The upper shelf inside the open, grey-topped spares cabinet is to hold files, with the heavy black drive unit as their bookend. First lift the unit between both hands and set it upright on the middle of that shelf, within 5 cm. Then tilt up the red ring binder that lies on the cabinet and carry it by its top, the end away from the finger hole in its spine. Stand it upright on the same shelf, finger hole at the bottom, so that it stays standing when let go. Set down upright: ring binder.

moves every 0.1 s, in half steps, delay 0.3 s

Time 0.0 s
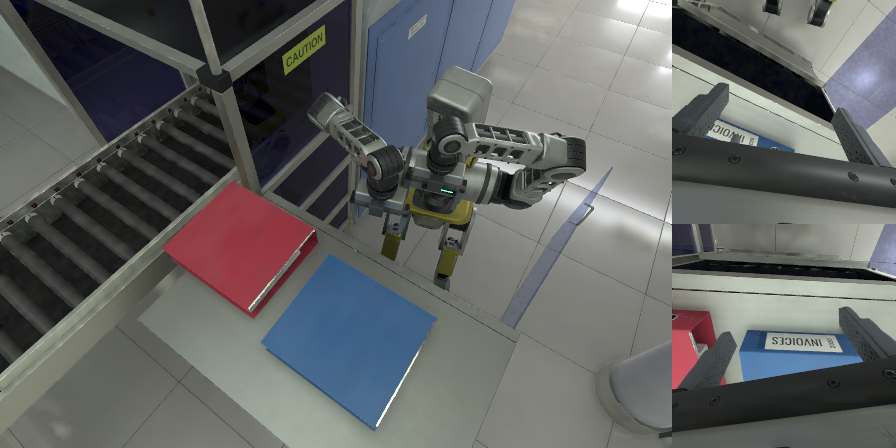C556 R525695386500600500595500468110e494659448 L558689398500600500595500468110e627654401

hold
R500496500 L500496500
R500484500e500484500 L500484500e500484500
R500470500e500468500 L500470500e500468500
R500456500e500458500 L500456500e500458500
R500448500e502456498 L500448500e498458500
R500448500e502456498 L500448500e496456502
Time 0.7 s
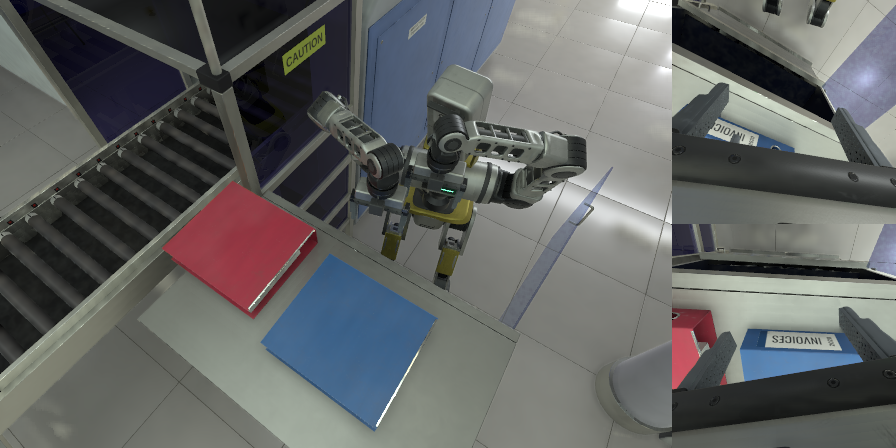C556 R525692386500600500595500468110e494656448 L558685398500600500595500468110e627651401

R500456500e500458500 L500456500e498458500
R500460500e500458500 L500460500e500458500
R500460500e500458500 L500460500e500458500
R500458500e500458500 L500458500e500458500
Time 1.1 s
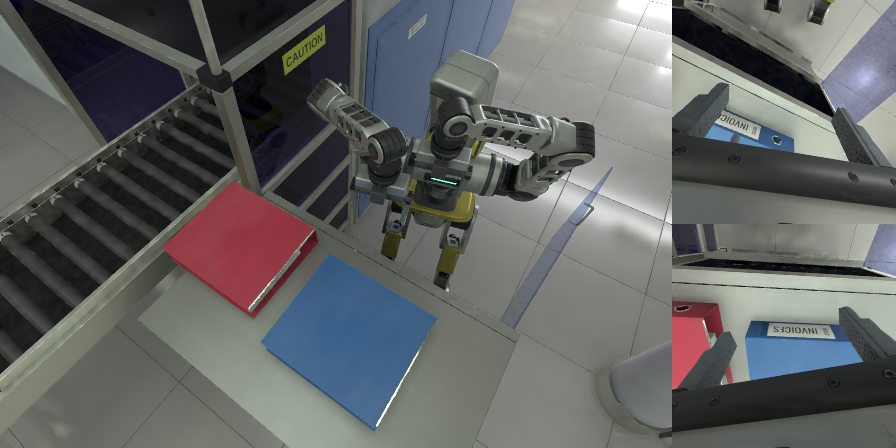C556 R525681386500600500595500468110e494647448 L558675398500600500595500468110e627642401

R500458500e500458500 L500458500e500458500
R500460500e500458500 L500460500e500458500
R500460500e500458500 L500460500e500458500
R500466500e498460500 L500464500e502458498
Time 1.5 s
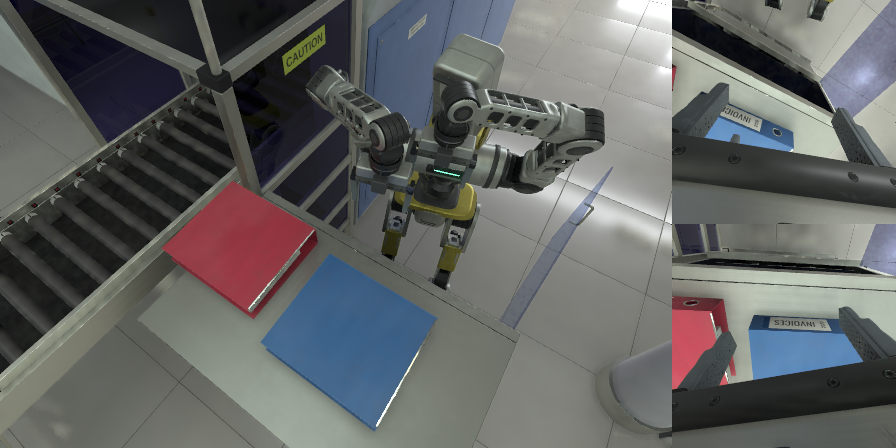C556 R525672386500600500595500468110e494638448 L558666398500600500595500468110e627633401

R500478500e496466502 L500478500e504464498
R500492500
hold
hold
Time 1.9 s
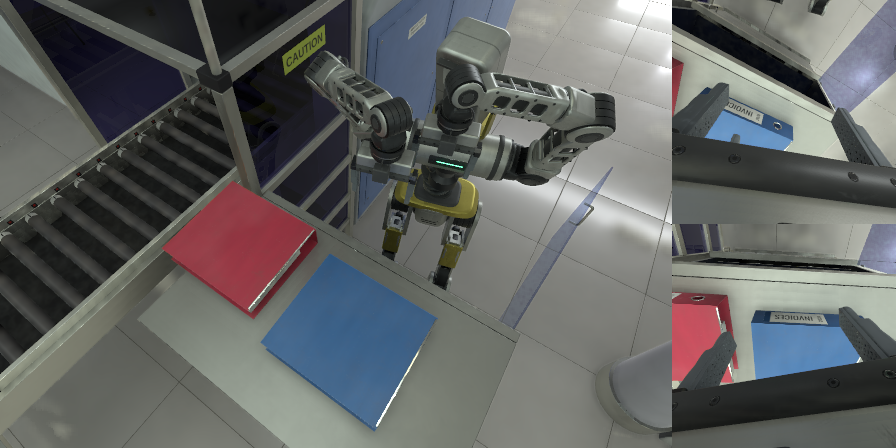C556 R525665386500600500595500468110e494630448 L558659398500600500595500468110e627624401

hold
hold
R486508501503510492500e476516496 L489518493510494503500
R470518503508522481500e453532496 L478542484523488506500
R458530502512534473500 L464564479535482509500
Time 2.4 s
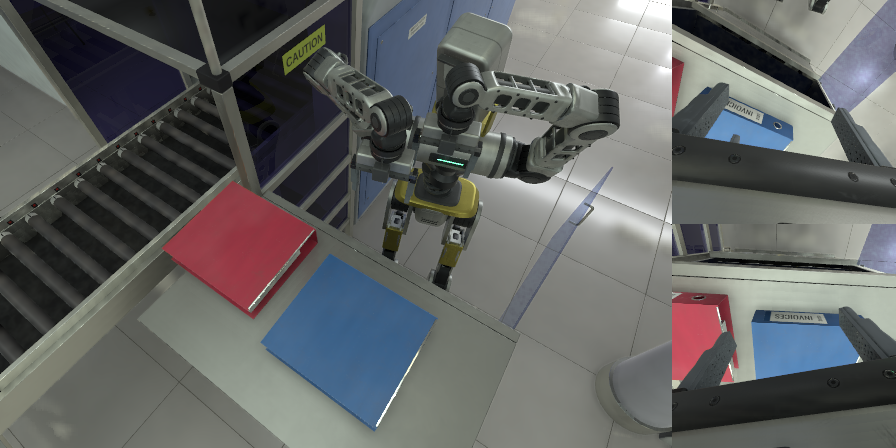C556 R525665386500600500595500468110e494629448 L558659398500600500595500468110e628624401

R458534502515542470500 L458578484541478510500
R470534505520546472500 L459582494543476512500
R482532504522548474500e458540498 L460582504541476512500e503544444
R496532502524548476500e465536495 L461580514539476512500e506542451
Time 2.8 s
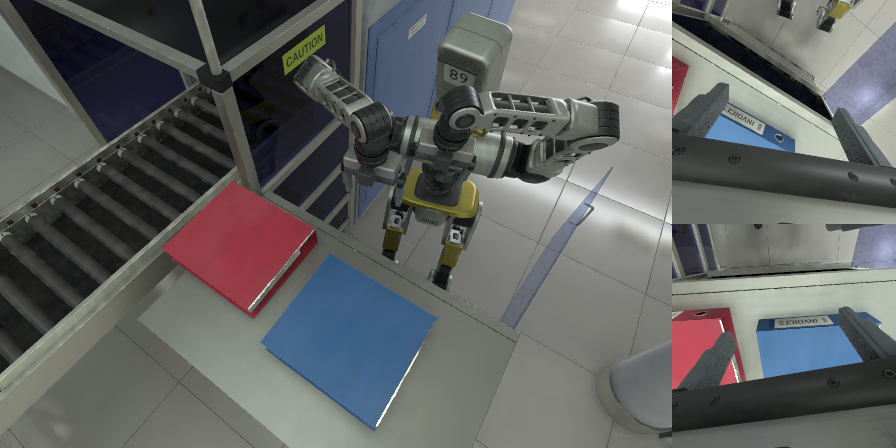C556 R518670387515599505587489451110e484636449 L553669395494598518597509479110e626630390

R504530502528548477500e478526498 L462578520537476513500e506544453
R514528503530546479500e481524494 L466576525537476513500e506548453
R520524502532544481500e479528492 L469576529535476511500
R526524502534544481500 L467574535535476511500
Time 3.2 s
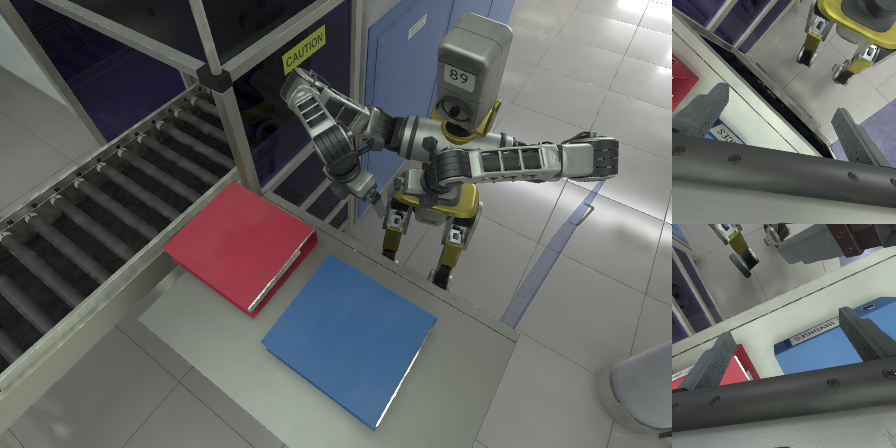C556 R515677387536592512562486423110e477643448 L544686396481588544598521501110e627640379

R530522501537544483500e485524493 L467572537535474511500
R538522502539542484500e485526491 L471570537533472511500
R545520504539540484500 L473568539531472509500
R549520504541540482500e485526493 L472566541531472509500
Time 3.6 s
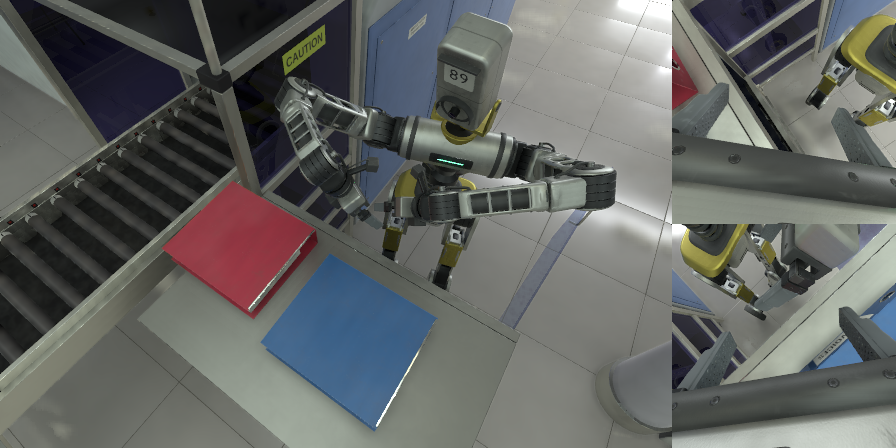C556 R520682388554582518531500405110e473649447 L537702403465571561594525524110e628651370

R553522505543538482500e485526491 L471568539531470509500
R559526505543536484500 L473568537531468507500
R563528504545536486500 L475566534529468505500
R567530504545536486500e491526489 L473564535527466506500
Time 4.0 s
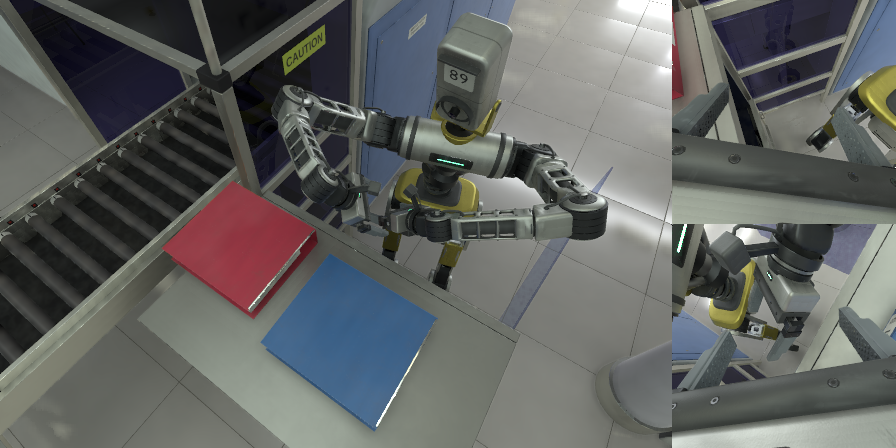C556 R531687388571567523501531405110e470654445 L530719413445551566583522552110e627666362

R571534504545536484500 L473564531525462506500
R573536505545534484500 L472564525522460504500
R575538507547534484500 L472562519522460502500
R577540507547534486500 L471562513522460500500
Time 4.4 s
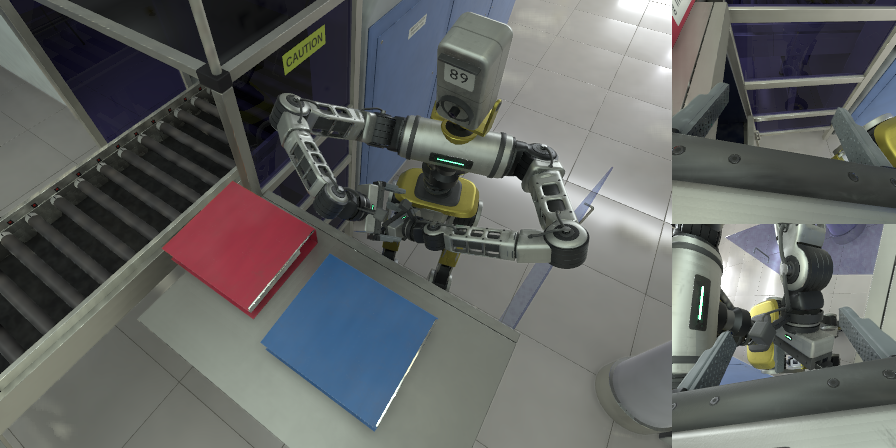C556 R543693389582553522485557419110e469659442 L526731419430537561569513571110e626688358

R575540505547534486500 L472560505520460498500
R573540505545532484500e502522474 L473558494520460498500
R571538507545532484500 L477558486520462498500
R567536508547532484500 L482556478520462500500e523610556
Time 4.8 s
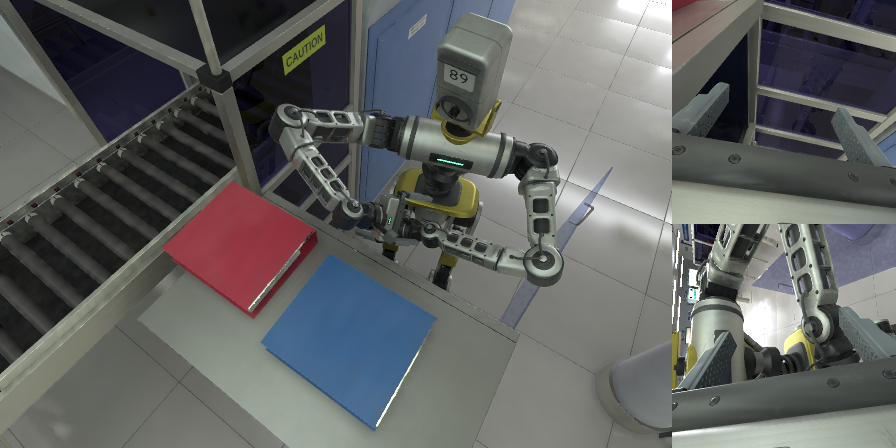C556 R562702391593534515476585453110e469663438 L519746423412527540541499591110e625713362

R561534508547532484500 L485554471520464500500e530600562
R555532509547532486500 L495552464520464498500e534586563
R547530508547532486500 L502550458518466498500
R537532507549530485500 L510552451518466500500
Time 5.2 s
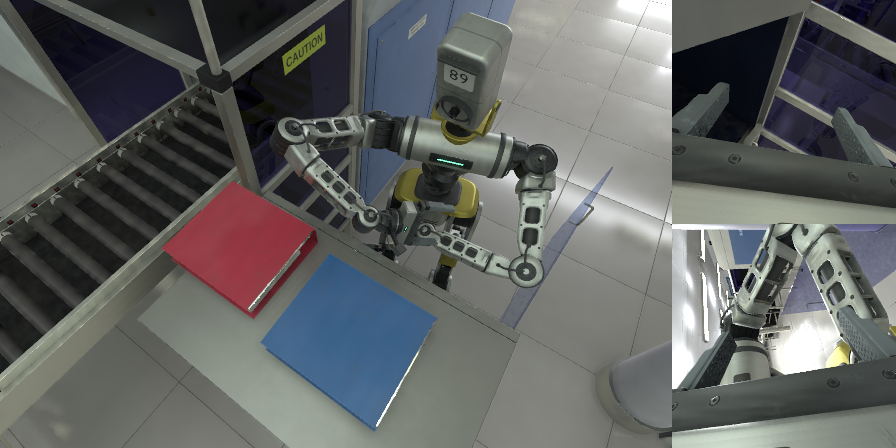C556 R574709392598521503479597486110e469671431 L515756420405523521518486597110e629736373

R527532506549530487500 L517552446518468500500
R514534503549530487500 L525550445518470500500
R502536500549530489500 L531548441518470500500
R487540495549530489500 L536550438518472500500
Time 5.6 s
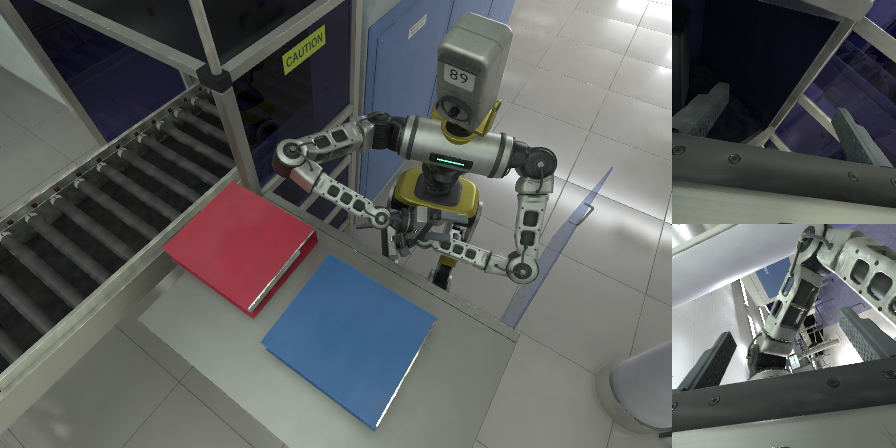C556 R584717394598512485493595530110e467688429 L516769409403522498491471595110e637750386

R479544492549530489500 L544548436516472503500
R471548489547532490500 L550550431516472503500
R465550487547534490500 L554548431516474501500
R466552485547534486500 L558546430516478501500
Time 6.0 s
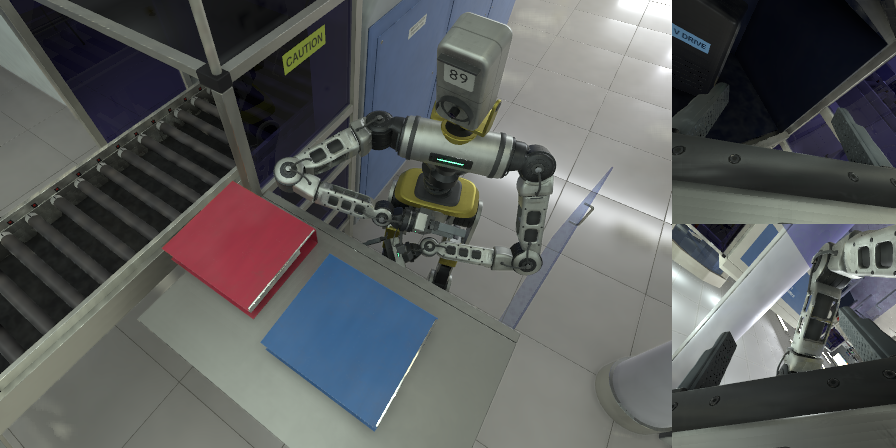C556 R583724393594513470508581558110e465708437 L523778397404523483474460588110e647756398

R475554486547532484500 L558544436514480501500
R485554485544532480500 L546532454510486501500
R491552487542534478500 L527518471506490501500
R489552489540536476500 L513508485
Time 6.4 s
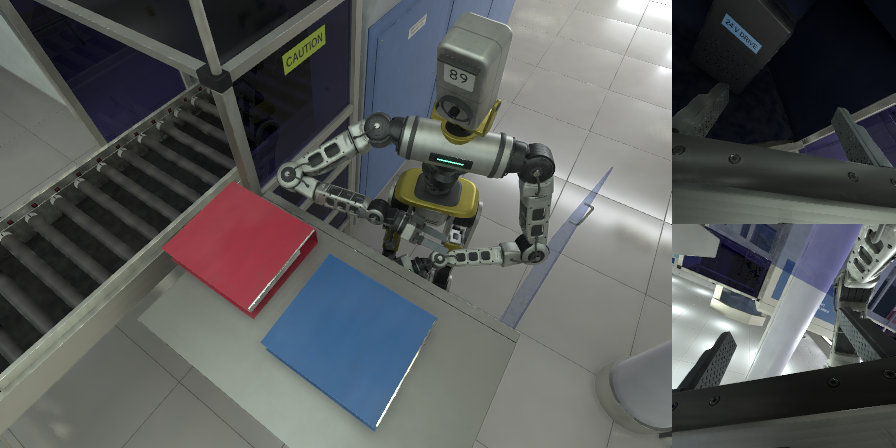C556 R577734390587518453531555578110e467726453 L535788383409526469460450577110e656758407

R483550494538538474500
R475546494536542475500
R465542495534544475500
R451538496530546475500
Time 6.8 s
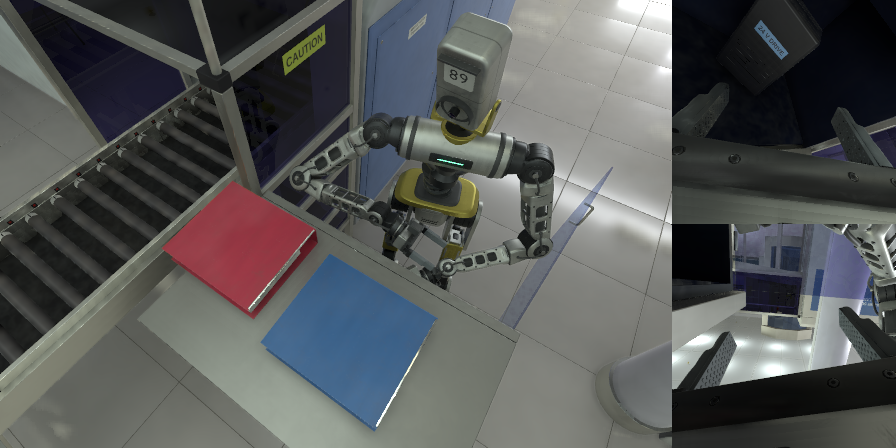C556 R574745388576521439557523579110e477742468 L540792377410526464456447572110e658759410

R438538498526546476500
R426538501526548478500
R416538504524550480500
R406540509524552480500
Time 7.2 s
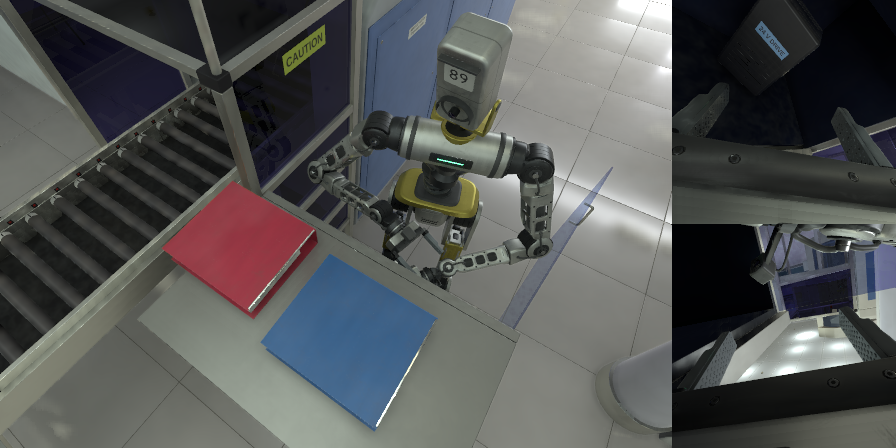C556 R565754387558525422581493558110e491750488 L540792377410526464456447572110e658759410

R399546513522552482500
R393552520521552484500
R390558526521554484500
R389564532521554486500
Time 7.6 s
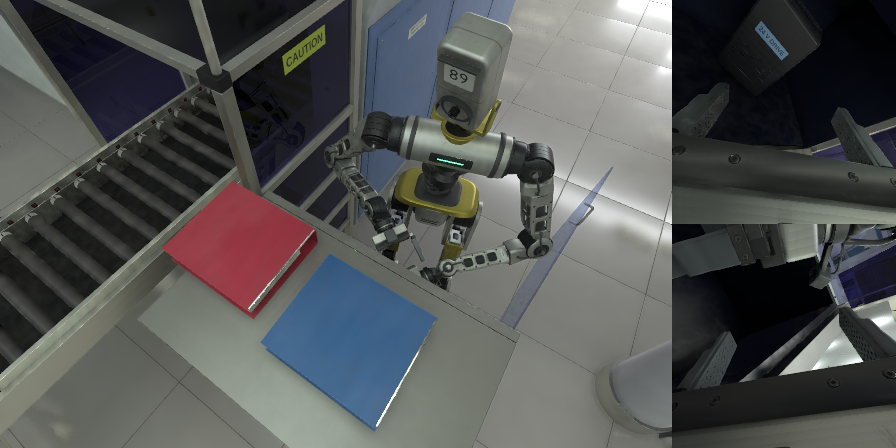C556 R546763388531533411593472522110e505749506 L540792377410526464456447572110e658759410

R387570539521554486500
R387578543521554488500
R390582548519554488500
R394584552517554490500
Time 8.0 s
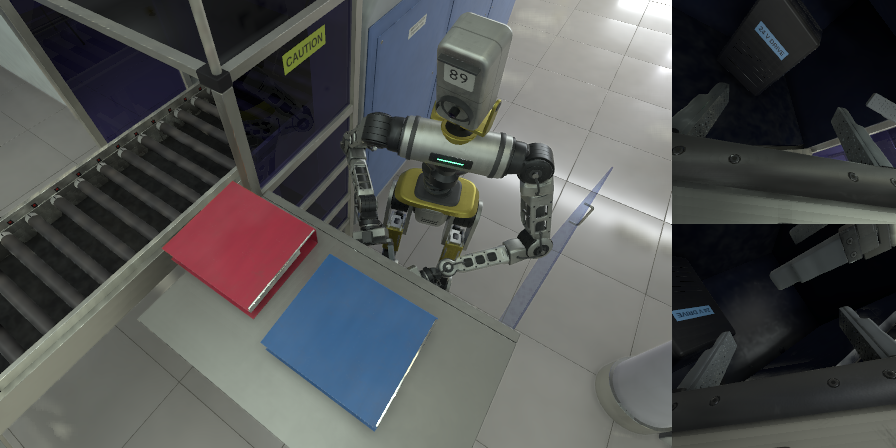C556 R520777395497547412589460476110e521747516 L540792377410526464456447572110e658759410

R401582553517552490500
R418570546513544491500
R439554534509534493500
R467530517506518497500
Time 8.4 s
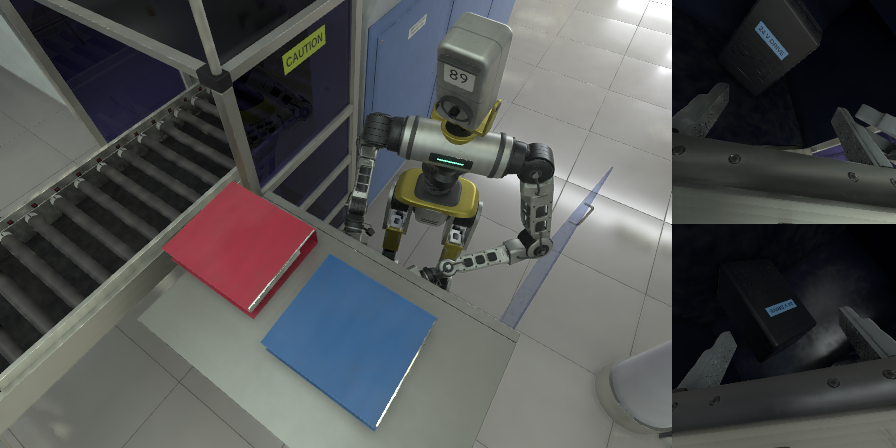C556 R497795407469560426569460439110e537748515 L540792377410526464456447572110e658759410

R490510505
hold
hold
hold
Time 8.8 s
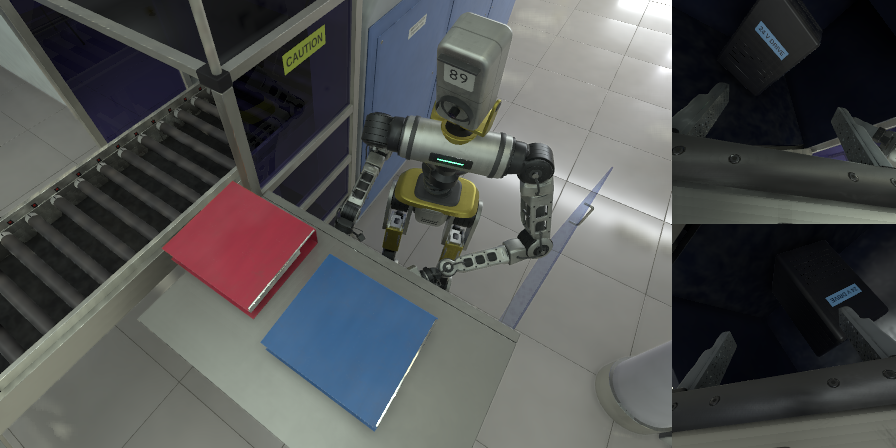C556 R489803412460564434557461428110e542751511 L540792377410526464456447572110e658759410

hold
R500498496
hold
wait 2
R487496487498500500497 L487498487498494500497
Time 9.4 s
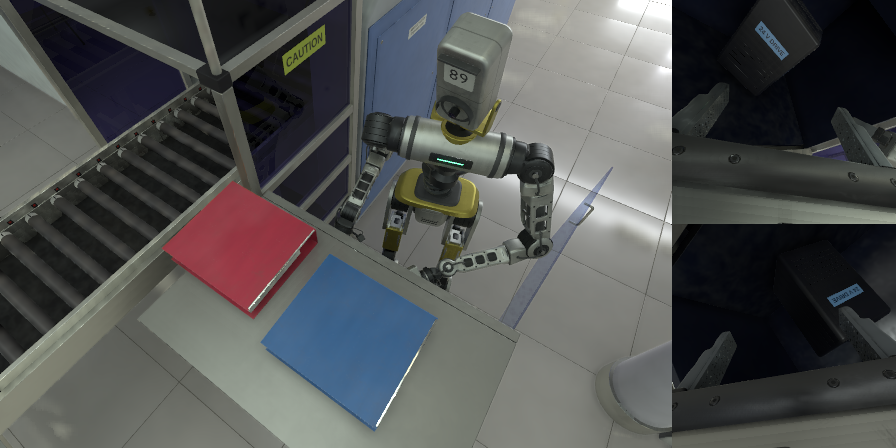C556 R489802411460564434557461428110e542751510 L540792377410526464456447572110e658759410

R473490470494500501491 L471496469496486498491
R456486456490500503500 L455496450494478499500
R445484445486500503493 L446496437494472499493
R436480434484500503500 L439496427494470499500
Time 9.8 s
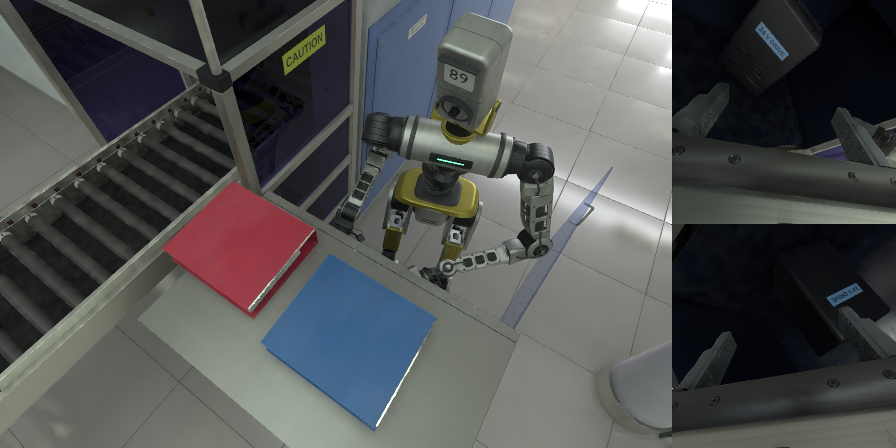C556 R487802409460563433557461428101e539753509 L538791376411526461454448571101e654760410

R429478428482498504492 L436494422492470497492
R425478425480498504500 L438494417494474497500
R425478425480498502493 L442494419496478498493
R429478428482500502500 L448494420498482498500
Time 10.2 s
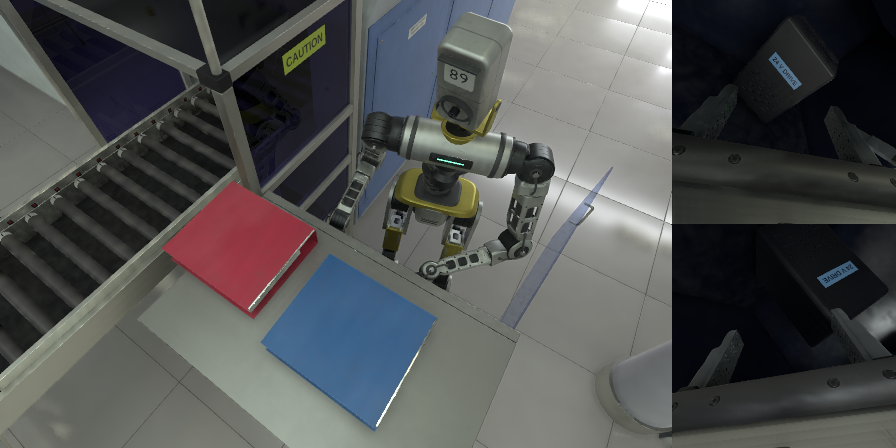C556 R475798397459555427558455433086e527758500 L526791362421525444440451563086e635763411

R436480436484500503497 L455496428500488498497
R449484448486500503500 L465496443500492500500
R462488461488500501500 L474498460500494500500
R480492480 L486498479
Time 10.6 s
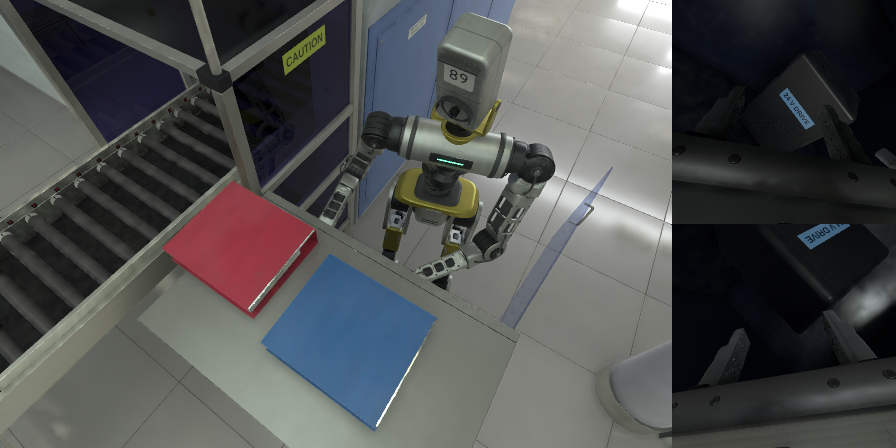C556 R459793381458544420560447440076e512760488 L514789345431524432430454555076e616758407

hold
hold
hold
L500502500
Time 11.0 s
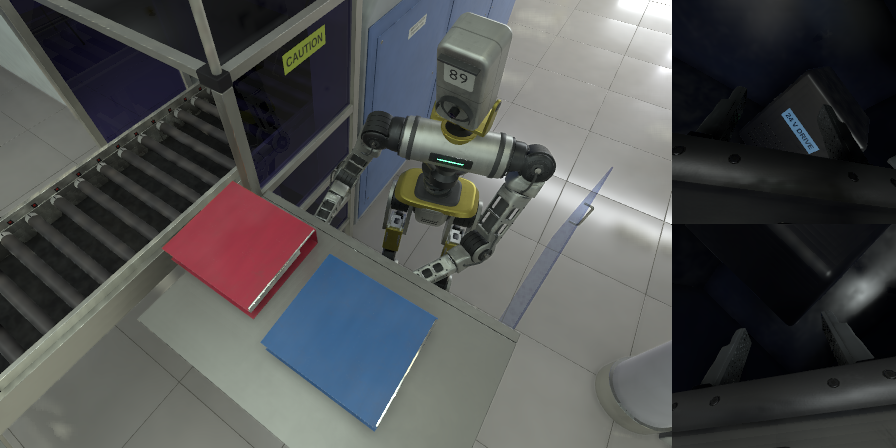C556 R452791374458538417560444443076e508760483 L510789337433524429428454552076e609755404

hold
R500502502
hold
hold
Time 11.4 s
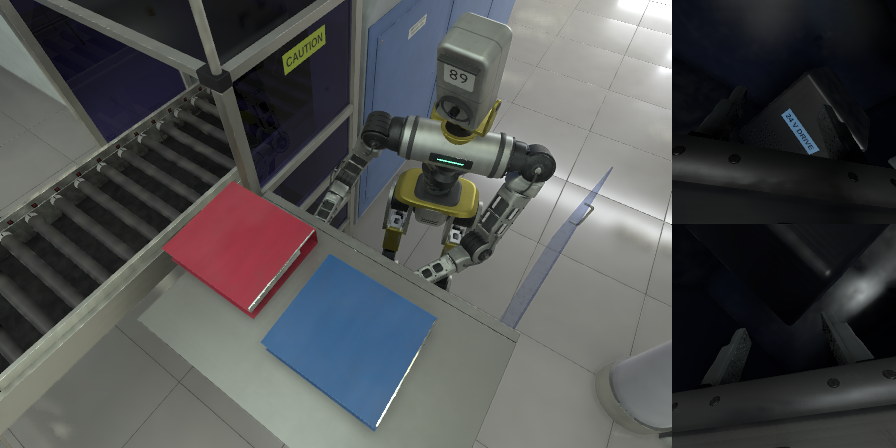C556 R452791375458538418560444443076e508760484 L510789337433524429428454552076e609755404

hold
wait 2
Re496504504 Le502508502
L500498500
Re498512504 Le504518502
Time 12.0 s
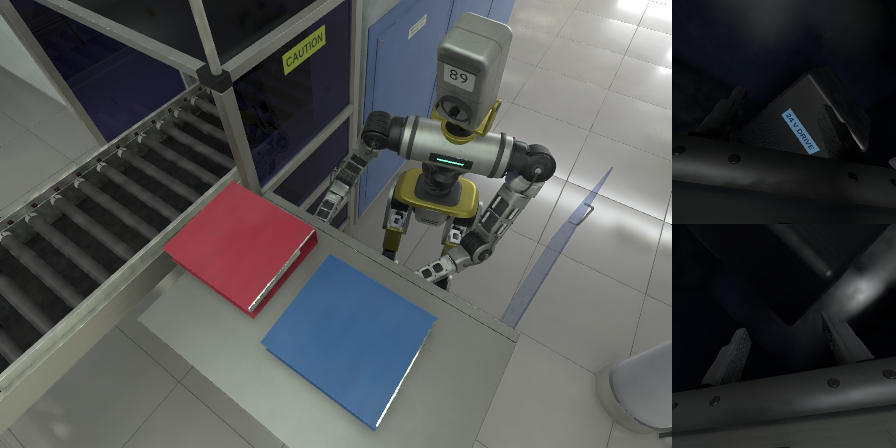C556 R452791375458538418560444443076e508760484 L510789337433524429428454552076e609755404

Re498516504 Le506520499
Re498520504 Le508524497
R500498500e498520504 Le506524497
Re498524504 Le508526495
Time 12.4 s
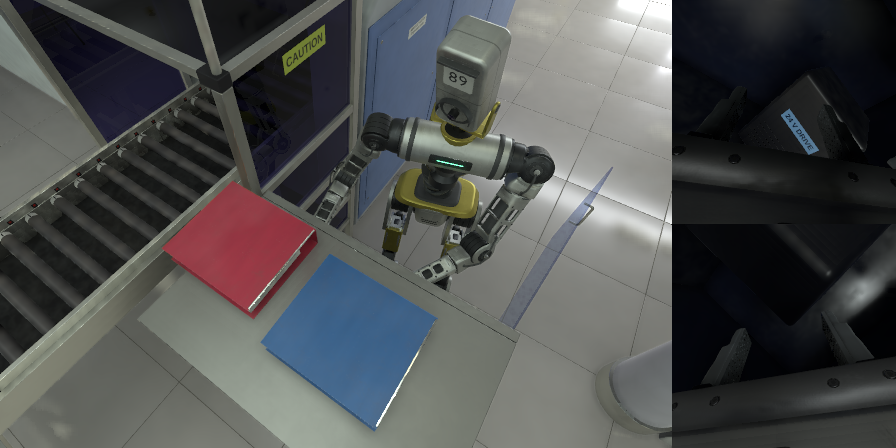C556 R452792375458538418560444443076e507762484 L510789337433524429428454552076e610758405

R500498500e496526504 Le507528493
Re496528502 L500498498e507530491
Re496530502 Le509530489
Re494532503 Le509532487
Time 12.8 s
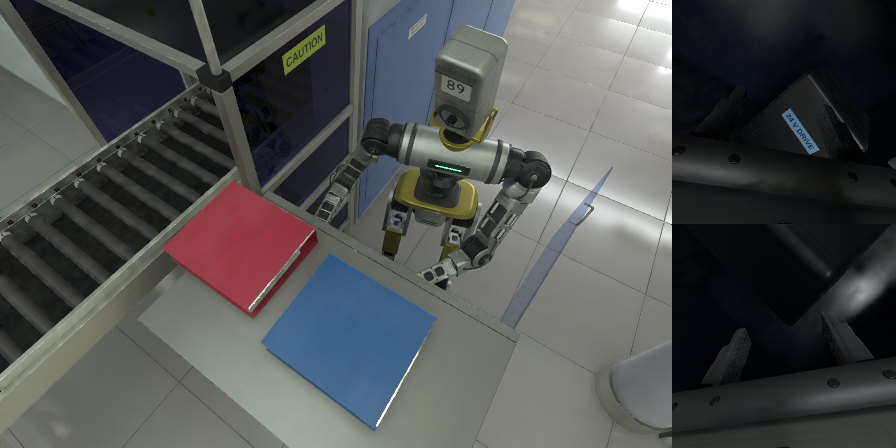C556 R453792375458538418560444443076e507767485 L510789337433524429428454552076e612764404

Re492534503 Le507534487
Re492536501 Le507536487
Re492538501 Le507536485
Re490538499 Le505536486
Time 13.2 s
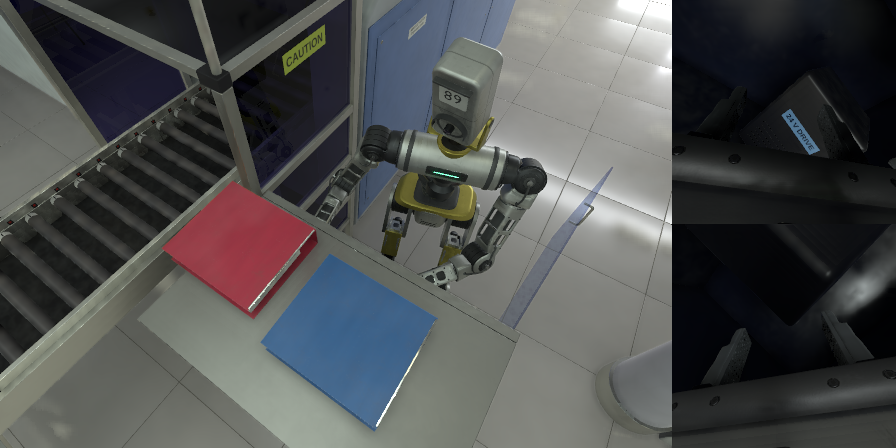C556 R453791375458538418560444443076e505774486 L510789337433524429428454552076e614771401

Re490538499 Le503536486
Re488538497 Le503534484
Re488538497 L500500500e503534484
Re487538495 Le501534484
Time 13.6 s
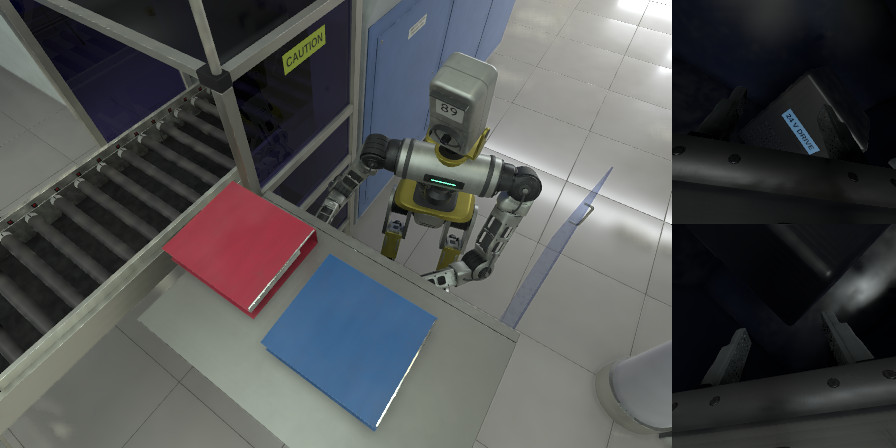C556 R453791375458538418560444443076e504782486 L510789337433524429428454552076e615778399

Re486538495 Le499534486
Re486538495 Le499534486
Re483536494 Le497532486
Re483536494 Le497532486
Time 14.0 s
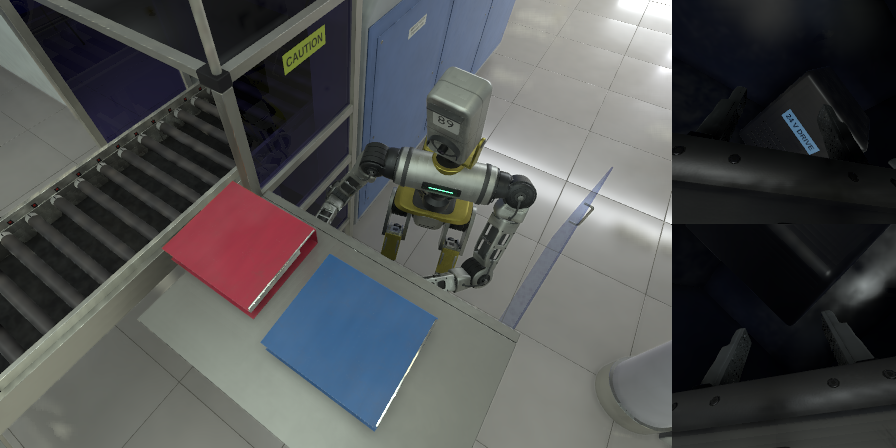C556 R453791375458538418560444443076e501790485 L510789337433524429428454552076e615786395

Re483536492 Le495532486
Re483536492 Le495530484
Re483534490 Le495530486
Re481534490 Le493530487
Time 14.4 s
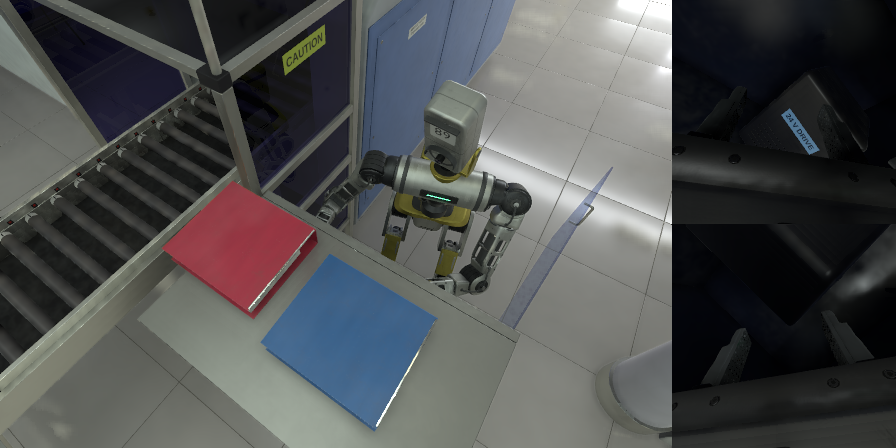C556 R452791375458538418560444443076e497798483 L510789337433524429428454552076e614792392

Re481534490 Le493530487
R500500500e481532488 Le491528487
Re481530488 Le491528487
Re479530486 Le491528487
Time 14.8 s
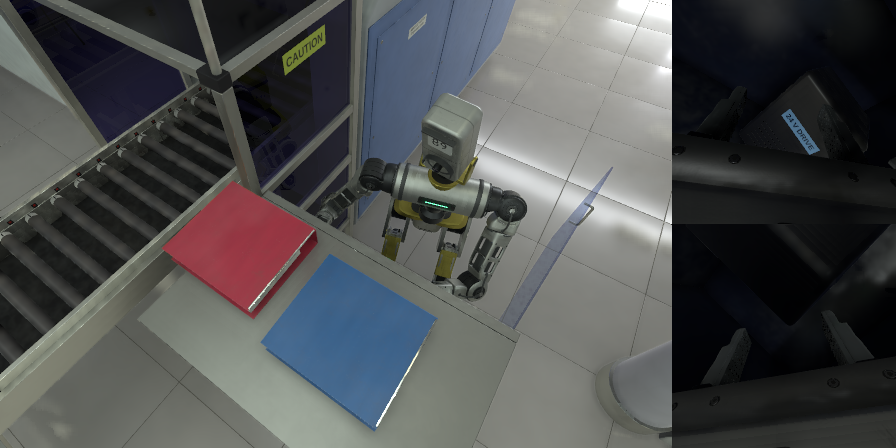C556 R452791375458538418560444443076e493805481 L510789337433524429428454552076e613799389

Re479530486 Le489528487
Re478530484 Le489526489
Re478528484 Le489526489
R500500500e476526484 L500502500e489526487
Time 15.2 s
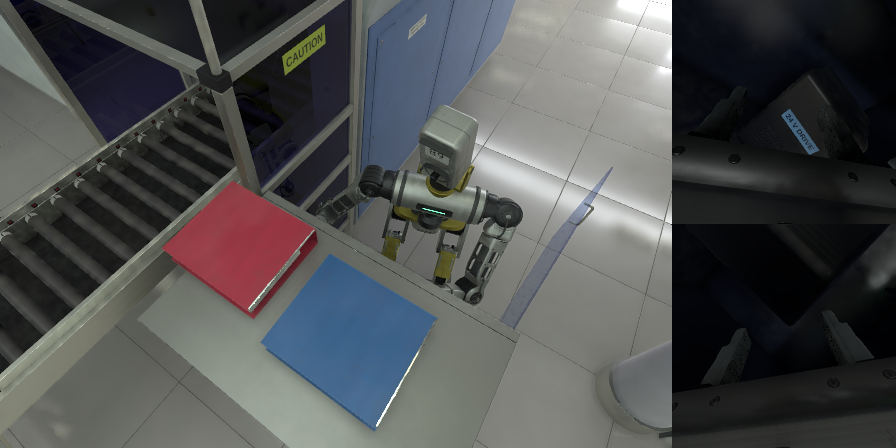C556 R452791375458538418560444443076e489812478 L510789337433524429428454552076e611805387

Re479524486 L500502500e489522489
Re483520488 Le491518491
Re487516489 Le491514493
R500502500e489514491 Le493512495
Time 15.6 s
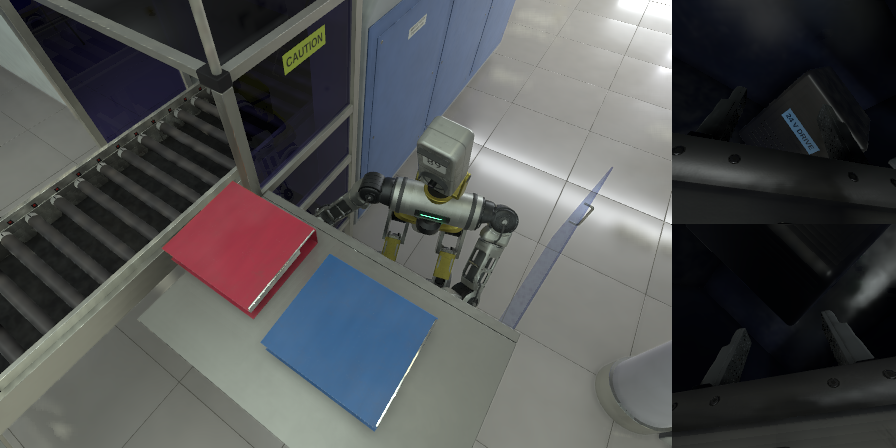C556 R452791375458538418560444443076e484817475 L510789337434524429428454552076e609810384

Re489512493 Le493512495
L500502500
Re493508495 Le496508496
hold
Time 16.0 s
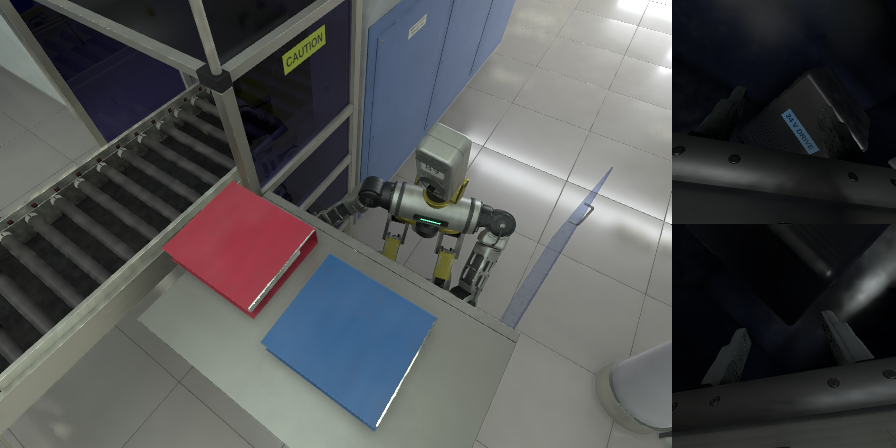C556 R452791375458538418560444443076e481820472 L510789337433524429428454552076e608813383

hold
hold
hold
hold
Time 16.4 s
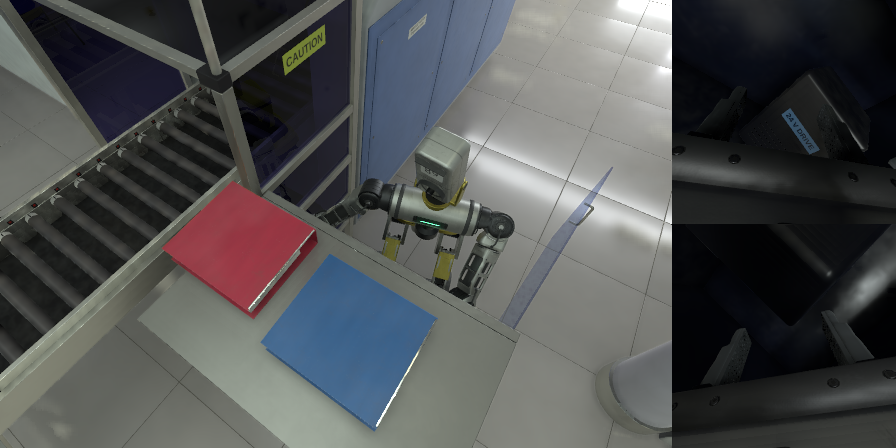C556 R452791375458538417560444444076e480821471 L510789337433524429428454552076e607814382

hold
R487502485496498502500 L493502491502502502500
R471500469490496505500 L486504481503504506500
R453498448484494505500 L479504470503508512500
R444496437480492506500 L475504464505510516500
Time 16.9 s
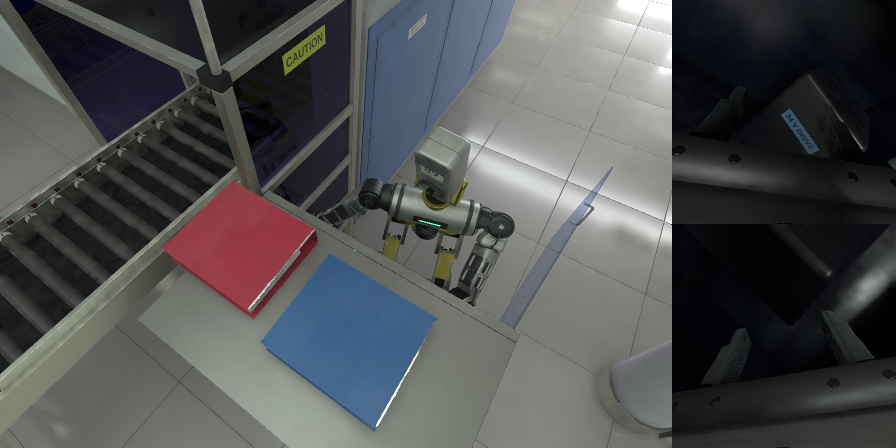C556 R452791374458537417561444444076e481821471 L509789337433524430429454552076e607814382

R437498429480492506500 L470506459505510516500
R437498427482494506500 L468504459506510518500
R445498429488496503500 L470504461505510516500
R456498434492498503500 L474502462505508512500
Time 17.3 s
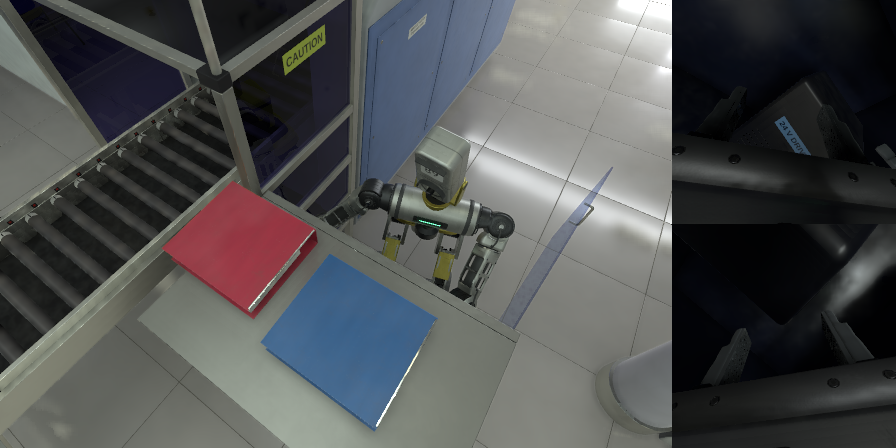C556 R440791361462525411566440455076e480820465 L504790329427519435437445555076e607812381

R469498445 L477502470503504508500
R482502455 L478502474e480486498
R495500466 L480502478e480486498
R506500475 L482500480e482482496
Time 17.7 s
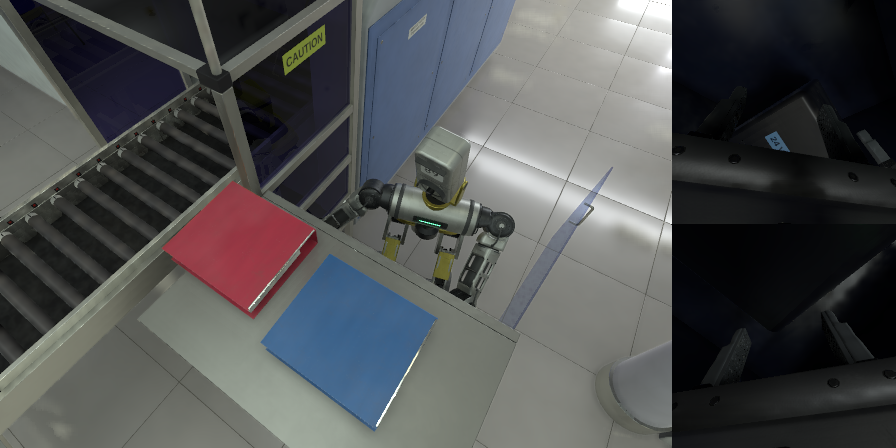C556 R430791347463518409568439460076e477816455 L498791321422515440445438556076e604807379

R516498480 L482498480e482478498
R528500479498500498500 L480500478
R534500481498500498500 L482502478
R537500483500502498500 L482500480
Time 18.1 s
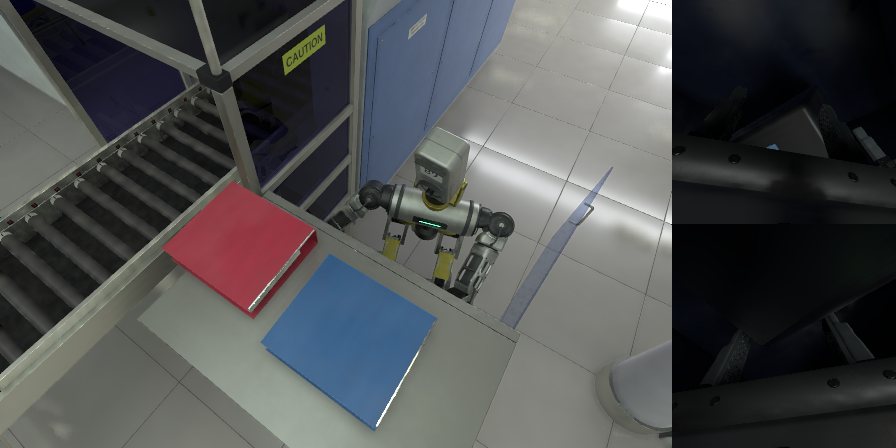C556 R430791342462519409568439459076e478816449 L494791317422514440445438556076e600804378

R539500482500502498500 L482500480
R540498480 L482500480
R539498482498502498500 L482500480
R537498483 L484500481
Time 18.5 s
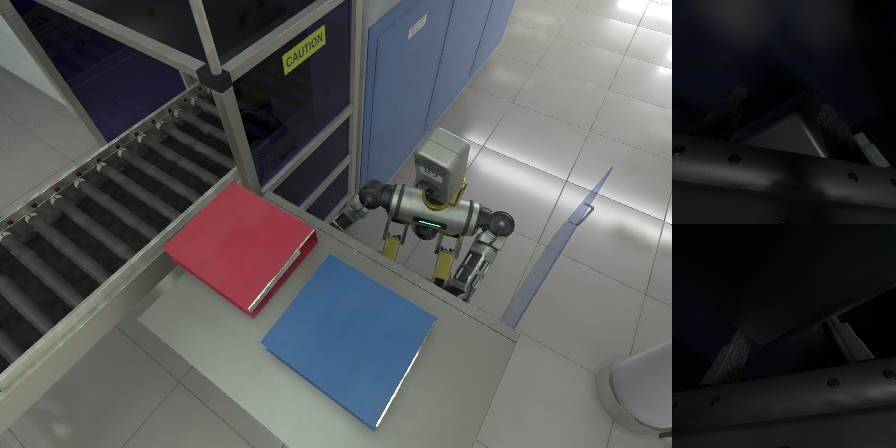C556 R437791339460519410567439457076e481818445 L489791312422514440445438556076e595798378

R537498483498502498500 L489500487
R535498485 L493500491
R531498487 L497498494
R523498490498500498500
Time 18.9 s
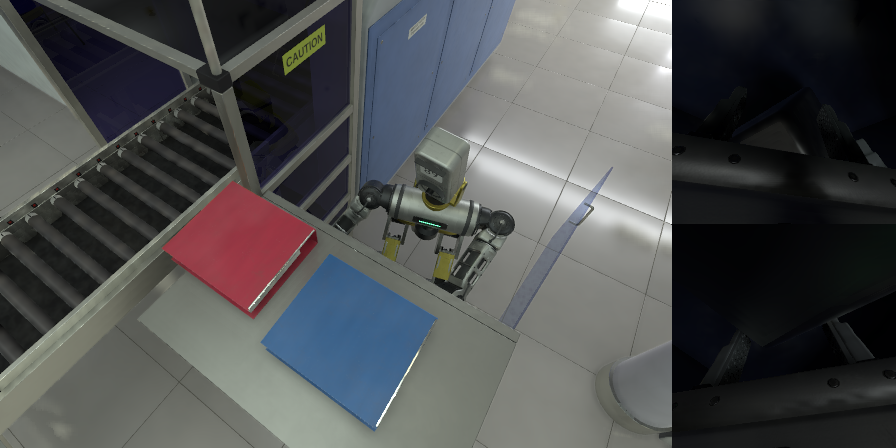C556 R442791336457518411566439456076e486820442 L486791308422514440445438556076e591791378

R517498492 L500500500
hold
hold
hold
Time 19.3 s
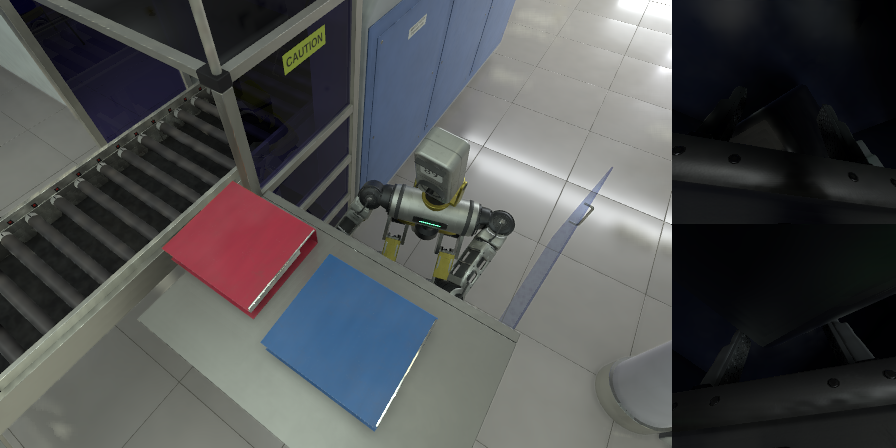C556 R445791334457518412566439455076e488822440 L486791308422514440445438556076e590790378

R512498495500496498500 L498500502
R517498490500492498500 L496500504
R525498486498490498500 L492500505
R531498483498488498500 L491498507
R534498479498488496500 L485498511
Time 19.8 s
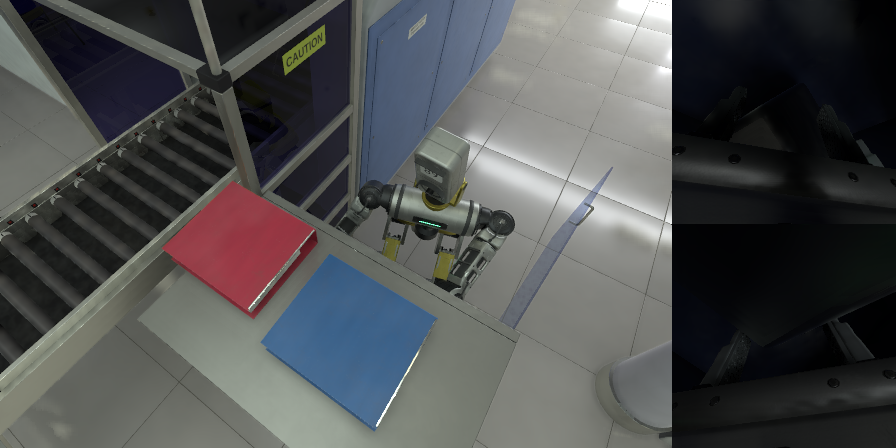C556 R446791334458519411567440456077e488821440 L485791308422515439445439556076e590790378

R536498477 L481498516502504504500
R538498476 L476498520
R542500476 L474498524
R544500476 L470498527
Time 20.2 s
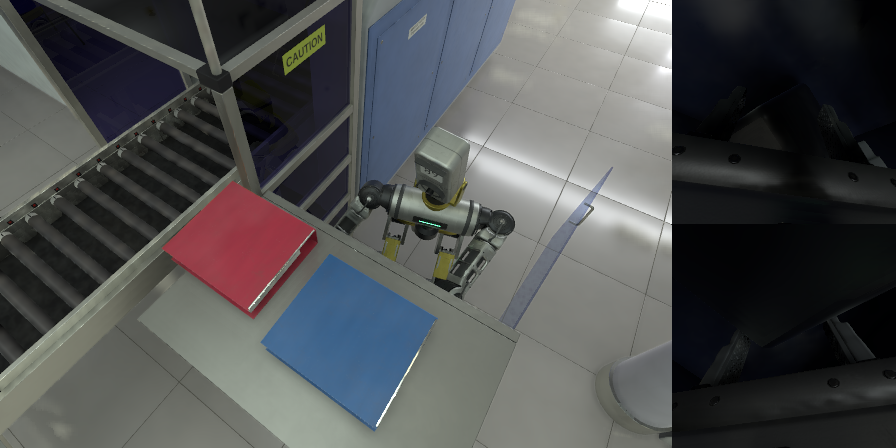C556 R447791333460519410568441457078e487820440 L486791307423516438443440556077e589789378

R546500476 L469498529
R548498473 L465494531
R548494473 L465488535
R548484471 L463478536
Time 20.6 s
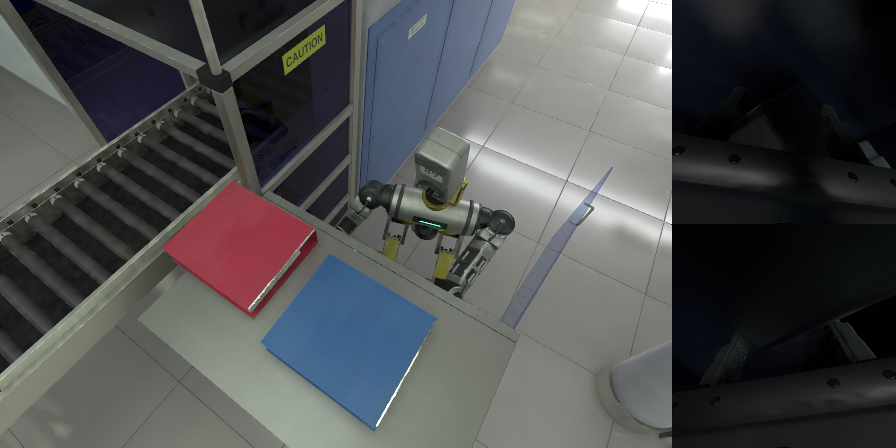C556 R448791333459520411569443455078e488821439 L486791306424516437441442556077e589788379

R548470473 L463464538
R548454475 L462446542
R546438480 L460426548
R551428483 L463408552
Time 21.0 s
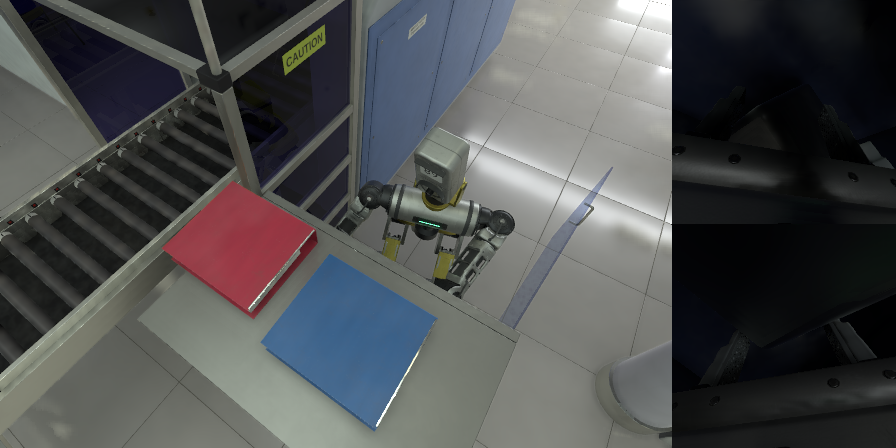C556 R448790332459521411568443454079e488820437 L486791305425518436439442554078e588787378

R559430487 L469408555
R570440492 L479416560
R582450496489486493500 L493426571499510514500
R593468501 L505444576
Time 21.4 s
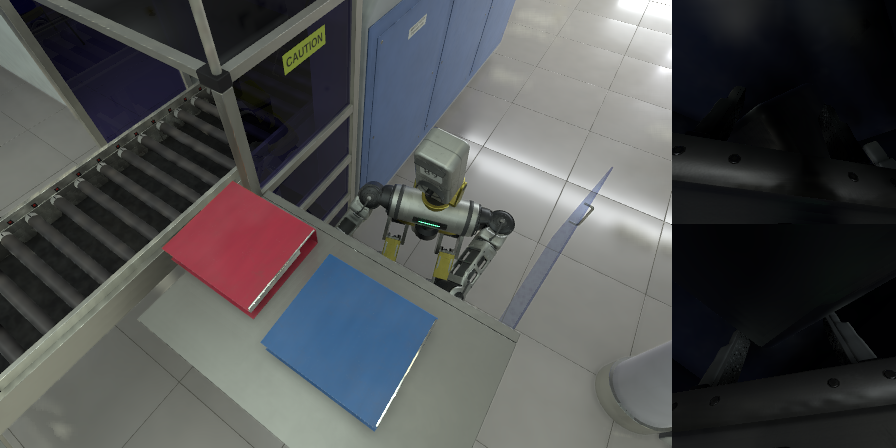C556 R450779333458522412568443454079e486816433 L488781306426519436439442553079e590785376

R597484505489484493500 L513460579499510516500
R599496509 L517476577
R595506509489484491500 L517486575501510516500
R587514508 L510494567
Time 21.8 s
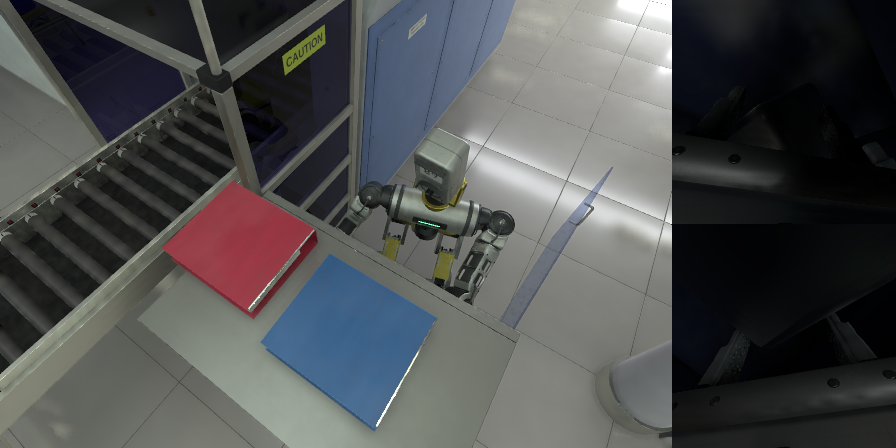C556 R458775337460521411569443455079e487817434 L497777311427519434438442553079e599793373

R577520505 L502502562
R566522498 L491508555
R556522493 L478508548
R549518489 L470504545501510514500
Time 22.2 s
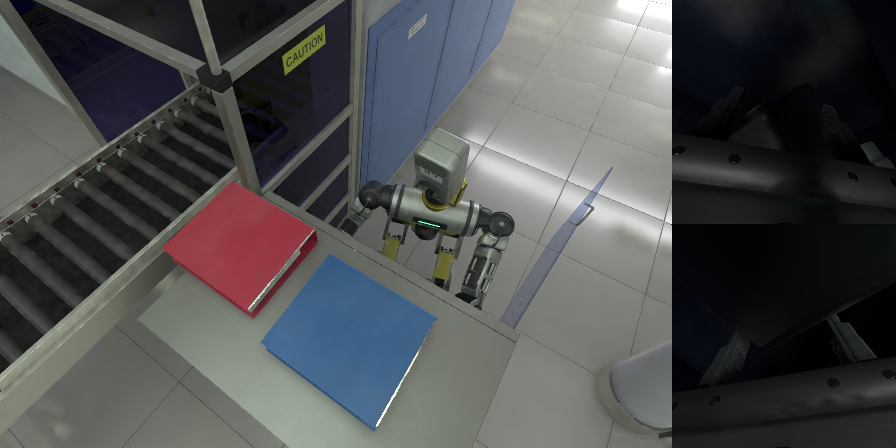C556 R468781342461521410569443457079e492823438 L507782316427519434438441552079e609803373

R545512486 L464500546
R545508484 L462494544
R543506484 L460492542
R545504484 L460488542
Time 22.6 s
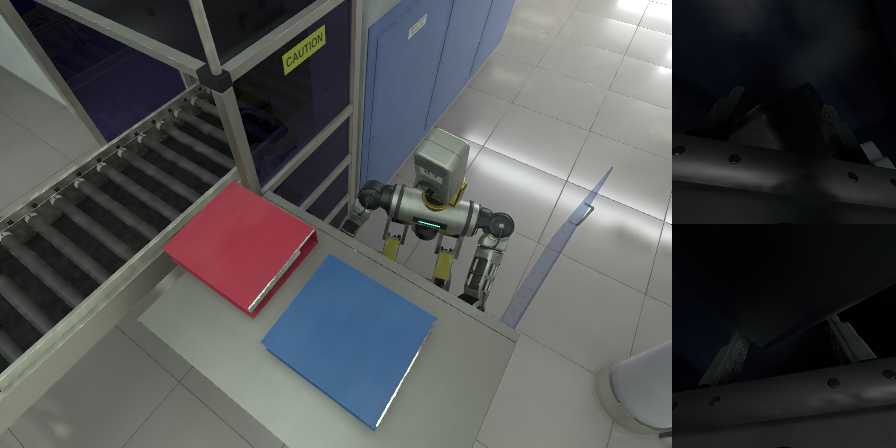C556 R470788343461521410569443457079e495827443 L510789318428519433437441551079e612808375

R543500484 L460486544
R545500482 L462488542
hold
hold
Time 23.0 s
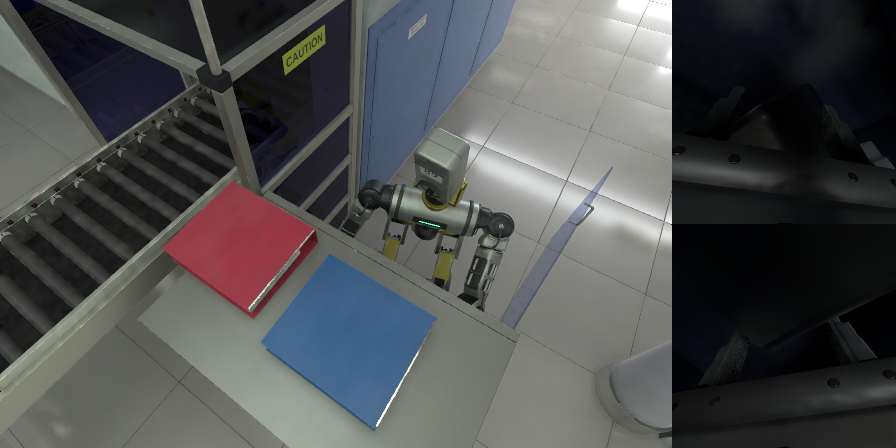C556 R470790343461520410570443457079e496829445 L509791318428518433438442552078e612810376

L461490536
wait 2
R535496487 L473488529
R524496494 L484490522
R507496505491488489500 L503490508503510512500
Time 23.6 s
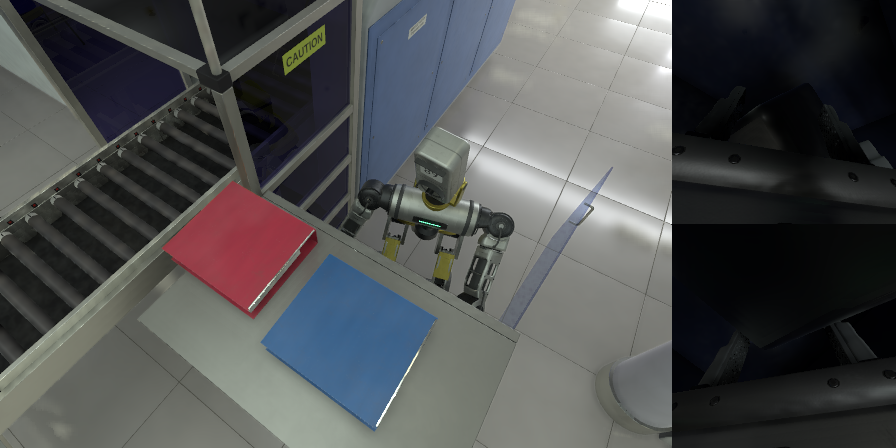C556 R470791343460520410570444456079e496829445 L509791319428517433438442553078e612810376

R492496523 L520492500
R492498549497496492500 L541492506503504506500
R506500566503498494500 L554502521504500500500
R525502574513500493500 L555502549509500493500
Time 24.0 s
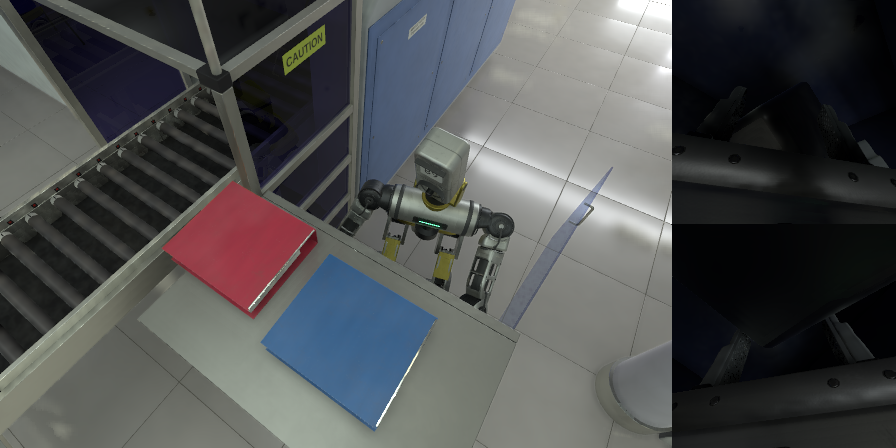C556 R469790347467518408570439463076e494829449 L512790319424515437443439555076e616810375

R535500575523500492500 L552502567513500487500e534514503
R532500563525500492500 L544500564514500483500e522504500
R524502546521500492500 L531502549512500483500e510496495
R512502525514500495500 L517500527509500489500
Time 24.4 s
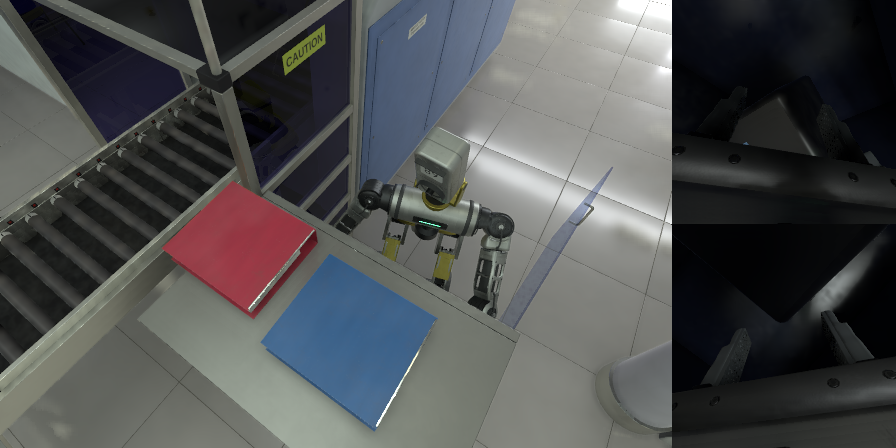C556 R473791360468528410568440457076e491829458 L522790328424521438440438552076e625814375

R505500510 L505502510504500496500
hold
hold
L500500500
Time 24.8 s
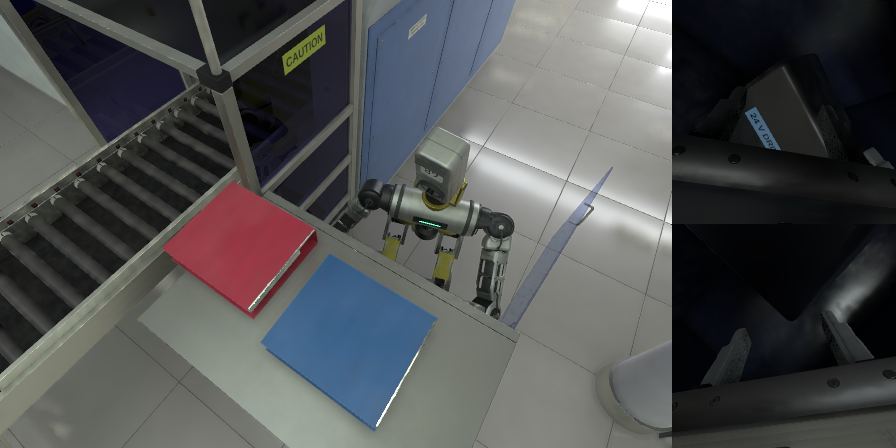C556 R477791367469538413565442451076e489828457 L527790335427531440435440548076e627813374

hold
R498500498
R498498498
hold
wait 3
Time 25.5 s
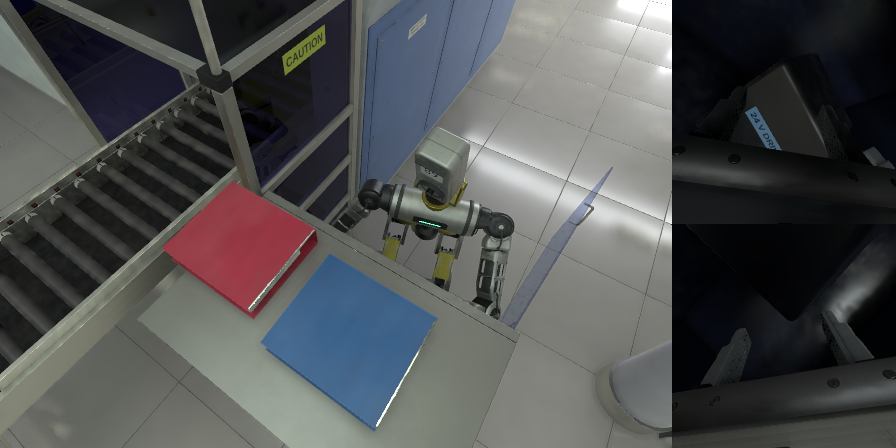C556 R476791366469538413565442451076e489827457 L527790335427531440435440548076e627813374

R500502500
Re501496508 Le500498502
Re503492510 Le502494504
Re507490511 Le505492506
Re509490511 Le505492506
Re509490515 Le505492508
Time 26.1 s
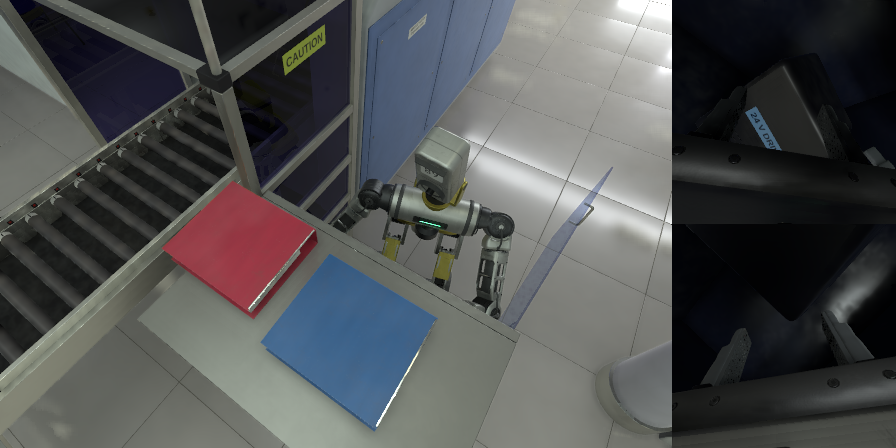C556 R476791366469538413565442451076e489827458 L527790335427531440436440548076e627812374

Re512488517 Le507490509
Re512484519 Le507486509
Re514482521 L500502500e507484509
Re516482521 Le507484511
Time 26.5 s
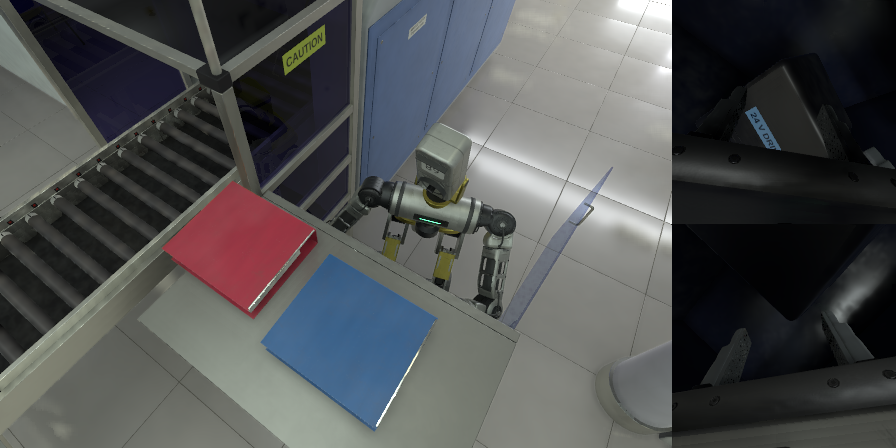C556 R476791366469538413565442451076e491824461 L527790335427531440435440548076e628811376

Re516478523 Le507482511
Re516476525 Le509480513
Re518474524 Le509478513
Re520472524 Le509476515
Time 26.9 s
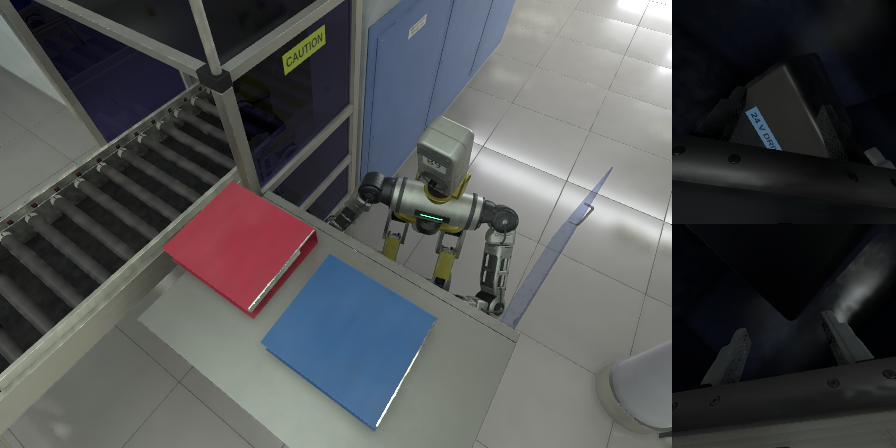C556 R476791366469538413565442451076e494820466 L527790335427531440436440548076e630807378

Re521468526 Le507476515
Re519466526 Le508474517
Re520466524 Le507474515
Re520466522 Le507472515
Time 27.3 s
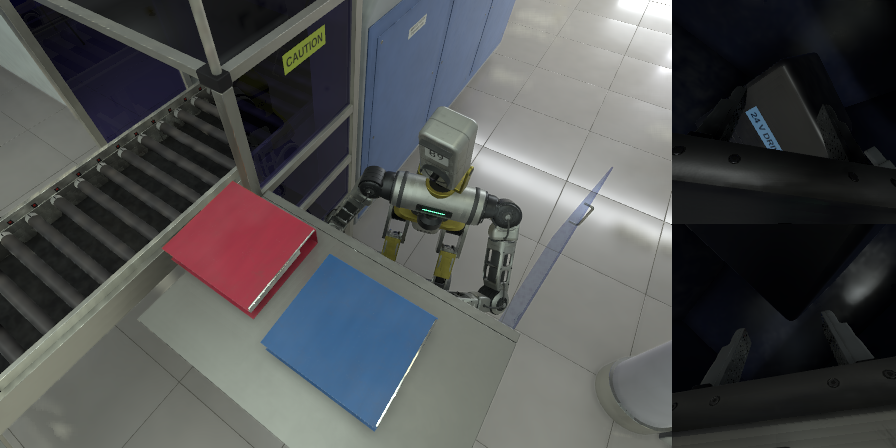C556 R476791366469538413565442451076e498814471 L527790335427531440435440548076e632802381

Re518464520 Le505472516
Re518462518 Le505472516
Re518462518 Le505470516
Re518462516 Le503470516
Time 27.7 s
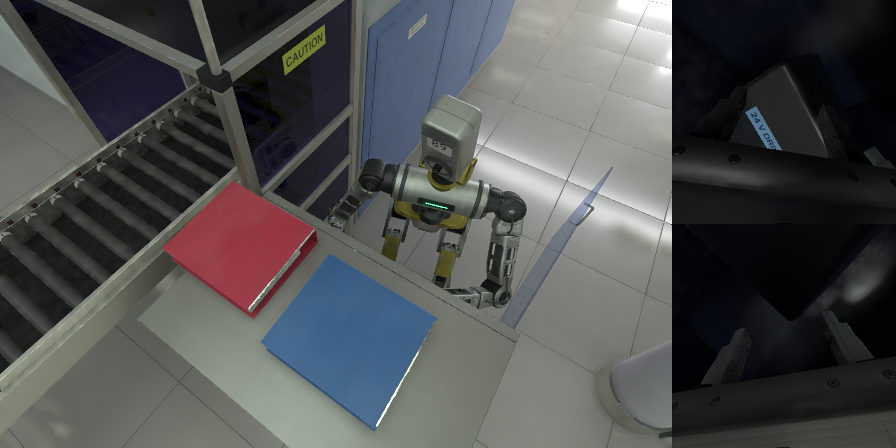C556 R476791366469538413565442451076e502807476 L527791335427531440435440548076e633796385

Re515462515 Le503470516
Re515462513 Le501470516
Re515460513 Le501470516
Re513460511 Le499470516
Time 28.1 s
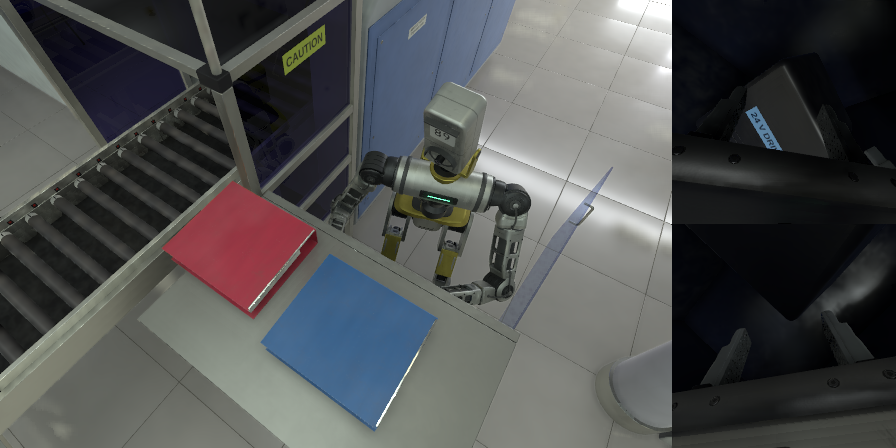C556 R476791366469538413565442451076e505799479 L527791335427531440435440548076e634790388

Re513460509 Le499470516
Re513460509 Le497468516
Re513460507 Le497468516
Re511460505 Le496468516
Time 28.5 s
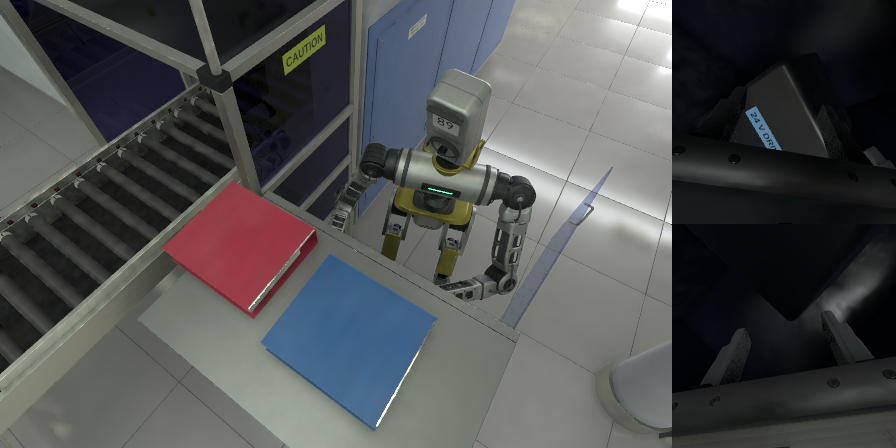C556 R476791366469538413565442451076e508790482 L526791335426531440436440548076e634783391

Re511460505 Le496468516
R500500500e510460503 L500500500e494468517
Re510460501 Le494468517
Re508460501 Le492466517
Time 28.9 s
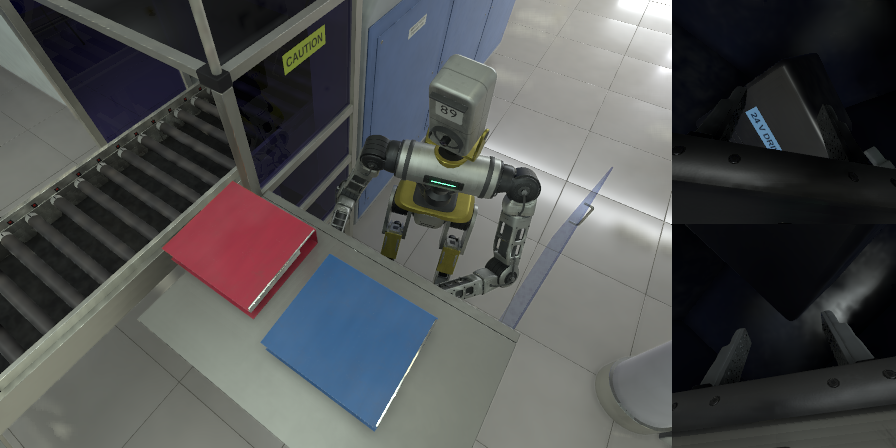C556 R476791366469538413565442451076e511782483 L527791335426531440436440548076e634777395

R500500500e508460501 L500500500e490466517
Re508460499 Le490466517
Re508464499 Le490468517
Re506470497 Le489474515
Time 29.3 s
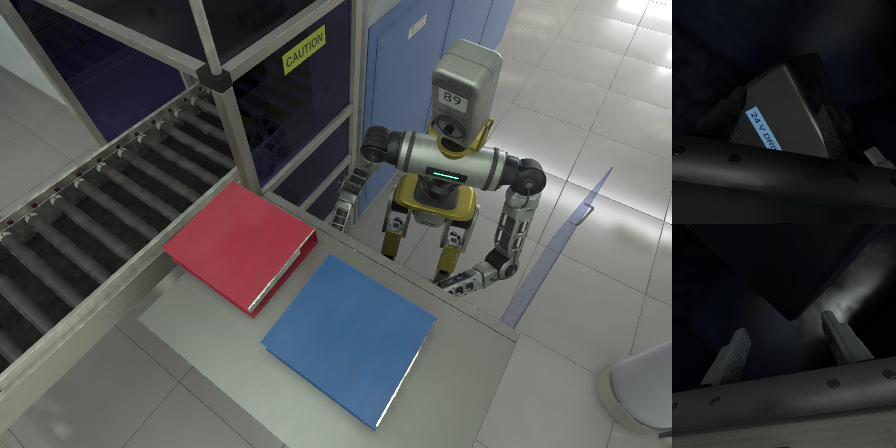C556 R476791366469538413565442451076e513773484 L526791335426531440436440548076e632770399

Re504474498 L500498500e491478513
R500498500e504478498 Le493480511
Re504480498 Le493482509
Re502484498 Le493484507
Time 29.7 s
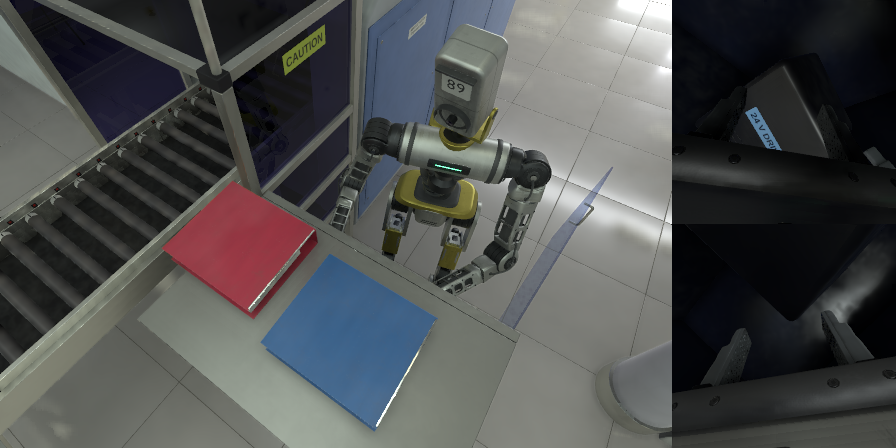C556 R476791366469538413566442451076e514767483 L527791335426531440436440548076e630764402

hold
Re502490498 L500498500e494490505
R500498500 Le494490505
hold
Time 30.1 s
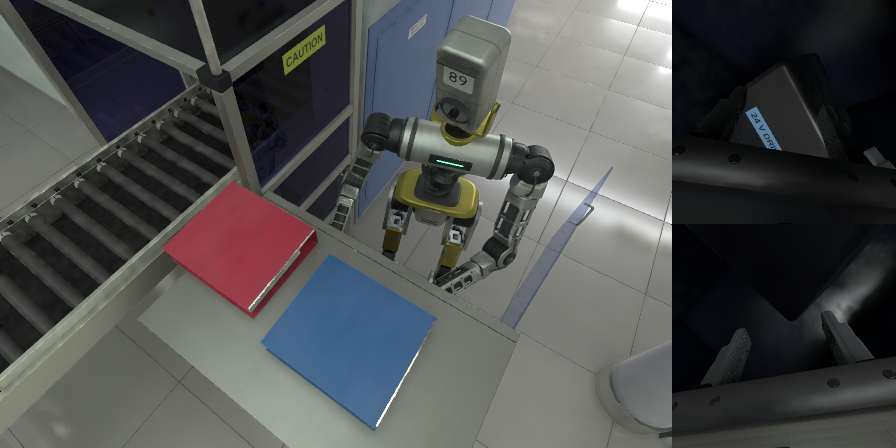C556 R476791366469538413565442451076e515763483 L527790335426531440436440548076e628761403

hold
hold
hold
R499492516492502503500 L517500506497504506500
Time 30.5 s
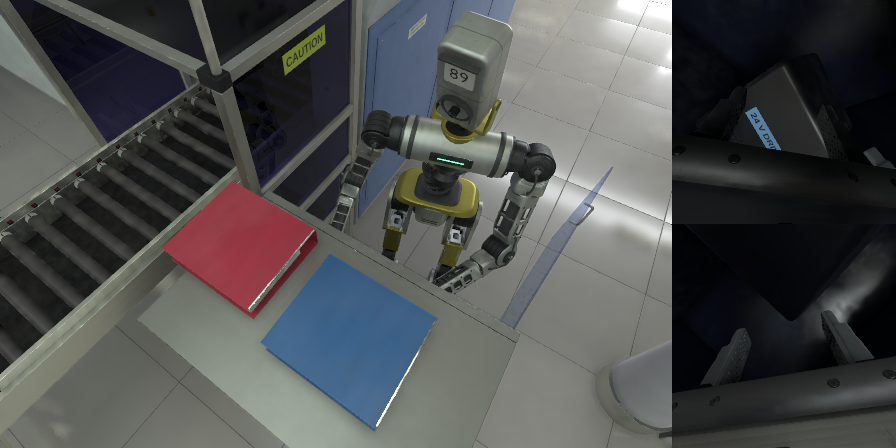C556 R476791366469538413565442451076e515762483 L527790335427531440435440548076e628759404

R501486534484506505500 L538504515493508515500
R505480556479508510500 L565506526490510523500
R506472570471510513500 L582504535487512529500
R506464588465510513500 L596502543485510530500
R507458598463512515500 L607500548484506528500
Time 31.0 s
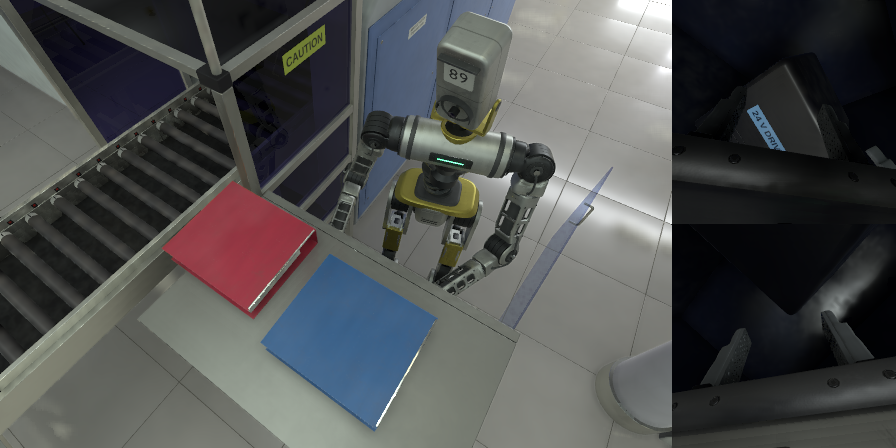C556 R477789371466531411566440454076e521761489 L532791337422524442442438552076e634762410

R508452608465514515500 L616496556484502524500
R510446612465514515500 L620494559486496521500
R510438612467512515500 L620490563489492515500
R508434610469512515492e559454549 L619488565491488511500e561476591
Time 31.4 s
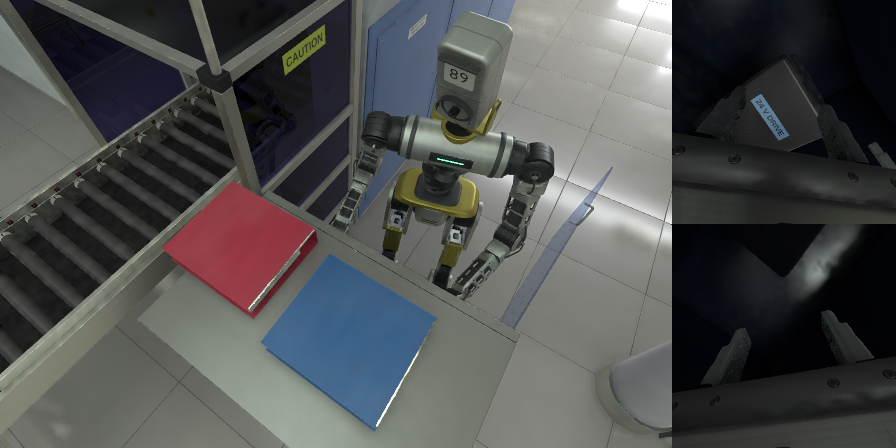C556 R478781390457505410569437463076e535756503 L553791346416502446458433562076e647764427

R506426606473512513500e554452543 L617486568495484507500e557468595
R503422598475512512477e546452540 L617488570496482504500
R496412587475510512500 L613486574498480500500
R493404575475508512476 L609486576502478498500
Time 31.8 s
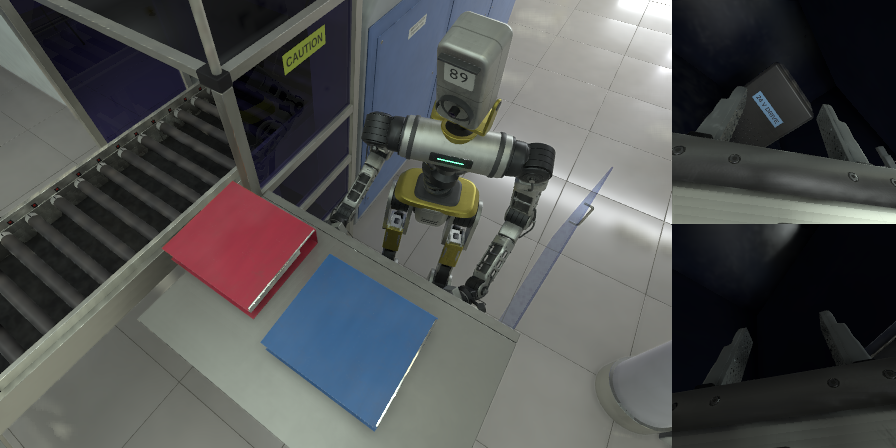C556 R480766417449479417573438472068e547746514 L581789362421489440460434564076e660759447

R485394558477504512500 L606486581504476498500
R476388540479502512479 L602488583504474498500
R466384519479500512500 L587490572504476498500
R458382500481498510500 L565492556504482498500
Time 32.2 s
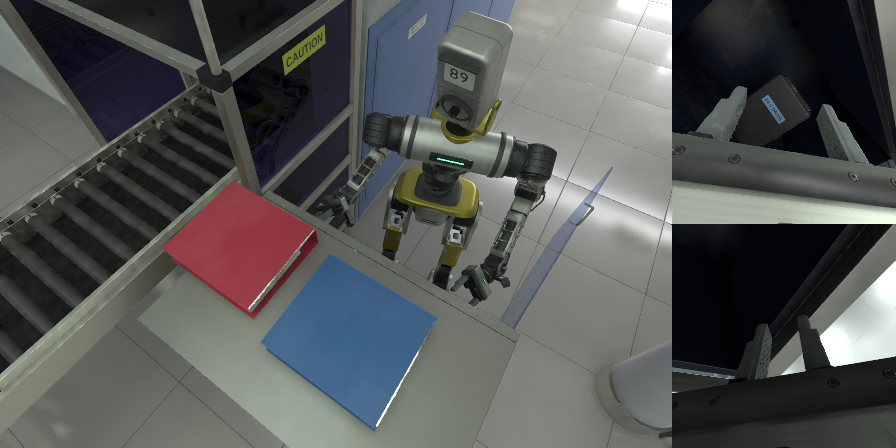C556 R479746433447460425577440478021e552737522 L605786378431491429450435557076e667747469

R452380480485496507500 L539494531504488498500
R447382469488498505500 L517498512
R442390455492500503500 L504500504
R441398445494500501500
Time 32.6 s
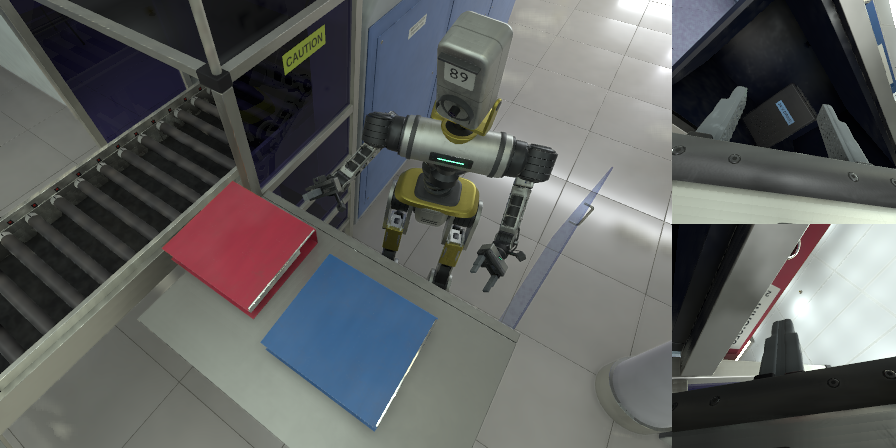C556 R472724435451448430581443486000e546737523 L619784390440494420442435549076e667736483

R440410437498504496500
R442424433501508494500
R447436431505512491500
R453446430509514489500
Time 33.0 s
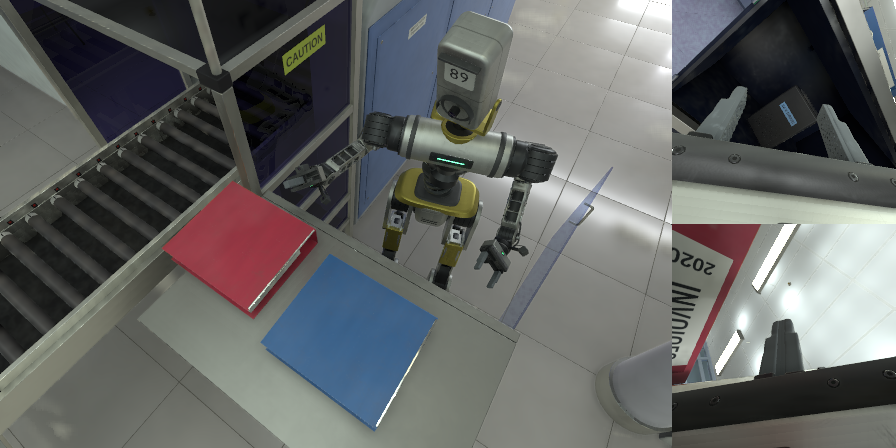C556 R459701425453443432582444490000e529750513 L620784391441495419441435548076e667735483

R461452427511518489500
R471458426513522487500e466528326
R485464429513526487500
R498468434515530487500
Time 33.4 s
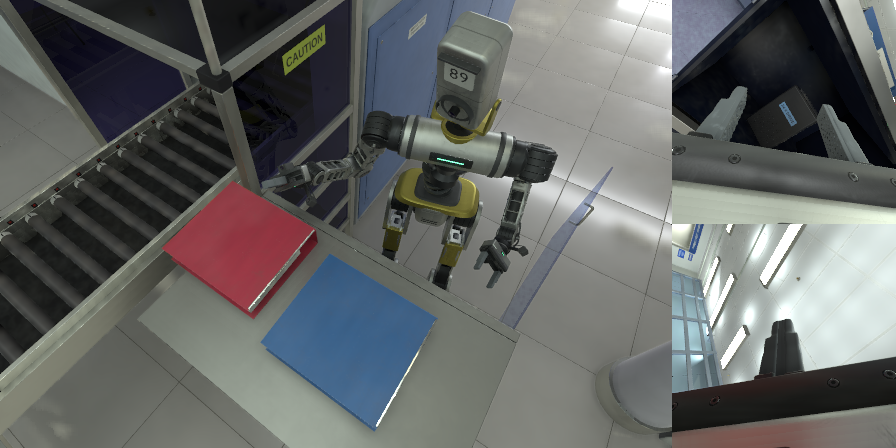C556 R449687411444449435578440481000e516762484 L620784391441495419441435548076e666735483

R513472443515530489500
R526476451515528489500
R537480464513528489500
R544480476513528489500e562464412
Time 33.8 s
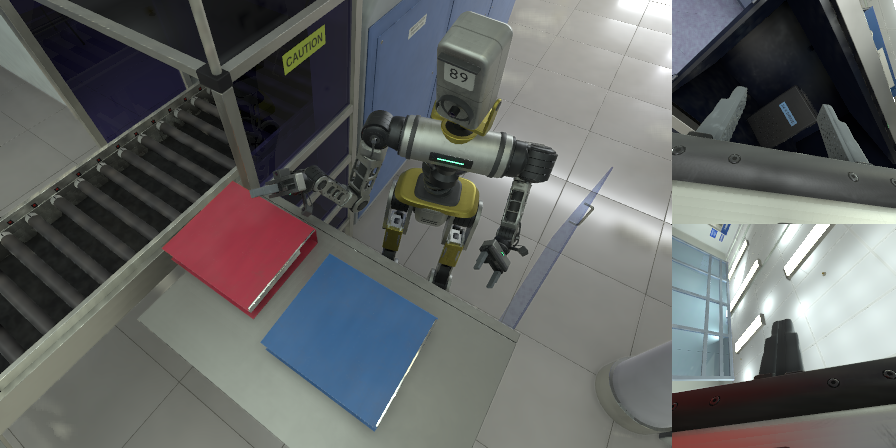C556 R447680396428460443566436461000e518761448 L620784391441495419441435547076e666735483

R549480487515526489500e537468440
R552478501515526487500e516472452 L500500500
R558474515512526483500e506468451
R561472529510526479500e497458446
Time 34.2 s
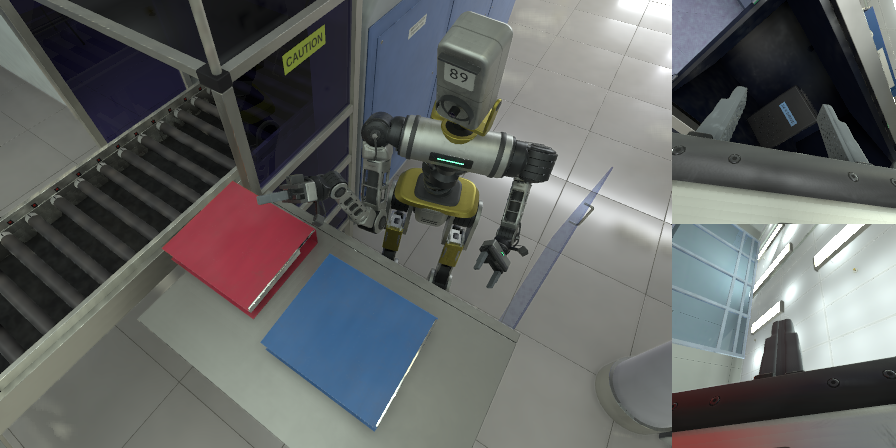C556 R455675389415472456551436442000e530754428 L620784391441494419441434547076e666735483

R557468547508526473500e484442431
R548466562505524465500e466418417
R527462572500520460500e467390407
R503464578498516456500e484368411
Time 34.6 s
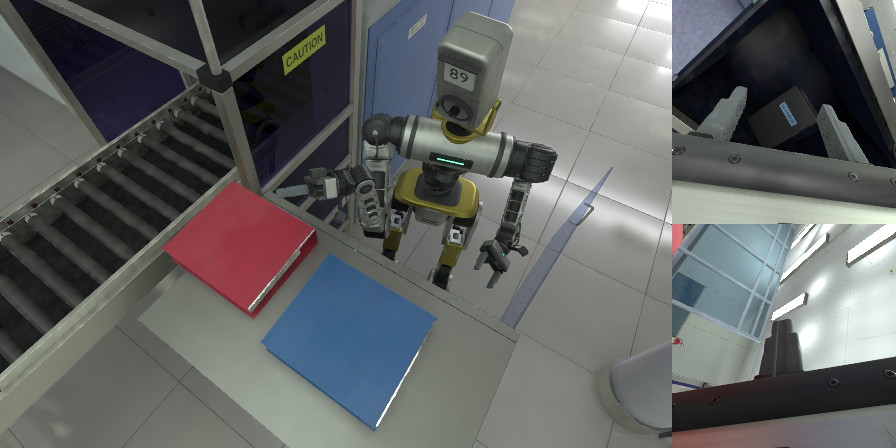C556 R469669395404490473527436428000e530745417 L620784391441495419441435548076e666735483

R500500498500500500500
R497510492
hold
R495512494504500498500
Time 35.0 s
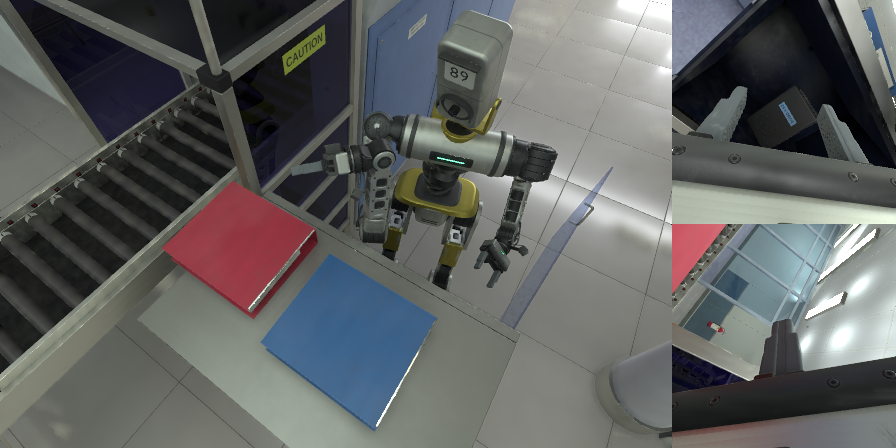C556 R472664403402503480513433427000e526735407 L620784391441494419441435548076e666735483

R498508496
R498502496500500500500
Re510498499
Re520498498
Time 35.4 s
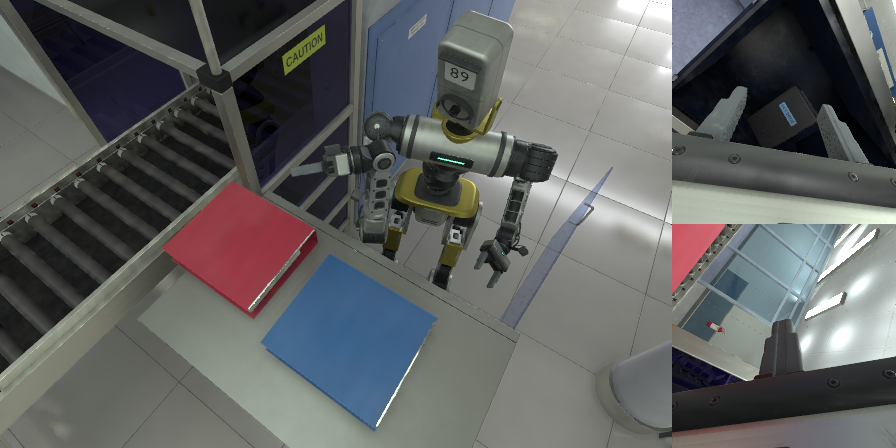C556 R472665402402503480513434426000e526735408 L620784391441494419441435548076e666735483

Re526498498
hold
hold
hold
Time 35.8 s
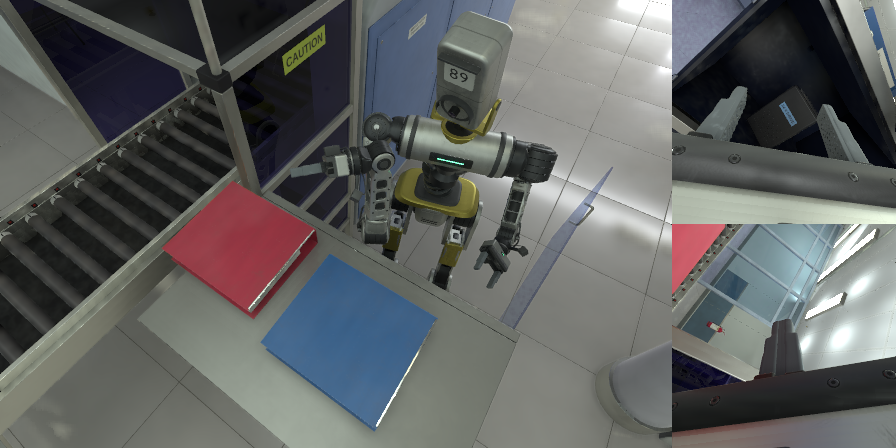C556 R472665402402503480513433426000e530735407 L620784391441495419441435548076e666735483

hold
R502504498
R513522489502498500500e484522518
R526544476506494499500e485542536
R538568456512488499500e505560554
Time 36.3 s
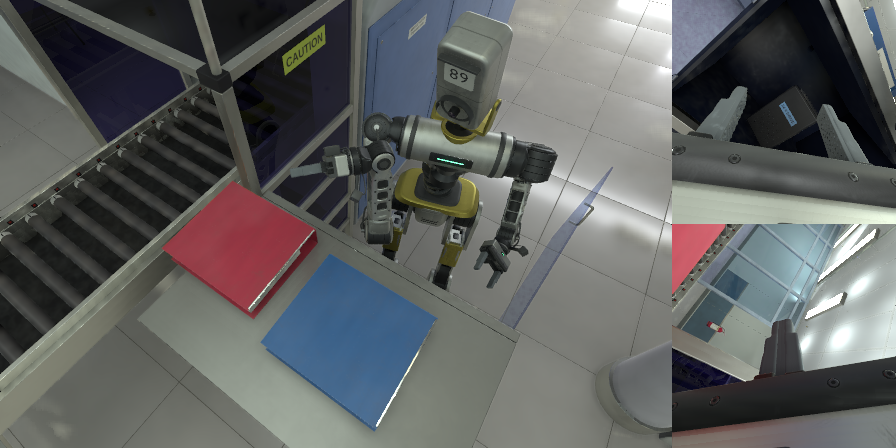C556 R472665402402503480513433426000e531735407 L620784391441495419441435548076e667735483

R545580442516484501500
R534572433521480508500
R514556430524474518500
R490532441525474528500
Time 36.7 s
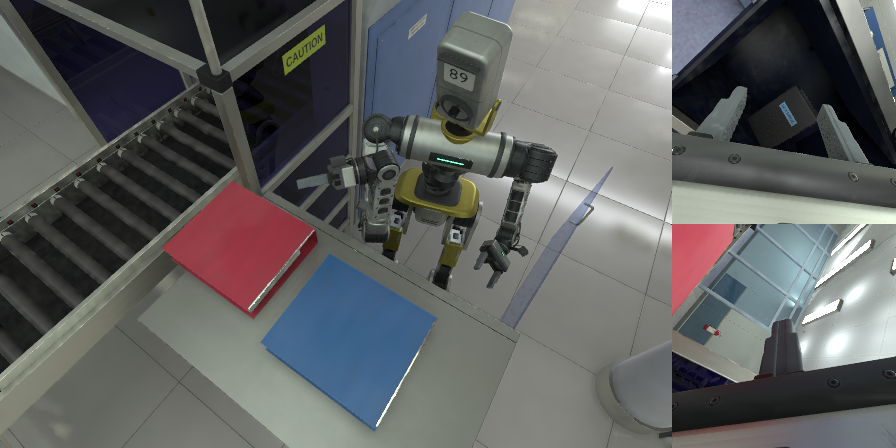C556 R480678393404505473519439423000e531747418 L620784391441495419441435548076e667735483

R474510454523476536500e448534563
R461492469522480544500e429524563
R454482482520486546500e414516564
R451472494521492548500
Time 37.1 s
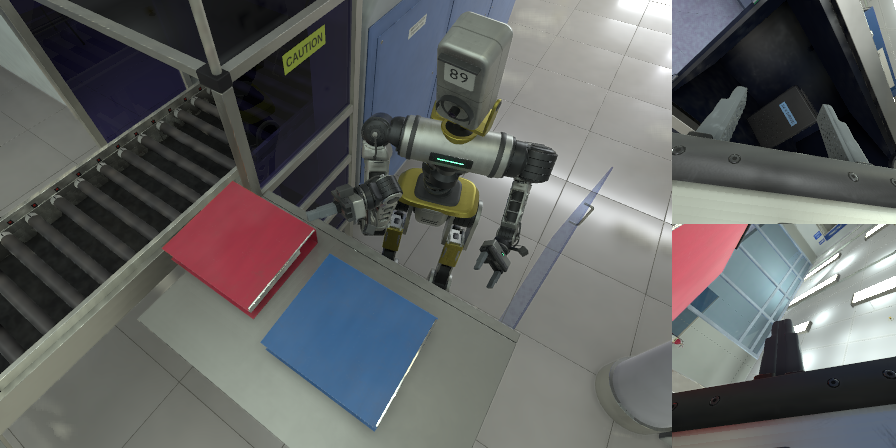C556 R479685381410493457542459419000e524756432 L620784391441495419441434547076e667735483

R452466504523498548500
R453458514524504546500
R452452523524508546500
R455444532522514546500e411464556
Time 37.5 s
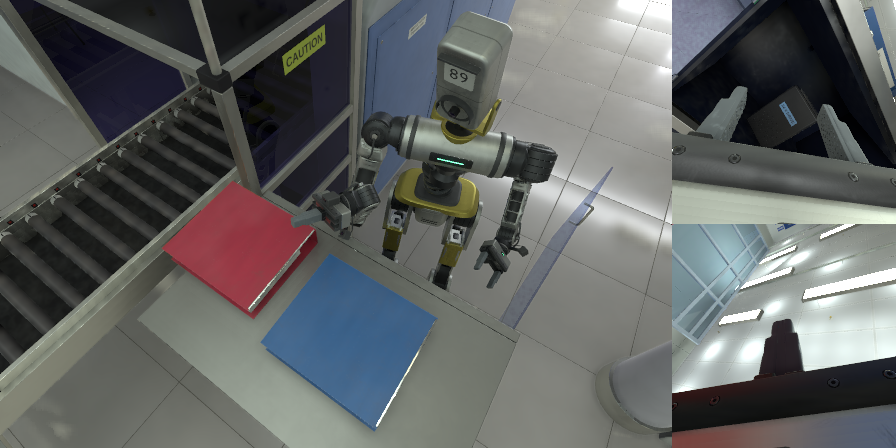C556 R470681378418474448556486418000e506757445 L620784391441495419441435548076e667735483

R458440540520518542500
R467444537515518535500
R477454530510514525500
R488474517505508514500
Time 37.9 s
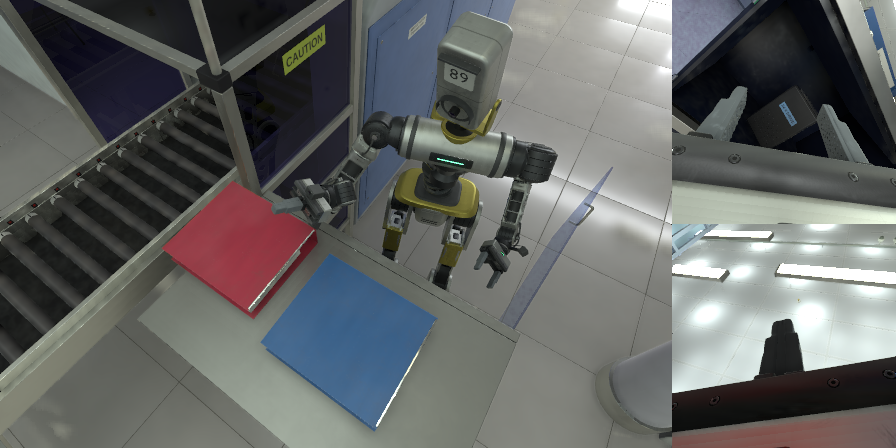C556 R460671384426456448549519415000e488750456 L620784391441495419441435548076e667735483

hold
hold
R500500500500500500500
hold
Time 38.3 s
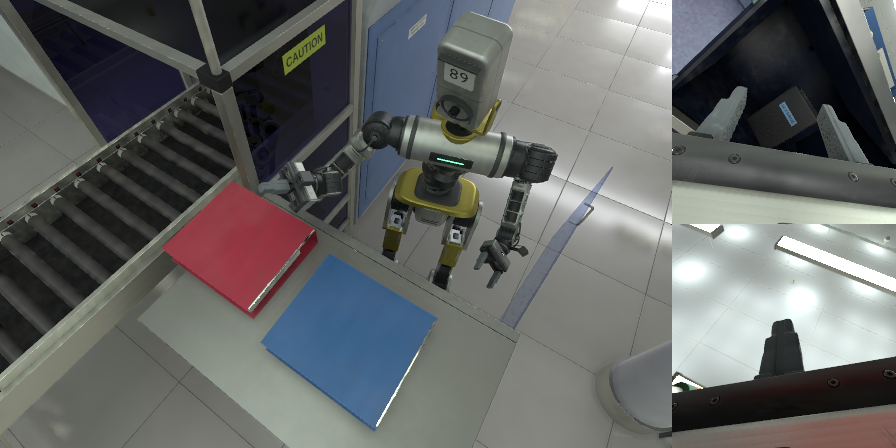C556 R456663389430449451538531413000e482746460 L620784391441494419441435548076e667735483

R498496502
R489476513498502502500
R479448530494506505500
R468418545489510509500e459458494
R463398556487512511500
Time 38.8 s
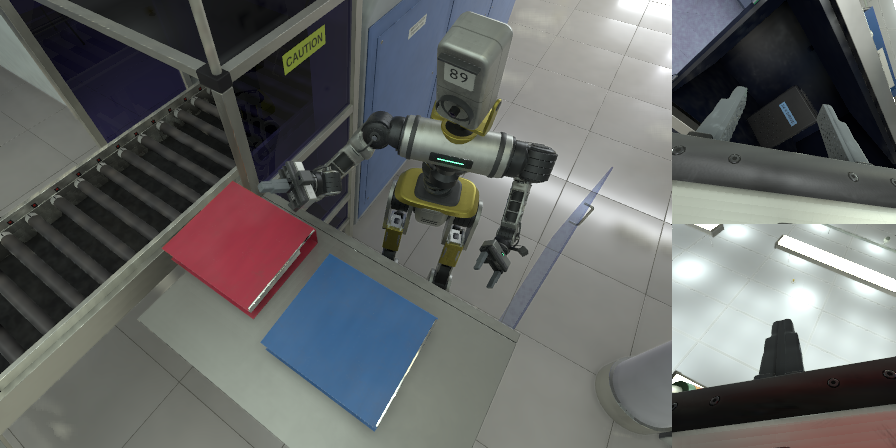C556 R456662389430448451537531413000e481745460 L620784391441495419441435548076e666735483

R461384560483512510500
R461380560478514506500
R465376557476512504500e458422460
R467378557474510504500e462418463
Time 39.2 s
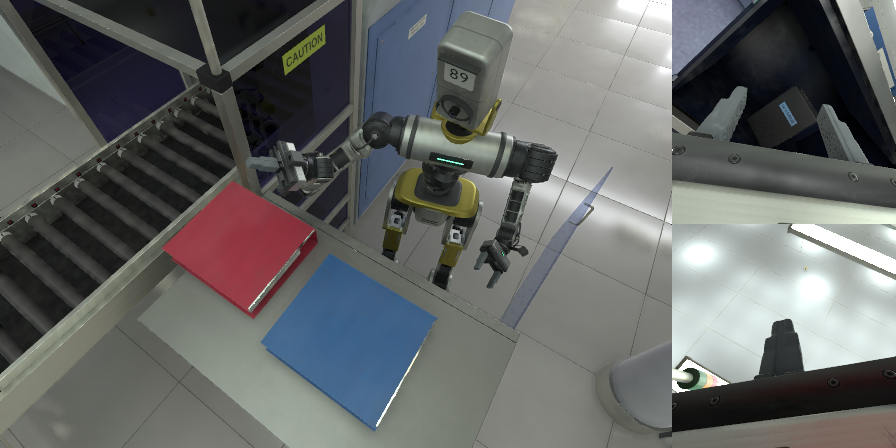C556 R449644399430440461529526408000e472735457 L620784391441495419441435548076e666735483

R468384565470508507500
R466392569465506509500
R462406572459506512500
R460422568455510512500
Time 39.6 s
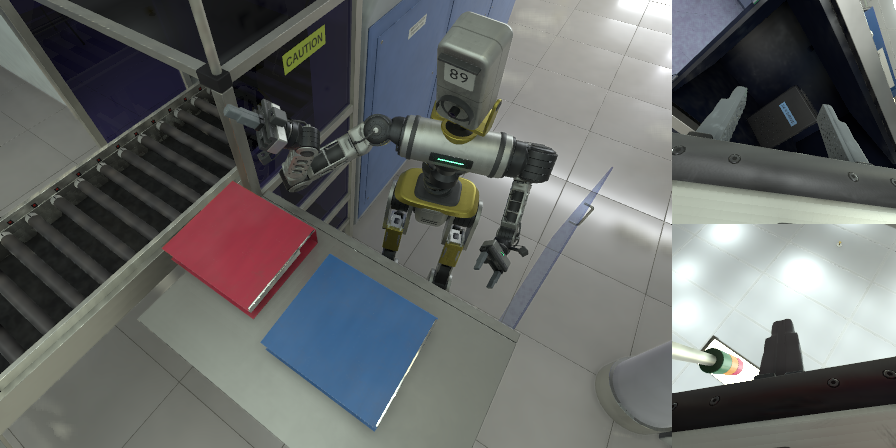C556 R440615414430431481520507402000e464719449 L620784391441494419441435548076e667735483

R459444554454514504500e518462430
R463464536453514494500e527456419
R470490519454514484500
R477516508455512474500
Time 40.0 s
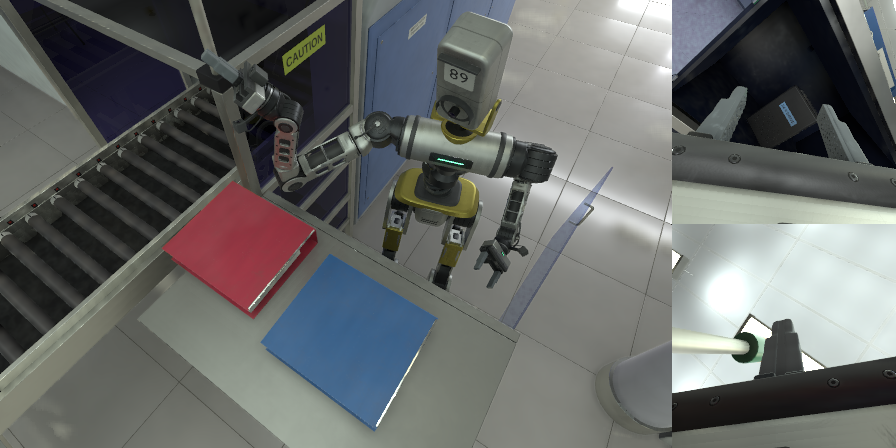C556 R433598427434425505514481403000e465709437 L620784391441494419441435548076e666735483

R484542501459510466500
R490562499462508461500
R494580499466504457500
R498592498469500453500
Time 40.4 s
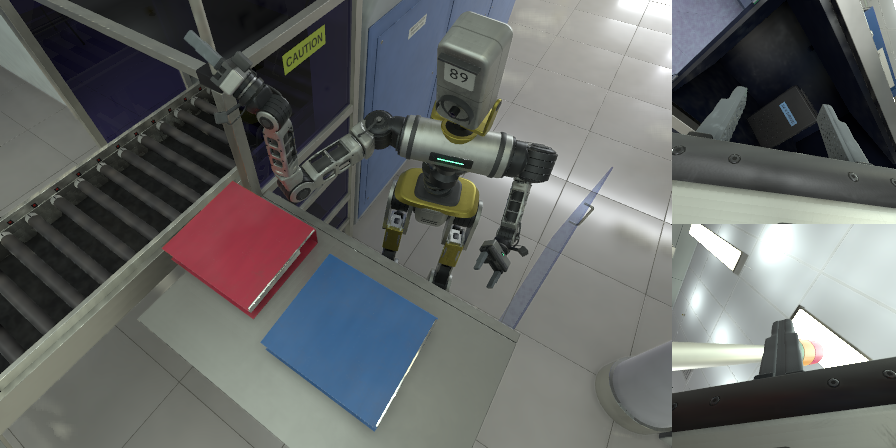C556 R426598431426441534500450414000e474701421 L620784391441495419441435548076e666735483

R502598498471494450500
R506598499473490448500
R508598501477484448500
R512598501479482450500
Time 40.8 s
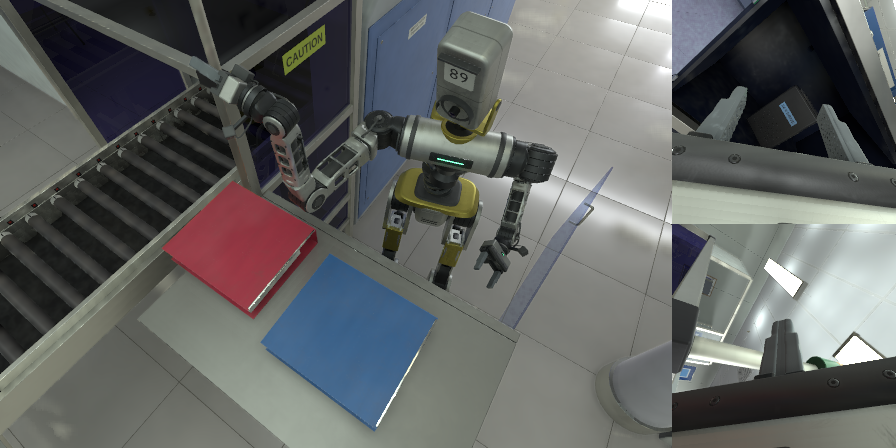C556 R426615431414477546479434428000e483699411 L620784391441495419441435547076e666735483

R514598503479480452500e526490481
R516596503479476452500e526486481
R516596504477474452500e549472469
R518598502480472454500e571460461
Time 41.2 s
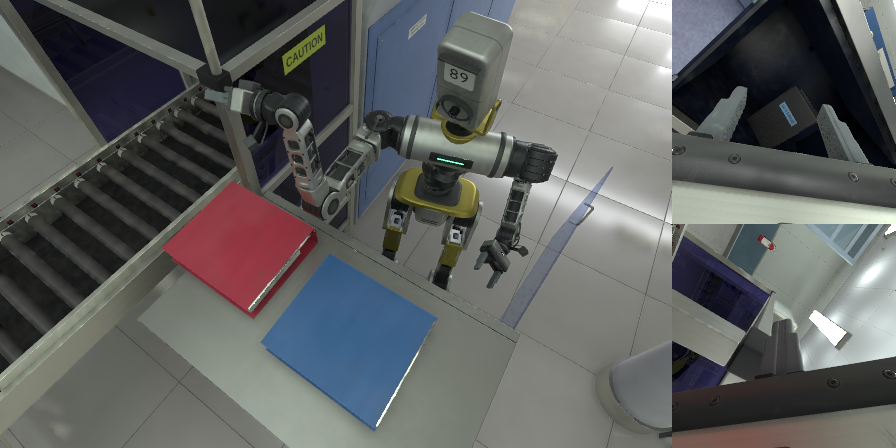C556 R428636431408518536462433436000e491697405 L620784391441495419441435547076e666735483

R518604502480468458500e575456465
R516616503478466462500e566462474
R512624503479468466500e543474486
R514630501479470472500e533484491
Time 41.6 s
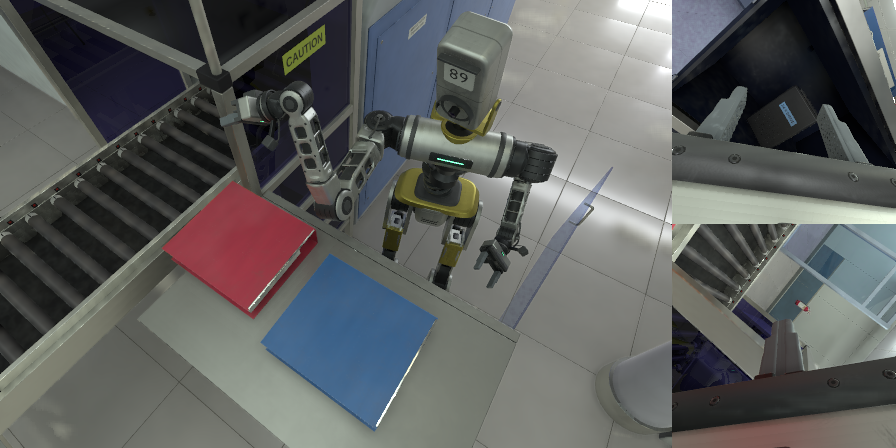C556 R431657431415552512453438437000e503690398 L620784391441495419441435547076e666735483

R524632496480474476500e531498491
R537628489482476478500e529510491
R556618477486478479500
R569602465488478479500
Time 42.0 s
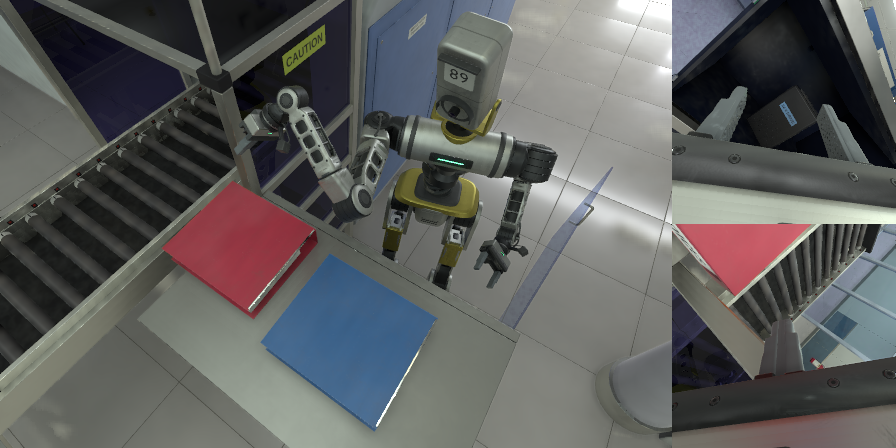C556 R434684432430569484454439435000e512687395 L620784391441495419441435548076e667735483

R569576463490482483500
R556552471493486487500
R531528483497492492500
hold
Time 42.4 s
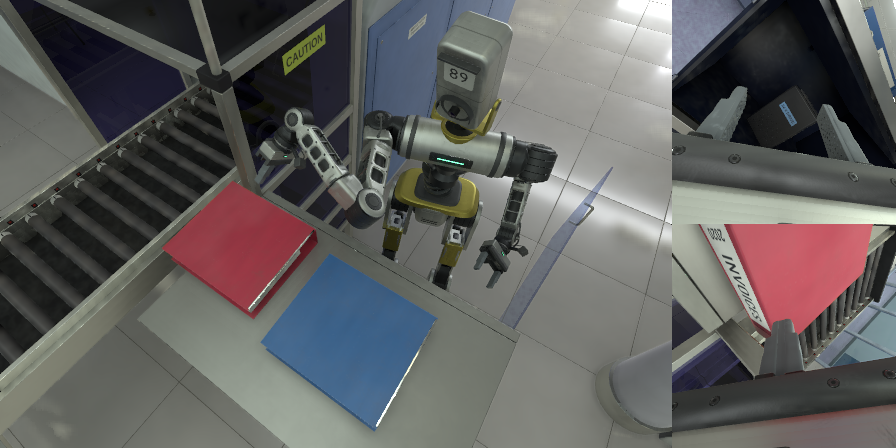C556 R447708426445576466456439434000e521693393 L620784391441495419441435548076e666735483

R500500500
hold
hold
hold
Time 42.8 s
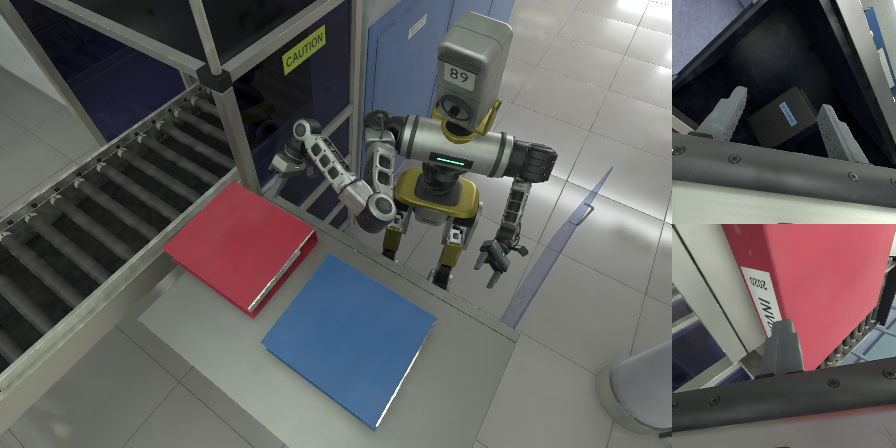C556 R452713423450578462457439434000e524694393 L620784391441495419441435548076e666735483

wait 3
R500514500502498496500
R502528500503496492500
R504544498505492487500
R504550496506490483500
R501550490506492483500
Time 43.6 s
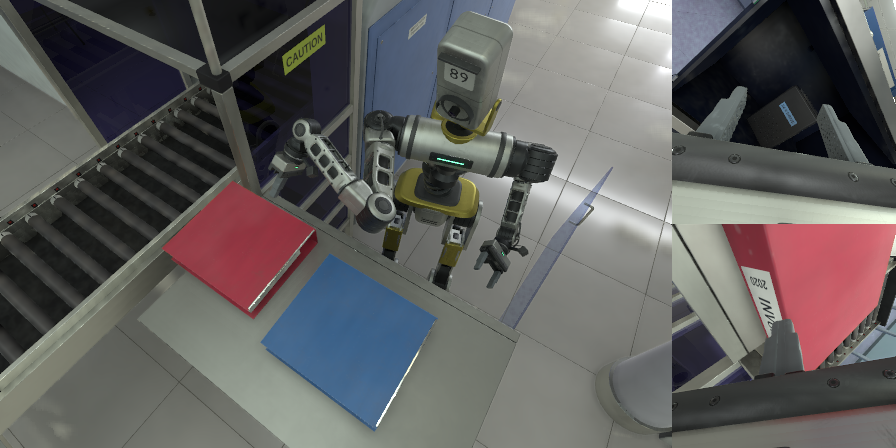C556 R452714423452579462456441433000e524695393 L620784391441495419441435548076e666735483

R497542484505494487500
R488526475503496494500
R477512466500498498500
R468508453498498500500
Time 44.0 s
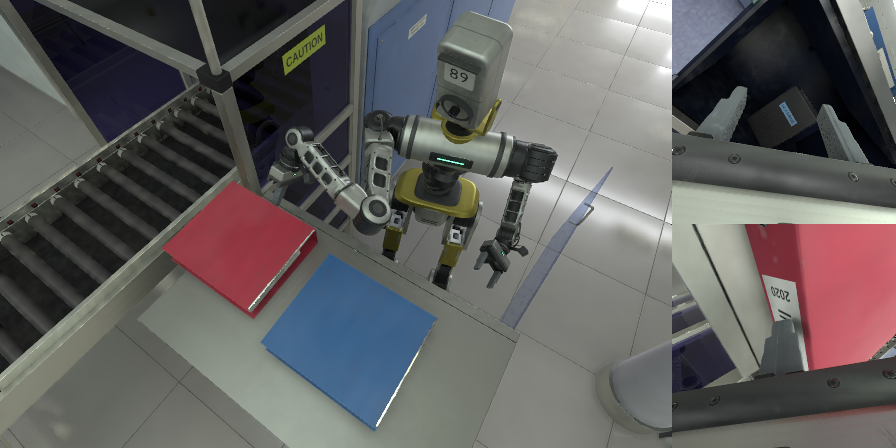C556 R453724422463585463454449428000e522699394 L620784391441495419441435548076e666735483

R461504445496500502500
R458502442494500503500
R458500442494500503500
R458500440494500505500
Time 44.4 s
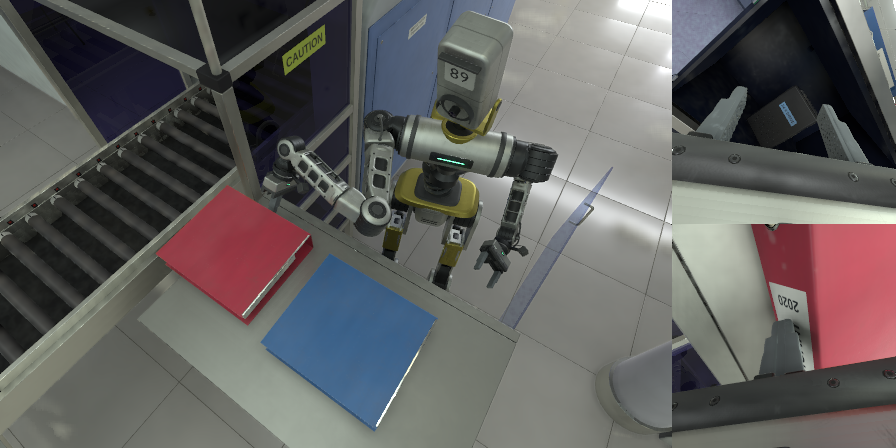C556 R447727412465585462455449427000e523700394 L620784391441495419441435548076e666735483

R458500440494500505500
R458500442494502505500
R456500442
R456500440496500502500
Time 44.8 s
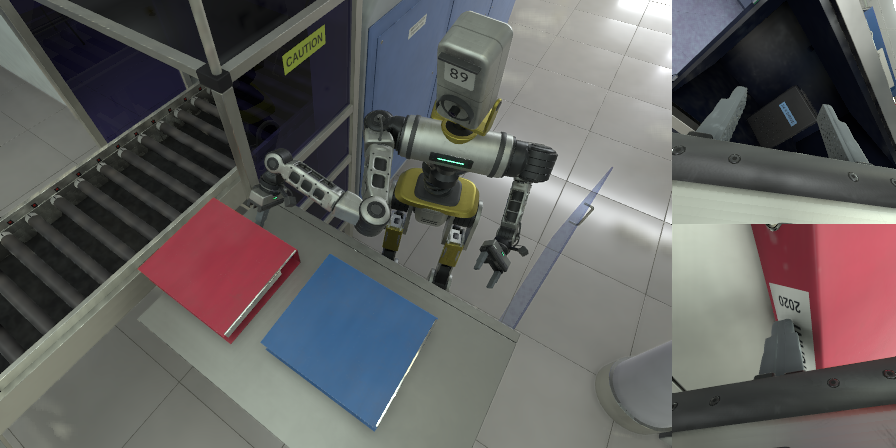C556 R439727401463583459456445429000e522699394 L620784391441494419441435548076e666735483

R458502440494500503500
R461502445494500505500
R463500449494500505500
R470500459
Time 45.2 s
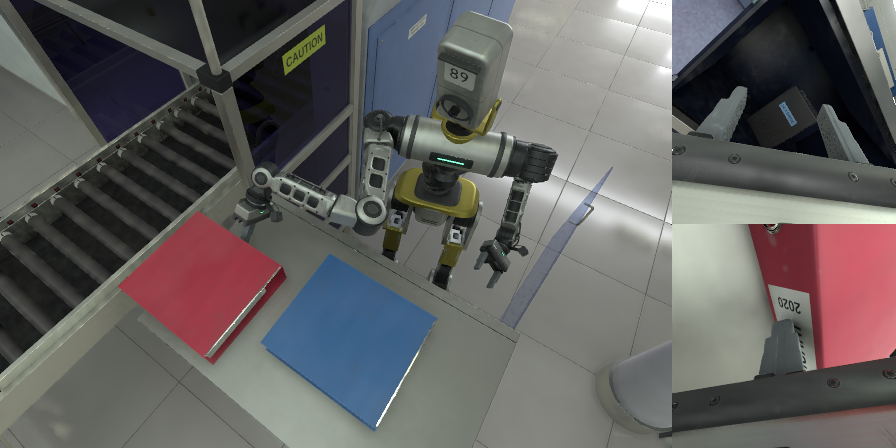C556 R430727389462581456456442431000e518699394 L620784391441494419441435548076e666735483

R477500468
R488500483498500500500
R495502494
hold
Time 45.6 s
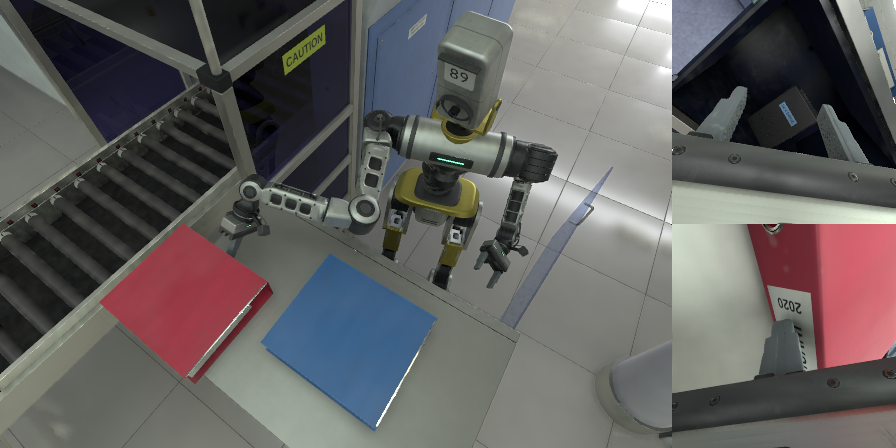C556 R423727379460579454457439433000e514699395 L620784391441494419441435548076e666735483

hold
hold
hold
hold
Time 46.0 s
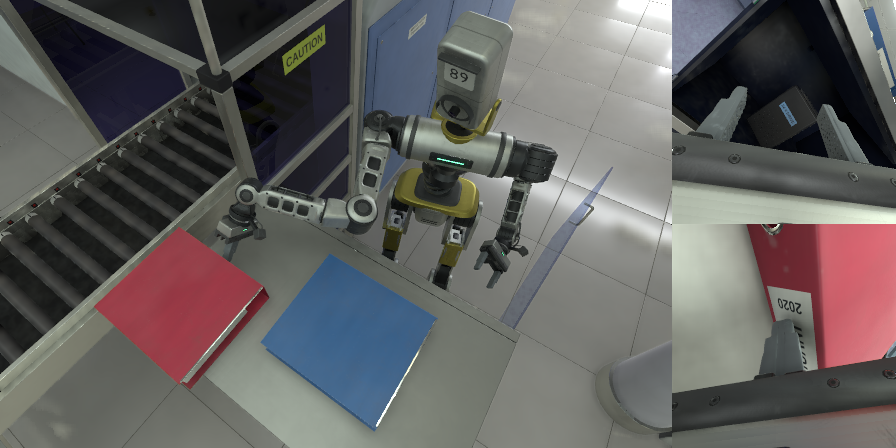C556 R422727378460579453457439433000e514699395 L620784391441495419441435548076e666735483

hold
R488500519498506500500
R471502539498512500500
R449502559496520500500
R430502569494526501500e449492515
R416500570494528501500
R410500569494528501500
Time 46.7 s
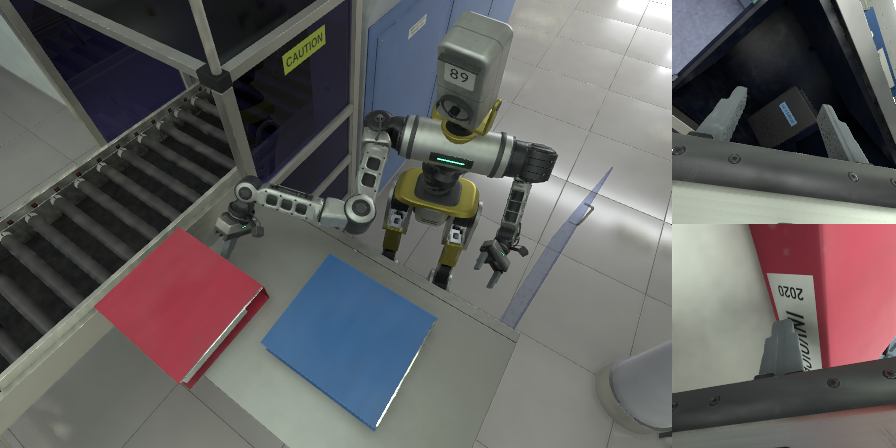C556 R418728383457578455454438437000e510699396 L620784391441495419441435548076e666735483

R408500567492530503500
R409502563492528505510
R418502550489522509500
R425500533485516515538
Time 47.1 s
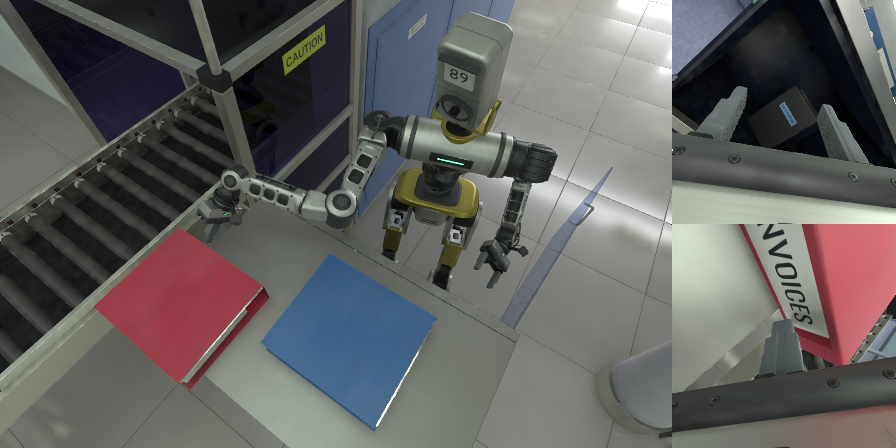C556 R400728398449576461442435450000e496698402 L620784391441495419441435548076e667735483

R438500506480508526500
R450500483477500534530
R457498468474494541500
R459498466474492545528
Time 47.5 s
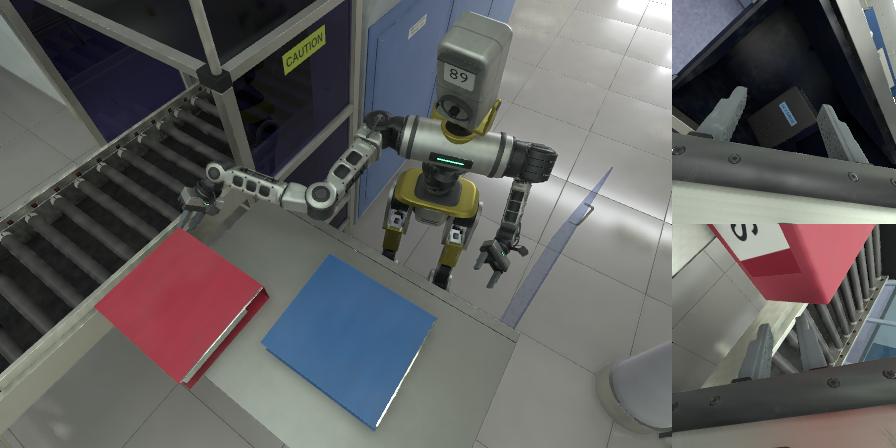C556 R383728407437568462441427466038e486700408 L620784391441495419441435548076e667735483

R463498467474492545500
R467496469474492541515
R472496475477494534500
R480496482484496526500
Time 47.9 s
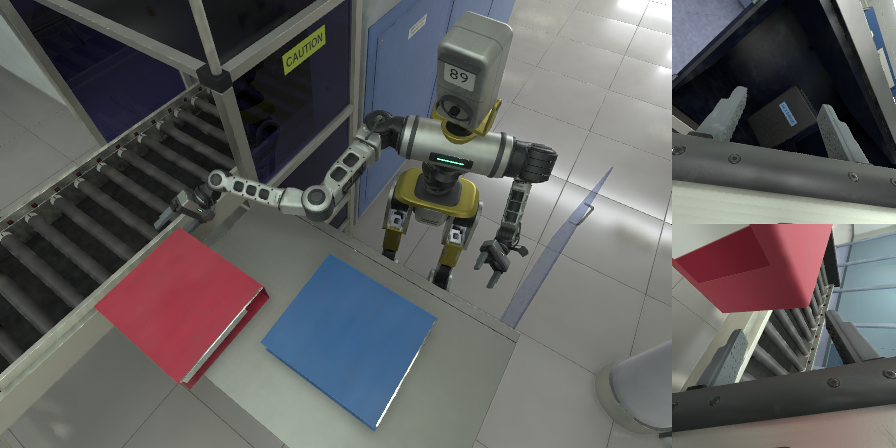C556 R374728400423539449467408479095e486708411 L620784391441495419441435548076e667735483

R491498491491498513500
R498498496
hold
hold
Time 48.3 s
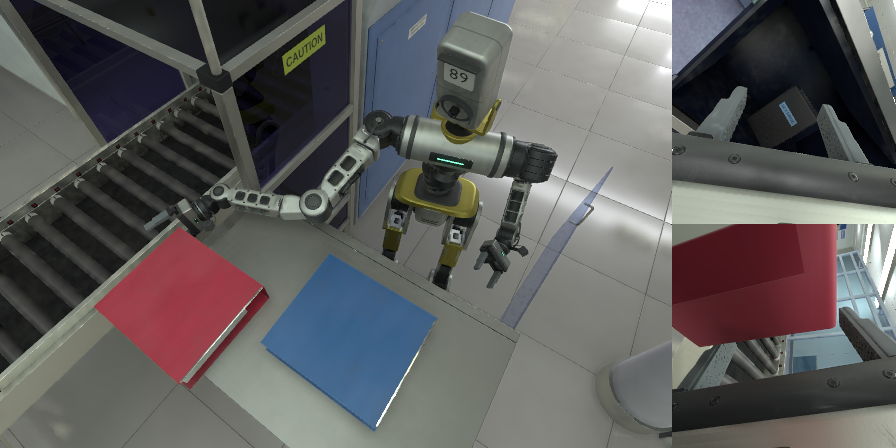C556 R368727396419514443489401492110e484715415 L620784391441495419441435548076e667735483

R511498489498494502500
R522498478498488502500
R535500467498480502500
R540500460498476502500e513500491
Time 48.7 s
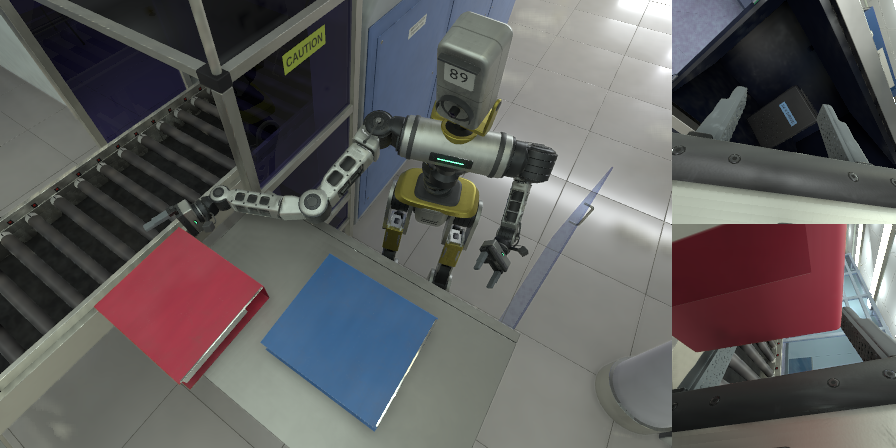C556 R369727395420512441490401493110e484715415 L620784391441495419441435548076e667735483

R544500458496474504500
R544498458496474504500
R539498460498478502500
R527498463498482502500
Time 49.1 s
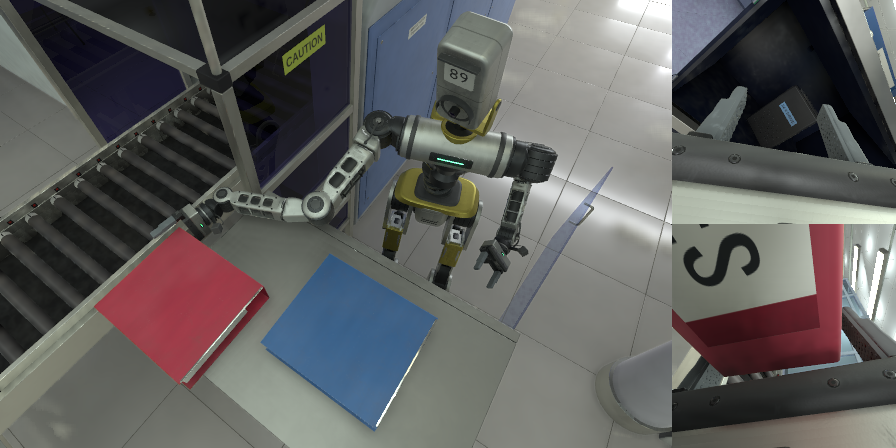C556 R378727386432509427494400494110e486716413 L620784391441495419441435548076e666735483

R511500471498488500500
R498500478
R490500483
R491500485500500502460
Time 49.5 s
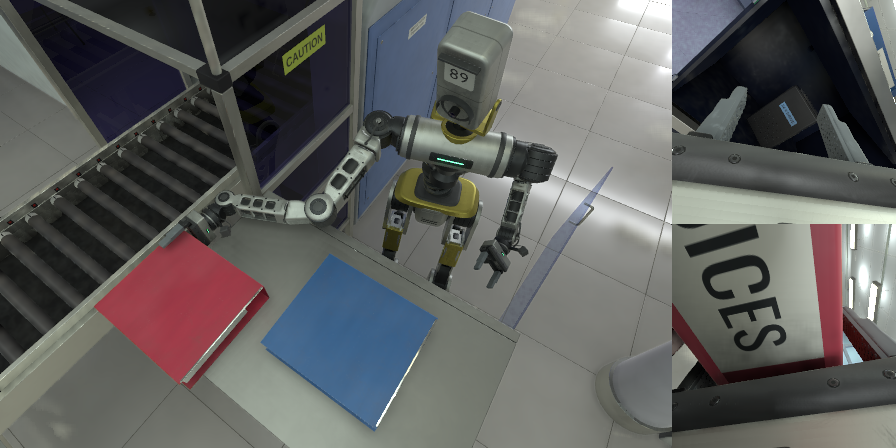C556 R383727379440507420496400494110e487717413 L620784391441495419441434548076e666735483

R493500489500500502460
R495500492500500500460
R498498496500500500490
R500498500502500498490
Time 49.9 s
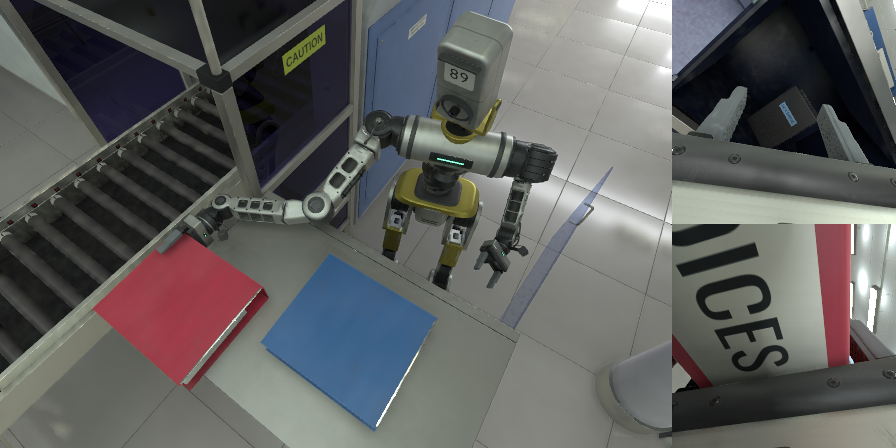C556 R381727376441507420496400494078e486717414 L620784391441495419441435548076e666735483

R500498500502500498490
hold
hold
hold
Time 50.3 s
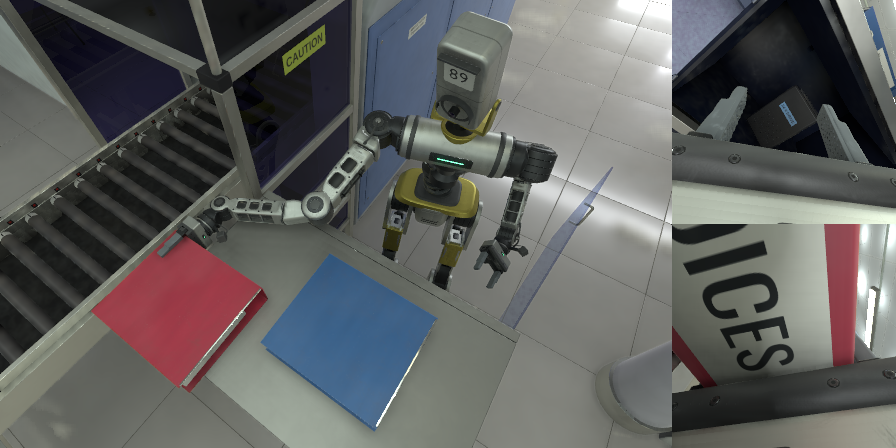C556 R381727376441506420497400495078e485717414 L620784391441495419441435548076e666735483

hold
hold
hold
R500496500
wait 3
R502488500502500504500
R504476500503500508500
R508462499505500514500
R512450497506500518500
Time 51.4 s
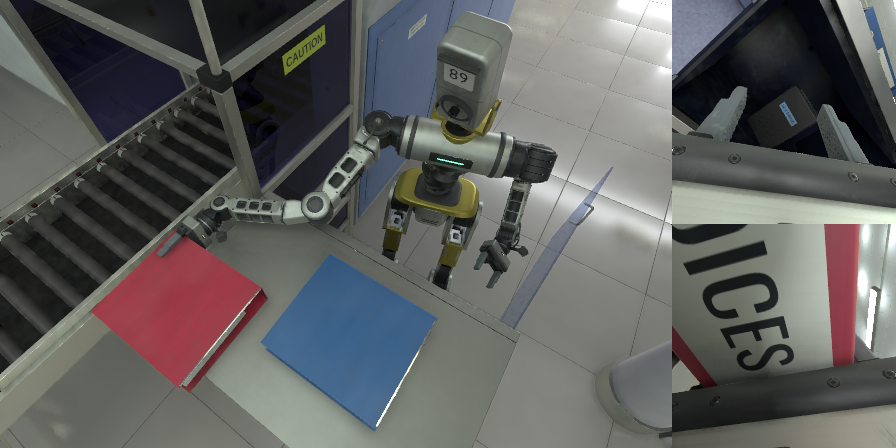C556 R381727376441507420496400494078e485716414 L620784391441495419441435548076e666735483

R517436492508498523500
R521426490510498525500e516482480
R527418483513498529500e520482478
R530414479515498531500e524484478
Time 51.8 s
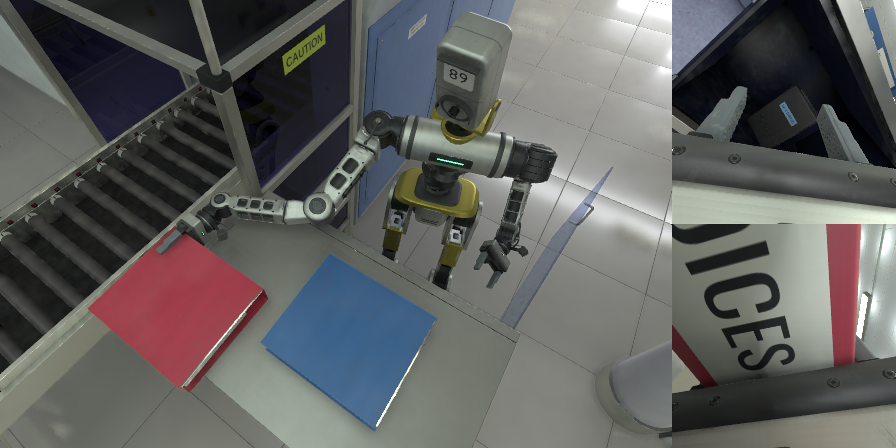C556 R382719375440505420507401489078e488715411 L620784391441495419441435548076e666735483

R536414475515498533500e526486478
R540414472517498533500e528488479
R545418470517498533500e530488479
R547422468517498533500
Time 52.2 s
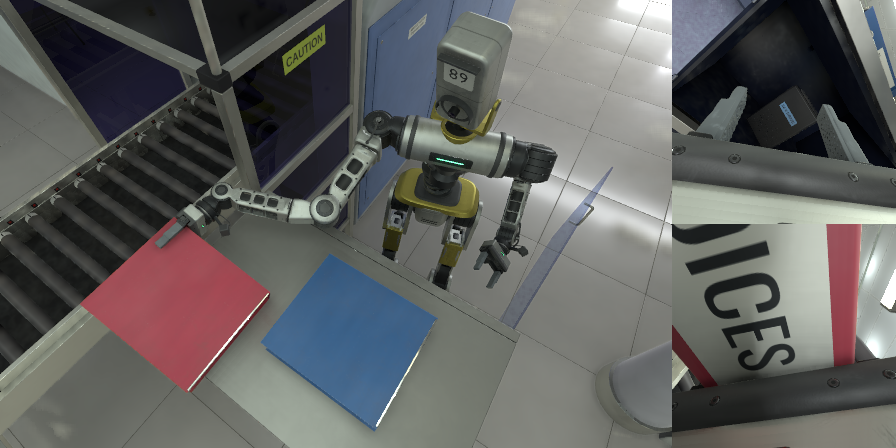C556 R389700371440503420529408474078e493711406 L620784391441495419441435548076e666735483

R549428465519498532500
R551434465519500532500
R553438465519500532500
R553442463521500532500
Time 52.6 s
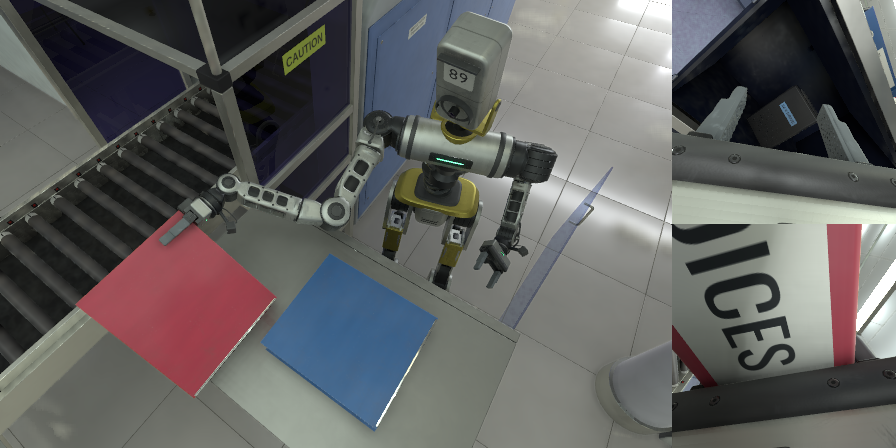C556 R397686365440502420546420463078e499709402 L620784391441495419441435547076e666735483

R553448463521500532500
R555454465521500532500e529500489
R557454467523500532500
R559452466523500532500
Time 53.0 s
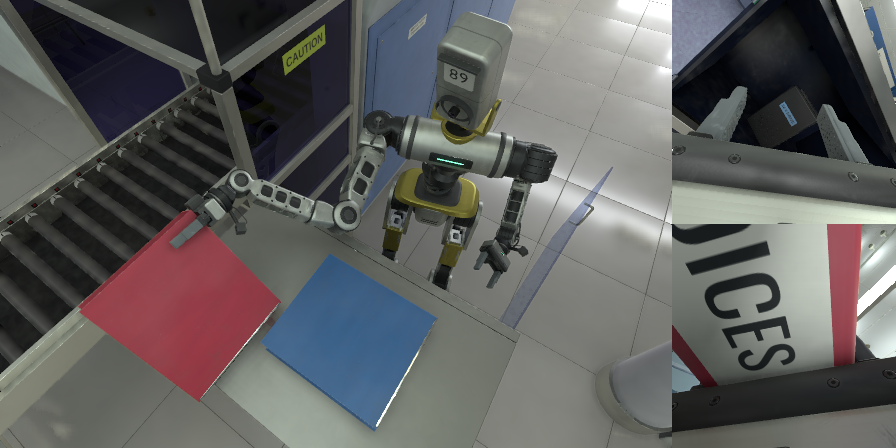C556 R408673357440500420563439452078e505709400 L620784391441495419441435547076e666735483

R562448470521500530500
R566438472519500528500
R562424480516500525500
R557408489510498521500
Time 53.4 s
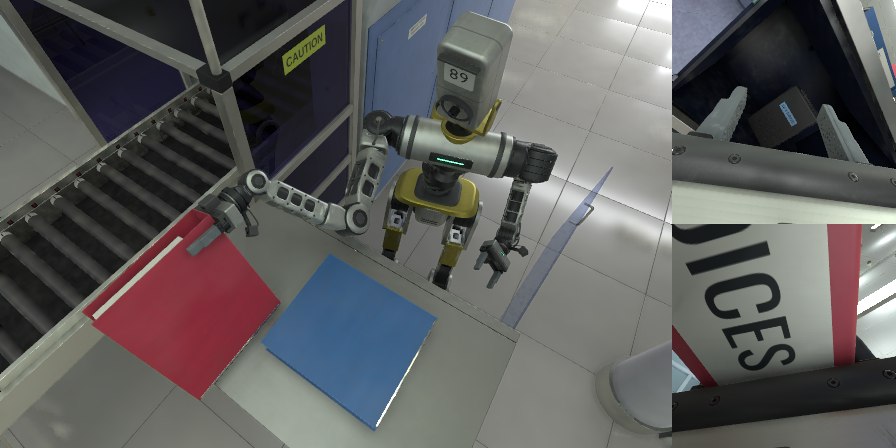C556 R422663349440501420575468443078e511709398 L620784391441495419441435547076e666735483

R548406498507500513500e509450489
R540406502507502511500e507444491
R538408502505502512500e503442494
R538414502505500510500e504448496
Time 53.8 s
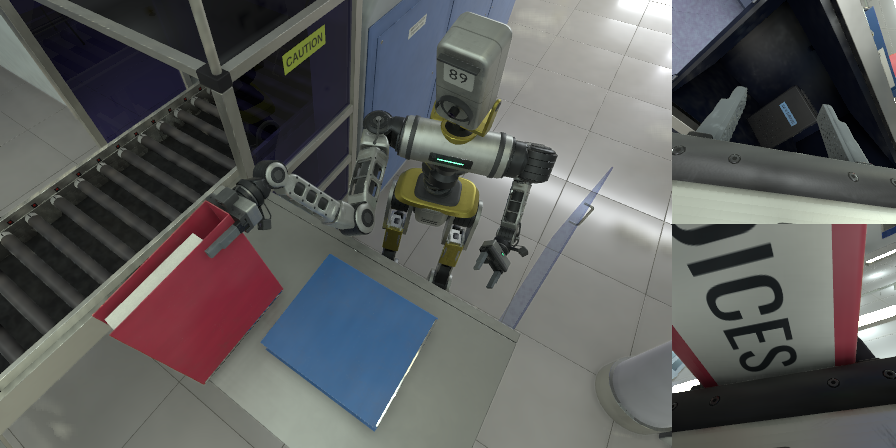C556 R434648346439507421578487439077e512701396 L620784391441495419441435547076e666735483

R548430498505502508500e514456497
R558446493503504510500
R569466484501504510500
R572476479501504510500e530514493 Le502500500
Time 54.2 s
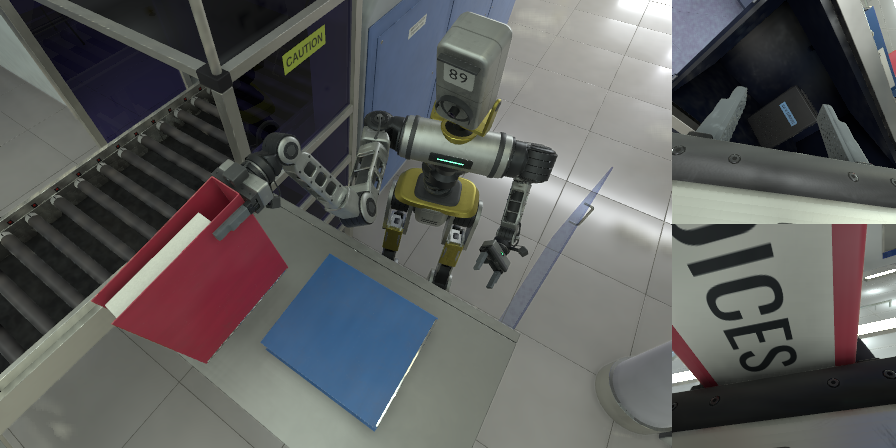C556 R442633345437512423577497437077e513688395 L620784391441495419441435547076e666735483

R576482479501504510500e522520496
R574484479501504512500e514520497
R576484477501504512500e504520500
R576484479501506512500e498514500
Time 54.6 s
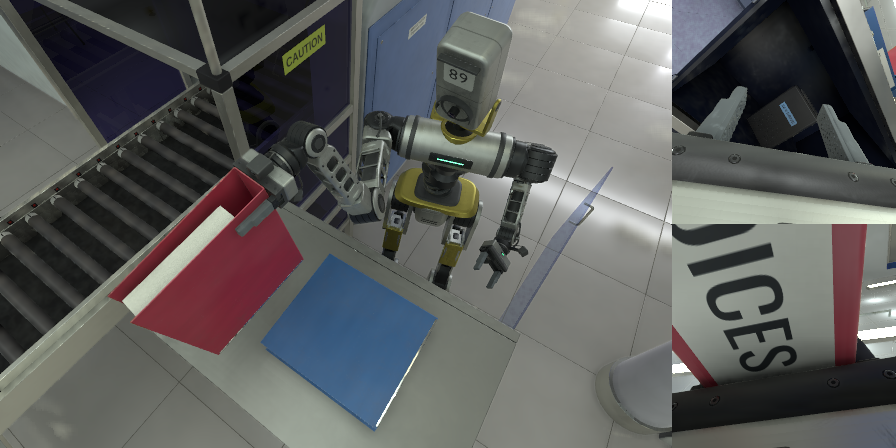C556 R454629342434512426575503434077e519688394 L620784391441495419441435547076e667735483

R576484479503506510500e502506500
R576482479503504512500e502494500
R576482479503504512500e508492499
R574486477503506512500e506494499 Le502502500
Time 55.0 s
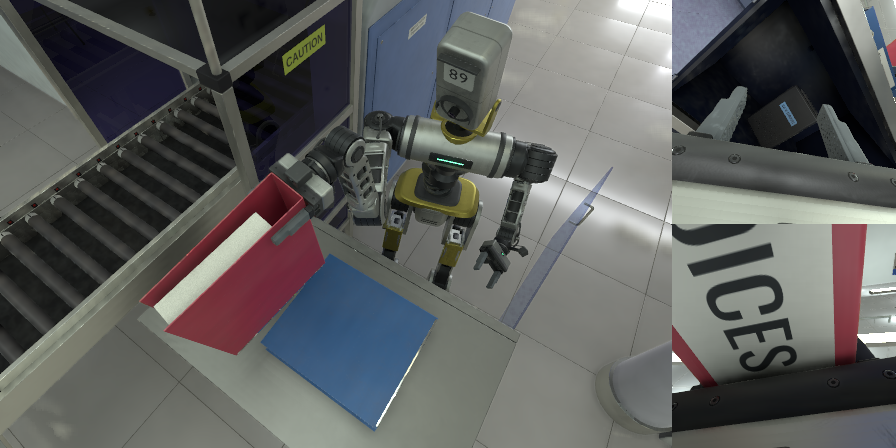C556 R472627336430512430571510431077e520689393 L620784391441495419441435547076e667735483

R574482479501506512500e514484499
R574484479503504512500e514482501
R573482481503504512500e514474501
R567484482503504512500e510476503
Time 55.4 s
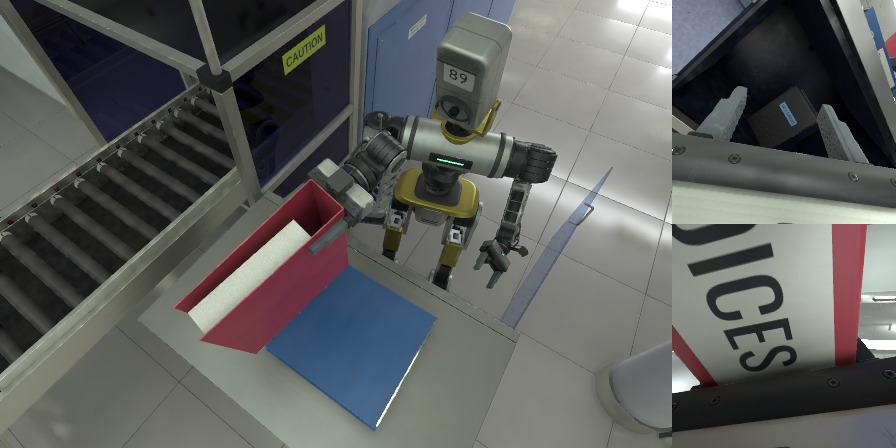C556 R488625331426512434567516428077e523686393 L620784391441495419441435547076e667735483

R555486485501502512500e506478501
R539490490501502510500
R520490496
hold
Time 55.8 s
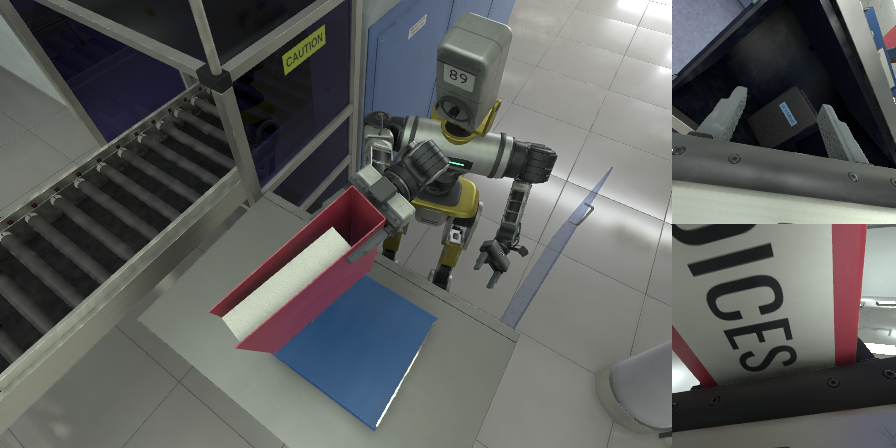C556 R501623327424511436565521427077e526680394 L620784391441495419441434547076e667735483

hold
R500492504499500508500
hold
R502492502497500508500
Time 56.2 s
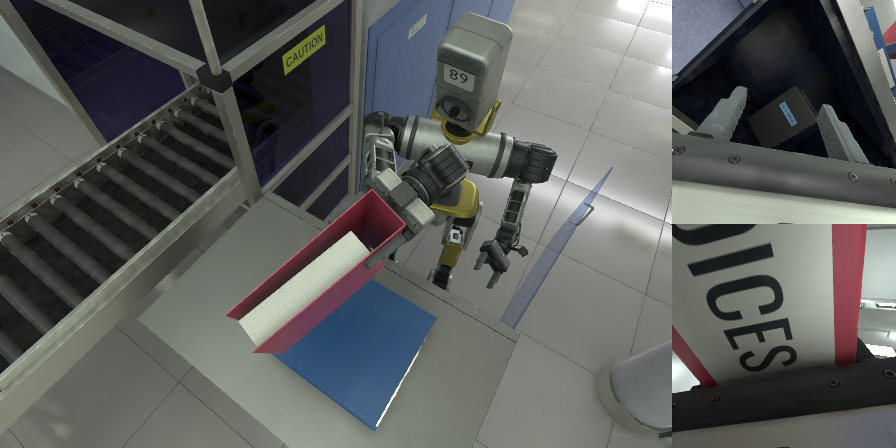C556 R504623326423511437564523427077e527678394 L620784391441495419441435547076e667735483

hold
hold
hold
hold
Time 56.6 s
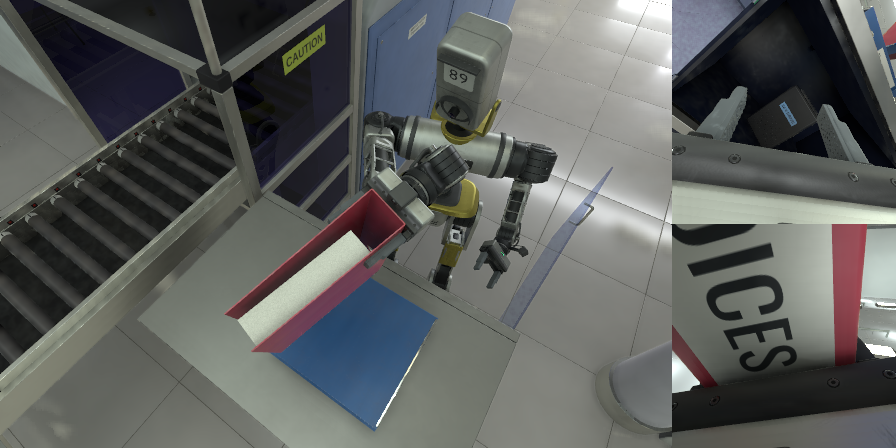C556 R504623326423509437563524427077e527679394 L620784391441495419441435547076e667735483

R502492504
hold
R502492504
R502492504
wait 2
Re488494501
R502492502e466484503
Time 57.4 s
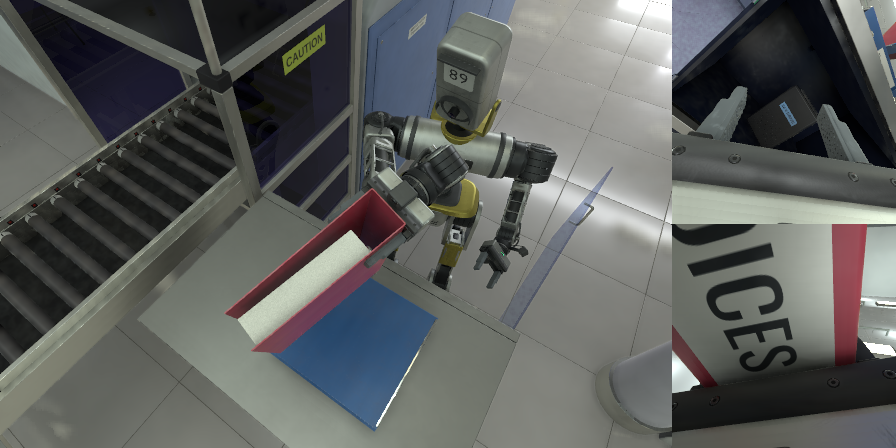C556 R504623326423509437563524427077e527679394 L620784391441495419441435547076e667735483

Re449472511
Re447470513
Re439466518
Re426446527
R493494507499502506500e440452526
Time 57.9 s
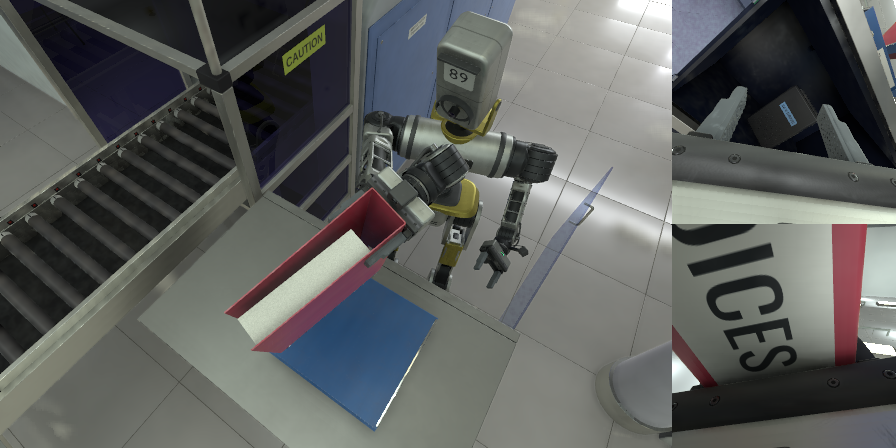C556 R504623326423509437563524427077e523677394 L620784391441495419441435547076e667735483

Re450452527
R500492504e458452528
Re474458524
Re476456526
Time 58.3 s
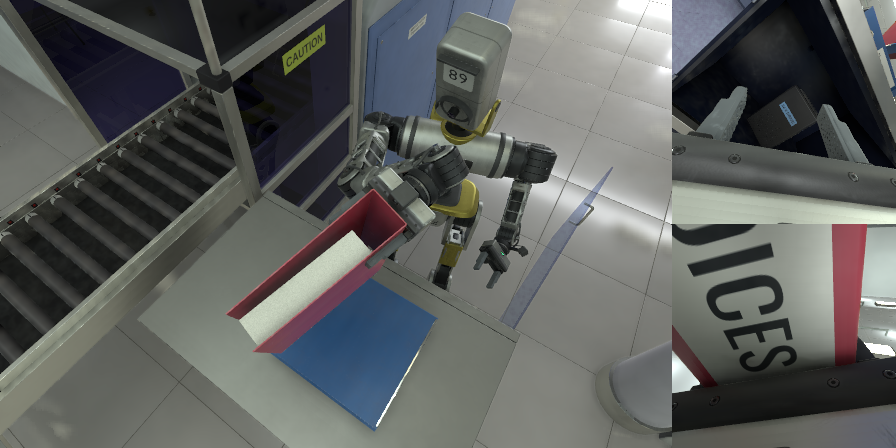C556 R505623326423509437563524426077e511667400 L620784391441495419441435547076e667735483

Re477446532
Re483446534
Re491454531
Re495458529
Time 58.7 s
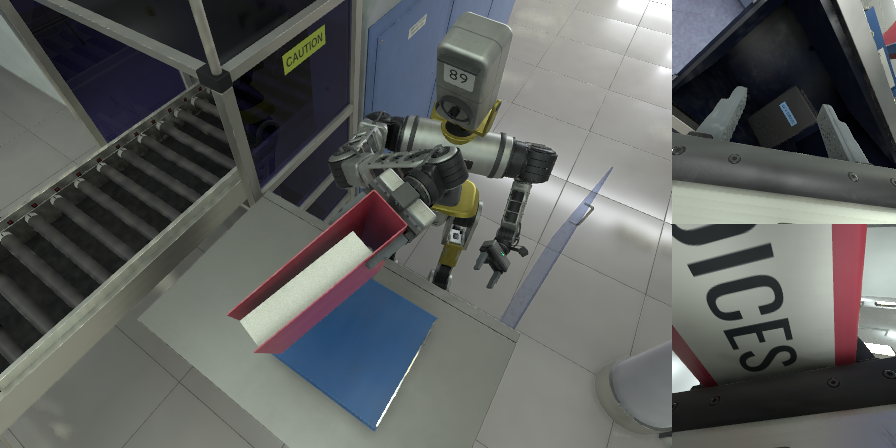C556 R505623326423509437563524426077e506658405 L620784391441495419441435547076e667735483

hold
R500490504
hold
hold
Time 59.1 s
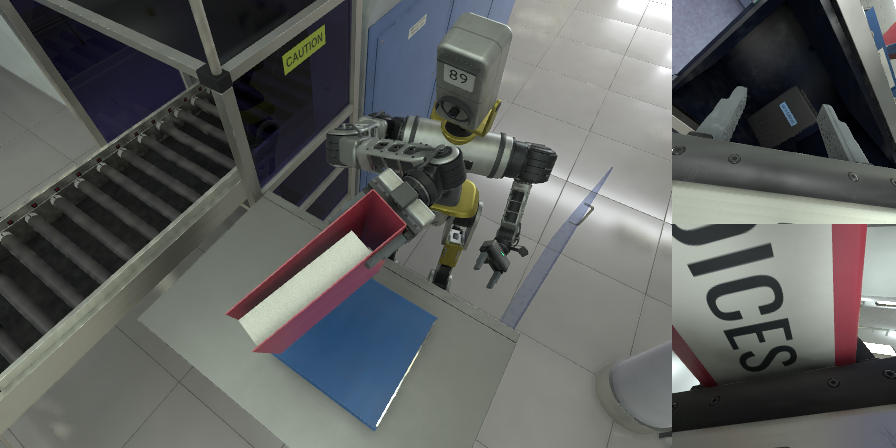C556 R505623326423509437563524426077e505651410 L620784391441495419441435547076e667735483

hold
R506492501496492502500
R510494497494484499500
R514494495493476493500
R516494495493472491500
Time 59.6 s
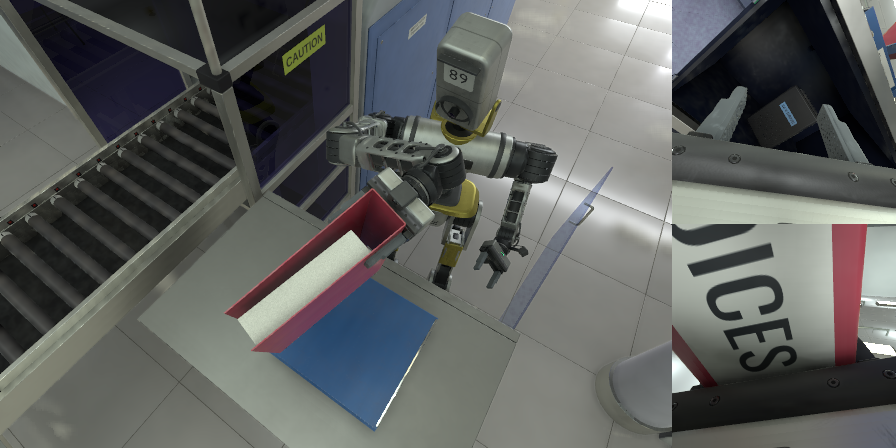C556 R504623326423509436564524427077e504651410 L620784391441495419441435547076e667735483

R522492498491468489500
R524492500491466491500
R528492501495464490500e465512513
R533494505495464492500e465512515
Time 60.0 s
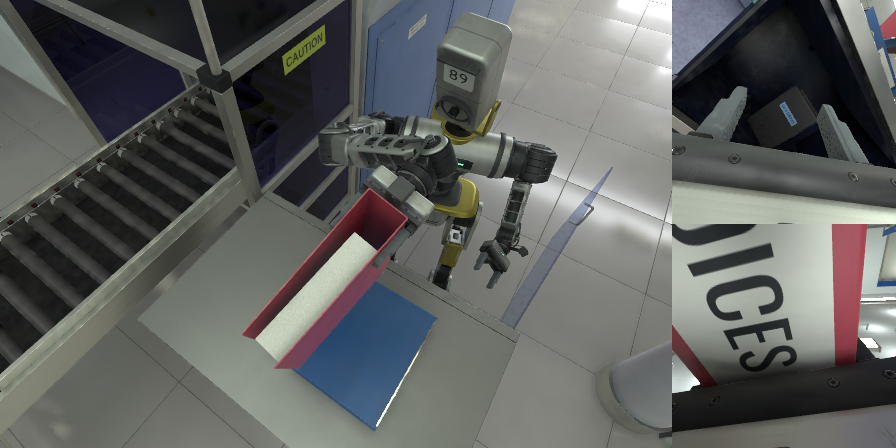C556 R507623325438513423578515440077e497654412 L620784391441495419441434547076e667735483

R541494510495464494500
R545494514496464496500
R550494517498464498500
R554492523496462498500
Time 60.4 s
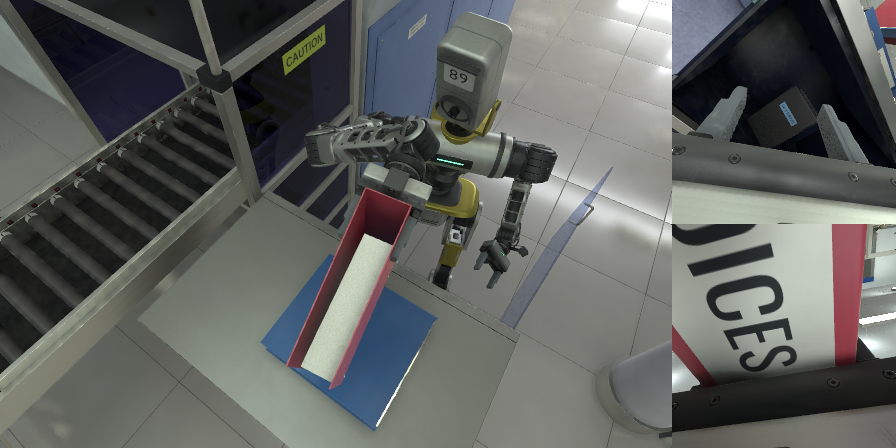C556 R514623325463516409593506463077e490657415 L620784391441495419441435547076e667735483

R561492529496462498500
R567492532496462498500
R574494535496462500500
R580496537496462500500
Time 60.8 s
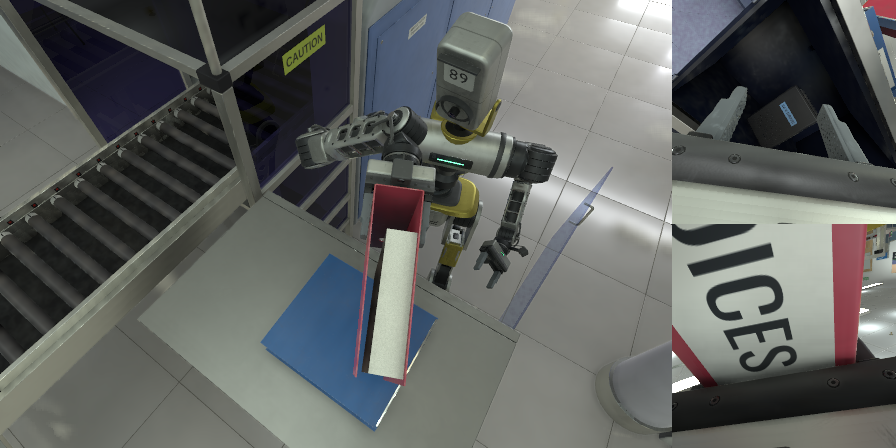C556 R525623329490518402600503491077e486660416 L620784391441495419441435547076e667735483

R584500542496462498500e496514496
R589506546496462498500e497516494
R593514550498462496500e499520490
R595522551500464496500e503524486
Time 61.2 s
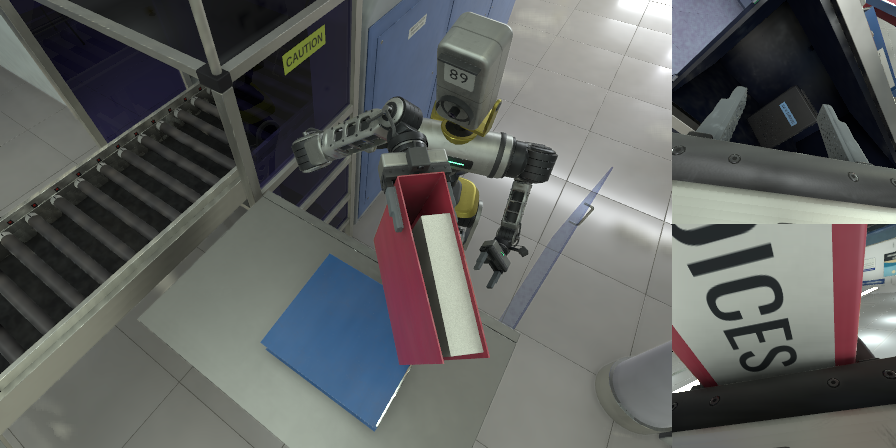C556 R543624337522519404597502523077e485663415 L620784391441495419441435547076e667735483

R597534553501464492500e503532484
R595542551501464490500e502540482
R589552550503466488500e502548480
R581562549503470490500e502554480
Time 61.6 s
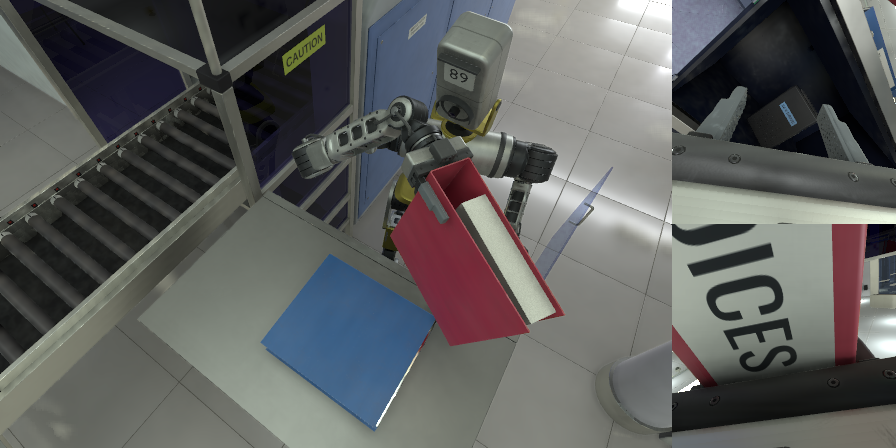C556 R560628346545520413589500546077e486667413 L620784391441495419441434547076e667735483

R573576546503474492500e502560482
R562584542503478494500e501562486
R550592538502484500500e495558492
R540596537500488504500e496554496
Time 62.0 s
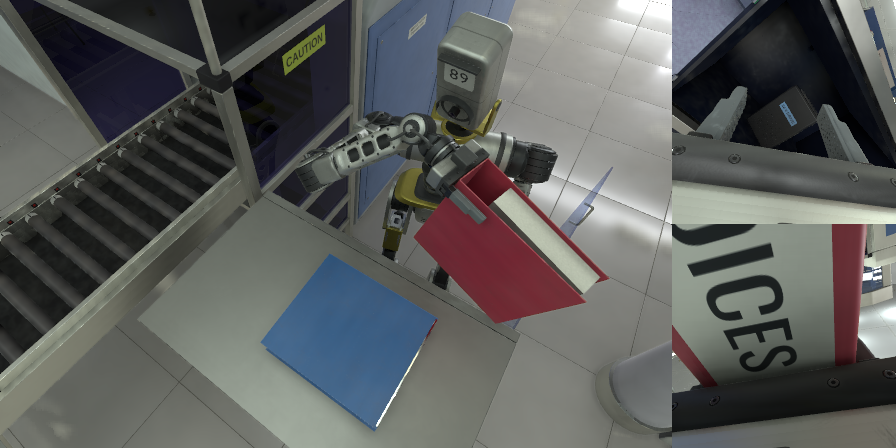C556 R579641357566518427575492566077e487678408 L620784391441495419441434547076e667735483

R529600533499490508500e492560503 Le500502498
R521602532497490510500e490566505
R513604531495490513500e483566514
R507604531497490510500e478564522
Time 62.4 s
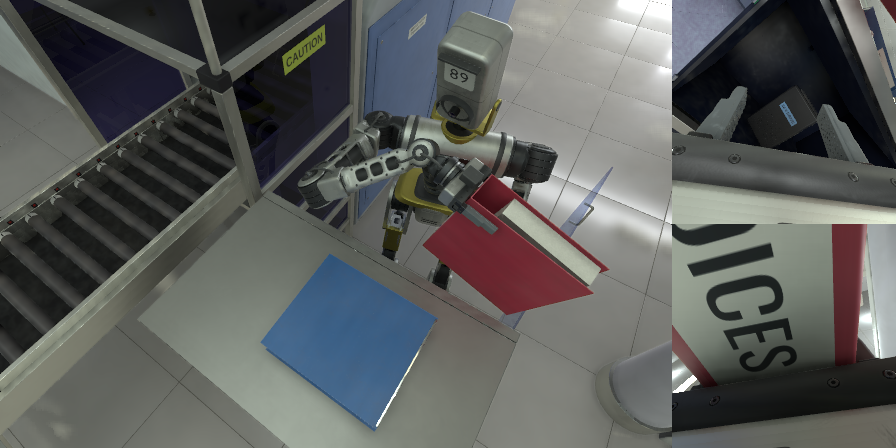C556 R589662364573520435567492573077e487690407 L620784391441495419441434547076e667735483

R501606532499488510500e471562531
R493608533501488512500e467558537
R485606534501488512500e462550546
R481604536501486512500e457542552
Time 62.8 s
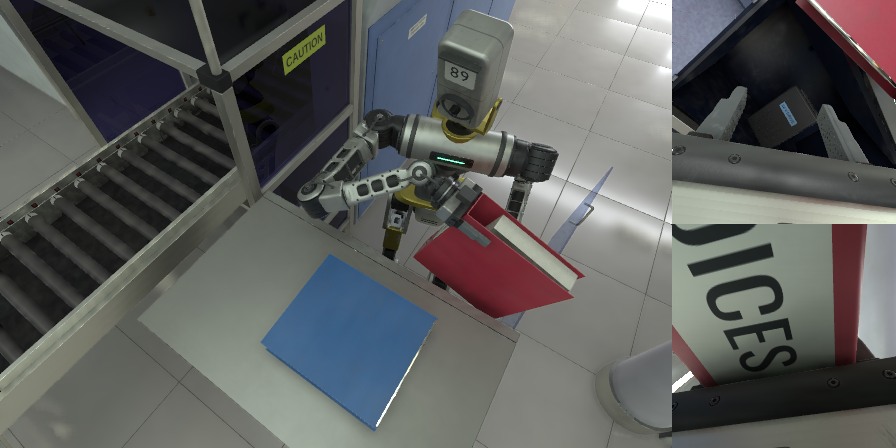C556 R592686370576525440562500578077e484704411 L620784391441495419441434547076e667735483

R473602537503486512500e455532558
R467600537505488512500e456522562
R462598542507488511500e456512566
R458594544509490511500e458504566
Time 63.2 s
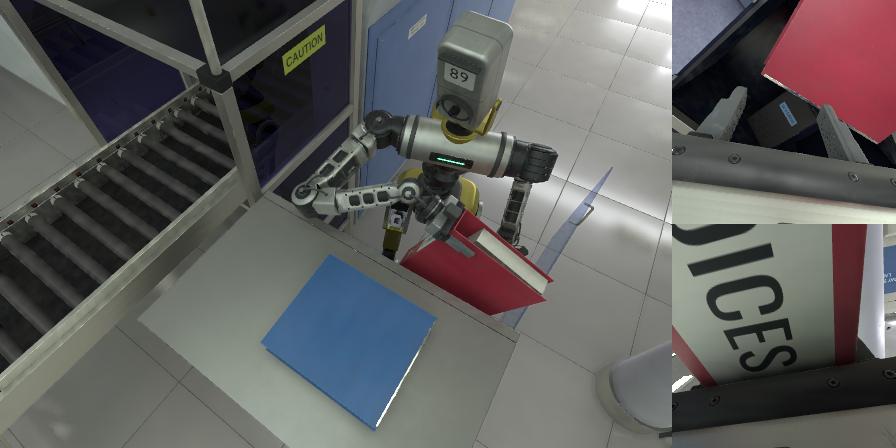C556 R588712378579534449553505585077e476713422 L620784391441495419441434548076e667735483

R456592546509494511500e460500566
R454592546509496509500e466502569
R454590544511500509500e472510571
R452588541511508509500e478512570
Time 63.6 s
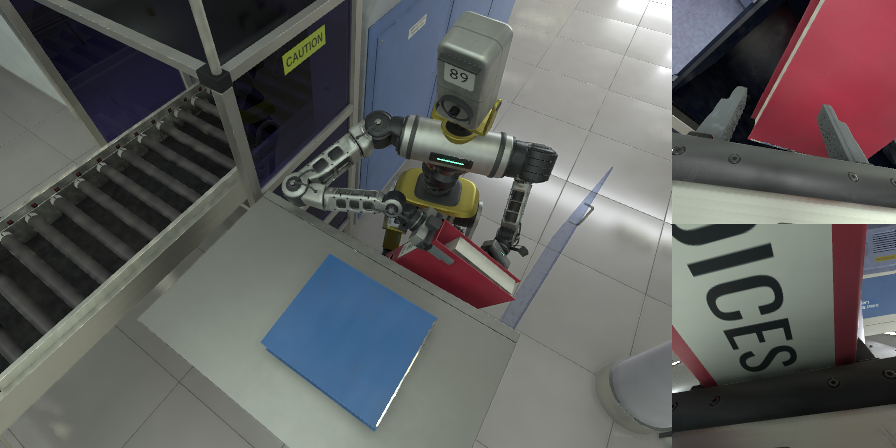C556 R580731386579542456546505588077e468715436 L620784391441495419441435548076e667735483

R458578526509518509500
R469568509507526507500
R485548485503530506500
R499530468496534502500
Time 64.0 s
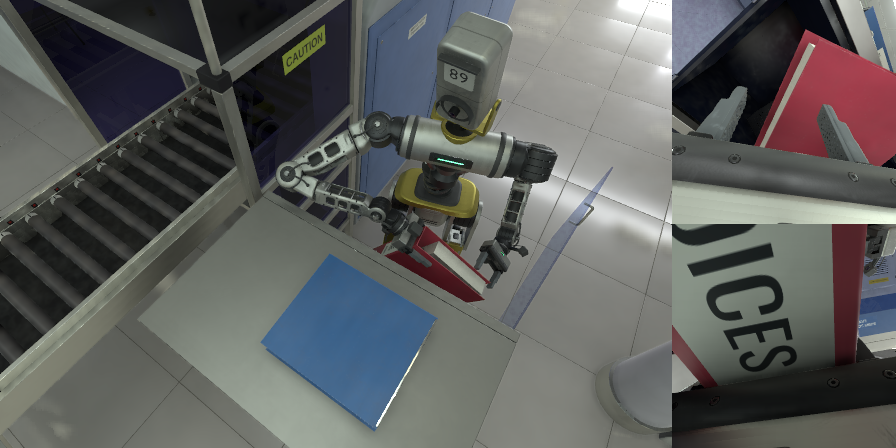C556 R570751394575549456549503587077e464719451 L620784391441495419441435548076e667735483

R510516457492534499500
R514510455491536495500
R512506455489536491500
R510506457487534491500
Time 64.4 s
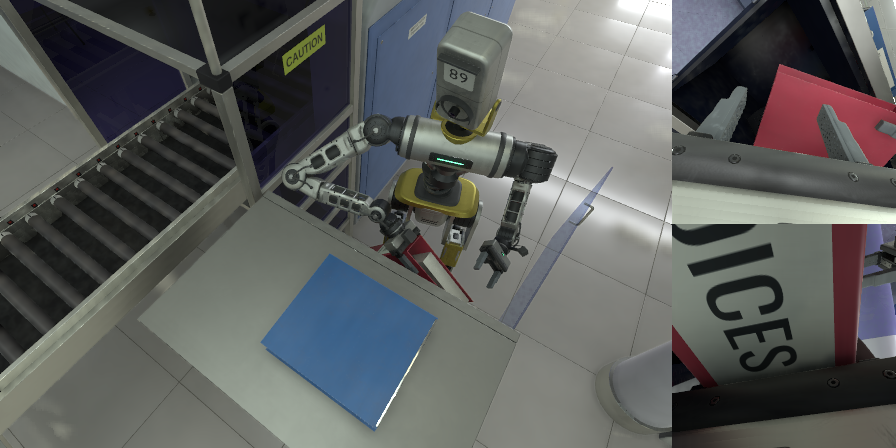C556 R568762389559551437571505570077e471735457 L620784391441495419441435547076e667735483

R506508457487532489500
R500506456487532489500
R495506450485532489500
R489508445483532492500
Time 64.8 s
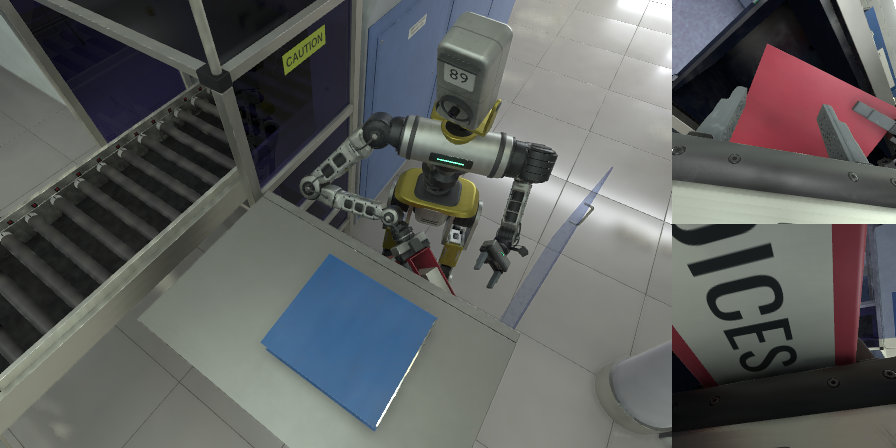C556 R570765380545542421586505551077e485750462 L620784391441495419441435547076e667735483

R480510434483532494500
R471510426484534496500
R462512417486534497500
R456512412486534497500
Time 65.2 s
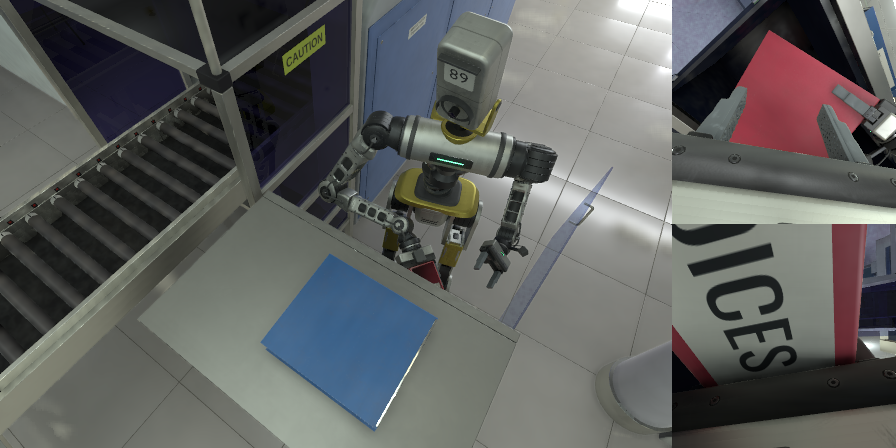C556 R568768369526529408596503528077e501759467 L620784391441495419441434547076e667735483

R447510404488534499500
R443508403488534501500
R441506403488532503500
R443502407488530501500e537490420
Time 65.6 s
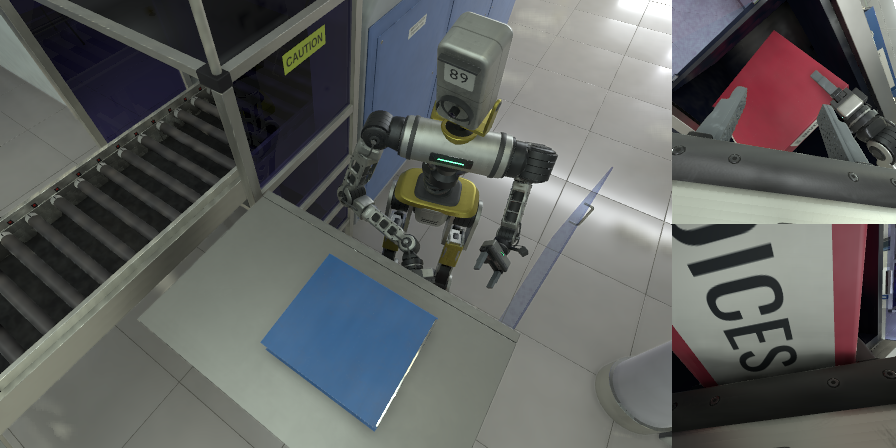C556 R557774348499518402600502499077e518764463 L620784391441495419441434547076e667735483

R453500422492524501500
R466496441494516501500
R483492467494508501500
hold
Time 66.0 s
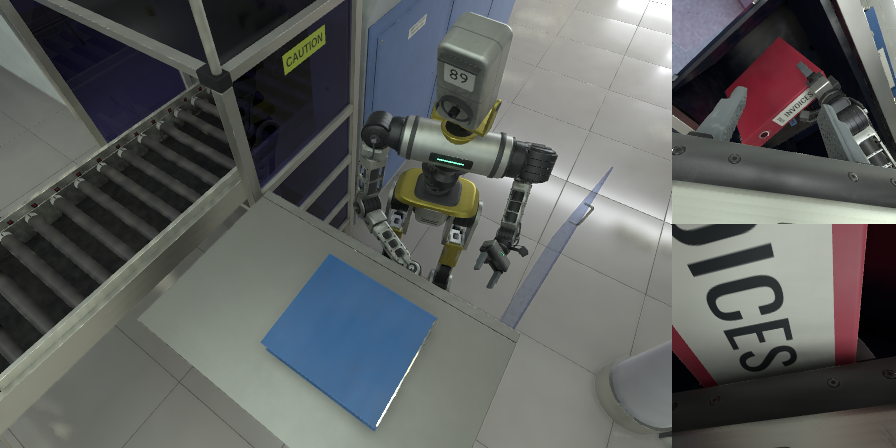C556 R545778330476512404597502476077e527763448 L620784391441495419441434547076e667735483

hold
hold
hold
R500488500492500501500
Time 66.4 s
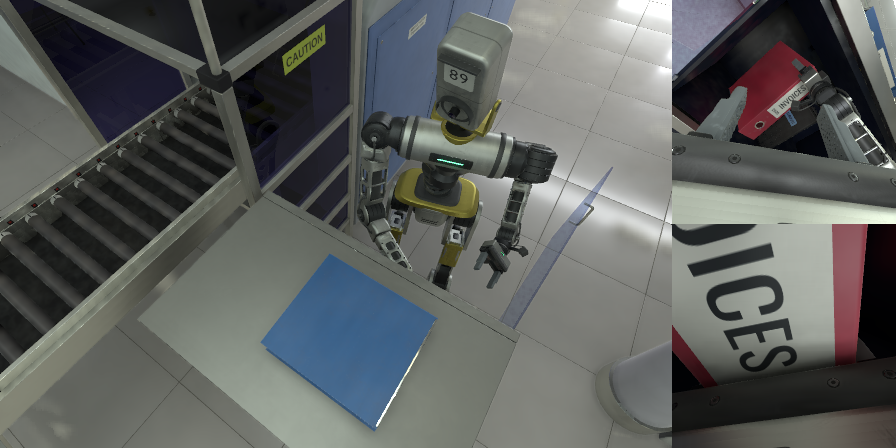C556 R543778326473513405596502473077e529761444 L620784391441495419441434547076e667735483

R496494500
R490506497490504501500
R484520496490508503500
R478528496488510503500
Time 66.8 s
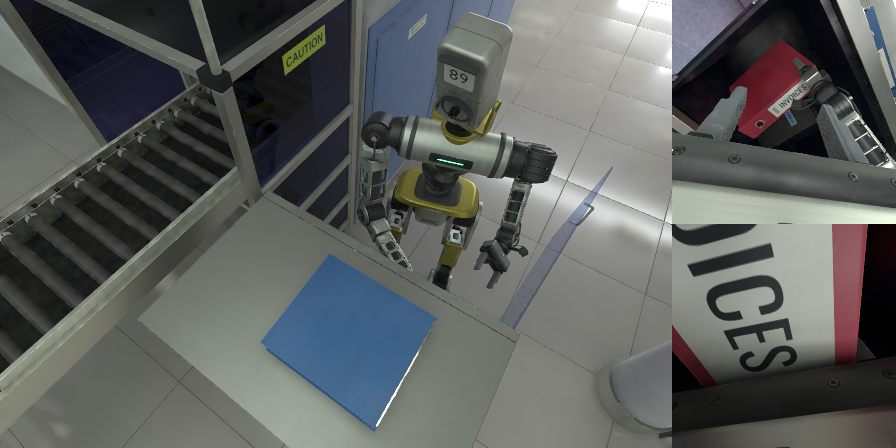C556 R543778326473511404596501473077e528761443 L620784391441495419441434547076e667735483

R480530500490510503500
R486524505488506505500
R497520510490504505500
R499516514490502503500
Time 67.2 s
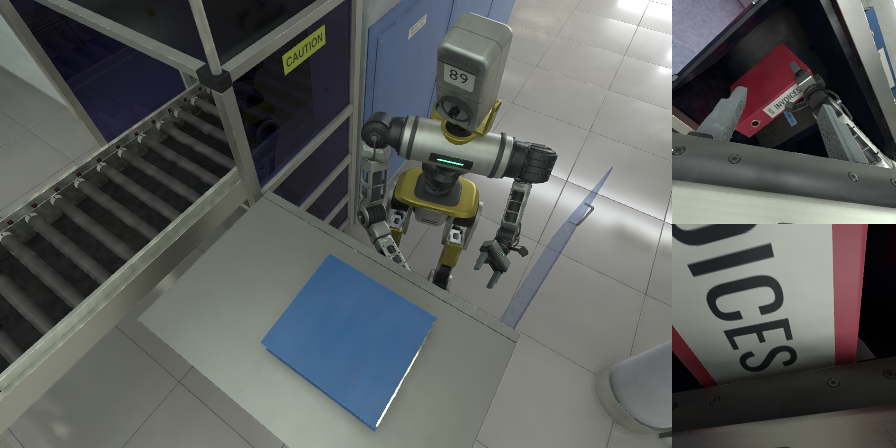C556 R538785325466505406594500466077e529760439 L620784391441495419441435547076e667735483

R503514516492500503500
R507510515490500503500
R505508516490500505500
R505506514490500505500
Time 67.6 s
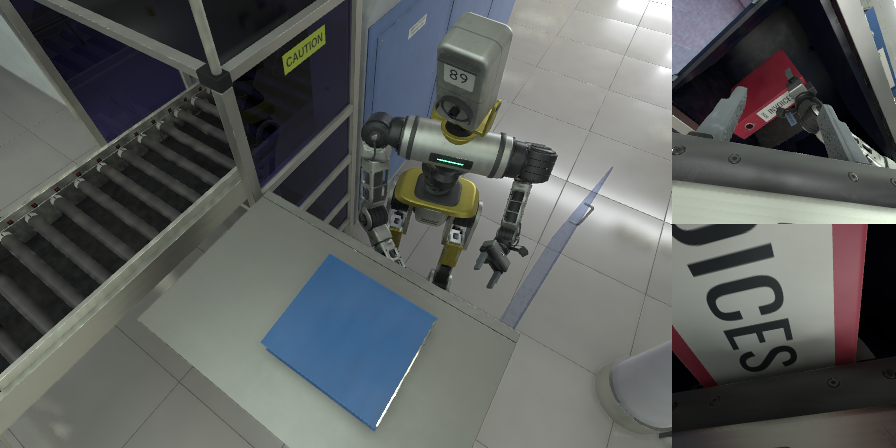C556 R538790326465501406594500465077e529759438 L620784391441495419441434547076e667735483

R503504512492500503500
R503502510
R503500506
R502500504496500500500
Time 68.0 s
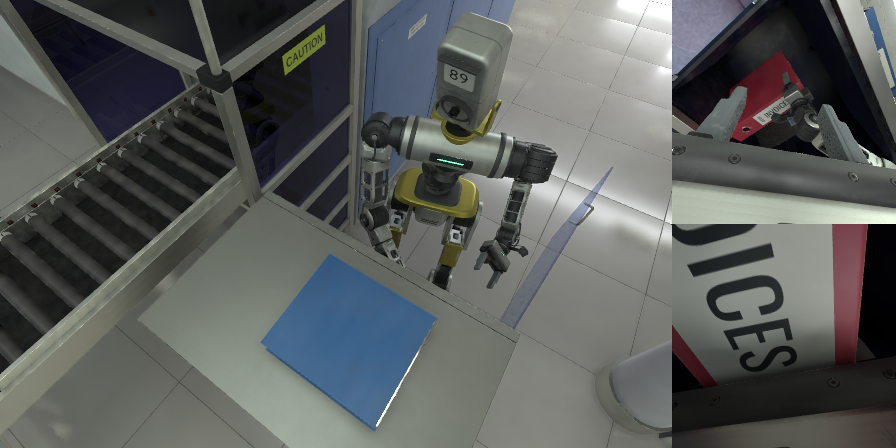C556 R539793330465496406594500465077e531759437 L620784391441495419441434547076e667735483

R500498502
hold
hold
hold
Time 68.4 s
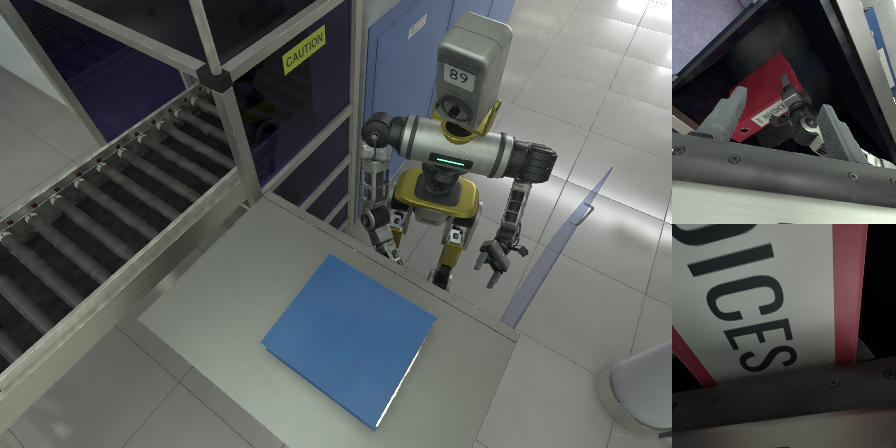C556 R539793330465495406594501465077e531759437 L620784391441495419441434547076e667735483

R498502500500500498533
R500502500
hold
R500504502
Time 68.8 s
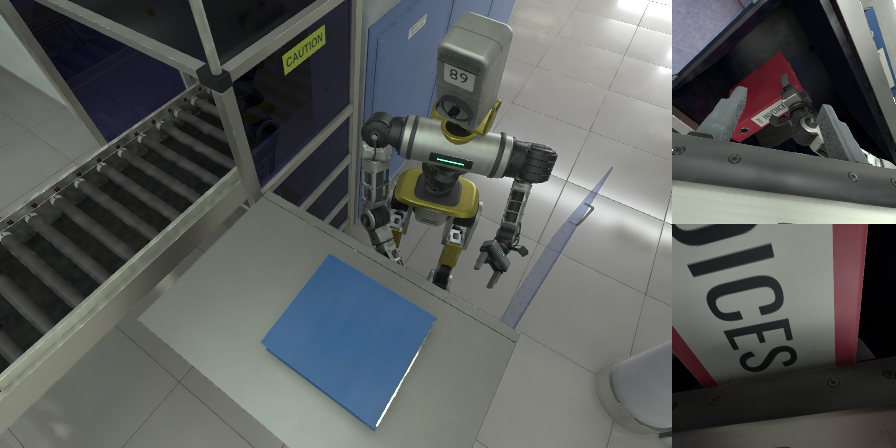C556 R539793330465495406594500465096e531759437 L620784391441495419441435548076e667735483

hold
hold
R500500502
R503500510
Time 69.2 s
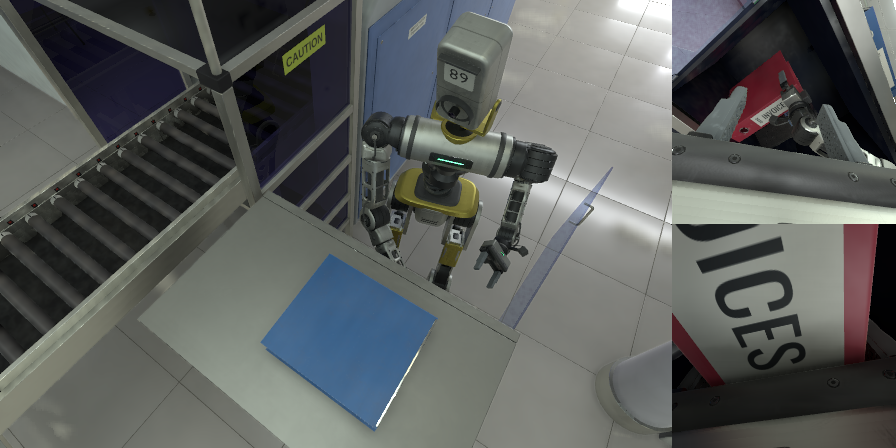C556 R539793330465495406594500465110e531759437 L620784391441495419441435548076e667735483

R506500520500500502500
R516500541498500502500
R524498562496498502500
R529498578494498503500e483516558
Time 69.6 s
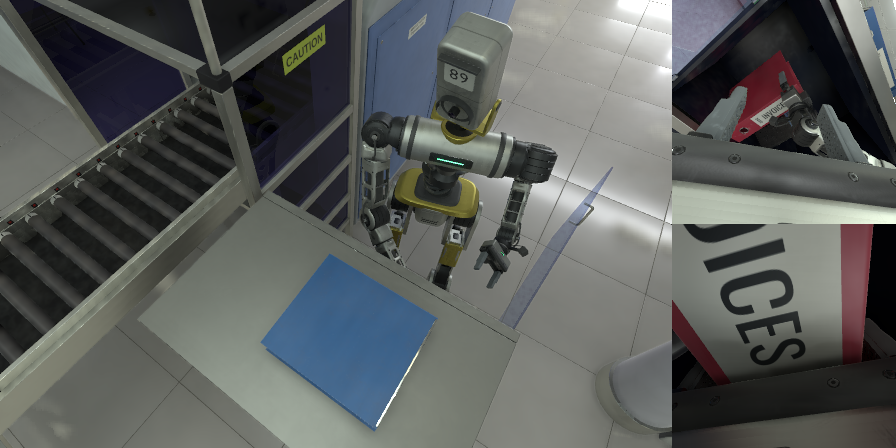C556 R540793333465495406594500465110e530760439 L620784391441495419441435548076e667735483

R529496580494496501500e477512554
R525496578500492500500e470510561
R519498575506488499500e462510572
R510496569514482497500e453504581
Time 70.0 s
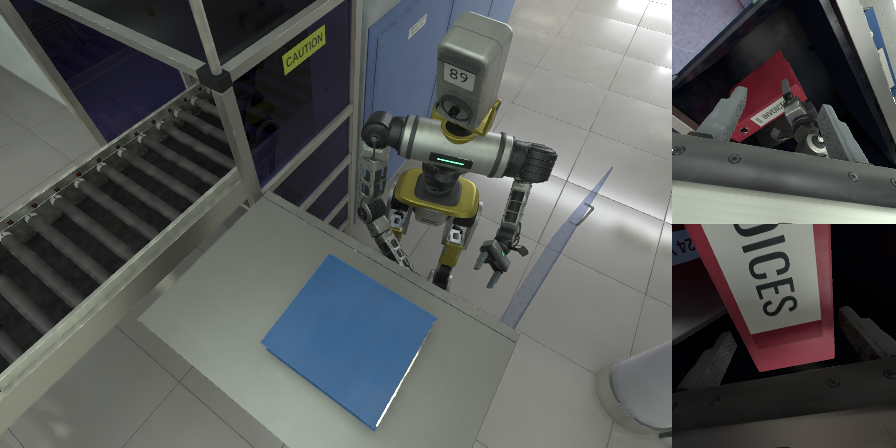C556 R546793347467491406594500467110e527763451 L620784391441495419441435548076e667735483

R504496562518476494500e445496581
R501494550516478495500e448490565
R501496536514482497500
R502498518
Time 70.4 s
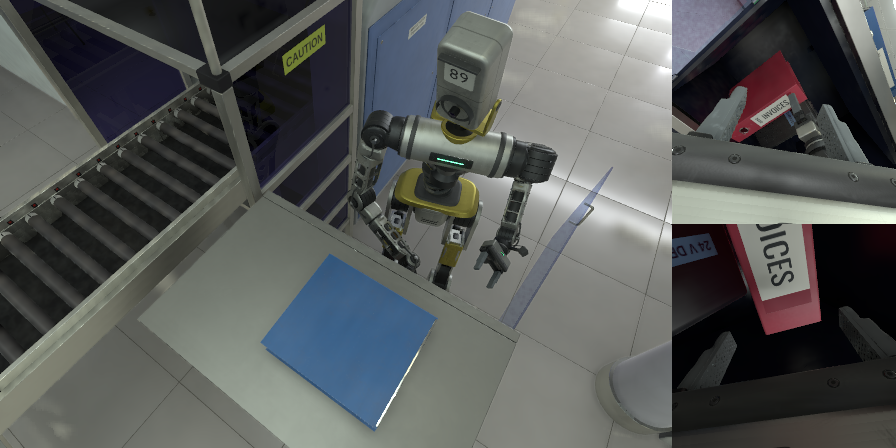C556 R548792364481502402598500481110e517764467 L620784391441494419441435548076e667735483

hold
hold
R500500500
hold
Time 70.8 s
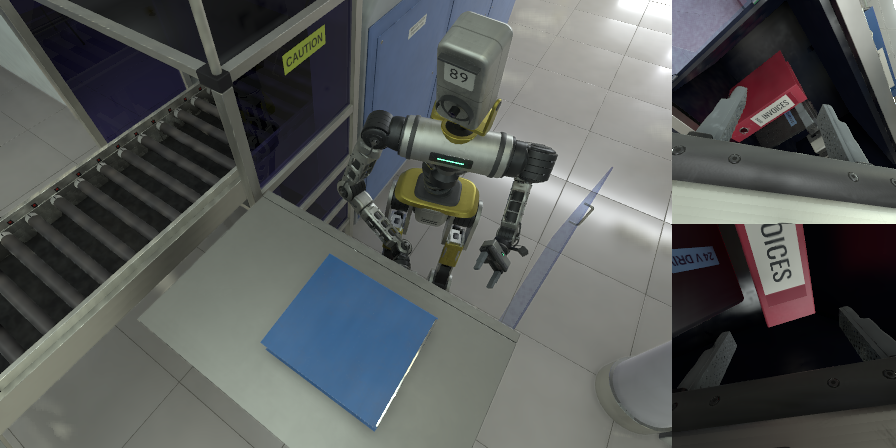C556 R548792367487507401599500487110e512762473 L620784391441494419441435548076e667735483

hold
hold
R498502498
hold
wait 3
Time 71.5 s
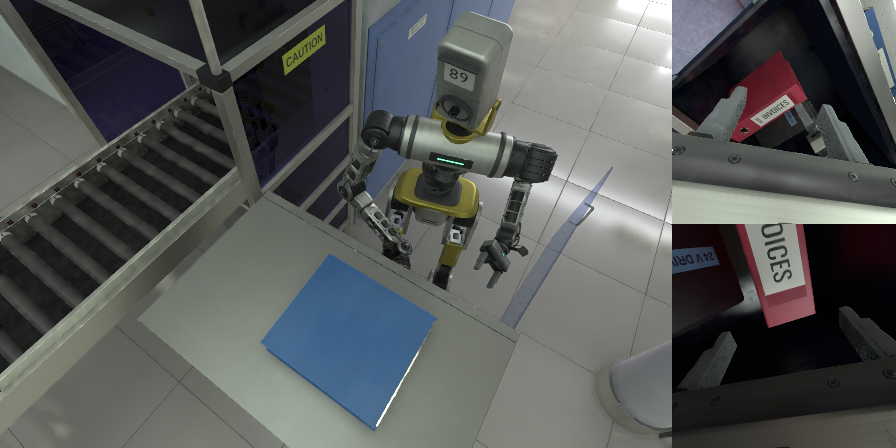C556 R548792367487507401599500487110e512763473 L620784391441495419441435548076e667735483

hold
hold
hold
hold
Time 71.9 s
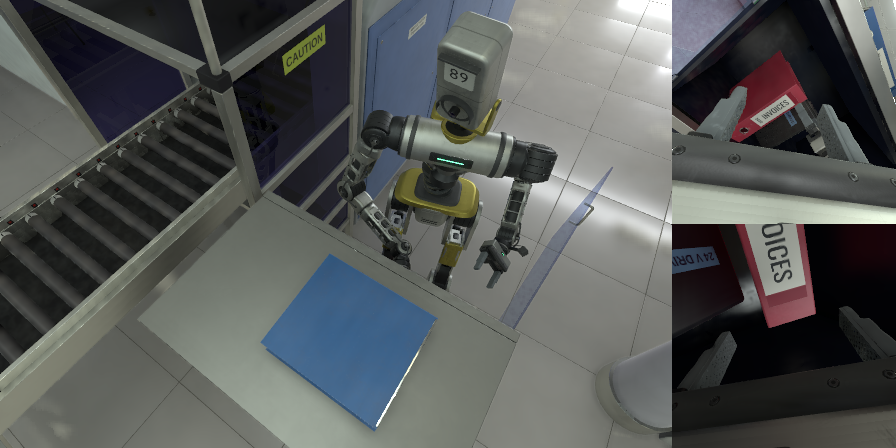C556 R548792367487507401599500487110e512763473 L620784391441495419441435548076e667735483

hold
hold
hold
hold
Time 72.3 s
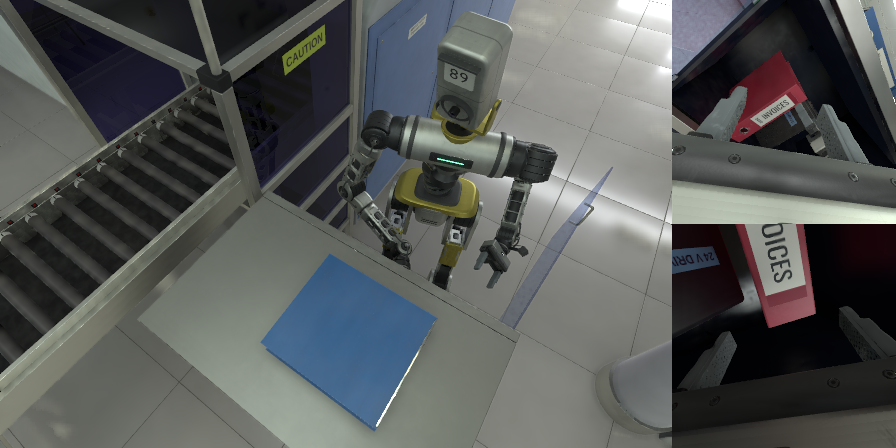C556 R548792367487507401599500487110e512763473 L620784391441495419441435548076e667735483

done
